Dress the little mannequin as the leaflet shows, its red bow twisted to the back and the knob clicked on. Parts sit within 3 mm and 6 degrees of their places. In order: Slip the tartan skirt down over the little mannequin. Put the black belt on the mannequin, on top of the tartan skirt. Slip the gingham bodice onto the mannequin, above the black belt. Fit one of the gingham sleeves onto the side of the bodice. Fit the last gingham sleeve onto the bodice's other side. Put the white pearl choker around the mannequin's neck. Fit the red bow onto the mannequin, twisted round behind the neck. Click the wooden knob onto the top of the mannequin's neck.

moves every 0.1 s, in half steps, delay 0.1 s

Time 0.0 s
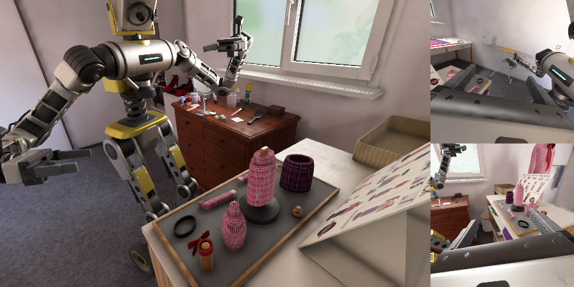C529 R418568358595507531532478408110e343572408 L501514457447507415415505553110e507568540

hold
B503500495
B511500482
B521499466
R500502497 B530499451
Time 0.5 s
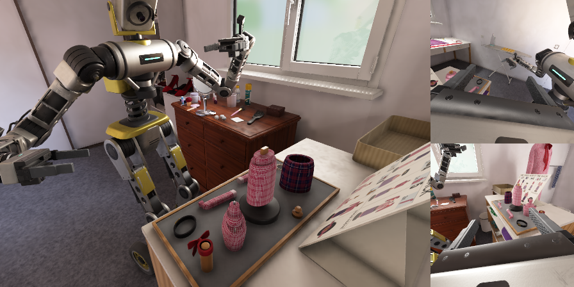C529 R416568356596507528529478407110e343572409 L502514453444507417417505556110e510568537

L501502496 B536498440
L500500497 B540498433
B540497433
B537498438
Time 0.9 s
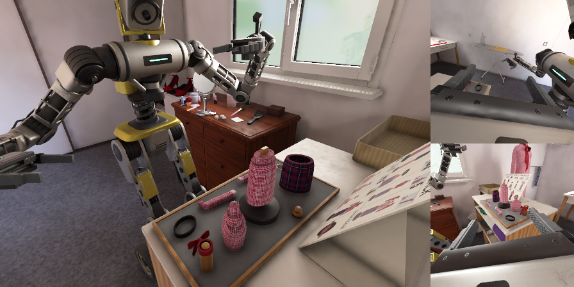C529 R407568348599507510511478403110e344571413 L509514427430507429429505570110e531568511

B531498448
B523499462
B512500478
hold
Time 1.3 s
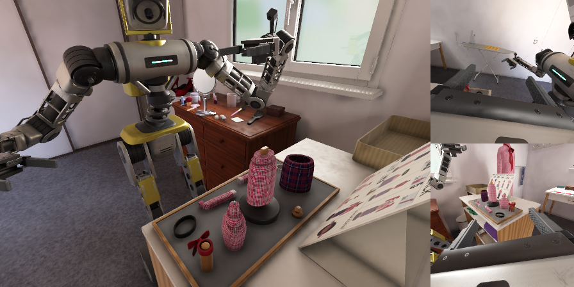C529 R399568343600507496497478402110e346571417 L511514406421507440440505580110e546568484

R501498503 L500498506
hold
hold
hold
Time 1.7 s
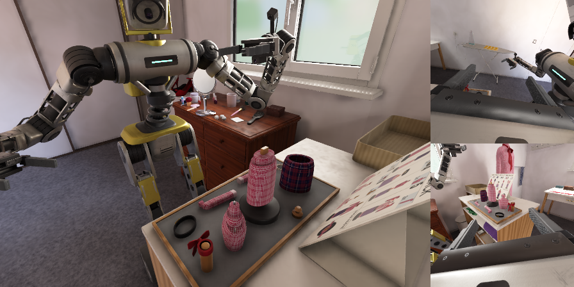C529 R398568343600507495497478403110e346572418 L511514407420507440440505580110e546568482

hold
R528488500498498506500 L526502489508498497500
R558480499494496515500 L553508475516496491500
R584492498488490530500 L571534467530492484500
R597510499484486541468 L578564466544486476500
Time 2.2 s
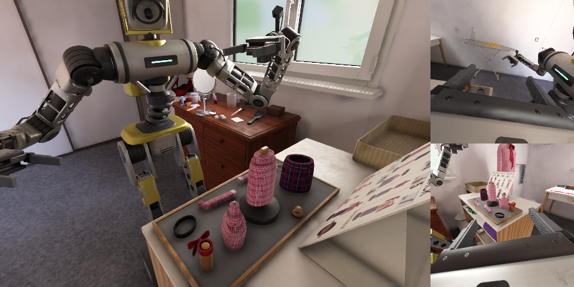C529 R404566343599512497500476403110e345571416 L516515404422513439439502579110e549564481

R601522501482484547500 L580580467550482472500
R599530500482482547500 L579586468550480472500
R597534499482478547500 L576588470548478471500
R592536500483476545500 L570586474543476472500
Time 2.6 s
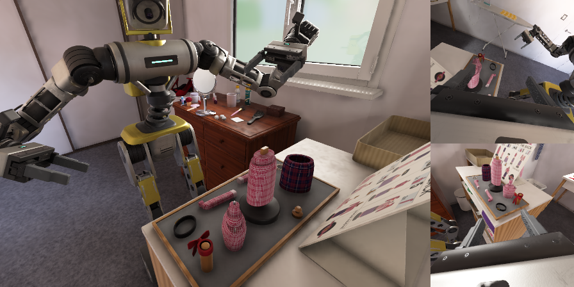C529 R426570343590543505521467408078e341563401 L533531397434547441429488570110e556553481

R565528499488484532500 L550562483531482480500
R534516500493492519500e505446438 L527536491518490488500
R522510500498494512500e505454455 L515522495510492491500
R522510500498494512500 L515522495509492493500
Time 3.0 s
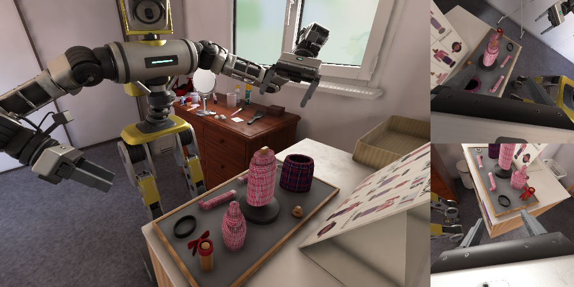C529 R440575343576564511540466415078e341550380 L544544393450570448419484557110e558548478

R523510501496494511500 L517524494509492493500
R522510500496492511500 L516522493509494493500
R523510501498492510500e520452454 L516522493512494492500
R522510500498494510500 L516522493512494492500
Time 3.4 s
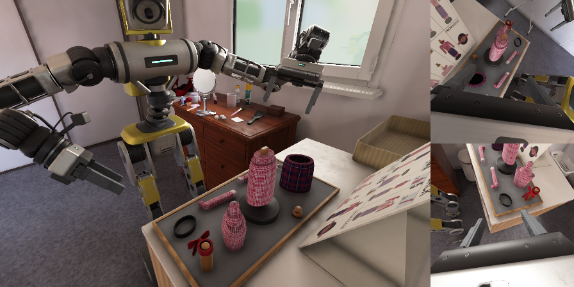C529 R445578344569571513548468418078e343539370 L548549392457576451415485551110e558547478

R520512497498494512500 L517526494512492492500
R524516499496492516500 L519532495513490490500
R532518500495490517500 L522536493513488488500
R535516499495488517500 L523538492513488488500
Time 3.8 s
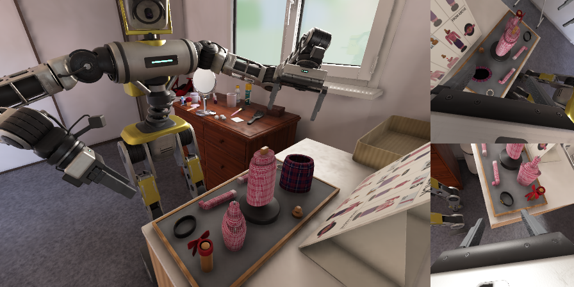C529 R450580343561578515555472421078e350541363 L552555391465583456412486545110e558546475

R534516500496488516500 L523536492513488488500
R540522501496486520500 L526546493517486485500
R560536500495478530500 L533574492526478478500
R577550500494472538500 L536588490527476474500
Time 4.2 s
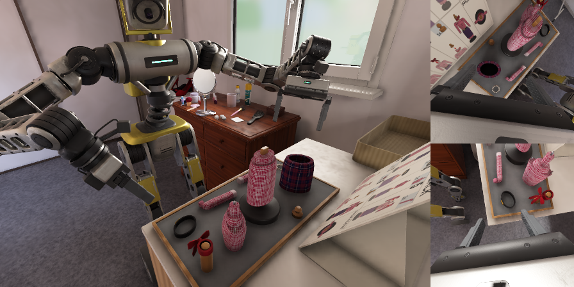C529 R458585343549586518566478428078e365553357 L557564389478590463407491535110e558546473

R579558501495470541500 L524574492518484481500
R566556502495474535500 L512548496508492490500
R544548502498484521500 L504526500
R523538501499492508500 L500512500
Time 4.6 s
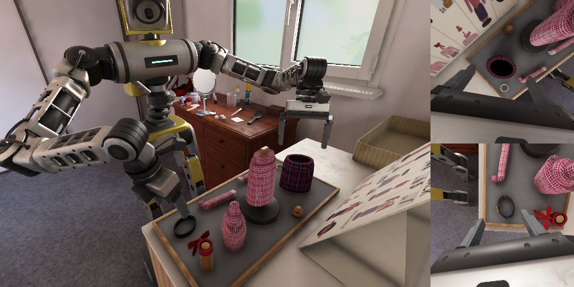C529 R474596343518596522583497444078e395559350 L562579387494597475402500522110e557548469

R508524501
R504510501500500500500
R502504501 L500500500
R500502500
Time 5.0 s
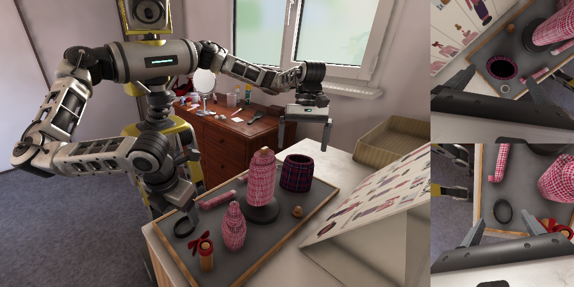C529 R477602344513597522585500447078e401560350 L562581387495597475402500522110e556549470

hold
hold
hold
L499518497
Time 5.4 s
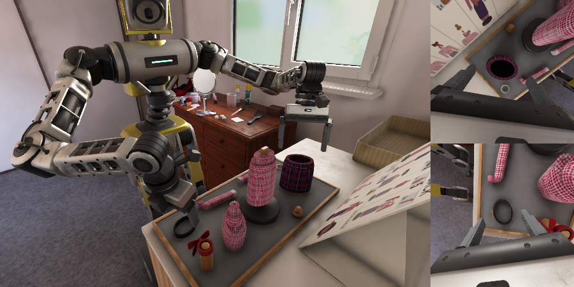C529 R477602344514597522585500447078e401561350 L562581387495597475402500522110e556549470

L498536495e490522498
L497548492e488526498
L497548492
L498544495
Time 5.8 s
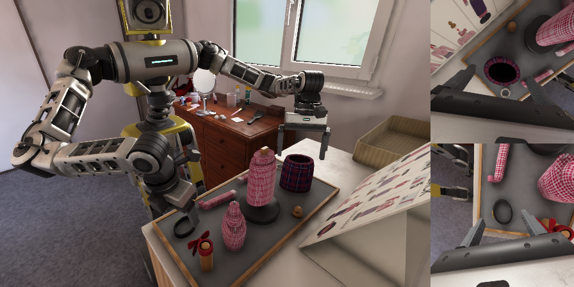C529 R477602344514597522585500447078e401561350 L562589386494597475402500522110e555552469

L500538496500498500487
L500526496
L499514497
hold
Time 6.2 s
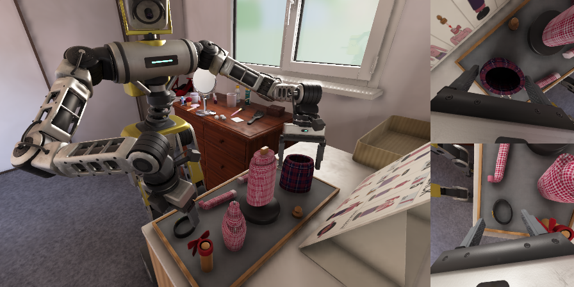C529 R477602344514597522585500447078e401561350 L562596385495597475402500521097e554555469

hold
L500500500500500500490
hold
hold
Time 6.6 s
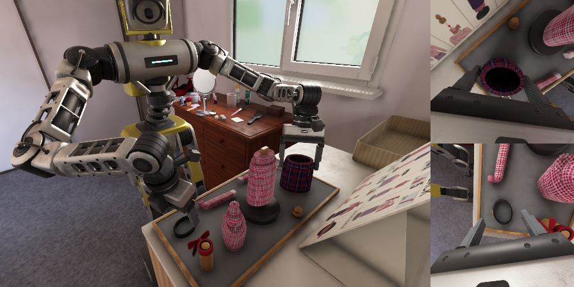C529 R477602344514597522585500447078e401561350 L562596385495597475402500521089e553555469

hold
hold
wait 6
L500472500
L498442499500496500500
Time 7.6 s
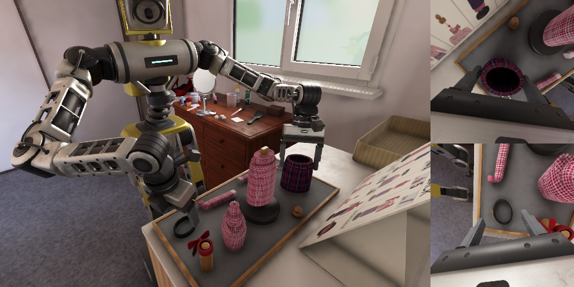C529 R477602344514597522585500447078e401561350 L562596385494597475402500521087e553555469

L497416497500486500500
L494406493500476500500
L489400489500468500500
L484402487500466500500
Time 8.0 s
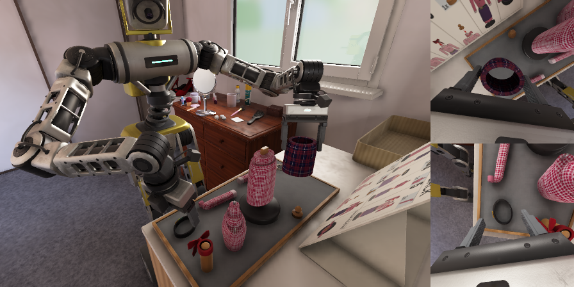C529 R477602344514597522585500447078e401561350 L561577384498597474400500508087e556550467

L478404481500466500500e507448464
L471408476500466500500e509430465
L463412473500466500500e506416462
L458416469500466500500e500412461
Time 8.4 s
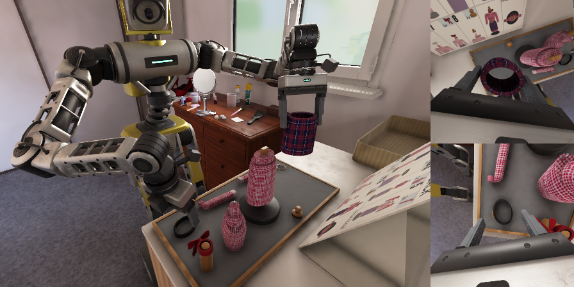C529 R477602344514597522585500447078e401561350 L555557380505597474402500482087e557538459

L450424463499466502500e491410456
Re500500500 L443432459499466502500e480410452
L436442454500466500500e470418445
L433458450500466500500e460430442
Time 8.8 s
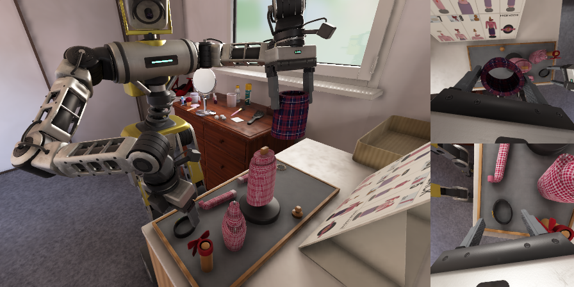C529 R477602344514597522585500447078e401561350 L544541371511597477409500458087e555519450

L432486450500468500500e457450445
L436514454500472500500e459476450
L458528469500482500500e474502466
L482530486
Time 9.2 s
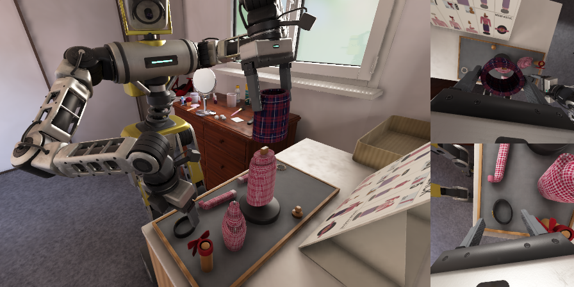C529 R477602344514597522585500447078e401561350 L530539361516597480421501439087e546508438

L495522496499498502500
L498512499
hold
L500502500
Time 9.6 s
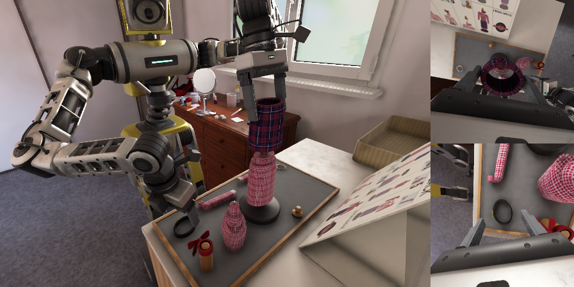C529 R477602344514597522585500447078e401561350 L529543360516597480422500437087e545510436

hold
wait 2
L502518501500498500500
L503538499502498501500
L503552499502498501500
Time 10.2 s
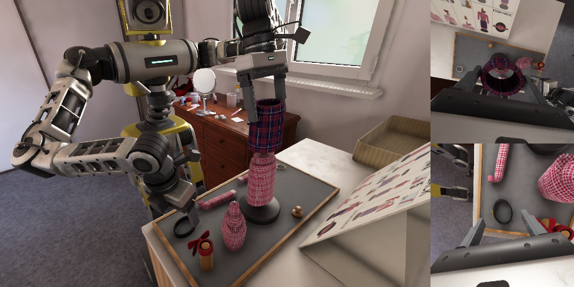C529 R477602344514597522585500447078e401561350 L529545360516597480422500437087e546511436

L501558498
L500562500
L500560500
L500560500
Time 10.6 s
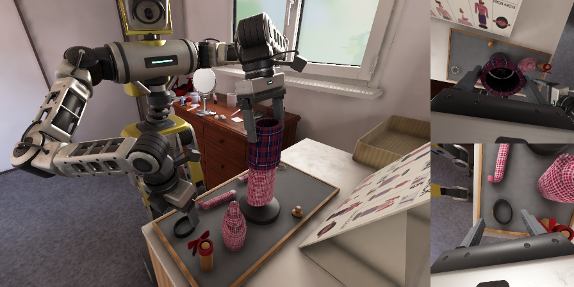C529 R477602344514597522585500447078e400561350 L529557360516597481423500436087e547517436

L500560500
L500556500
L500550500
L500540500
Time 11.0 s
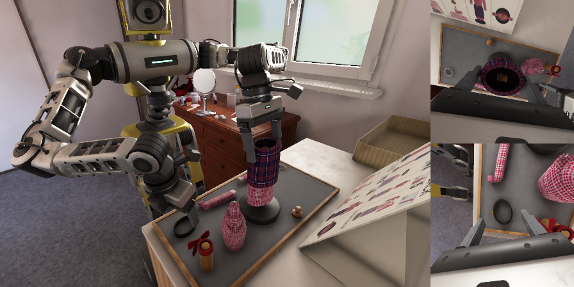C529 R477602344514597522585500447078e400561350 L529570360516597481423500436087e547524437

L500532500
L500528500
L501532503
L502530501
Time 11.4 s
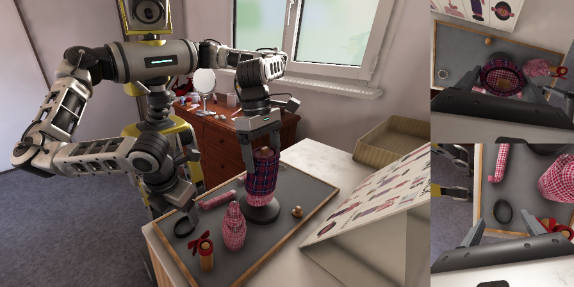C529 R477602344514597522585500447078e401561350 L529576360516597480423500436089e547527437

L503518499502500501517
hold
hold
hold
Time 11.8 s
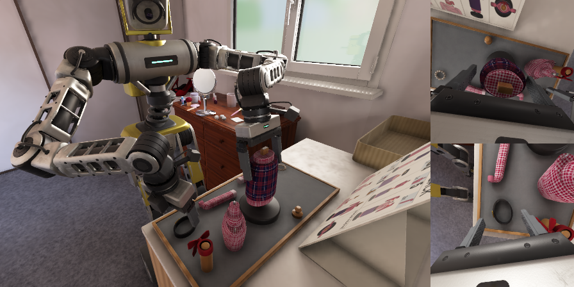C529 R477602344514597522585500447078e401561350 L529580360515597481423500436106e547529437

hold
L500498500
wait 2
R501520503 L499476502
R502540505 L497456503
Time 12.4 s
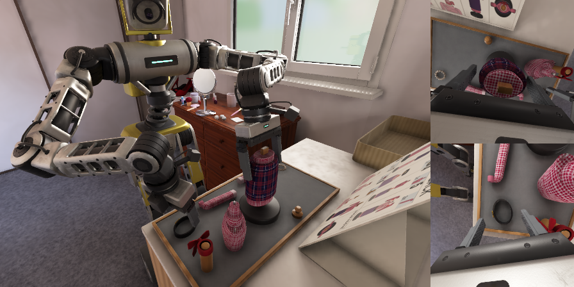C529 R477602344514597522585500447078e401561350 L529580360515597481423500436106e547529437

R502548507500498500500 L497454503
R502542505 L497468503
R502530505 L499480502
R501514503 L499490502
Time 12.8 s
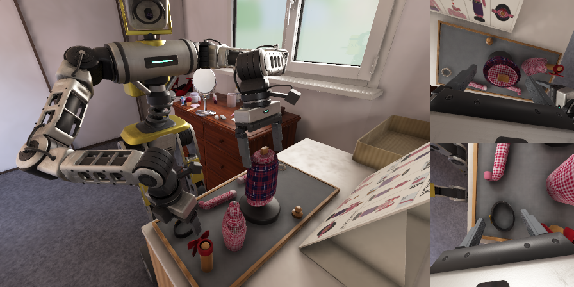C529 R477612345514597522585500448078e401563352 L528571361516597481423500436106e548525437

hold
R500502500
R500502500500500500470
hold
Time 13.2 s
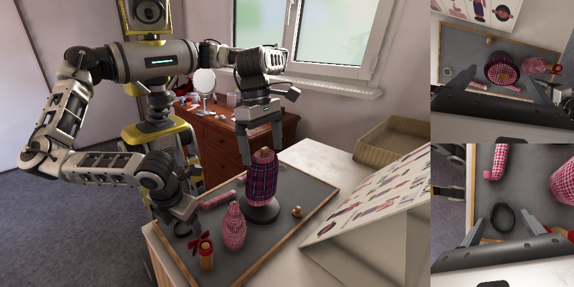C529 R477613345514597522585500448075e401564352 L528570361515597481423500436106e548524437

L500500500
R500500500500500500492
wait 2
R502470501 L504486519502512501500
R502438501500502500504 L509478538503526503500
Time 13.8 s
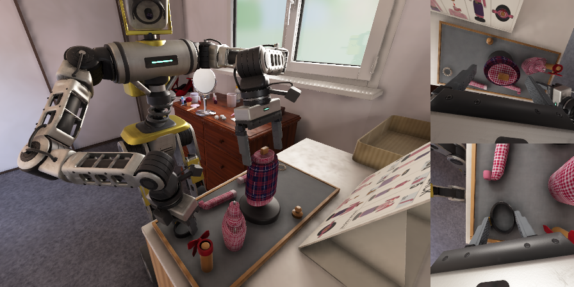C529 R477613345513597522585500448052e401564353 L528570361515597481422500437106e548524437

R508414501500506500500 L513490550504540506500
R514406503500510500500 L511510554503552508500
R523402507500512500500 L511522556503558508500
R532402510502512501500e535452477 L511528556502560507500
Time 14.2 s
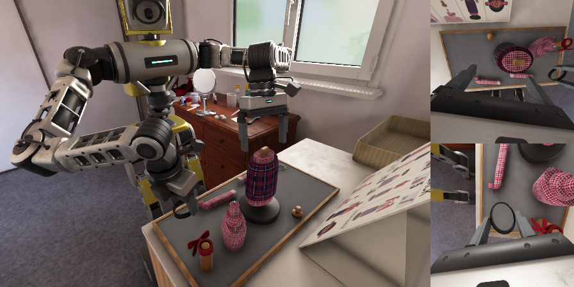C529 R480594346515597521582500443052e402559349 L531569372505598480406498466106e554524447

R542408512502514501500e542436474 L509532553499560508500
R552414514500514500500e547434478 L508534550499560508460
R561422519500514500500e558444488 L507536548496558509460
R569428522500512500500e564442495 L508538546493558508460
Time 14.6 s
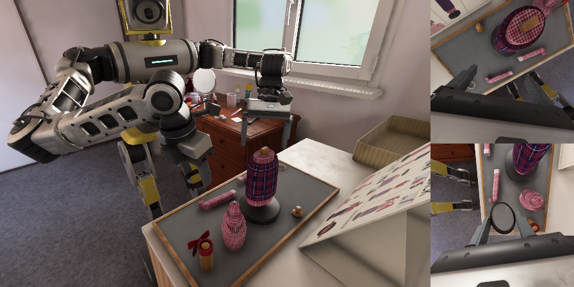C529 R490574349517597520576500435052e411547344 L533576383490598481401492510088e559529461

R579438524500512500500e573446505 L508542546491558507469
R585448524500514500500e582452515 L507544543488560508500
R590460527500514500500e584464526 L506544541488558508500
R594472528499514497500 L504546538486558508500
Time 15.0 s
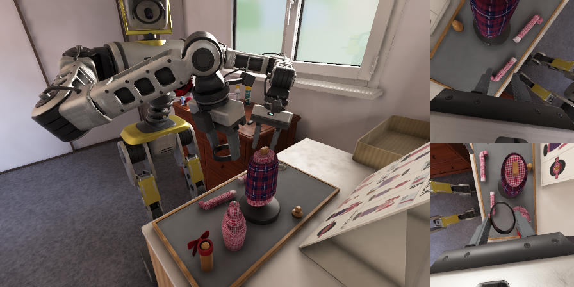C529 R507562354518597518569501428052e427535345 L534585393476595481415489552042e561534473

R593488530499512497500 L502550533482556508500
R589502526498510499500 L501552526482552508500
R562518518 L500546517487536506500
R531526508501502498500 L498536510493520502500
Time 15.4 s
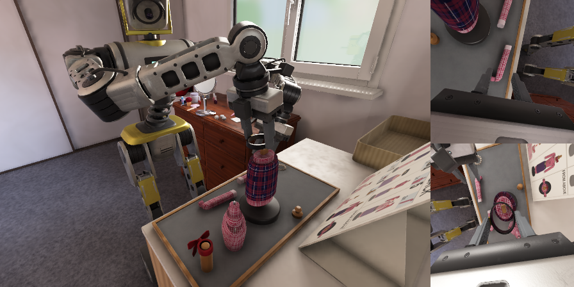C529 R527560360519597516563500422052e448528356 L535597400462591482444493582042e561540482

R508524501 L499524504498508499500
R500512500 L500512500500504500500
R500506500 L500504500
L498502499
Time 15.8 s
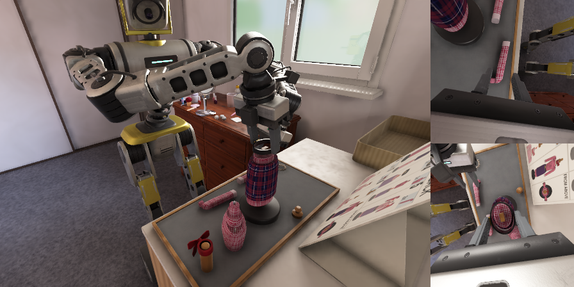C529 R528563361520596517563500422052e448530356 L534600401461590482447494585042e560541482

hold
L500500500
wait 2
R497506501
R497512501497500501500
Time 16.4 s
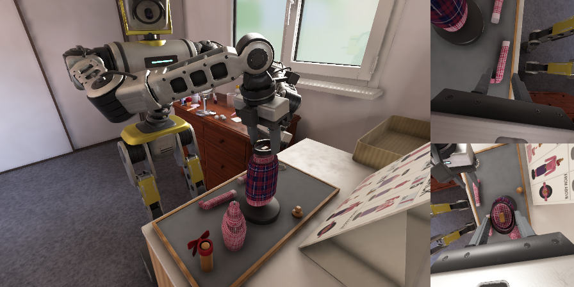C529 R528564361520596517563500422052e448530356 L534601401461590482447494585042e560542482

R497518501
R499522502
R500524500
R501518498
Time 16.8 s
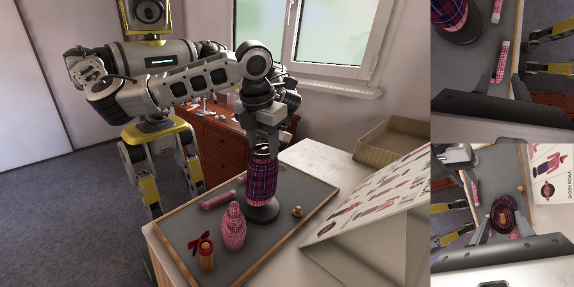C529 R528567361520597516563500422052e447532356 L534601401461590482447494585042e560542482

R500510500
R500504500500500500515
hold
hold
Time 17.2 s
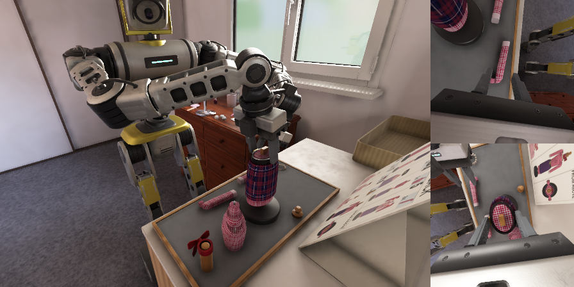C529 R528570361520597516563500422067e447533356 L534601401461591482447494585042e560542482

hold
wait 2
R498474499
R492452493500502500500
R475454471499518508500
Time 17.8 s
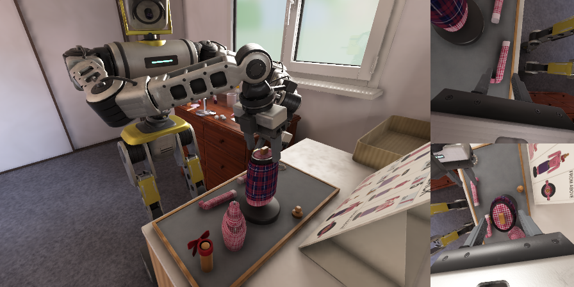C529 R528566361520597516563500422067e447532356 L534601401461591482447494585042e560542482

R457474445498536516500
R448500430496550520500
R443526426494556521478
R444544429492558521500
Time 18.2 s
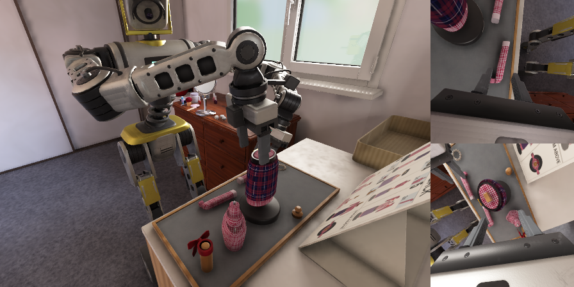C529 R518563349512599509538504407067e444528353 L534601401461590482447494585042e560542482

R450554435492556521500
R464552454492542516500
R480542475495528509500
R491526490497514503500
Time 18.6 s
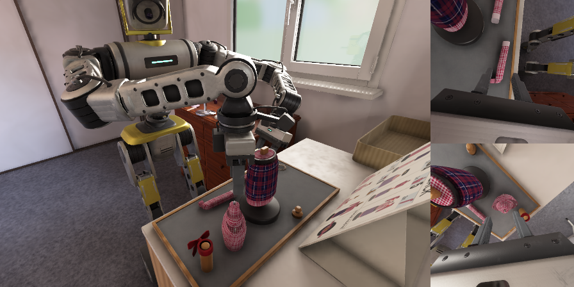C529 R509574337501600501502501400045e439531350 L534601401461591482447494585042e560542482

R498514495
R501506498
hold
hold
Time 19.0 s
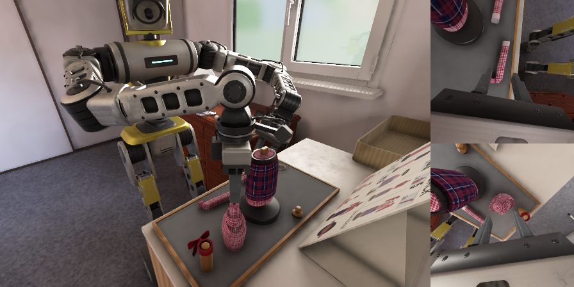C529 R508577336500600500498500400045e438533350 L534601401461591482447494585042e560542482

hold
R501518503
R501536503
R502548501499500502500
R501548498e503530510
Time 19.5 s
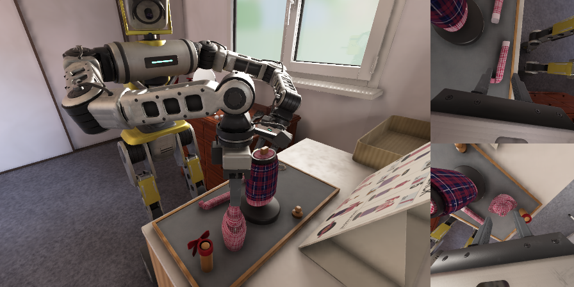C529 R509580336500600500498500400045e438534350 L534601401461591482447494585042e560542482

R500544500e502528507
R500538500
R500526500
R500514500
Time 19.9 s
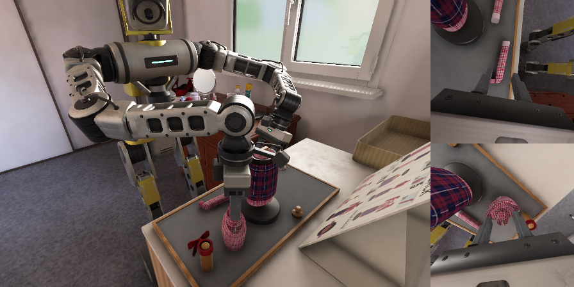C529 R509590336500600500498500400045e439540352 L534601401461591482447494585042e560542482

hold
hold
R500500500500500500472
hold
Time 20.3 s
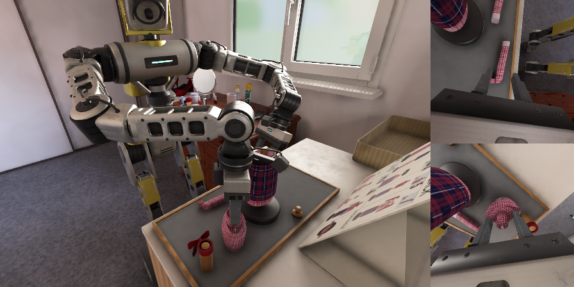C529 R509592336500600500498500400045e439540352 L534601401461591482447494585042e560542482

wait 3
R500500500500500500496
hold
hold
R500468500500494500500
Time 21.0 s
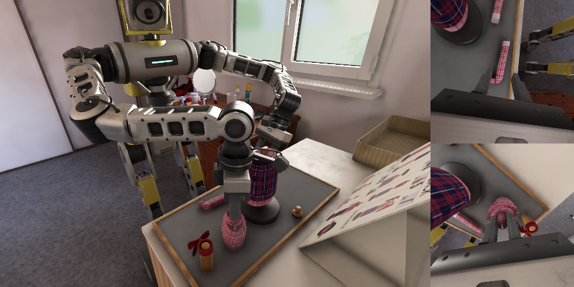C529 R509592336500600500498500400019e439540352 L534601401461591482447494585042e560542482

R501438503500484500500
R503424503500464500500
R503430503500446500500
R504434506500438500500
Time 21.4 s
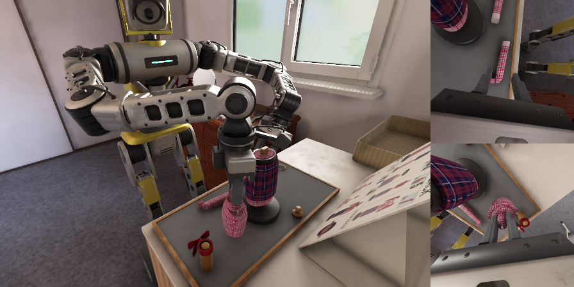C529 R509580336500600500518500402018e439535351 L534601401461591482447494585042e560542482

R506438507500436500500
R507440509502436501500
R509440510502436501496
R508440512500436500490
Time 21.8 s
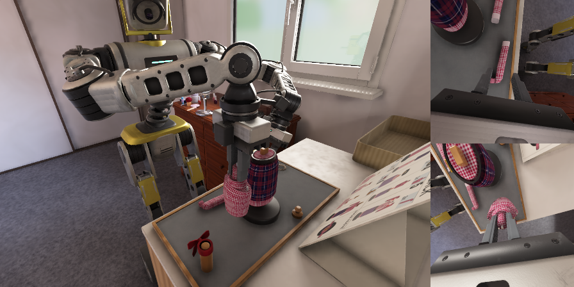C529 R510566338500600500561500421018e441527351 L534601401461591482447494585042e560542482

R511440515500436500500
R513444516500436500500e513456511
R515450517500442500500
R509470510500466500500
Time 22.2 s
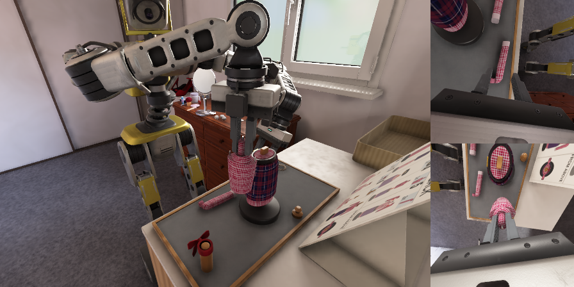C529 R513554341500600500591500458015e444518353 L534600401461591482447494585042e560542482

hold
R500500500500500500510
R500500500500500500504
R500498500500498500495
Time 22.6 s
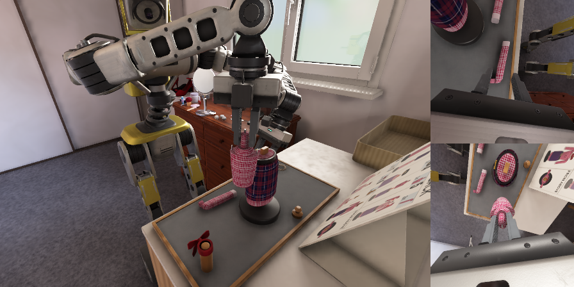C529 R514551342500600500594500467024e445515354 L534601401461591482447494585042e560541482

R503484503500488500500
R507466509500474500500
R516458519500460500500e516460519
R521458528500448500500
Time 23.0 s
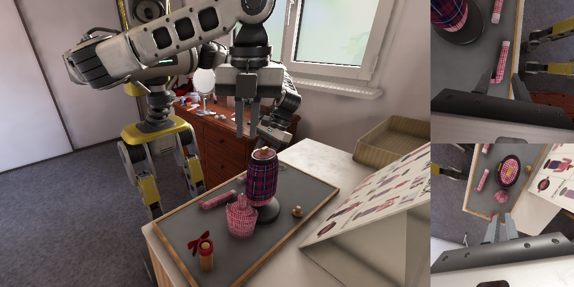C529 R515546343500600500598500480014e446513355 L534601401461591482447494585042e560541482

R526464534500442500500
R529470535500442500500
R530476538500442500500
R532480540500442500500
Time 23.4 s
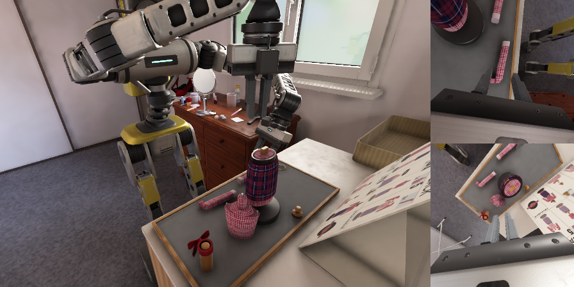C529 R521539351500600500598500522014e452506361 L534601401461591482447494585042e560541482

R532486540500442500500
R532492540500446500500
R524506531500462500500
R515518517501482498500
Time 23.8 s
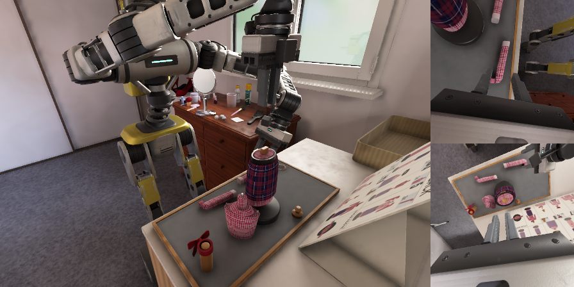C529 R527536359500600500581500559014e459503370 L534601401461591482447494585042e560541482

R505518504
R502512501500500500500
R500506500
hold
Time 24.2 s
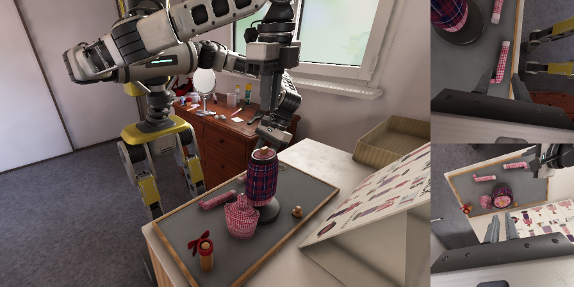C529 R528540361500600500578500563014e460505371 L534601400461591482447494585042e560541482

hold
hold
hold
R489498485500510500500 L500498500504500501500
R476500469500524500500 L500496500509500505500
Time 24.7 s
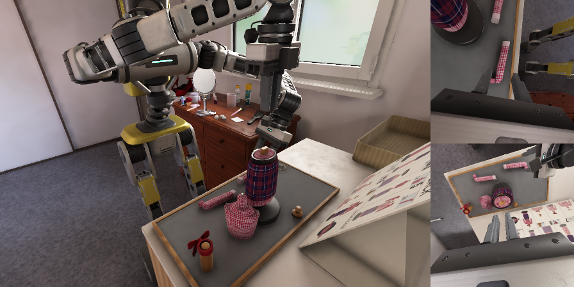C529 R528540360500600500578500562014e459505370 L534601401461591483447494585042e560541481

R467524457500540500500 L501496498512500507500
R464552456500552500532 L501498498512500507500
R465570456500558500500 L501500498509500505500
R470574461500560500500 L501498498505500504500
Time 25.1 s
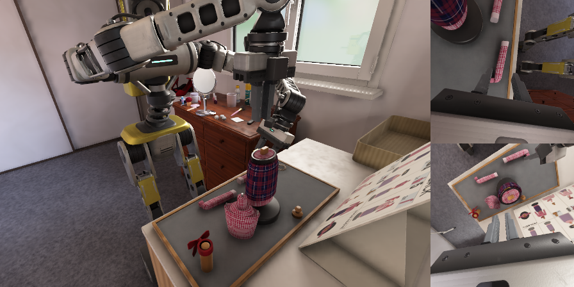C529 R522545353500600500592500539014e453509362 L535600400457590489448485584042e560542478

R474578468500560500500 L500498500503500503500
R475580471500560500500 L500500500504500501500
R480580475500558500500
R486578482500554500500 L501500498502500501500
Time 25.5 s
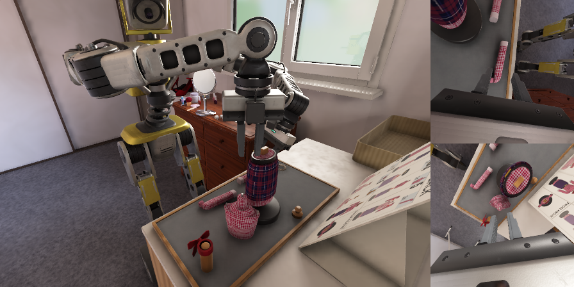C529 R516562345500600500600500495037e445519354 L535600400455589492448481583042e560542476

R492562488500538500500
R496542494501520498500
R499522497
R498512499500502500500
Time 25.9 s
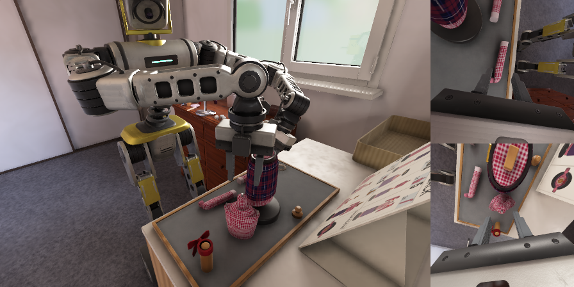C529 R514575342500600500594500467046e442526352 L535600400455589493448480583042e560542476

hold
R500502500
hold
hold
R500518500
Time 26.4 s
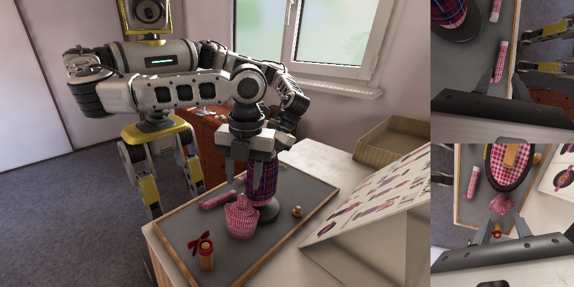C529 R514577342500600500594500466046e442527352 L535600400455589493448480583042e560542476

R500536500
R500546500
R500544500
R500542500
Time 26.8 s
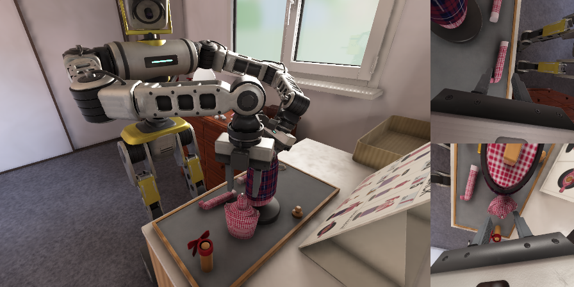C529 R514583342500600500594500466046e442530352 L535600400455589493448480583042e560542476

R500538500
R500526500
R500514500
hold
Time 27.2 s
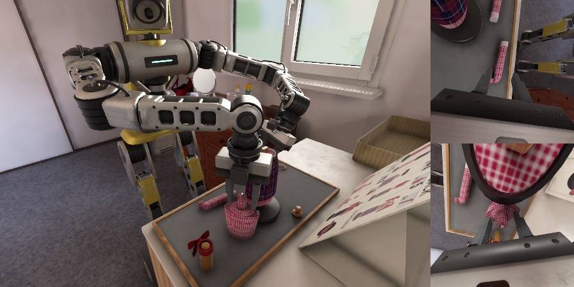C529 R514591342500600500594500466046e442533353 L535600400455589493448480583042e560542476

hold
R500500500500500500471
hold
hold
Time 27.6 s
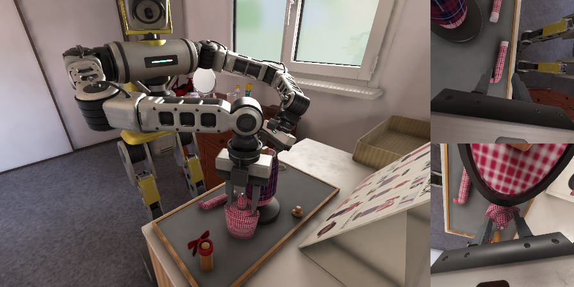C529 R514592342500600500594500466044e442534353 L535600400455589493448480583042e560542476

hold
hold
R500500500500500500494
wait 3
R500500500500500500507
hold
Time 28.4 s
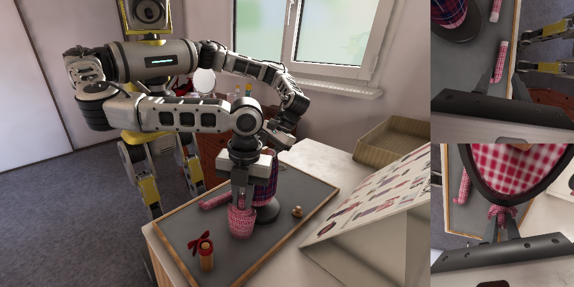C529 R514592342500600500594500466017e442534353 L535600400455589493448480583042e560542476

hold
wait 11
R500470500500498500500
R500440500500494500500
R500414500500484500500
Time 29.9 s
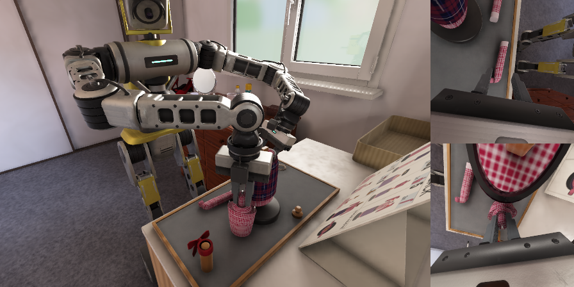C529 R514588342500600500594500467017e442533353 L535600400455589493448480583042e560542476

R501404503499472502500
R503398503500464500500
R505398504500460500500
R504398506502460501500
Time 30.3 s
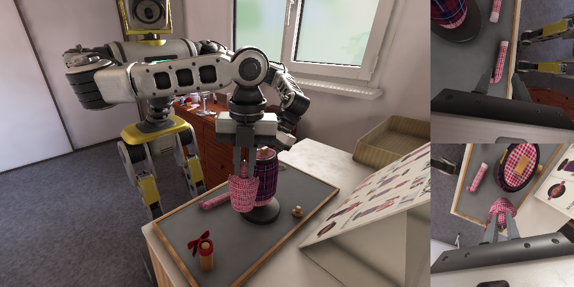C529 R514567342500600500599500488017e443523352 L535600400455589493448480583042e560542476

R507398509500460500500
R509400510500458500500
R512400513500458500500
R515402521500460500500
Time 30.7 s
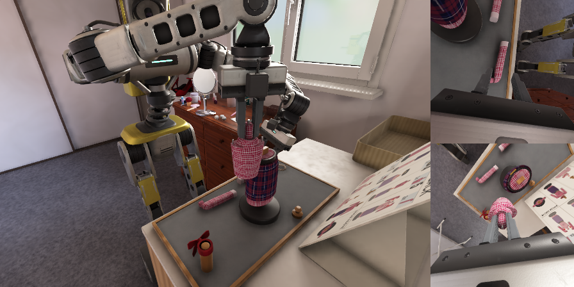C529 R516545344500600500598500519017e446510355 L535600400455589493448480583042e560542476

R523410530500460500500
R535432544500460500500
R547464557498460499500
R547514557498464499500
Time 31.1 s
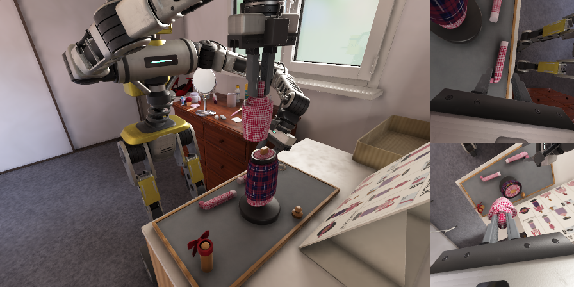C529 R522528352500600501588500548017e455499367 L535600400455589493448480583042e560542476

R538554547500470500500
R522560526500482500500
R509542510
R501524503
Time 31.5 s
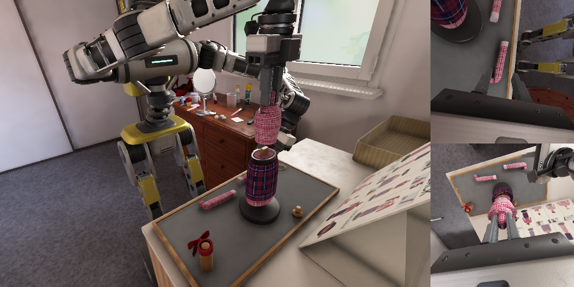C529 R529537360500600500578500563017e460502373 L535600400455589493448480583042e560542476

R500512500
hold
R498502499
hold
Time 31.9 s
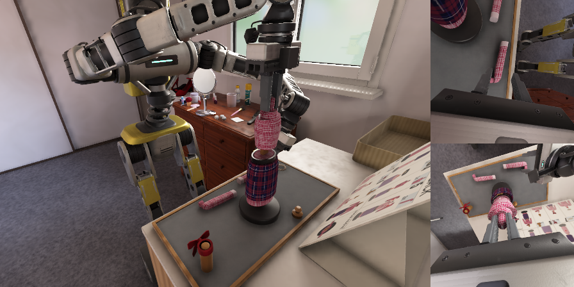C529 R529540361500600500578500563017e460504371 L535600400455589493448480583042e560542476

R500500500
hold
hold
hold
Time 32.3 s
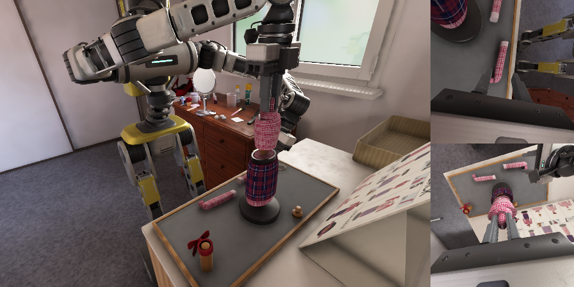C529 R529540361500600500578500563017e460504371 L535600400455589493448480583042e560542476

R500502500502500501500
R500506500
R499510502
R498510499
R500508500
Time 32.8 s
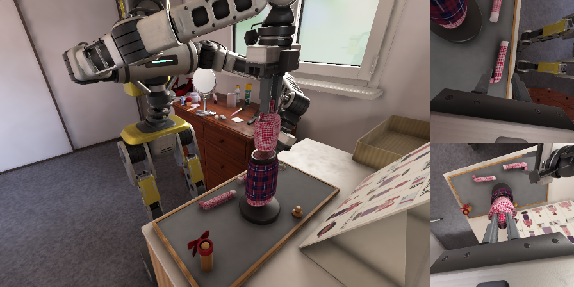C529 R529541361500600501578500563017e460505371 L535600400455589493448480583042e560542476

R500506500
R500508500
R500510500
R500512500
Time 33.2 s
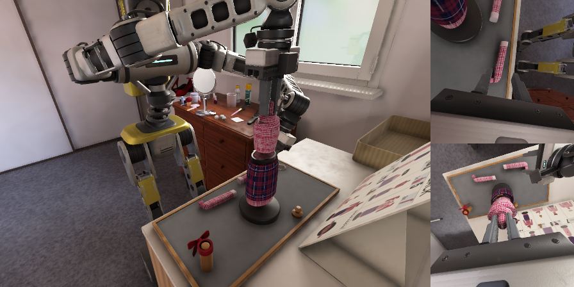C529 R528542361500600500578500563018e459506370 L535600400455589493448480583042e560542476

R502512501
R503510499
R501512498
R501512498
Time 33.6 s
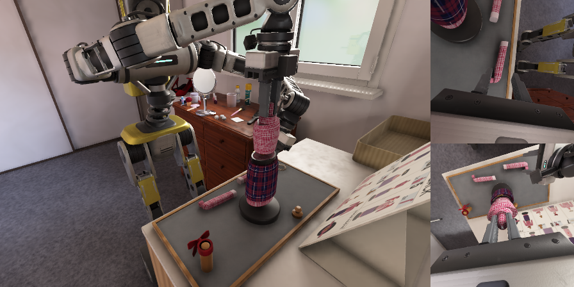C529 R528543361500600500578500563018e459506369 L535600400455589493448480583042e560542476

R501510498
R500512500
R500512500
hold
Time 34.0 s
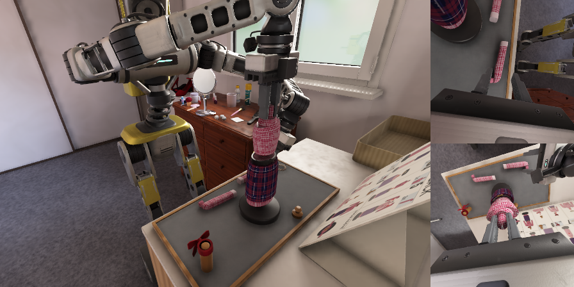C529 R528544361500600500578500563018e459507369 L534600400455589493448480583042e560542476

R503502499500500500500
R503500499500500500500
hold
hold
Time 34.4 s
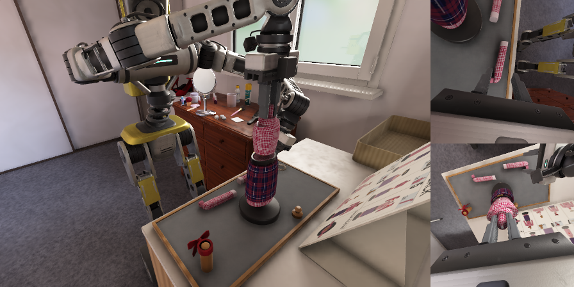C529 R528544361500600500578500563019e459507369 L535600400455589493448480583042e560542476

hold
hold
hold
R500506500
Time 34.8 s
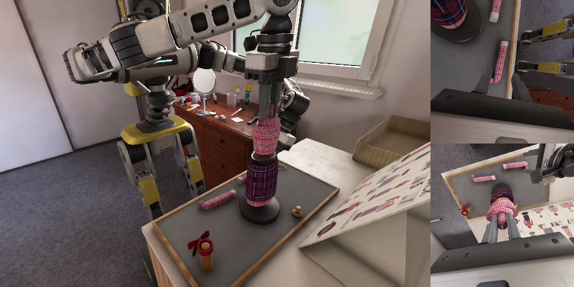C529 R528543361500600500578500563019e459507369 L535600400455589493448480583042e560542476

R501510498
R501510498
R500510500
R500512500
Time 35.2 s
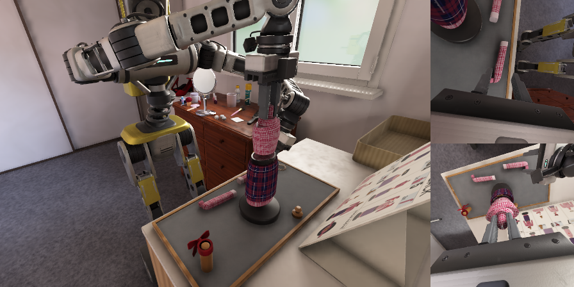C529 R528544361500600500578500563019e459507369 L535600400455589493448480583042e560542476

R501512498
R501512498
R501518498501500503500
hold
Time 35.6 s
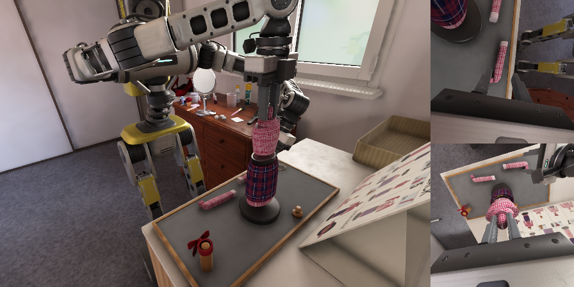C529 R528545361501600500578499563020e458507368 L534600400455589493448480583042e560542476

hold
hold
hold
R500500500
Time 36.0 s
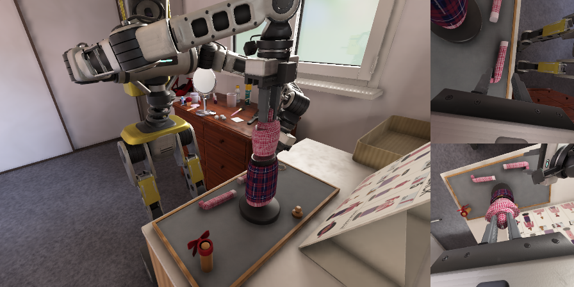C529 R528546361500600501578500563020e459508368 L535600400455589493448480583042e560542476

hold
R500502500500500500504
hold
R502502501500500500516
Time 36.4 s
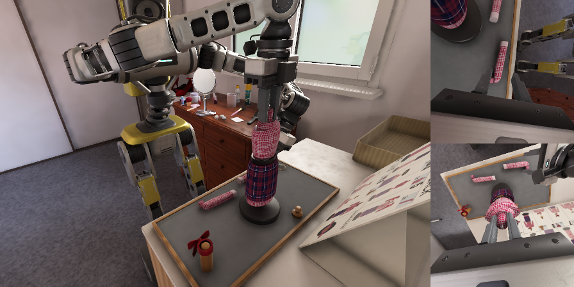C529 R528546361500600500578500563020e459508368 L535600400455589493448480583042e560542476

hold
hold
hold
hold
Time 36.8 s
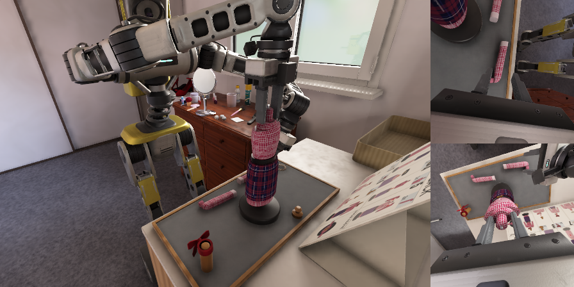C529 R528546361500600500578500563036e459508368 L535600400455589493448480583042e560542476

hold
R501482498 L494524498
R501464498 L489546496499500502500
R500462500 L486554497
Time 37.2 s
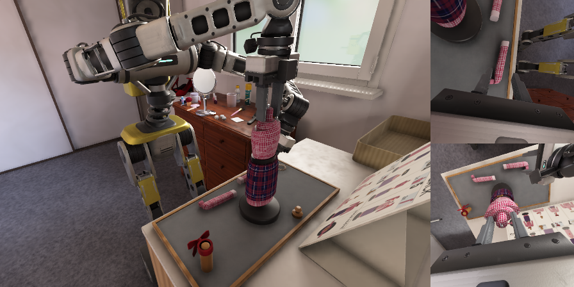C529 R529544361500600501578500563036e459507369 L534603400455589493448480583042e559543475

R499472502 L488550498
R500482500 L492534499
R501490498 L496516499498498499500
hold
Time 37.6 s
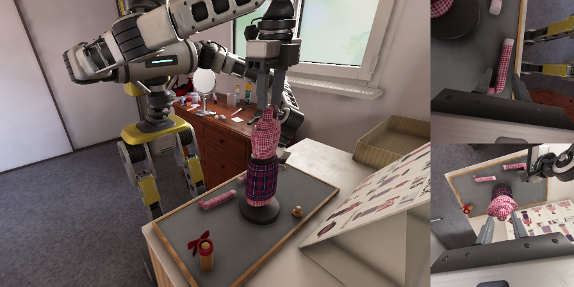C529 R528538361500600501578500563036e460503372 L532612399454589493448480583042e558547474

L499502502500500500500
hold
L499502502500500500472
hold
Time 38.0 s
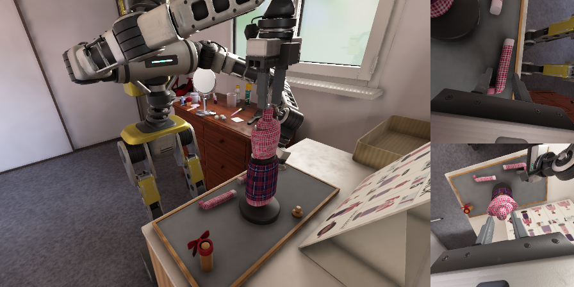C529 R529538361500600501578500563036e460503372 L532612399454589492448481583041e558547474

hold
L501500498
hold
L501500498500500500494
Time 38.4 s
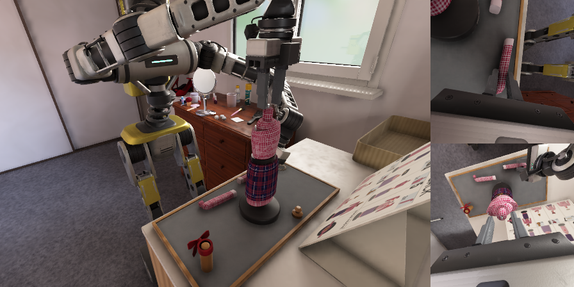C529 R529538361500600500578500563036e460503372 L532612399454589492448481583018e558547474

hold
L500500500500500500506
hold
hold
L500500500500500500508
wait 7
R486486503503508497500 L498472499503494503500
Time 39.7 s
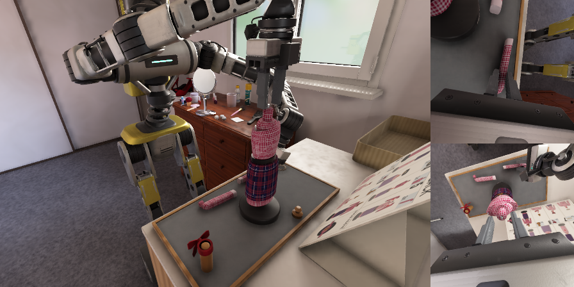C529 R529538361500600500578500563036e460503372 L532612399454589492448481583015e558547474

R471476508507520494500 L496446499507484505500
R460480508511532489500 L494442498515466510500
R460496510515542484506e428512425 L493454497522452515500
R461506511518546486500e427514433 L491462495525446518500
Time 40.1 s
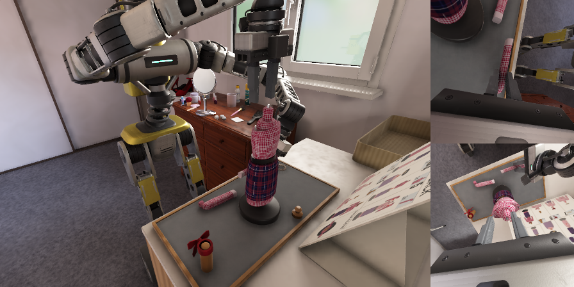C529 R523534362505600504586494551036e453503363 L531603399452587491438474574015e559544475

R461510513522546487500e430522443 L491466495527446519500
R461510513524546488500 L489466496529446520500
R461512511523546490500 L487468495531446521500
R463512511525544490500 L486468492531448519500
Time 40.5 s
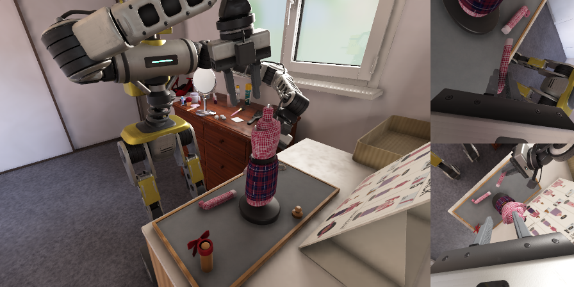C529 R515536364519597515596479517042e437508350 L529596398445582487420452537015e560542477

R465512512527544491500 L486468492531450521500
R465514512528544494500 L484468492533450521500
R466516510530542495500 L484470492534450522500
R466518510532542495500 L482470491534450522500
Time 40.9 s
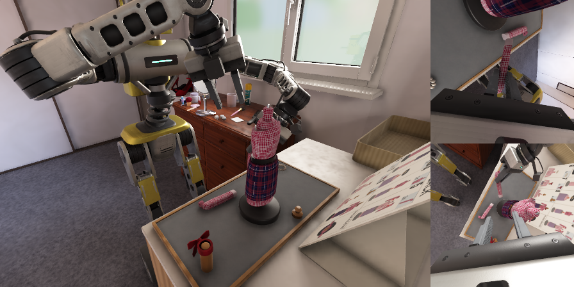C529 R507539367532591525594472480042e423515343 L526589396438577483423437493015e560541478

R465518512532540495500 L482472491536452523500
R465516512533540498500 L479472492536454525500
R468516511535538499500 L478472489536454525500e504486501
R468520511537536499500 L478472489537454525500
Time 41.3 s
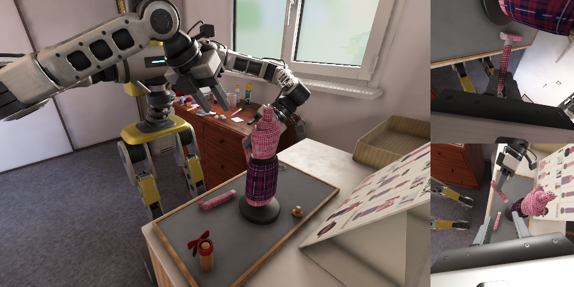C529 R500542369544583534582478447042e409523340 L522582394432571479445433451015e561539478

R467520513537536499500 L478472489539456526500
R469520514538534502500 L478474491541458527500
R469522514540532503500 L476474489541460527500
R472524513542532503500 L476476489541460527500
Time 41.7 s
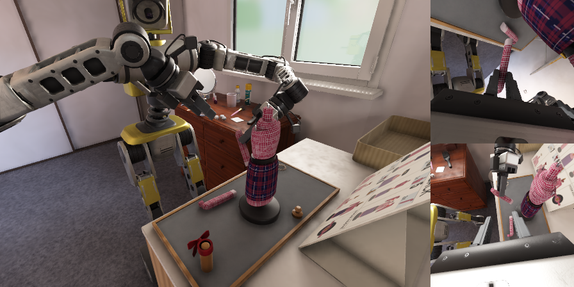C529 R493547372555572542564497423042e395530340 L517576392427564475479445419015e561537478

R473526513542532503500 L476476489543460527500
R475534516542528503500 L476476489543462527500
R480540518540524503500 L476474489542464529500
R498542521527516502500 L476474489544464530500
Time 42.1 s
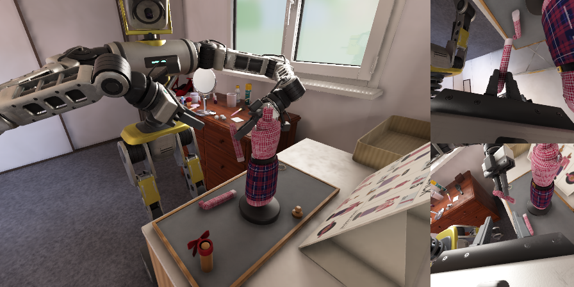C529 R487553375564559549544524413042e381536343 L512571390423557472514472405015e561535477

R516540525512508502500 L476476489544464530500
R528534526504502501500e526512495 L476476491546466531500
R529528524 L476474491545470528500
R523518518 L476474489536476523500
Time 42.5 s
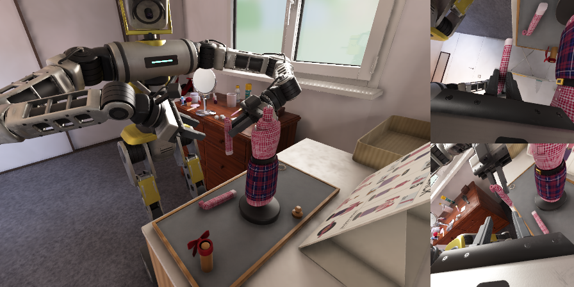C529 R489561381567554551537536414042e381540344 L506565387418549469541511409015e562534476

R515512512 L478476489524484516500
R509508505 L485482494513492510500
R506504502 L493488497
hold
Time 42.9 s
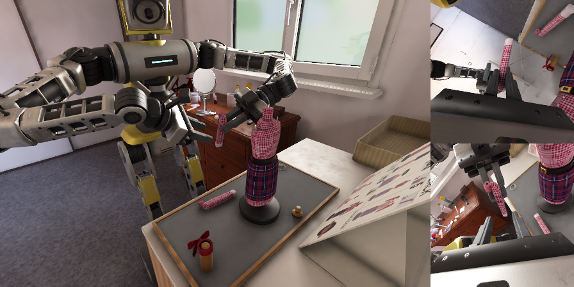C529 R493564383567554551537536414042e385542344 L502561385417545467549534420015e562532474

R502500501 L498498499
hold
hold
hold
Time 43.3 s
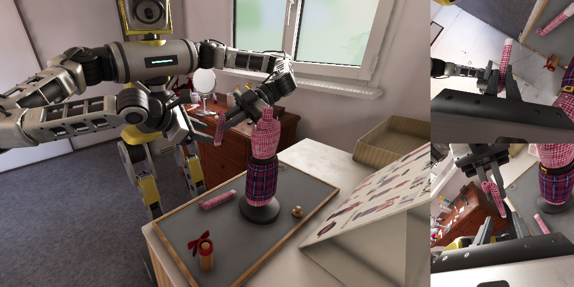C529 R493564383567554551537536414042e385542344 L502560385416544467549534420015e562531474

R515510512500502500500
R530520522502504501500
R533526526502504501500
R530522522
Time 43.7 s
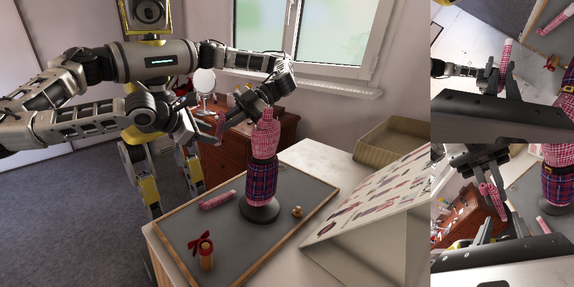C529 R497567387568553551535537414042e389543344 L502560385416544467549534420015e562531474

R520516514 L500498500
R510508506
hold
hold
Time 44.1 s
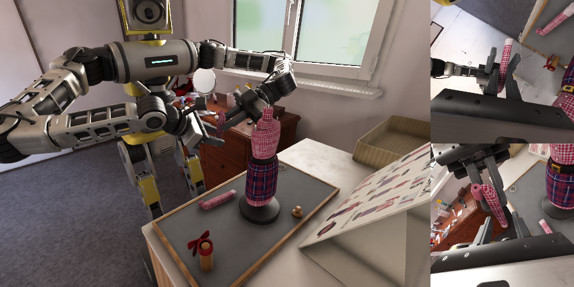C529 R501570389568553550535537414042e394546344 L502560385416544467549534420015e562531474

R500500500500500500470
hold
R502500501
hold
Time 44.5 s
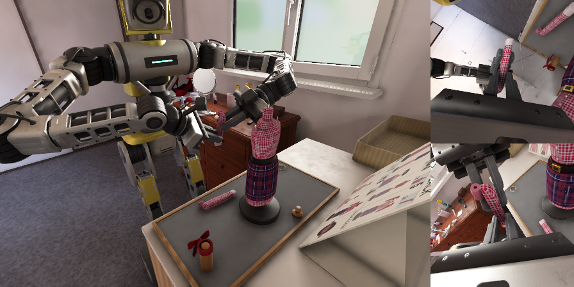C529 R501570389568553550535537414014e394546344 L502560385417544468549534420015e562531474

hold
R500500500 L498500499500498500490
hold
hold
hold
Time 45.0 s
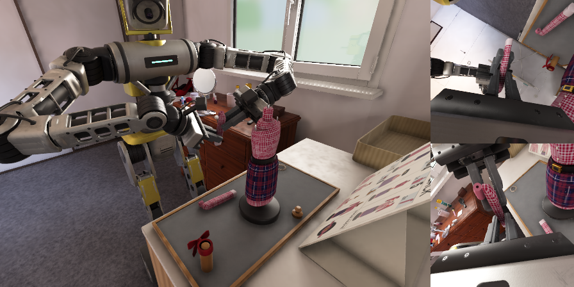C529 R501570389568553550535537414012e394546344 L502560385417545467550534420012e562531474

L500500500499500502503
hold
hold
L500500500
hold
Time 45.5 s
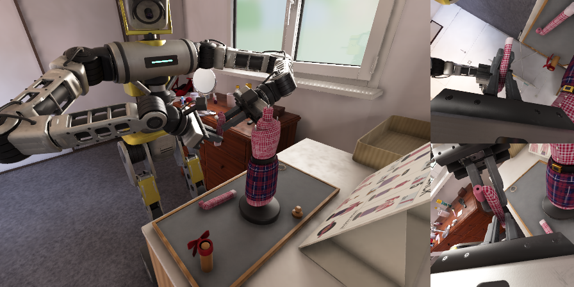C529 R501570389568553550535537414013e394546344 L502560385417544467550534420015e562531474

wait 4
L500500500500500500509
hold
hold
hold
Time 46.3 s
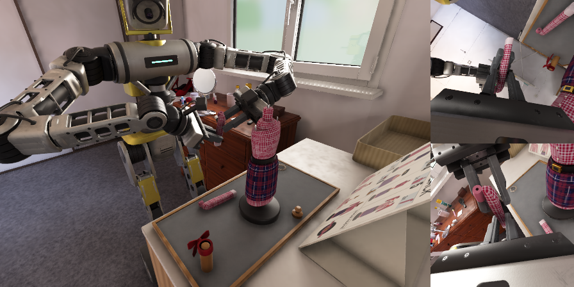C529 R501570389568553550535537414014e394546344 L502560385417544467550534420024e562531474

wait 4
L521488508
R501498498499502502500 L543478517
R504484491494512504500 L560472523499500497500
R507472481486526508500 L566476528499502491500
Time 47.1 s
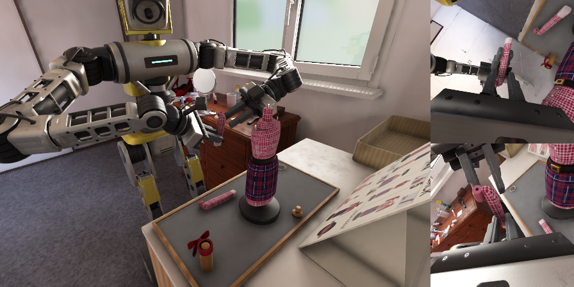C529 R501570389568554549533536413014e394546344 L508557387417544467550534420024e562530477

R510470469480540512500 L577490534496506473500
R512474459478550513500 L584506539494508455500
R515480450476554512500 L584516539494512444500
R515484446477556510500 L582522538495516440500
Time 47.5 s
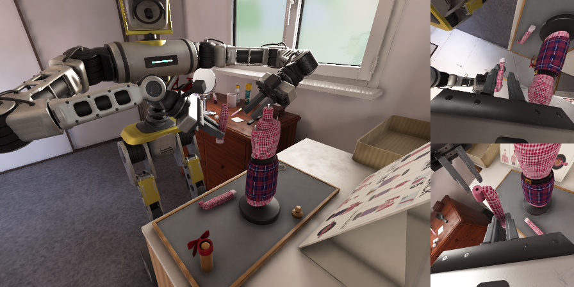C529 R503564382574565517502524403014e397539341 L525555395428562468553519417024e563525484

R515486444476556508500 L582526536498518439500
R515488444474556505500 L584528539502520441500
R515490444475556503500 L582530538503522443500
R513492445474556501500 L582532538505522444500
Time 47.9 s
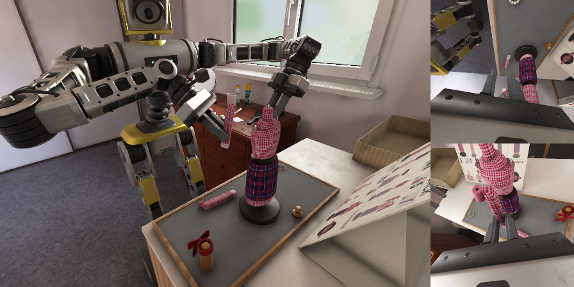C529 R507561370569568475461505408014e410536341 L543561403458587476543496410024e563520488

R512496447474556501500e574486514 L582534538507524443500
R516498448475552499500e573464516 L580534538511524444500
R525506452479540498500e560452512 L579538539515524446500
R535512455486524499500e546454514 L577540539517526446500e498496510
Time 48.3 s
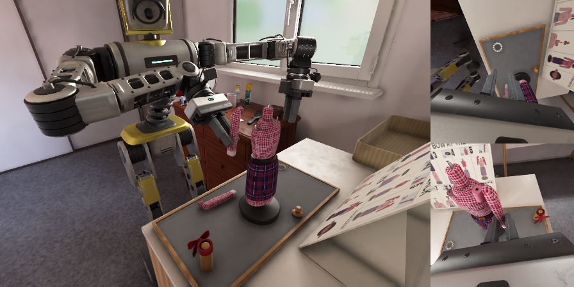C529 R510560358552560439429491430014e426532344 L560568412494599486523488403024e562518491

R533514464494512500500e529464509 L572546535518526447500e500500500
R527512476e515482506 L566550530521524450500e501506498
R518510488 L545550522516516465500e501510492
R511506494 L525540512507508481500
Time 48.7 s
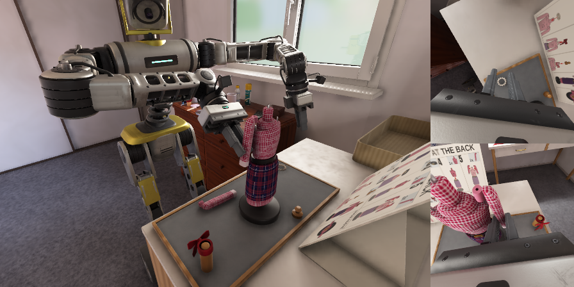C529 R517563351547557432423488437014e433525346 L575579419529596498501498400024e562519492

L511524504503502493500
L504514501
hold
L500502500500500500500
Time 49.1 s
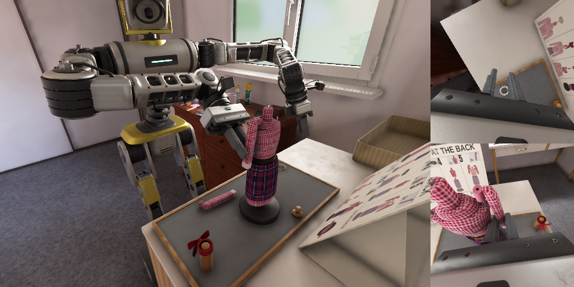C529 R518563351547557432423488437014e433525347 L577584420534594500499500400024e562520491

R500500500
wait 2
R500502500
R498504499497500501500
R497508497497502501500
R498510499
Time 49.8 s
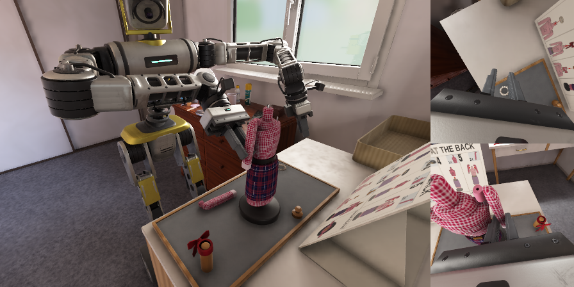C529 R517564351546556432423487437014e433525347 L577584420534594500499500400024e562520491

R500510500
R500510500
R500512500
R500514500500500500497
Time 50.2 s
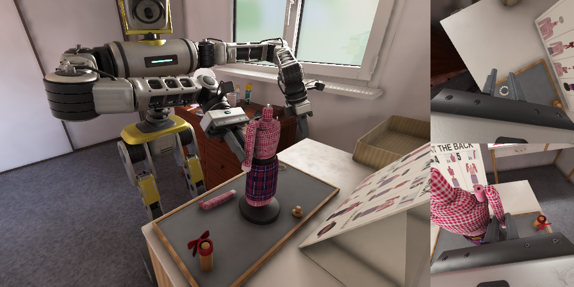C529 R517566351546556431423487438015e434526347 L577584420534594500499500400024e562520491

R500514500
hold
hold
hold
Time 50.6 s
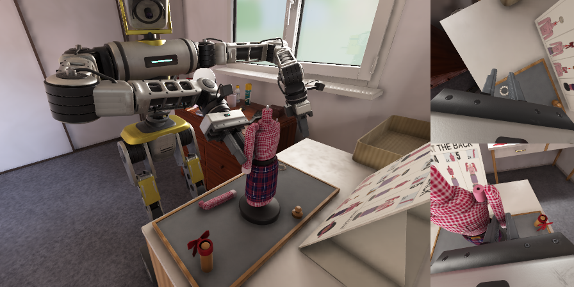C529 R517567351547555431423488438015e433528347 L577584420534594500499500400024e562520491

hold
hold
hold
R500500500500500500500
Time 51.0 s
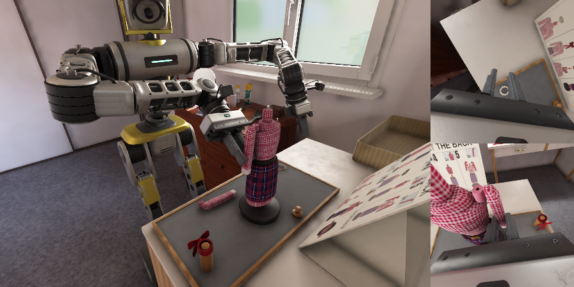C529 R517567351546556431423487438015e433528347 L577584420534594500499500400024e562520491

hold
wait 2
R502500501500500500510
R502500501500500500506
hold
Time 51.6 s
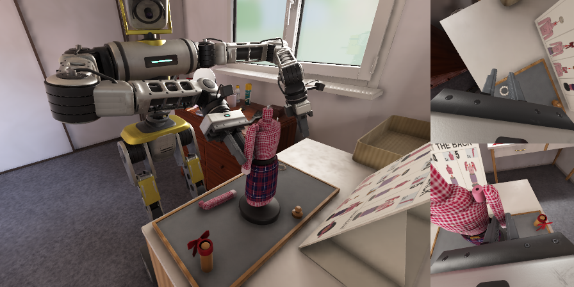C529 R517567351546556431423487438015e433528347 L577584420534594500499500400024e562520491

hold
hold
hold
R497500497500500500506
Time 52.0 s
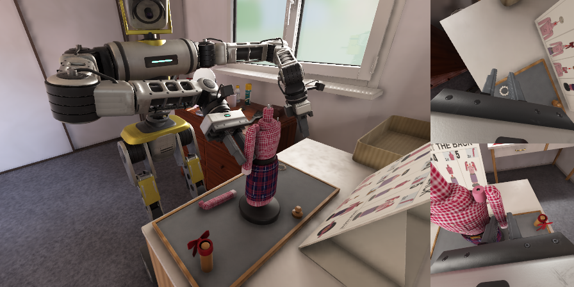C529 R517567351546556431423487438021e434528347 L577584420534594500499500400024e562520491

R492500493
R488500491499500502500
R488498491495500509500
R490494492490500513500
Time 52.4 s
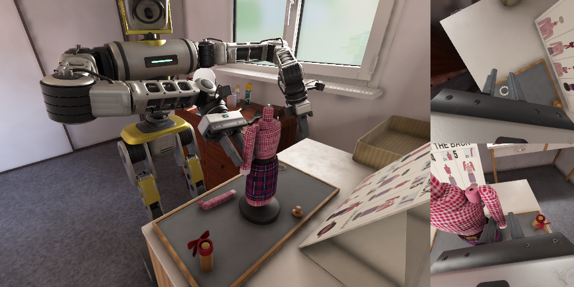C529 R515567349546556431423486438027e432527346 L577584420534594500499500400024e562520491

R492492493490500513500
R495496496495500509500
R500502500500500500500
R503504503505500493500
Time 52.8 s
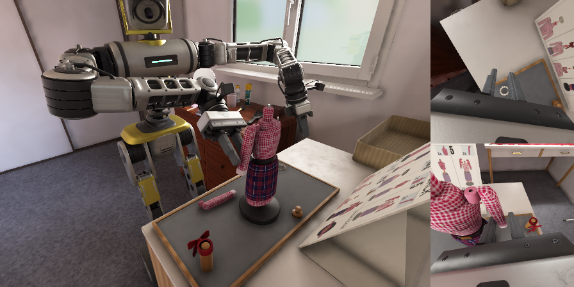C529 R514566348542555428424477439027e433525346 L577584420534594500499500400024e562520491

R507504505508500490500
R507504505509500488500
R505504504508500490500
R505504504505500491500
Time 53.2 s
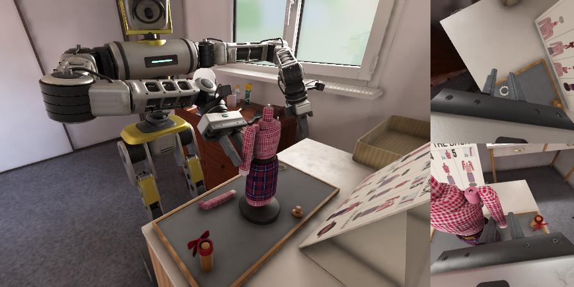C529 R515567349546556431423486438027e432527346 L577584420534594500499500400024e562520491

R505502504505500493500
R503502503504500495500
R501500503
hold
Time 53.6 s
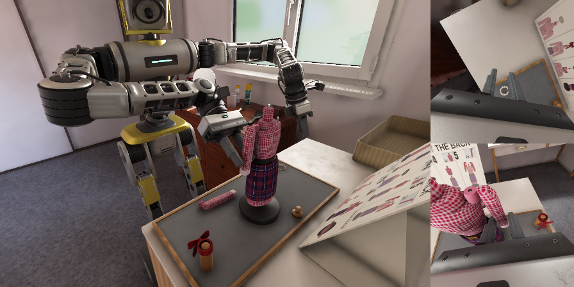C529 R516568350548556433422491437027e431528346 L577584420534594500499500400024e562520491

hold
R484500519
R468500539501500498500e498498499
R459502551505500498500e499480497
R460504549510504495500e504466500
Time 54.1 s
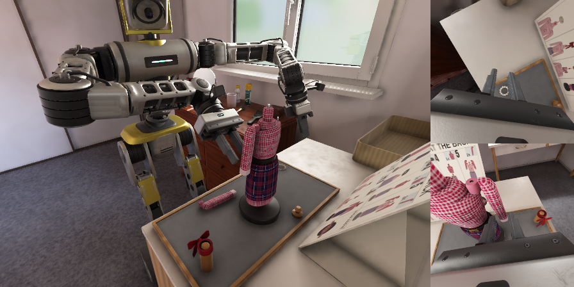C529 R513568354548556433423492437027e431528346 L577584420534594500499500400024e562520491

R468514537525512486500e491484495
R479524526542518475515e470518488
R486530518551520475500
R490532513553522475500
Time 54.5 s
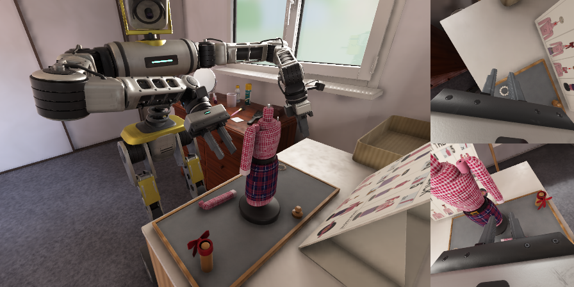C529 R506570363550563440418511444041e428526344 L577584420534594500499500400024e562520491

R494532510552526477500
R495532507550526481500
R495532507551526484500
R495532507553528484500e463532501
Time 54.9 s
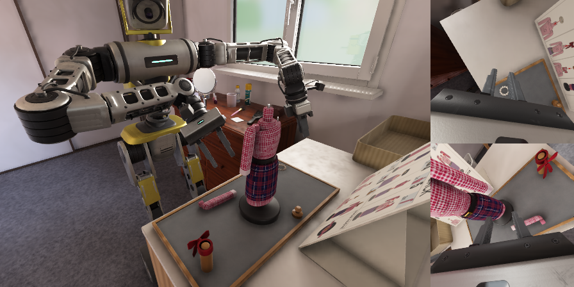C529 R504577365552574458415543470042e419536343 L577584420534594500499500400024e562520491

R497532507552530488500
R498530506551532490500
R498530506552532492500
R498530506551532496500
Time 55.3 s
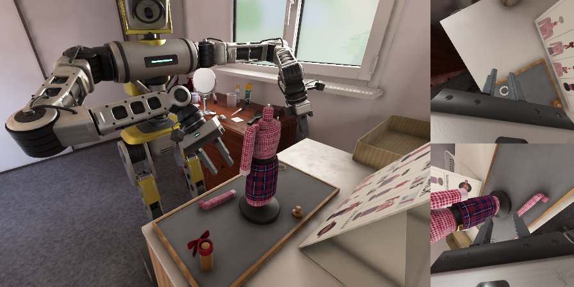C529 R504584367552582477417556510042e412544344 L577584420534594500499500400024e562520491

R498530506550532498500
R500530506551532501500
R499530508550534504500
R499530508548534508500e491520507
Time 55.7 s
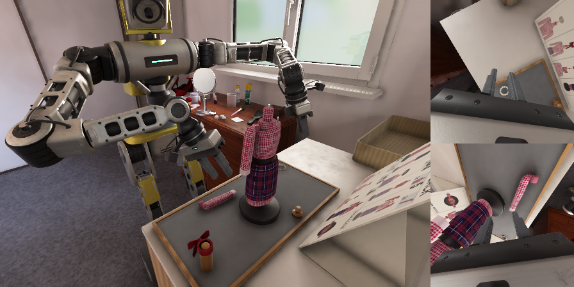C529 R503591368551586497426545549042e408550345 L577584420534594500499500400024e562520491

R499530508549534511500e497516507
R500528506547532512500
R500524504535524509500
R500520504523516507500
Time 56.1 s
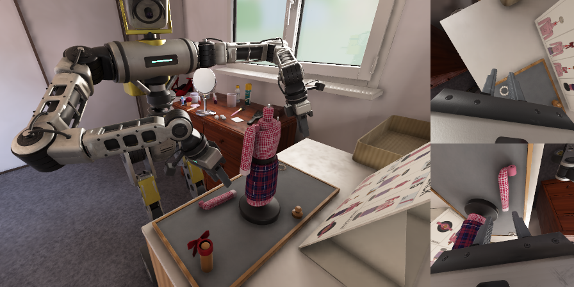C529 R503597369546587517440516578042e407555347 L577584420534594500499500400024e562520491

R501516503511508504500
R501510503504504501500
R500504500
R500502500500500500500
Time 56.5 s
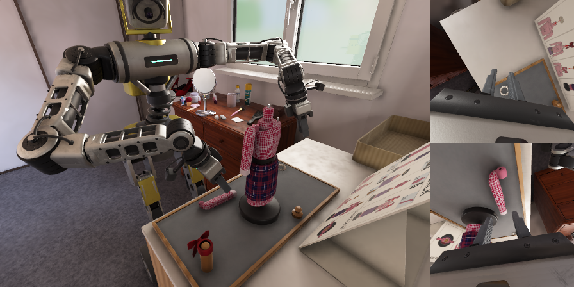C529 R503600370545587523447505584042e407557349 L577584420534594500499500400024e562520491

hold
hold
hold
R504522501
R509544504
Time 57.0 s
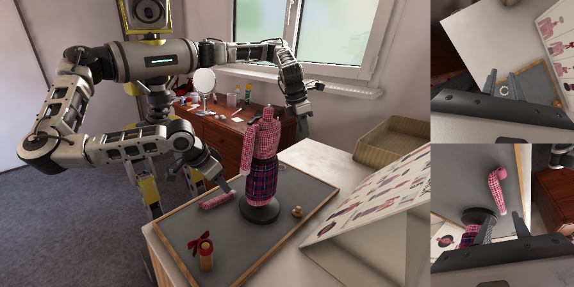C529 R503601370545587523447505584042e407557349 L577584420534594500499500400024e562520491

R513552505
R512546507498500499500
R507532505
R502516501
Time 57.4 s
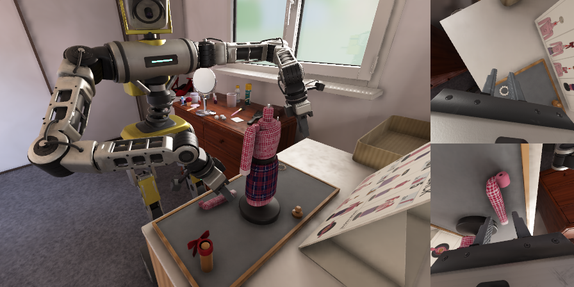C529 R506610371545587523447505584042e409561351 L577584420534594500499500400024e562520491

hold
hold
R502500501500500500471
hold
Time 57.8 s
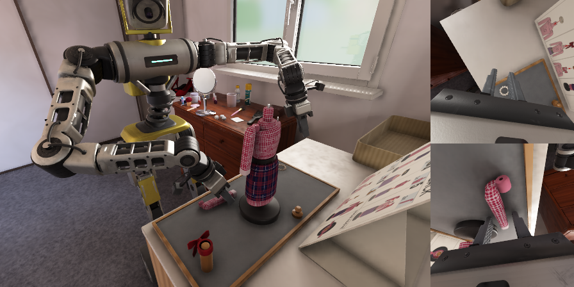C529 R506613371545587522447506584042e409562352 L577584420534594500499500400024e562520491

R500500500
hold
hold
R500500500500500500495
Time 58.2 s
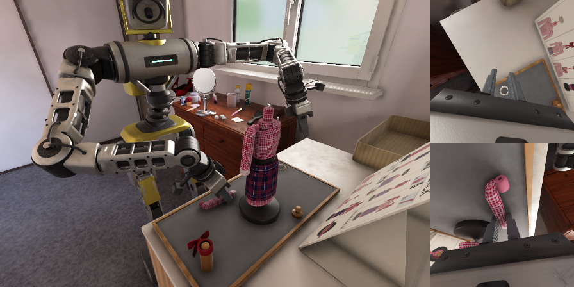C529 R506613371545587522447506584017e410562352 L577584420534594500499500400024e562520491

hold
hold
R500470500496498499500
R503438499489494496500
R505424498472482489496
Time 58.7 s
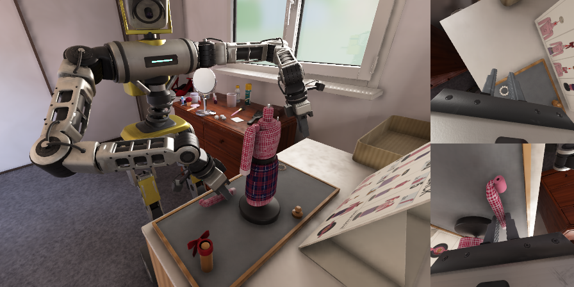C529 R506608371545587521446508584014e409561352 L577584420534594500499500400024e562520491

R506430496457470483508
R508434497450466485500e506462479
R511436498448466486490e514460482
R514436501446466490500
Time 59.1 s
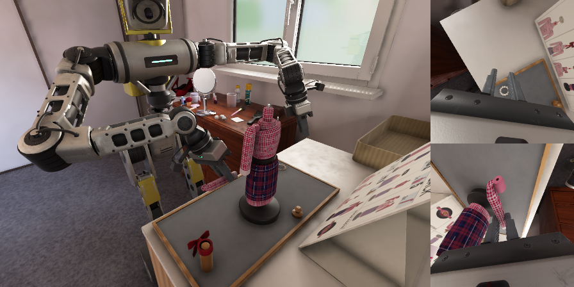C529 R508593371552585504432538563014e410554347 L577584420534594500499500400024e562520491

R516436502445466492510
R519440505444468495500
R516458504462478498490
hold
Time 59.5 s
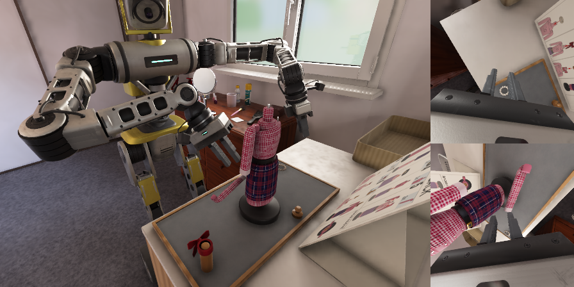C529 R511580371558580484424560524023e416546345 L577584420534594500499500400024e562520491

hold
R500502500500500500500
hold
hold
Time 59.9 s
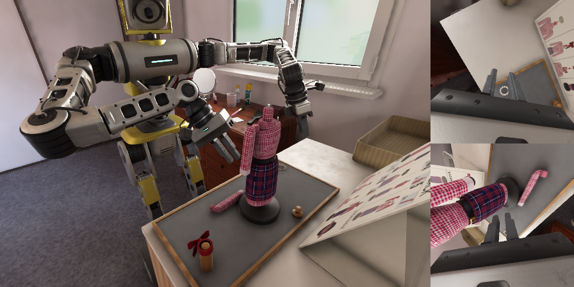C529 R512579371558579482424561521013e418544345 L577584420534594500499500400024e562520491

hold
hold
hold
hold
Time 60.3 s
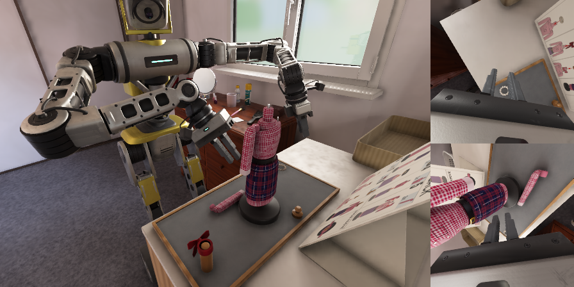C529 R512579371558579482424561521013e418545345 L577584420534594500499500400024e562520491

hold
R490500487513506501500
R482504476526510504500
R475522471540516507500
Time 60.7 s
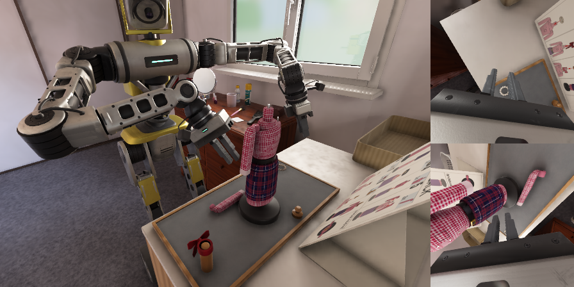C529 R510579370557581486424559527013e416545345 L577584420534594500499500400024e562520491

R474540473550522509522
R476550473553524512500
R477552476554524517500
R481554484550524520500
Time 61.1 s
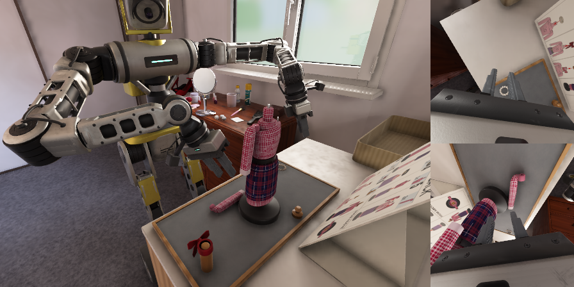C529 R505588364550586508427537557035e408548345 L577584420534594500499500400024e562520491

R485554490546522520500
R491546495535516516500
R497532497522512511500
R498520499509506505500
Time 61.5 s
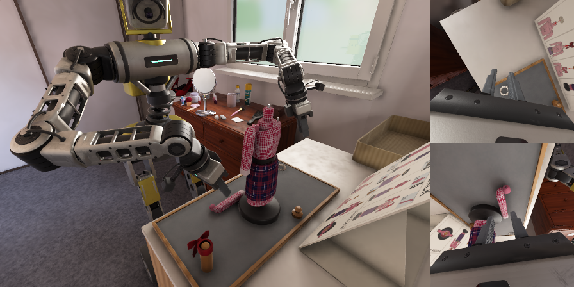C529 R502598362541586528434507575035e407553347 L577584420534594500499500400024e562520491

R499512502
hold
R500502500
hold
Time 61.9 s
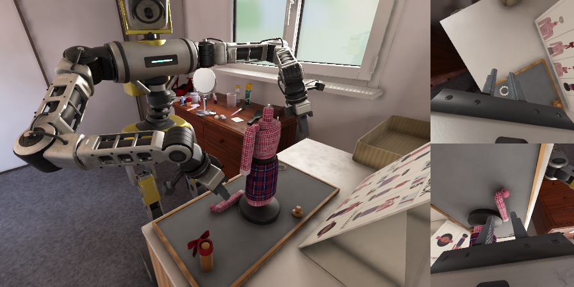C529 R502601362541586529435505576035e408555347 L577584420534594500499500400024e562520491

hold
R505524504
R510546506502500501500
R512552507
R510546506
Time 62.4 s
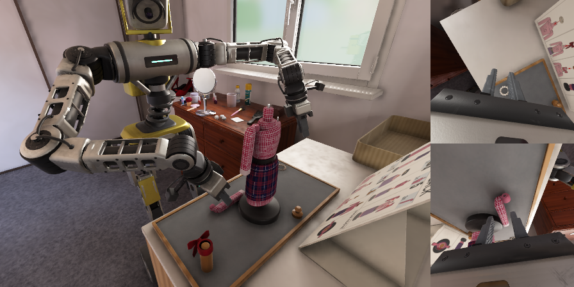C529 R504607362540586530435504576035e409557349 L577584420534594500499500400024e562520491

R507532505
R503516503
hold
hold
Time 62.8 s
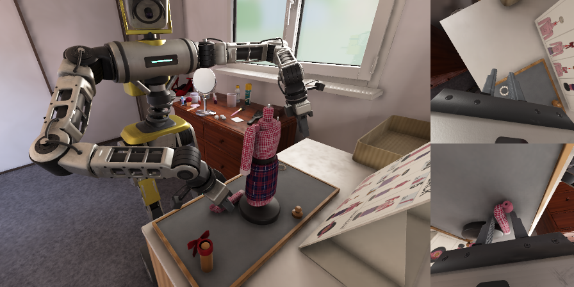C529 R505613364540586530435504576035e411560351 L577584420534594500499500400024e562520491

hold
R501500498500500500480
hold
hold
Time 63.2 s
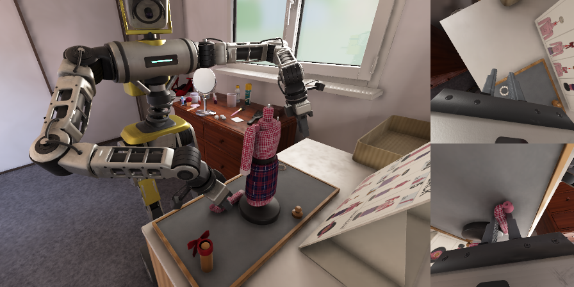C529 R505613363540586530435504576019e411560351 L577584420534594500499500400024e562520491

hold
R500500500500500500495
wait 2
R493498502
R483498504
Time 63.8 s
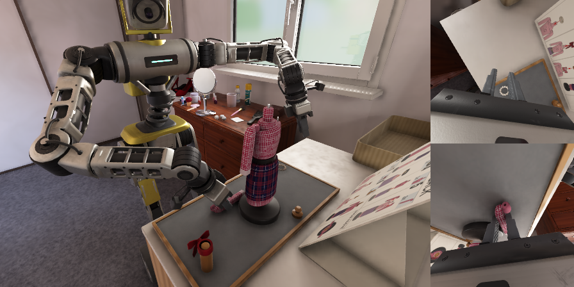C529 R505613363540586530435504576016e411560351 L577584420534594500499500400024e562520491

R474500505500500500496
R470500505500500500509
R472500506500500500490
R479502505500500500527
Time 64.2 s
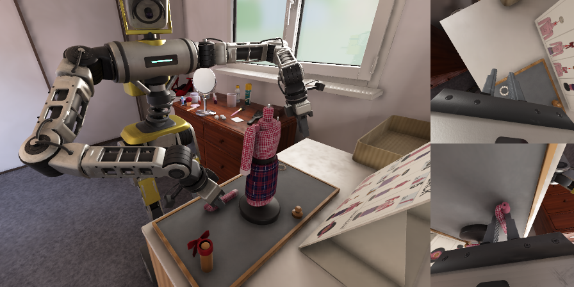C529 R499612364540586530435504576015e406560350 L577584420534594500499500400024e562520491

hold
R497500501
hold
hold
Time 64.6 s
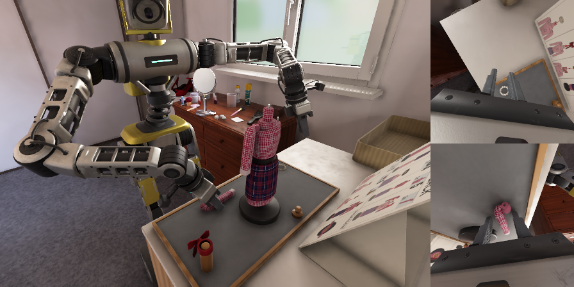C529 R497613365541586530435504576042e403560350 L577584420534594500499500400024e562520491

hold
hold
hold
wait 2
R502478501e501484492
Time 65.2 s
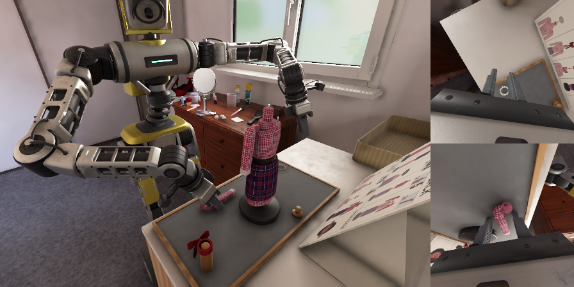C529 R497613365540586530435504576042e403560350 L577584420534594500499500400024e562520491

R503456503
R513446511
R524448522
R523464524
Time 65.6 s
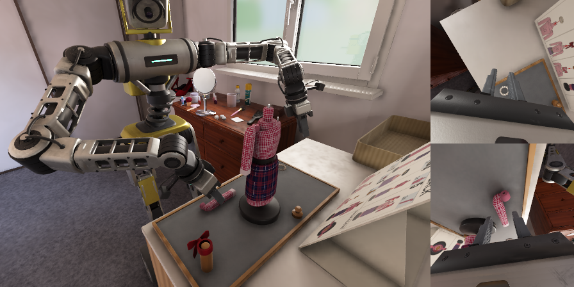C529 R498605366540586530435504576042e404556348 L577584420534594500499500400024e562520491

R517484517
R510498508
R505502504
hold
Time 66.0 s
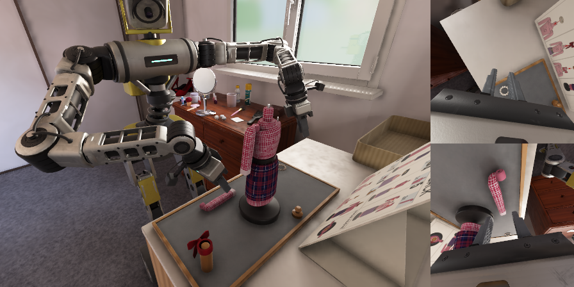C529 R502600370540586530435504576042e408555348 L577584420534594500499500400024e562520491

hold
hold
R509524504498500499500
R517546507
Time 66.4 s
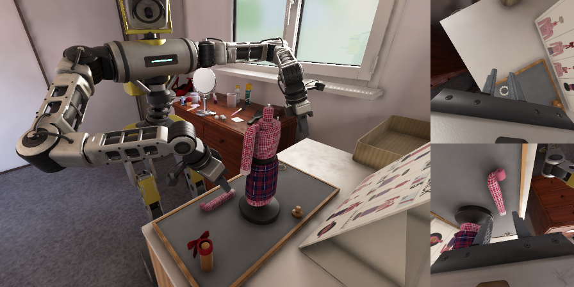C529 R503601370541586530435505576042e408555348 L577584420534594500499500400024e562520491

R516554508498502499500
R512548509
R506532507
R503514503
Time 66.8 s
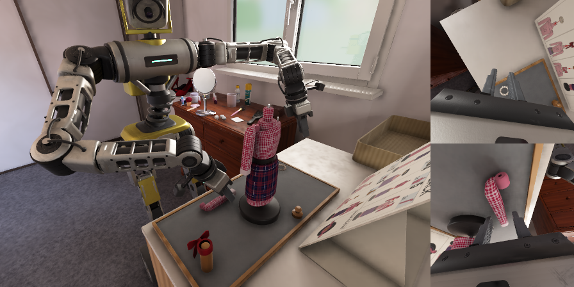C529 R506612372541587529435505576042e411560351 L577584420534594500499500400024e562520491

R501504498
R501502498
hold
R500502500500500500471
hold
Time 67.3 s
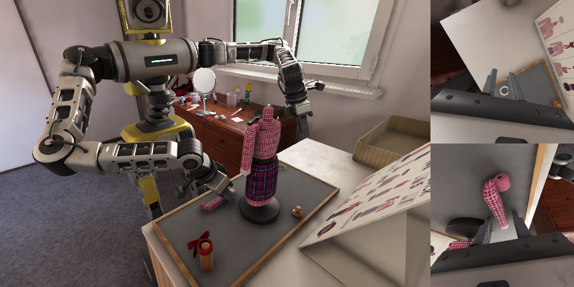C529 R506613372541586529435506576043e412560351 L577584420534594500499500400024e562520491

hold
hold
hold
R501500498498500499495
hold
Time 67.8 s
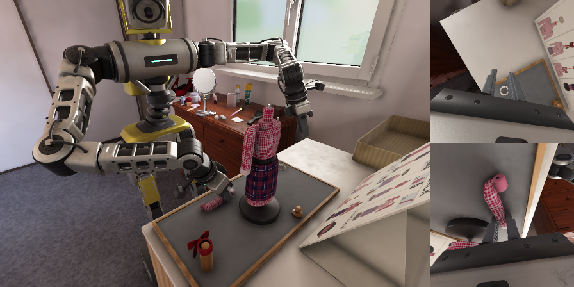C529 R506613372541586529435505576017e411560351 L577584420534594500499500400024e562520491

R500500500500500500500
hold
R500500500500500500496
R500500500500500500508
hold
R500500500500500500490
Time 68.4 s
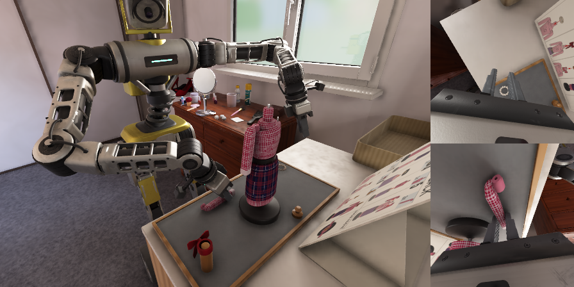C529 R506613372541586528435506576014e411560351 L577584420534594500499500400024e562520491

hold
hold
hold
R500500500500500500503
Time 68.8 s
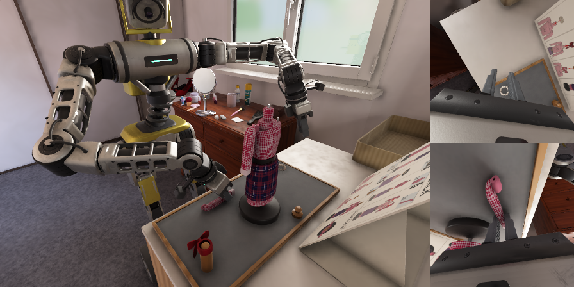C529 R506613372541586528435506576011e411560351 L577584420534594500499500400024e562520491

hold
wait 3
R500500500500500500497
R500500500500500500509
hold
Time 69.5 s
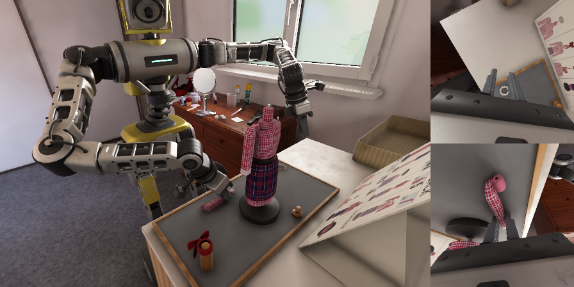C529 R506613372541586528435506576015e411560351 L577584420534594500499500400024e562520491

hold
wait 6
R503470499496498499500
R503440499491494496500
R503426497475484488500
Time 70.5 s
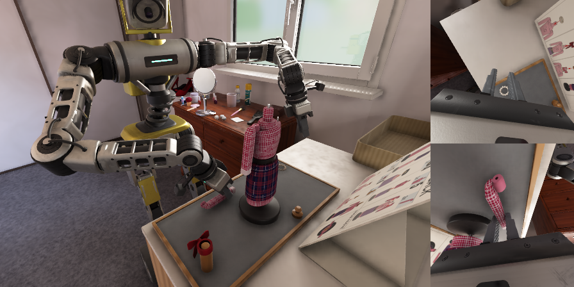C529 R506608372542587527435508575015e411560351 L577584420534594500499500400024e562520491

R508428497459474480500
R510432497450468479500
R511436498449468482500
R514438501448468486500
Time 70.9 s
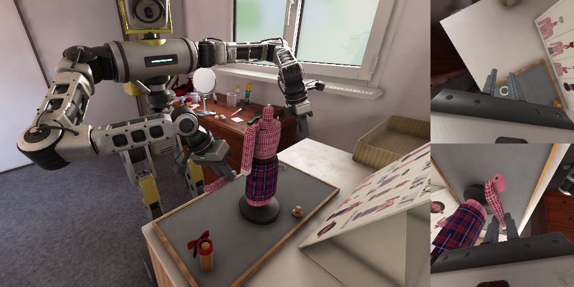C529 R508593371550586509425538554015e411553347 L577584420534594500499500400024e562520491

R518438503447470488500e527458487
R520438504445472492500
R524438505443472493500
R527442508443472497500
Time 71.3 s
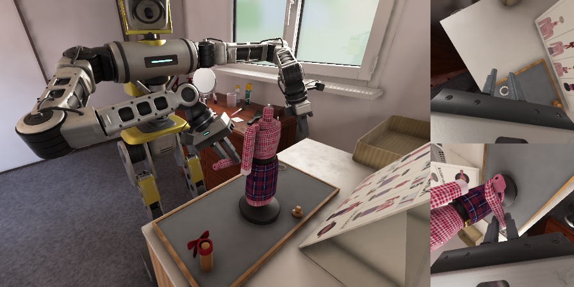C529 R512580372557581487421559516015e416544344 L577584420534594500499500400024e562520491

R530444512442474499500
R535446514443476503500
R539452515442478505500
R545458516441478509500
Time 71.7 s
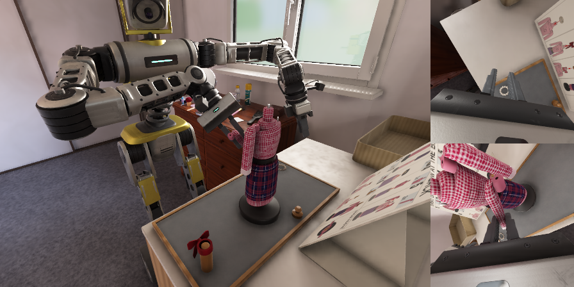C529 R519568374562571465421556474015e429535346 L577584420534594500499500400024e562520491

R549464517440480511500e576446536
R554470517441482514500e577444545
R557480514445486515500
R560496495456490513500
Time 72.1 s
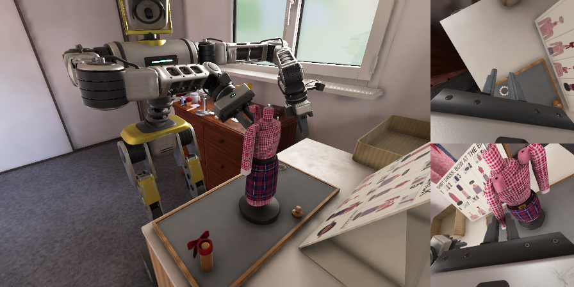C529 R530560378562556445423530443015e445524353 L577584420534594500499500400024e562520491

R556510477473494509500
R540518464488496504500
R523518464
R510512474
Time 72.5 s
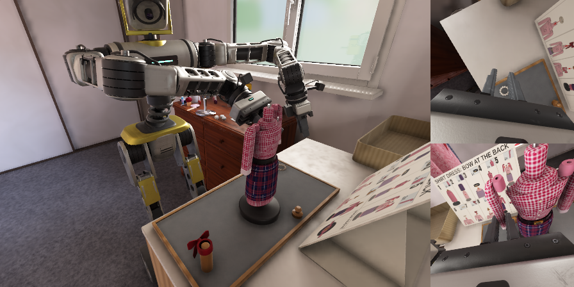C529 R540562373562549438425514436015e453521360 L577584420534594500499500400024e562520491

R505506487
R502504494
hold
hold
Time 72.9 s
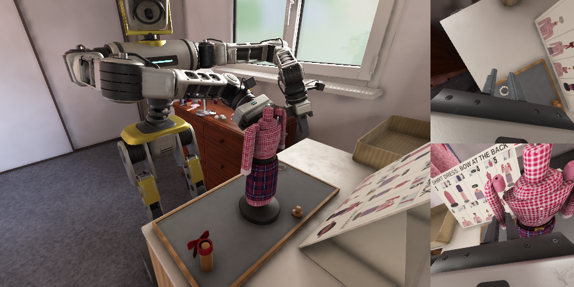C529 R541564370562549439425515436015e452522359 L577584420534594500499500400024e562520491

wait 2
R499502497500504500500
R498506495498506499500
R499508497e508498507
R500510500500502500500e507486505
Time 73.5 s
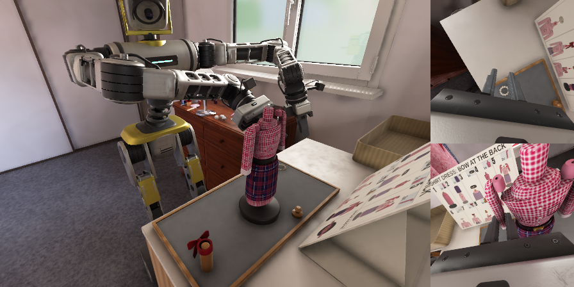C529 R541564369560549437423515438015e453523360 L577584420534594500499500400024e562520491

R500510500e505486504
R500512500e503494503
R500512500e503498503
R500510500
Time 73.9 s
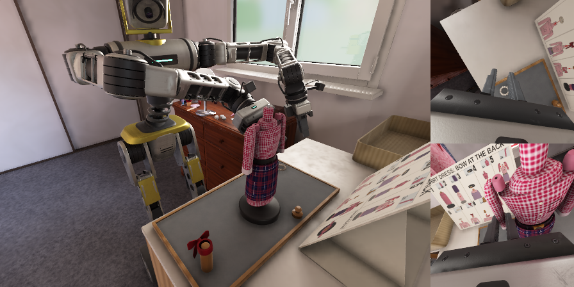C529 R541566369560548436423514438015e454521361 L577584420534594500499500400024e562520491

R500506500
hold
hold
hold
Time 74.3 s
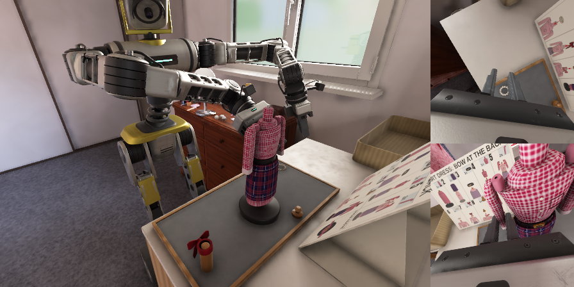C529 R541568369560549436423514438015e454521361 L577584420534594500499500400024e562520491

R500500500500500500510
R500500500500500500505
hold
R505498504500500500506
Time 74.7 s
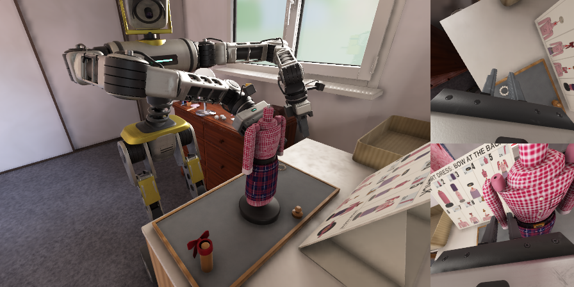C529 R541568369560549436423514438020e454521361 L577584420534594500499500400024e562520491

R510498508
R512496509504500495500
R510494508509500488500
R509494505510500487500
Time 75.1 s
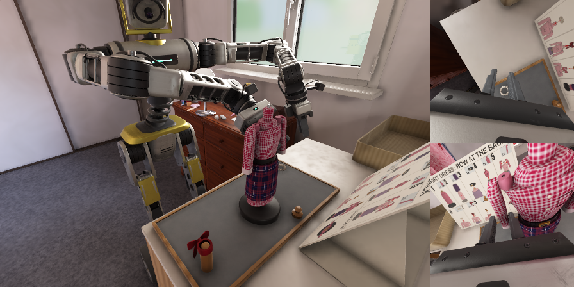C529 R543567371561548437423517439027e455521362 L577584420534594500499500400024e562520491

R507496505509500488500
R502500501503500497500
R497502497496500505500
R493504495492500510500
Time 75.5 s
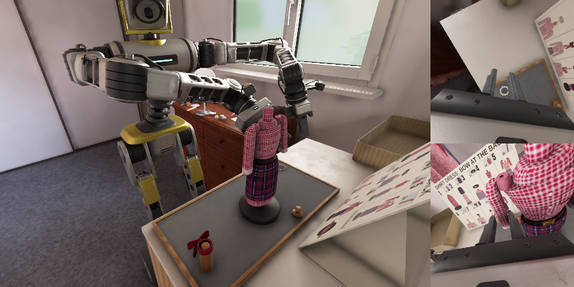C529 R544567371563548439424524440027e454523361 L577584420534594500499500400024e562520491

R493506495491500512500
R493504495492500510500
R495502496493500508500
R495502496495500509500
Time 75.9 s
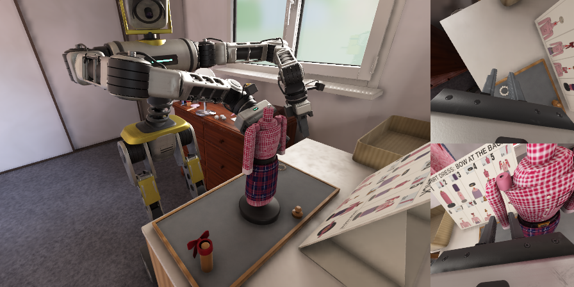C529 R542568370560548436423515438027e455522362 L577584420534594500499500400024e562520491

R495502496495500507500
hold
hold
hold
R486500520
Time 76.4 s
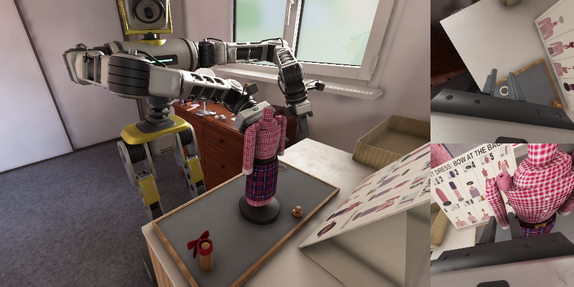C529 R542568370558549435422510438027e455521363 L577584420534594500499500400024e562520491

R470500540 L496500499
R458500552e505494504 L478496491
R451500554501500503500e504488506 L457496483e502496488
R434504549508500507500e498470499 L437518473
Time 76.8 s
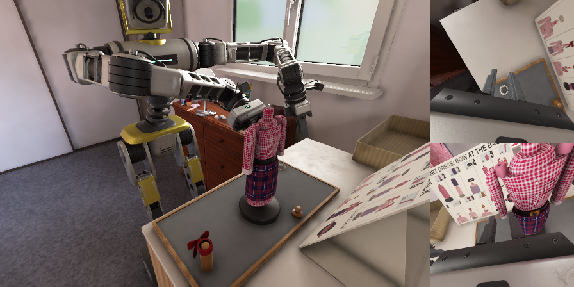C529 R536568377558549435422510438027e456521363 L575583419534594500499500400024e562520490

R416508538516500515525e481468482 L428546470500500500536
R407510502520500521500 L432564471
R407514468523500524500 L442572478
R417516442527500525500 L465560484
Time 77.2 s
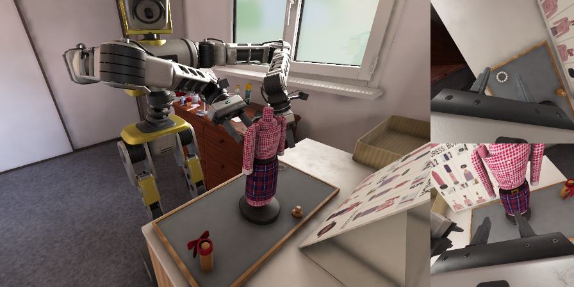C529 R519569384554560440422508438052e451516359 L561592414534594499499500400060e563523481

R428516427527498525500 L484542492
R438516418527498525500 L496522499
R445518414527498525500e398494458 L498512499
R452518413527498525500e412494472
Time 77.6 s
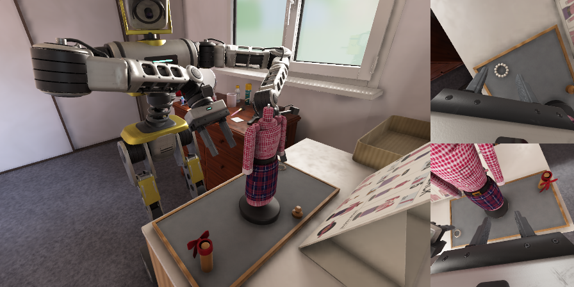C529 R503573369541579455421506439052e430515345 L556601411534594499499500400060e562527476

R458520411525498525500e426496482 L502502501
R465520409525498525500e440504488
R469520409525498525500
R475524409525498525500
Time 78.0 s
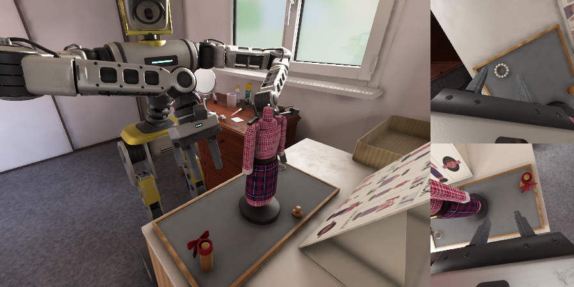C529 R494577350526592472421503438052e413515340 L557602412534594499499500400060e562528476

R482528407525498523500
R494532410524498522500
R505534416520498521500
R512530436512498513500
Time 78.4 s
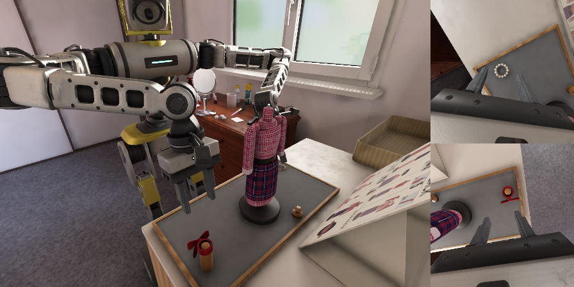C529 R490583330509599491422501438052e414519340 L557602411534594499499499400060e562528476

R513520460505500504500
R511512478
R506506490
R504504495499500502500
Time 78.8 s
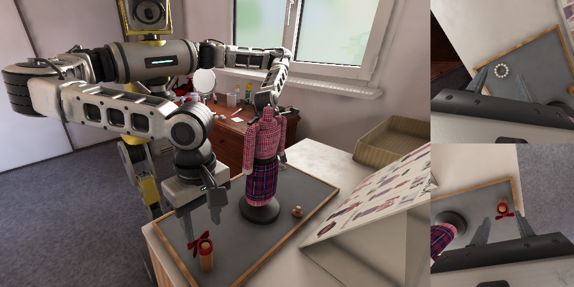C529 R493588320504600497422501438052e422522342 L557602411534594499499500400060e562528476

hold
hold
hold
L503520497502500501500
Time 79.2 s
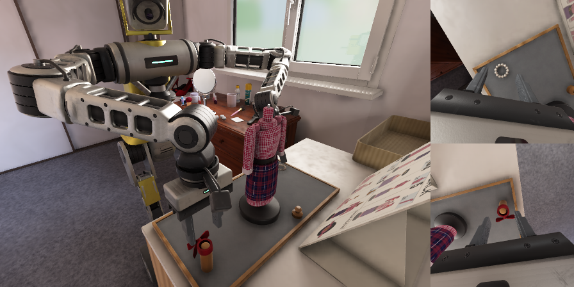C529 R493588320503600497422500438052e423523343 L557602411534594499499500400060e562528476

L508542497
L509550499
L508544501
L504528500
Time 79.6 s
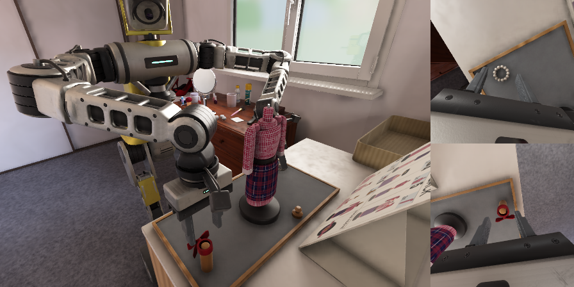C529 R493588320503600497422500438052e423523343 L558609411534594500499500400060e562531474

L503514499
hold
L500502500
L500500500500500500474
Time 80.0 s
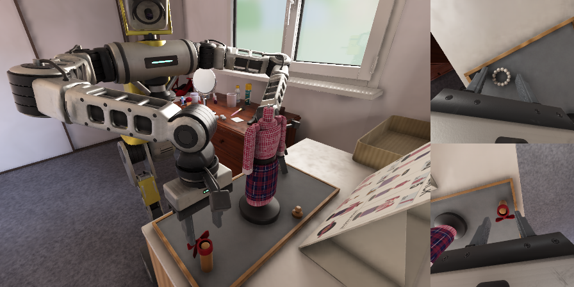C529 R493588320503600497422500438052e423523342 L559613411534594500499500400060e562533474

hold
hold
hold
hold
L500500500500500500493
L500500500500500500504
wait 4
L498470499500502500500
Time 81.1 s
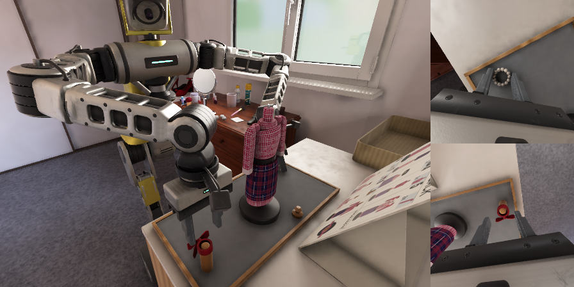C529 R493588320503600497422500438052e423523343 L559613411534594500499501400039e562533474

L499440497500504500500e505470510
L497416492500512500500e506456513
L492406486500522500500
L489402479500530500500
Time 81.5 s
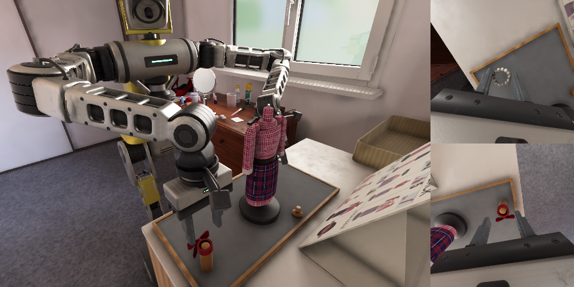C529 R493588320503600497422500438052e423522343 L558602410534594498495500400039e562527476

L486402471500534500500
L481406465500536500500
L478408462500536500500
L476410456500534500500e495458479
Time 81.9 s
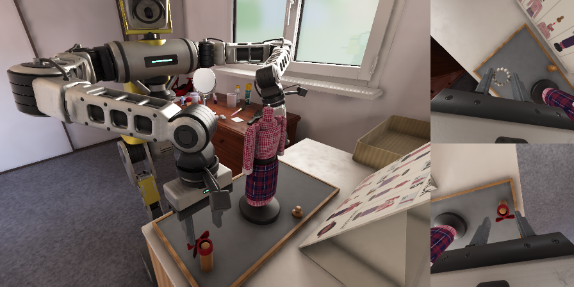C529 R493588320503600497422500438052e423522343 L555581404532594490470500405039e563519477

L473412453500534500500e493458469
L471414448500536500500e490462464
L470418445500536500500e487460461
L469422443500536500500e484462457
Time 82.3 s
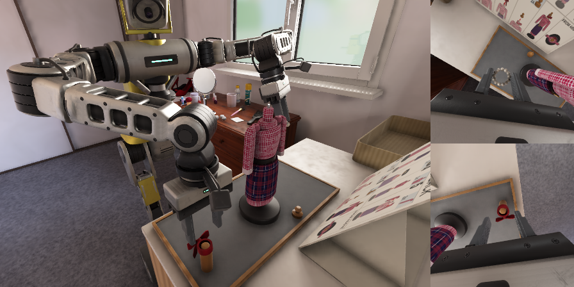C529 R493588320503600497422500438052e423522343 L549561394529594482446500416039e561510471

L466422439500534500500e482468452
L462426438500534500500
L461430435498536499500
L459434430498536499500
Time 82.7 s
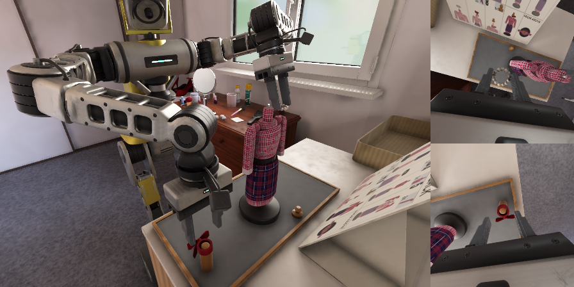C529 R493588320503600497422500438052e423522343 L542544381523594475426500433039e557503460

L457442428500534500500
L454462424500530500500
L457484428497524501500
L472510450497514501500
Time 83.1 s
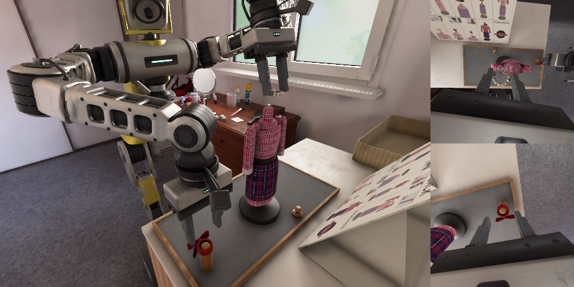C529 R493588320503600497422500438052e423522343 L532533366516594471411501454039e550498447

L489526479
L500524496
L500512500
L499506502
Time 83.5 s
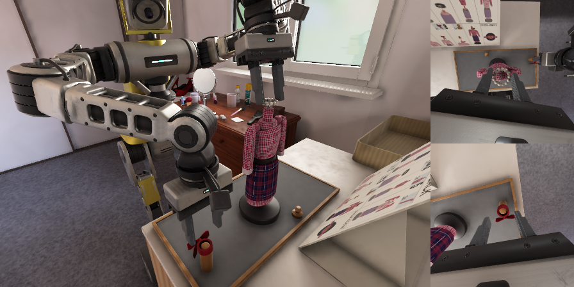C529 R493588320503600497422500438052e423522343 L529536359514594469409500459039e547500442

hold
L502502501
hold
hold
hold
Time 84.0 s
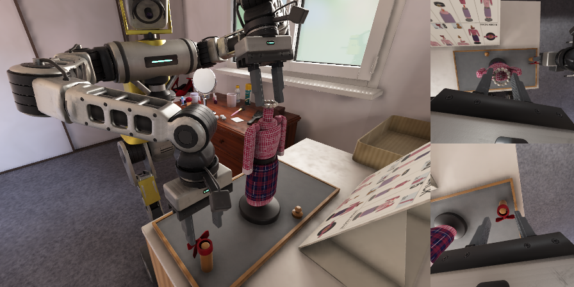C529 R493588320503600497422500438052e423522343 L529537359514594469409500459039e547500442

L502504501501500498500
L504510501
L502518501
L502522501
L500524500
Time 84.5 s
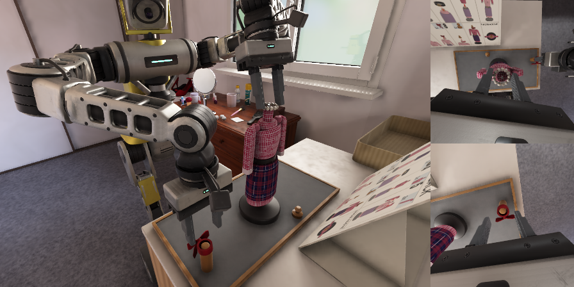C529 R493588320503600497422500438052e423522343 L529539359514594469409501459039e548501442

L500522500
L500520500
L500516500
L500510500
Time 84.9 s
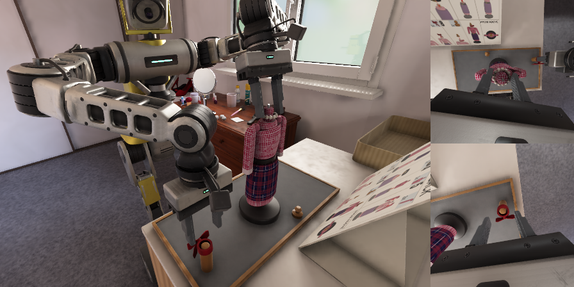C529 R493588320503600497422500438052e423522343 L529544359514594469409500459039e549503442

L500504500500502500510
hold
hold
hold
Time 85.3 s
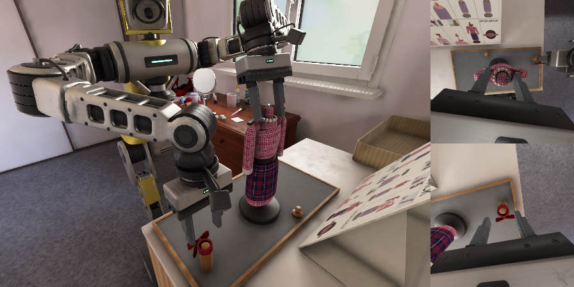C529 R493588320503600497422500438052e423522343 L529545359514594469408500460049e549504442

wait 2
R498520499493498495500 L499478504
R496542499487496490500 L495456507
R496550500490498492500 L496454505
R498544499495498496485 L499468504
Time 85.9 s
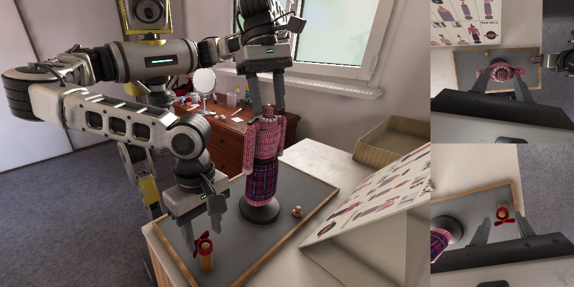C529 R492594319507599491423500436052e421524342 L529539360514594469408500460049e549502443

R503530499 L501480503
R502516501 L499490502
hold
R500500500
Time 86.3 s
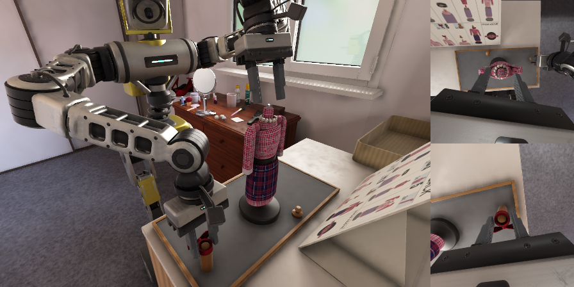C529 R493599319508599490423500436037e420527342 L529535361514594469408500460049e548500443

R501498498500500500493
R500500500
R500500500 L500498500
hold
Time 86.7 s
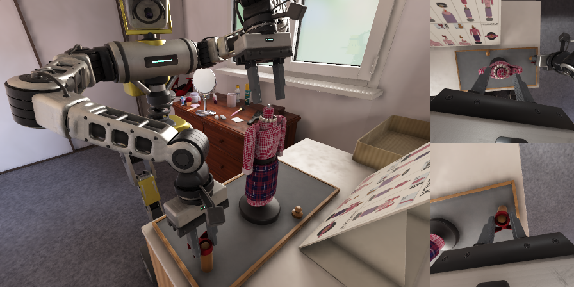C529 R493599319508599490423500436031e420527342 L528535361514594469408500460049e548500443

hold
hold
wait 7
R500476500 L507482498500502500500
R500472500 L509478499
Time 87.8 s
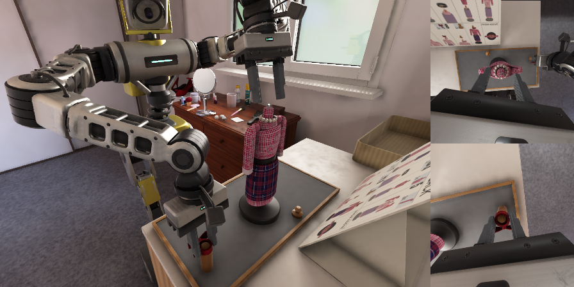C529 R493599319508599490423500436030e420527342 L529535361514594469408501460049e548500443

hold
hold
R504470501500490500500 L509478499500502500500
R506440507500480500500 L520458497500506500500
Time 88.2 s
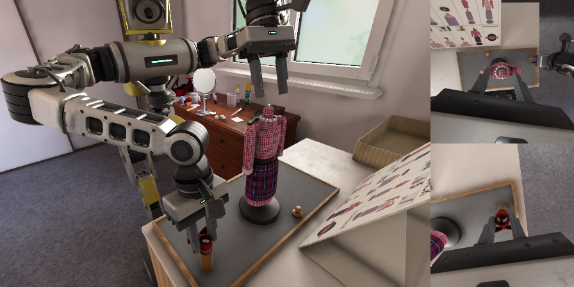C529 R493595319508599490424500435030e420526342 L530532361514594469408500461049e547499443

R509428510498462499500 L541462494499516502500
R512438513498446499500 L561484492501524503493
R516446515498440499500 L568516490501530503500
R517448517498438499500 L559542491499532502500
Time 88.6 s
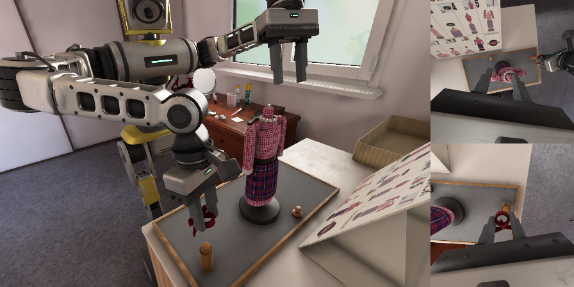C529 R495581322511599492448499414030e418520341 L540526359508594468404499474042e548497444

R518450520498438499500 L546562492499532502500
R520450521498438499500 L537570493499532502500
R519454522496438500500 L528576494497532503500
R519454522496438500500 L523578496495532502500
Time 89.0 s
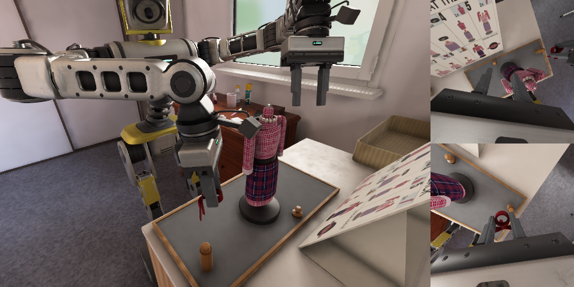C529 R499570326515599496492497400030e420516342 L549539357498594467400497498042e551506445

R520454525497438501500 L517578496495532502500
R520456525497438501500 L515578495496532500500
R522456526496438500500 L512580496496532500500
R524458527496438500500 L508580497493532502500
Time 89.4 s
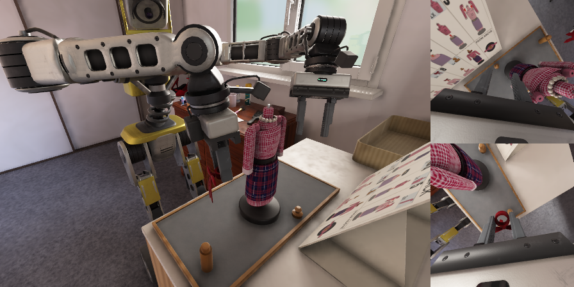C529 R503560331515599500538495408030e424512343 L553557356489593465403496522042e554516447

R524458527497438501500 L505580498493532502500
R522458526497440503500 L503582497493532502500
R523458528495440502500 L501582496491532501500
R525460529496438500500 L501580498490532503500
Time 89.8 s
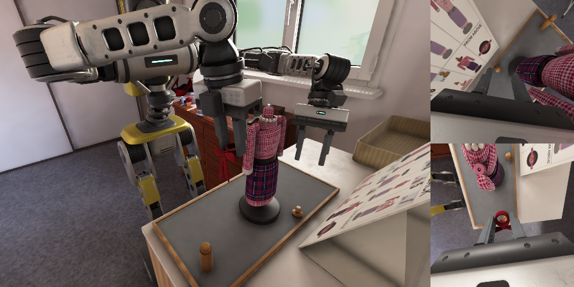C529 R508551337512599504575493434030e430508346 L554575356478591464411497545042e554526447

R525462529495438502500 L500580500490530503500
R525464529495438502500 L499578497491526501500
R526464532495438502500 L499566497494520500500
R526464532495438502500 L498550499496512500500
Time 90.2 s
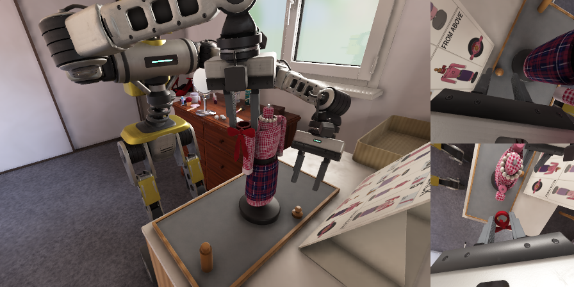C529 R514543344509599505597493475030e438504351 L554592355469588464422499563042e551536445

R526464532494438504500 L498532499
R528466532494438504500 L500520500
R530470533494440504500 L500510500
R532474534492440503500
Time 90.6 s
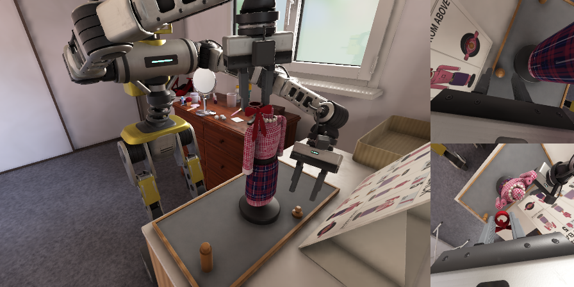C529 R520535351504600504598495522030e448500360 L554598355468587463424500565042e549540443

R536482540492440503500 L500502500
R539492543494444504500
R530514533497462503500
R515530517497482501500
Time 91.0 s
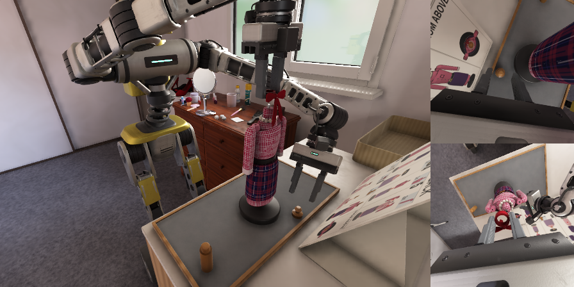C529 R528532359500600501580500559030e459498373 L554599355468587464424500565042e549541443

R503528503
R500514500
R500504500
R500502500
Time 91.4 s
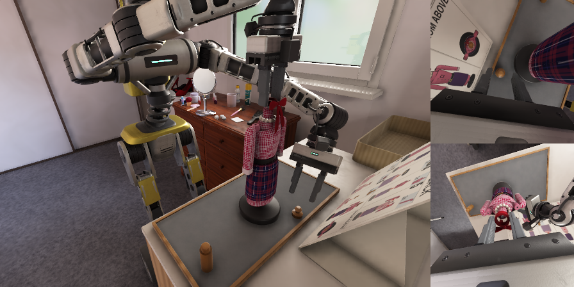C529 R529537360500600500578500563030e460500373 L554599355468587464424500565042e549541443

hold
hold
hold
R500504500502494501500
R500506500503490499500
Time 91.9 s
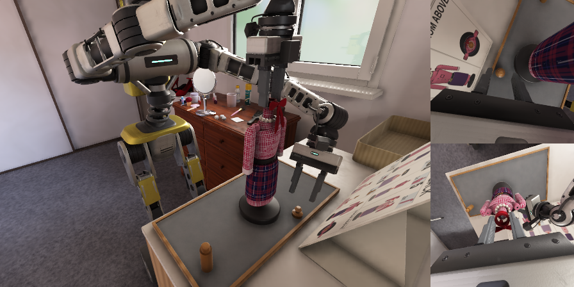C529 R529537360500600500578500563030e460500373 L554599355468587464424500565042e549541443

R501508503
R499508502
R500508500
R501508498
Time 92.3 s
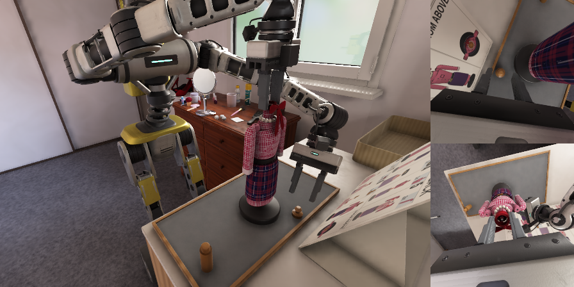C529 R528539361500600501575499566030e459501372 L554599355468587464424500565042e549541443

R501512498
R500516500
R500516500
R500514500
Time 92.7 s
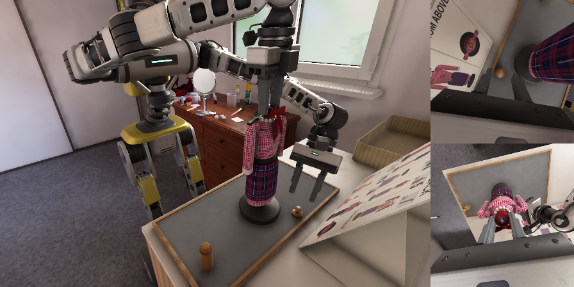C529 R529542361500600501575499566030e459502371 L554599355468587464424500565042e549541443

R500512500
R500508500
hold
hold
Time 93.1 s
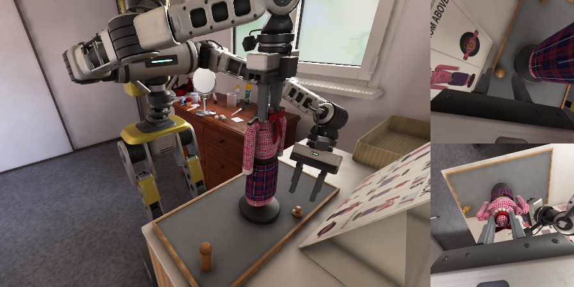C529 R529544361500600501575499566030e458504369 L554599355468587464424500565042e549541443

R500500500500500500516
hold
hold
hold
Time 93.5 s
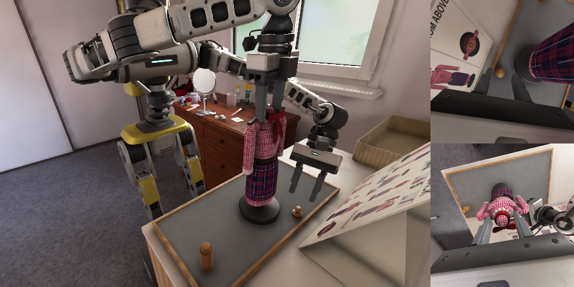C529 R529544361500600501575499566046e458504369 L554599355468587464424500565042e549541443

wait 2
R500482500 L498522495
R500464500 L493542491
R500464500 L489550489498502499500
R499478502 L491544490
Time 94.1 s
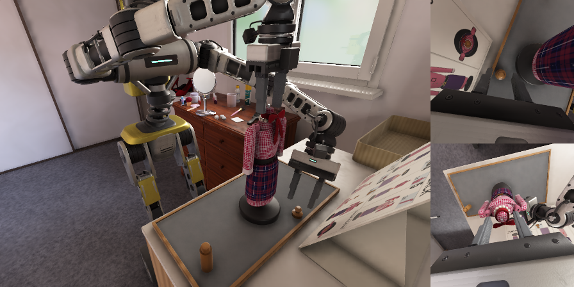C529 R529539360500600501575499566046e459502371 L553604354468587464424500565042e547543441

R500488500 L496530494
R500494500 L498514495
L501504498
hold
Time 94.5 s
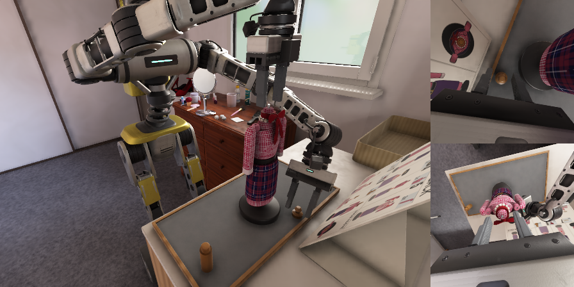C529 R529536361500600501575499566046e460500373 L552610353468587463425500566042e543545438

R500500500
L500500500501500498466
R500498500
L500500500
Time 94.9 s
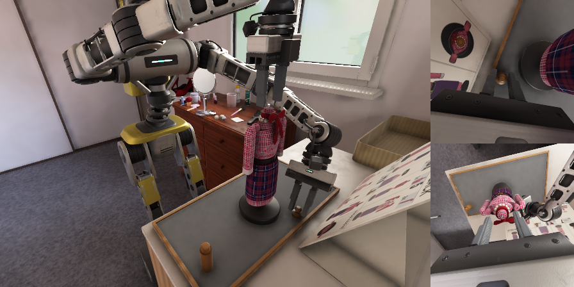C529 R529536361500600501575499566046e460500373 L552610353469588463425501566017e543546438

hold
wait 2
R493484497498500499500 L500470500500498500500
R481470493497498497500 L500436500
R463466485492498493500 L500412500500494500500
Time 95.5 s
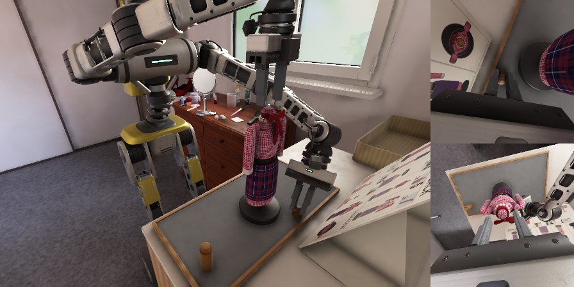C529 R528535360500600500575500566046e459499373 L552608353469588463424501565016e545545439

R449474478489496489500 L498406499499490502500
R439482474488496487500 L498402499501486503500
R435488475487496484500 L498398499502482501500
R433492474487494484500e405492441 L498394499500478500500
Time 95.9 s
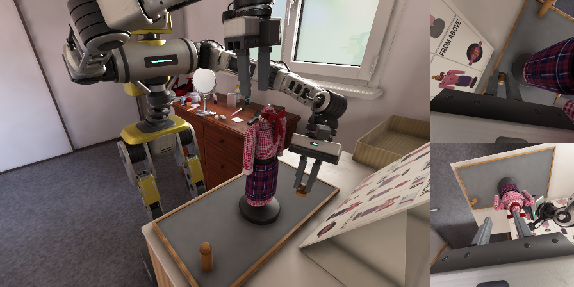C529 R518529356508599493573499568046e445496359 L552588353471587461420500560016e551536444

R432496476486494486500 L498394499500478500500
R432502476485494488500 L496394500499478502500
R433506474486494486500 L496394500499478502500
R433508474486496486500 L494396500500478500500
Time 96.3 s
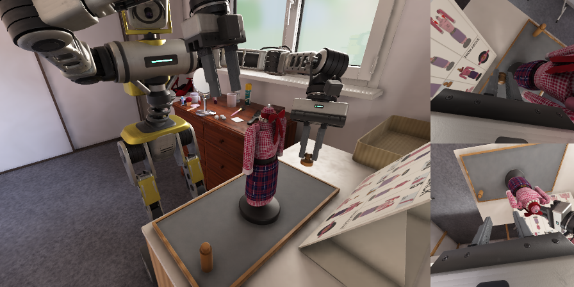C529 R503528350520596482570498571046e424495348 L551565353478587457411500546016e554525448

R433510474485496488500 L494396500500478500500
R437516475485496488500 L491396501500478500500
R440520477485496488500 L490394503500478500500
R453522482490496492500 L488394504500478500500
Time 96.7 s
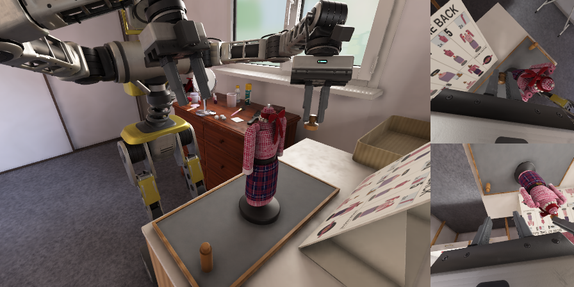C529 R489531345531591473568499573046e405499342 L550542353485587454405500530016e554514448

R469520490495498496500 L486396503500478500500e481436493
R486516497 L486398503500478500500
R494512498 L483398506500478500500
R497506497 L476398506500478500500
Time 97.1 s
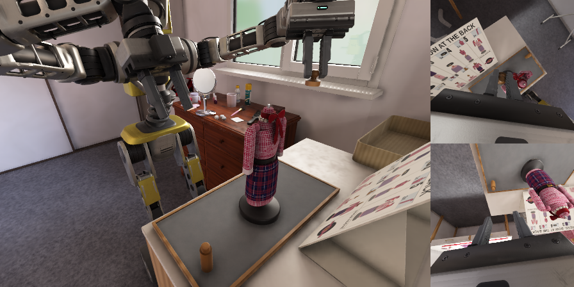C529 R482535342535588469567500575046e395503341 L547519354494587452401500514016e550500446

R498504499 L471400508500478500500
R500502500 L457414511500478500500
L442436516500478500500
L444494517500478500500
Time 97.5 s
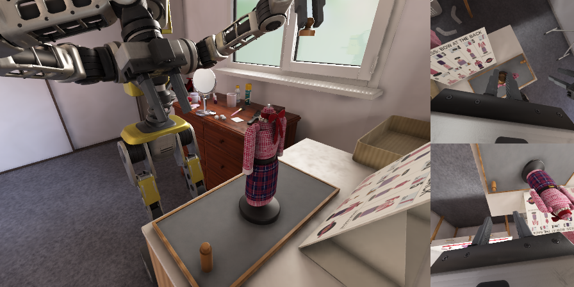C529 R481536342535588469567500574046e394504341 L540498356502587451400500497016e543488444

R500500500 L456556513500478500500
L474596507502478501500
L485606505501480503500
L490606505499484502500
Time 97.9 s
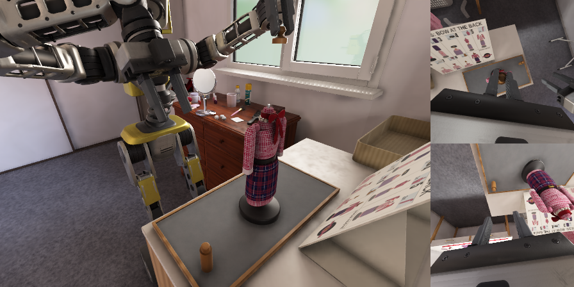C529 R481536342535588469567500574046e394504341 L531506358510587452402501480016e545489446

L494602504500486500500
L499584502
L500560500
L500534500
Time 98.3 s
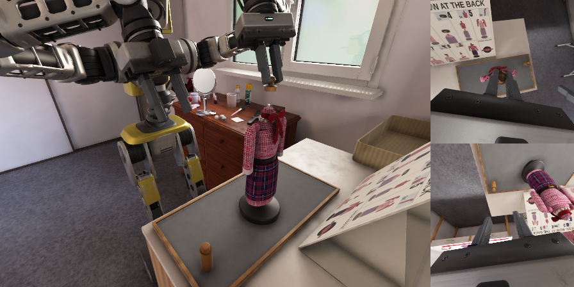C529 R481536342535588469567500574046e394504341 L529527359515587454404500471016e550498448

L500516500
L500506500500498500500
hold
hold
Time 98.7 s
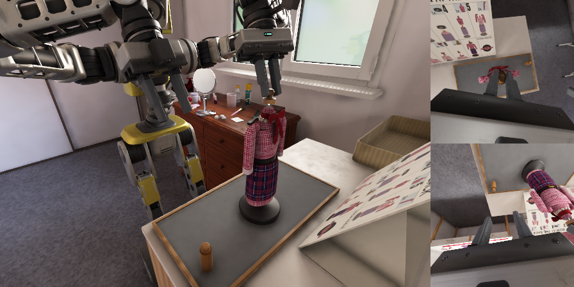C529 R481536342535588469567500574046e394504341 L529532359515587454405500470016e551500448

hold
L501500498
L500502496503500499500
L500506496505500498500
L499508497
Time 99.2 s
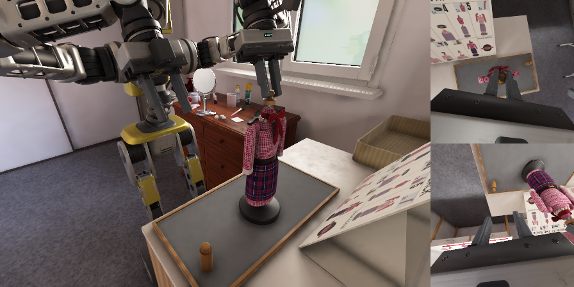C529 R481536342535588469567500574046e394504341 L529532359515588455405501470016e551500447

L500508500
L500510500
L500512500
L500512500
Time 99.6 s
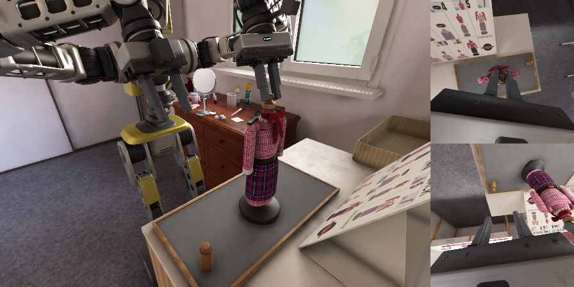C529 R481536342535588469567500574046e394504341 L529534358516588456405502470016e550501447

L500512500
L500516500
L500518500
L500520500
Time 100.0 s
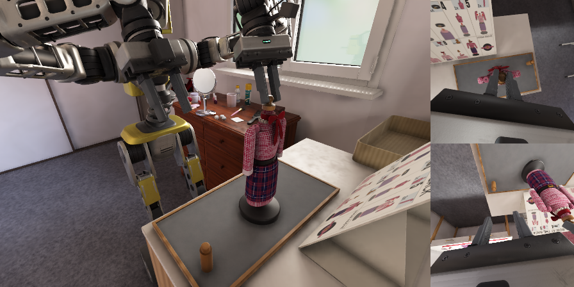C529 R481536342535588469567500574046e394504341 L529535358516588455405502470016e551501447

L500522500
L500524500
L502526501
L502528501
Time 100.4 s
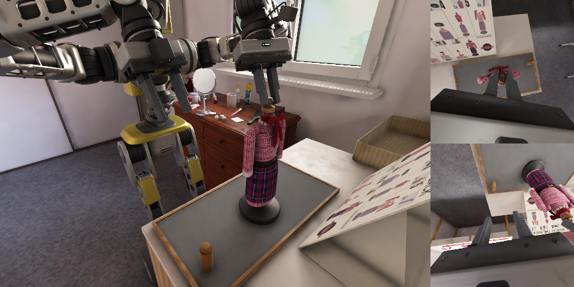C529 R481536342535588469567500574046e394504341 L529537359516587454405502470016e551502447

L503530499
L501536498
L501504498504500501500
hold
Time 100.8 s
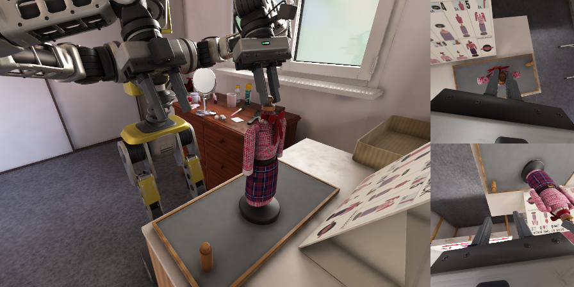C529 R481536342535588469567500574046e394504341 L529536359516587453405502470016e551502447

hold
hold
hold
hold
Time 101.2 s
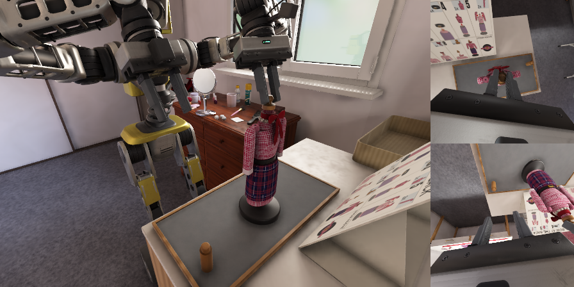C529 R481536342535588469567500574046e394504341 L529535358516587454405501470016e551502447

L501502498500500500500
hold
hold
hold
L500500500
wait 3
L500500500500500500516
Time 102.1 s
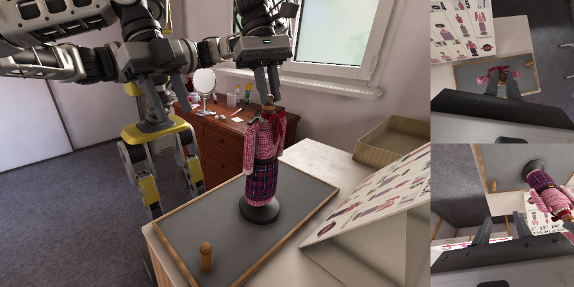C529 R481536342535588469567500574046e394504341 L529535358516587454405501470016e551502447

hold
hold
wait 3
R508494512503516493500 L499488504504502500500
R515490521508532486500 L498476510
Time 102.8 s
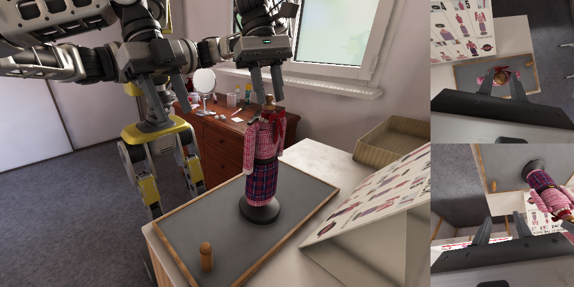C529 R481536342535588469567500574046e394504341 L529535358516587454405501470032e551501447

R518496524512544479500 L496470520500498500500
R517510522514552475514 L498474533496496499500
R516518519515556473500 L500502545490490492500
R517520517515556472500 L504534551485486488528
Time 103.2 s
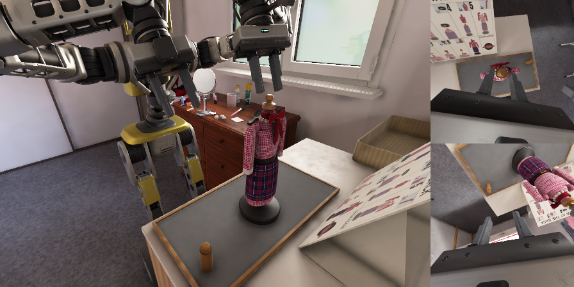C529 R485536346537586465585484550051e398503341 L528530363517587455405502469032e552499450

R515520517516554470500 L505554549483484489500
R515520517517554468500 L506560545481482488500
R513520516517554468500 L507562542481484488500
R514522514517552468500 L506564539481484488500
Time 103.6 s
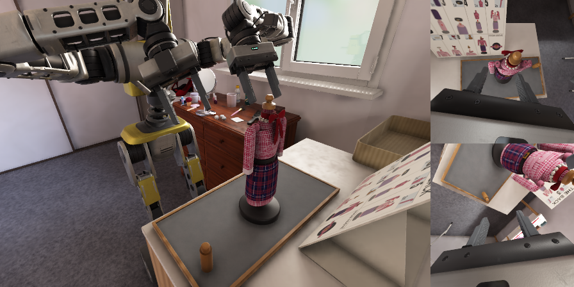C529 R488540350540582459591460510060e403506341 L529539373530579447410506457060e557503459

R516522515518552466500 L508566535481484488500
R514522514518552466500 L509566531479484488500
R514522514518550464500e522516500 L511568526479486488500e507542503
R515522512521548463500 L514568520480486490500e504544500
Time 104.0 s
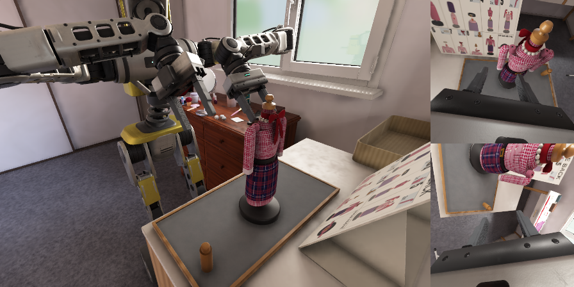C529 R491544353542577453575441470060e408510340 L531553381544567440416506446060e560511463

R515522512521548463500 L516566508482488491500e502550494
R513522511519548462500 L520560497486492492500e500544494
R515524512519548462500 L521538485
R513524511522548461500 L519514478498498499500
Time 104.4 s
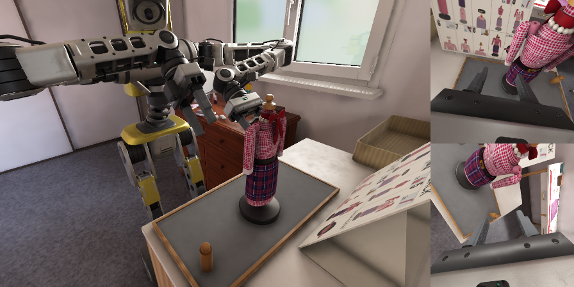C529 R494549356545572448540431439060e413515340 L535568383553555436421504439060e560521463

R513524511522546459500 L514502480
R513524510520544459500 L509500488
R513524510520544459500e523530507 L505500493
R515524510520544459500e522504504
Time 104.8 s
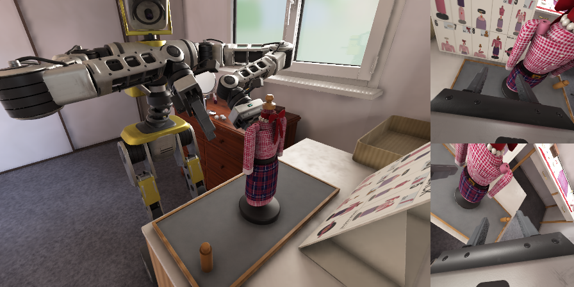C529 R497555358547567443495437422060e418524341 L538570380554555436422504438060e560522462

R514524508521542457500e521496506 L501500498
R515524506522540455500e519494505
R514526503524540456500e519490505
R514526501524540456500e521488506
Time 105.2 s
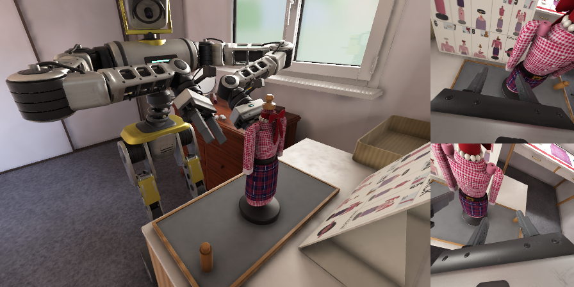C529 R500560360549561438453458422060e423524343 L538570379554555436422504438060e560522462

R517530500522538455500e525486508
R521534495521534457500e524494509
R524526483513522473500e512498502
R523516475506508490500e502498501
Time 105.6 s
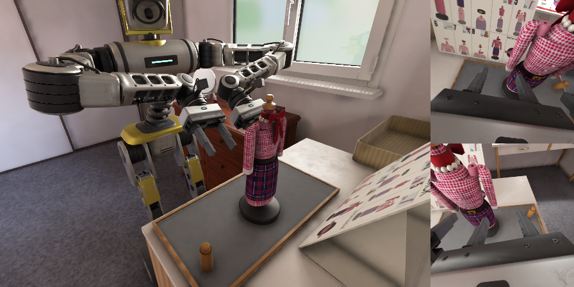C529 R504566360550555433424491435060e429522344 L538570379554555436422504438060e560522462

R517506479e496500499
R510502487
hold
R501500498
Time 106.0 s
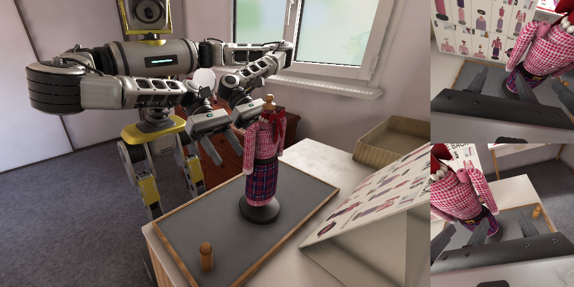C529 R508568356550555433422496438060e429522344 L538569379554555436422504438060e560522462

hold
hold
R508500490500502500500 L508496490500502500500
R515500482 L516492481
R519502478 L521494474
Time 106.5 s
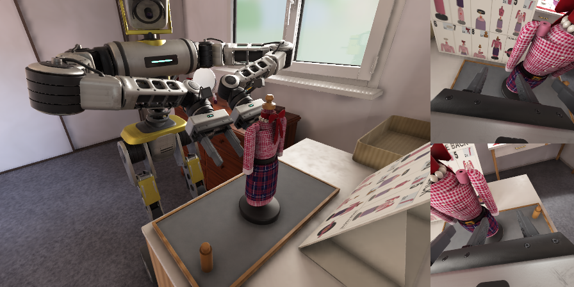C529 R509568354550555433421496438060e429523344 L539569378553555435421504438060e560522462

R520500476 L519498473
R517500479 L517500479
R511500483 L512500485
R507500488500492500500 L509500493501500498500
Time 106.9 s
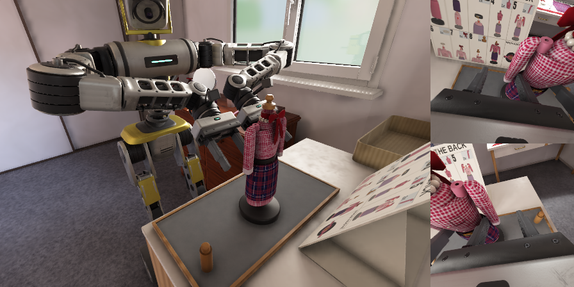C529 R513569350550555433421496439060e429523345 L543569373553555435421504438060e560521461

R502498488497484503500 L507498498501500496500
R497496490493488508500 L509496504505500491500
R493494491489496511500 L510494508510500487500
R490492492486500514500 L512492509512500485500
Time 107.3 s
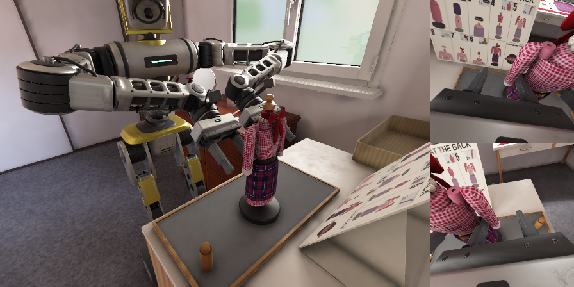C529 R513568347553554435426492433060e426521343 L545568372555554436421508439060e560521461

R488490491485502516500e511480504 L510492508513500484500
R493494497491506512500e515484506 L507494505e495484490
R495498502499510504500e519494507 L501498503503500497500e499488497
R496500505500514500500
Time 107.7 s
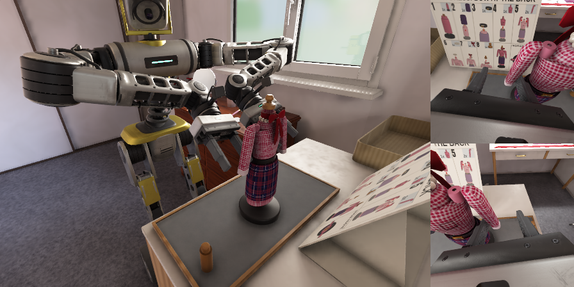C529 R512567346547553430427479435060e429518345 L547567374560553441423521440060e559518459

R496502505500512500500 L502500501
R496498500497508503500 L504498501501500496500
R495494496495502507500 L506494502505500493500
R495494496495500509500 L503494503505500491500
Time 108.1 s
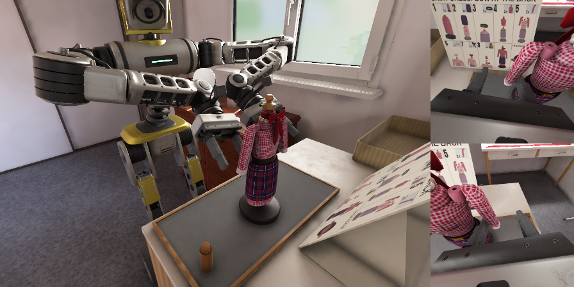C529 R511567346540553426422478442060e432518346 L547567374561553441423522440060e559517459

L504496501504500495500
R502502501501500498500 L498502499499500502500
R505506504505500491500 L495506496495500509500
R507508505509500488500 L493508495491500512500
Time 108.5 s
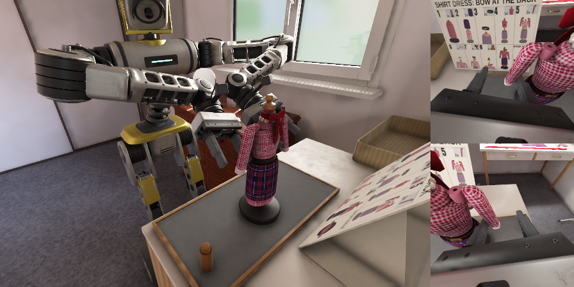C529 R510566346539553424422474442060e433518346 L548566374563553442424526441060e559517458

R505506504508500490500 L495506496492500510500
R503504503505500491500 L495506496495500509500
R505504504505500493500 L495504496495500507500
R505504504504500495500 L497502497496500505500
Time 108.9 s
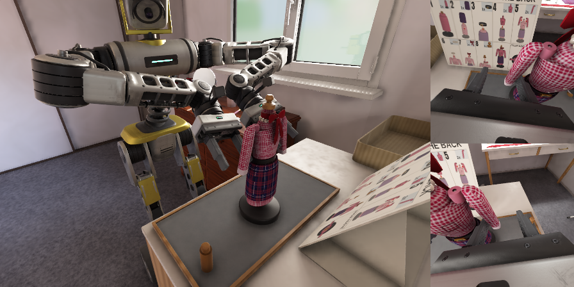C529 R511567347543554427421484441060e431520345 L546567373558554439422517440060e559519460

R503502503504500495500 L496502499496500505500
R505502504505500493500 L495504496493500506500
R507504503505500491500 L493504495493500508500
R507504503505498491500 L493504495495500509500
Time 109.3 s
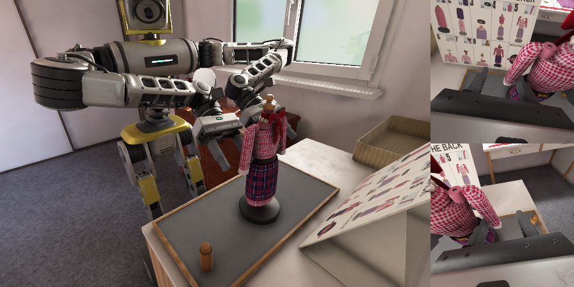C529 R512568348545554429420489441060e431521345 L545568373556554437422511439060e560520460

R506502502505496493500 L495502496495500507500
R504502501503496497500 L497502497
hold
R500500500
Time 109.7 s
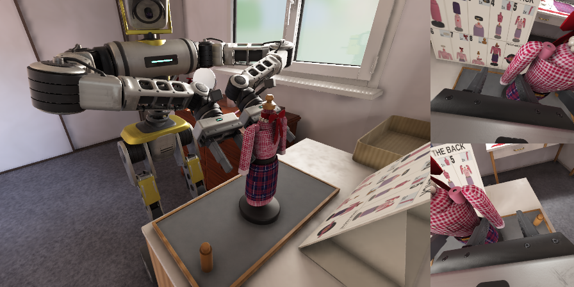C529 R514568348549555432421495439060e429522345 L544568372554554436421505439060e560521461

hold
R497500503 L497500503
R487500516 L487500516
R476500529 L477500532e505496510
R465498534 L477498543499500502500e507498520
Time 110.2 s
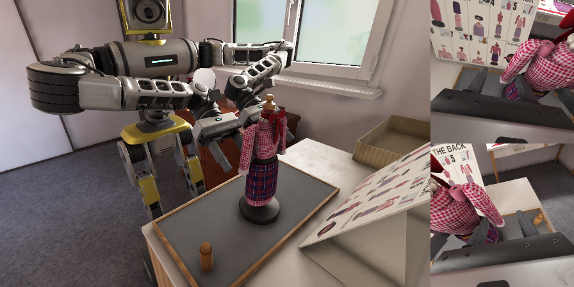C529 R512569349549555432421495439060e429522345 L543569373554554436421505439060e560521461

R456496524 L486496548e508498529
R446490496e486498497 L516490551500500500500e512492556
R439484470e433480480 L544484552e515486583
R444484463e423480478 L549484545
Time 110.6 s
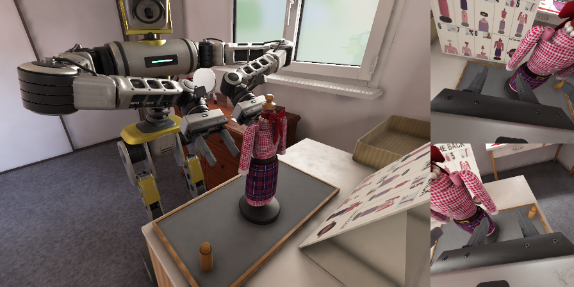C529 R503567353549554432421495439060e425522343 L541567383553554435421505439060e562520469

R457486468e437488486 L541486533
R478494481e464494493 L523494518
hold
hold
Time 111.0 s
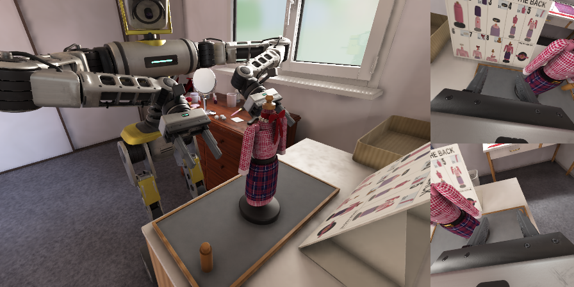C529 R494565347549555432421495439060e412519340 L550565391553554435421505439060e563519483

hold
hold
hold
hold
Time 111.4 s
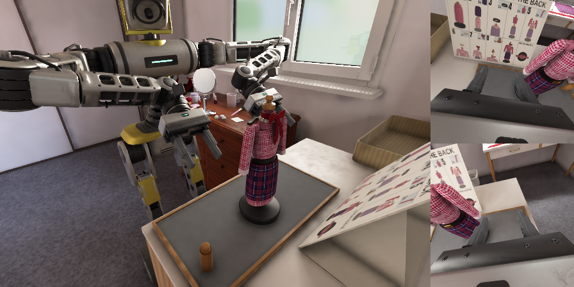C529 R494565347549555432421495439060e412519340 L550565391553554435421505439060e563519483

hold
hold
hold
hold
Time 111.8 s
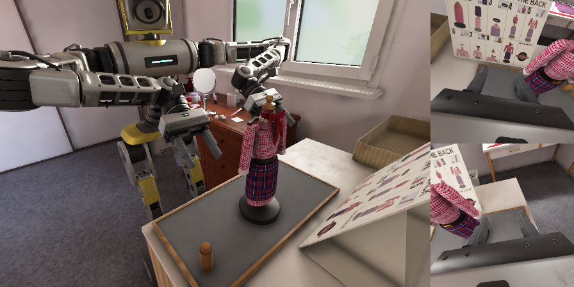C529 R494565347549555432421495439060e412519340 L550565391553554435421505439060e563519483

done
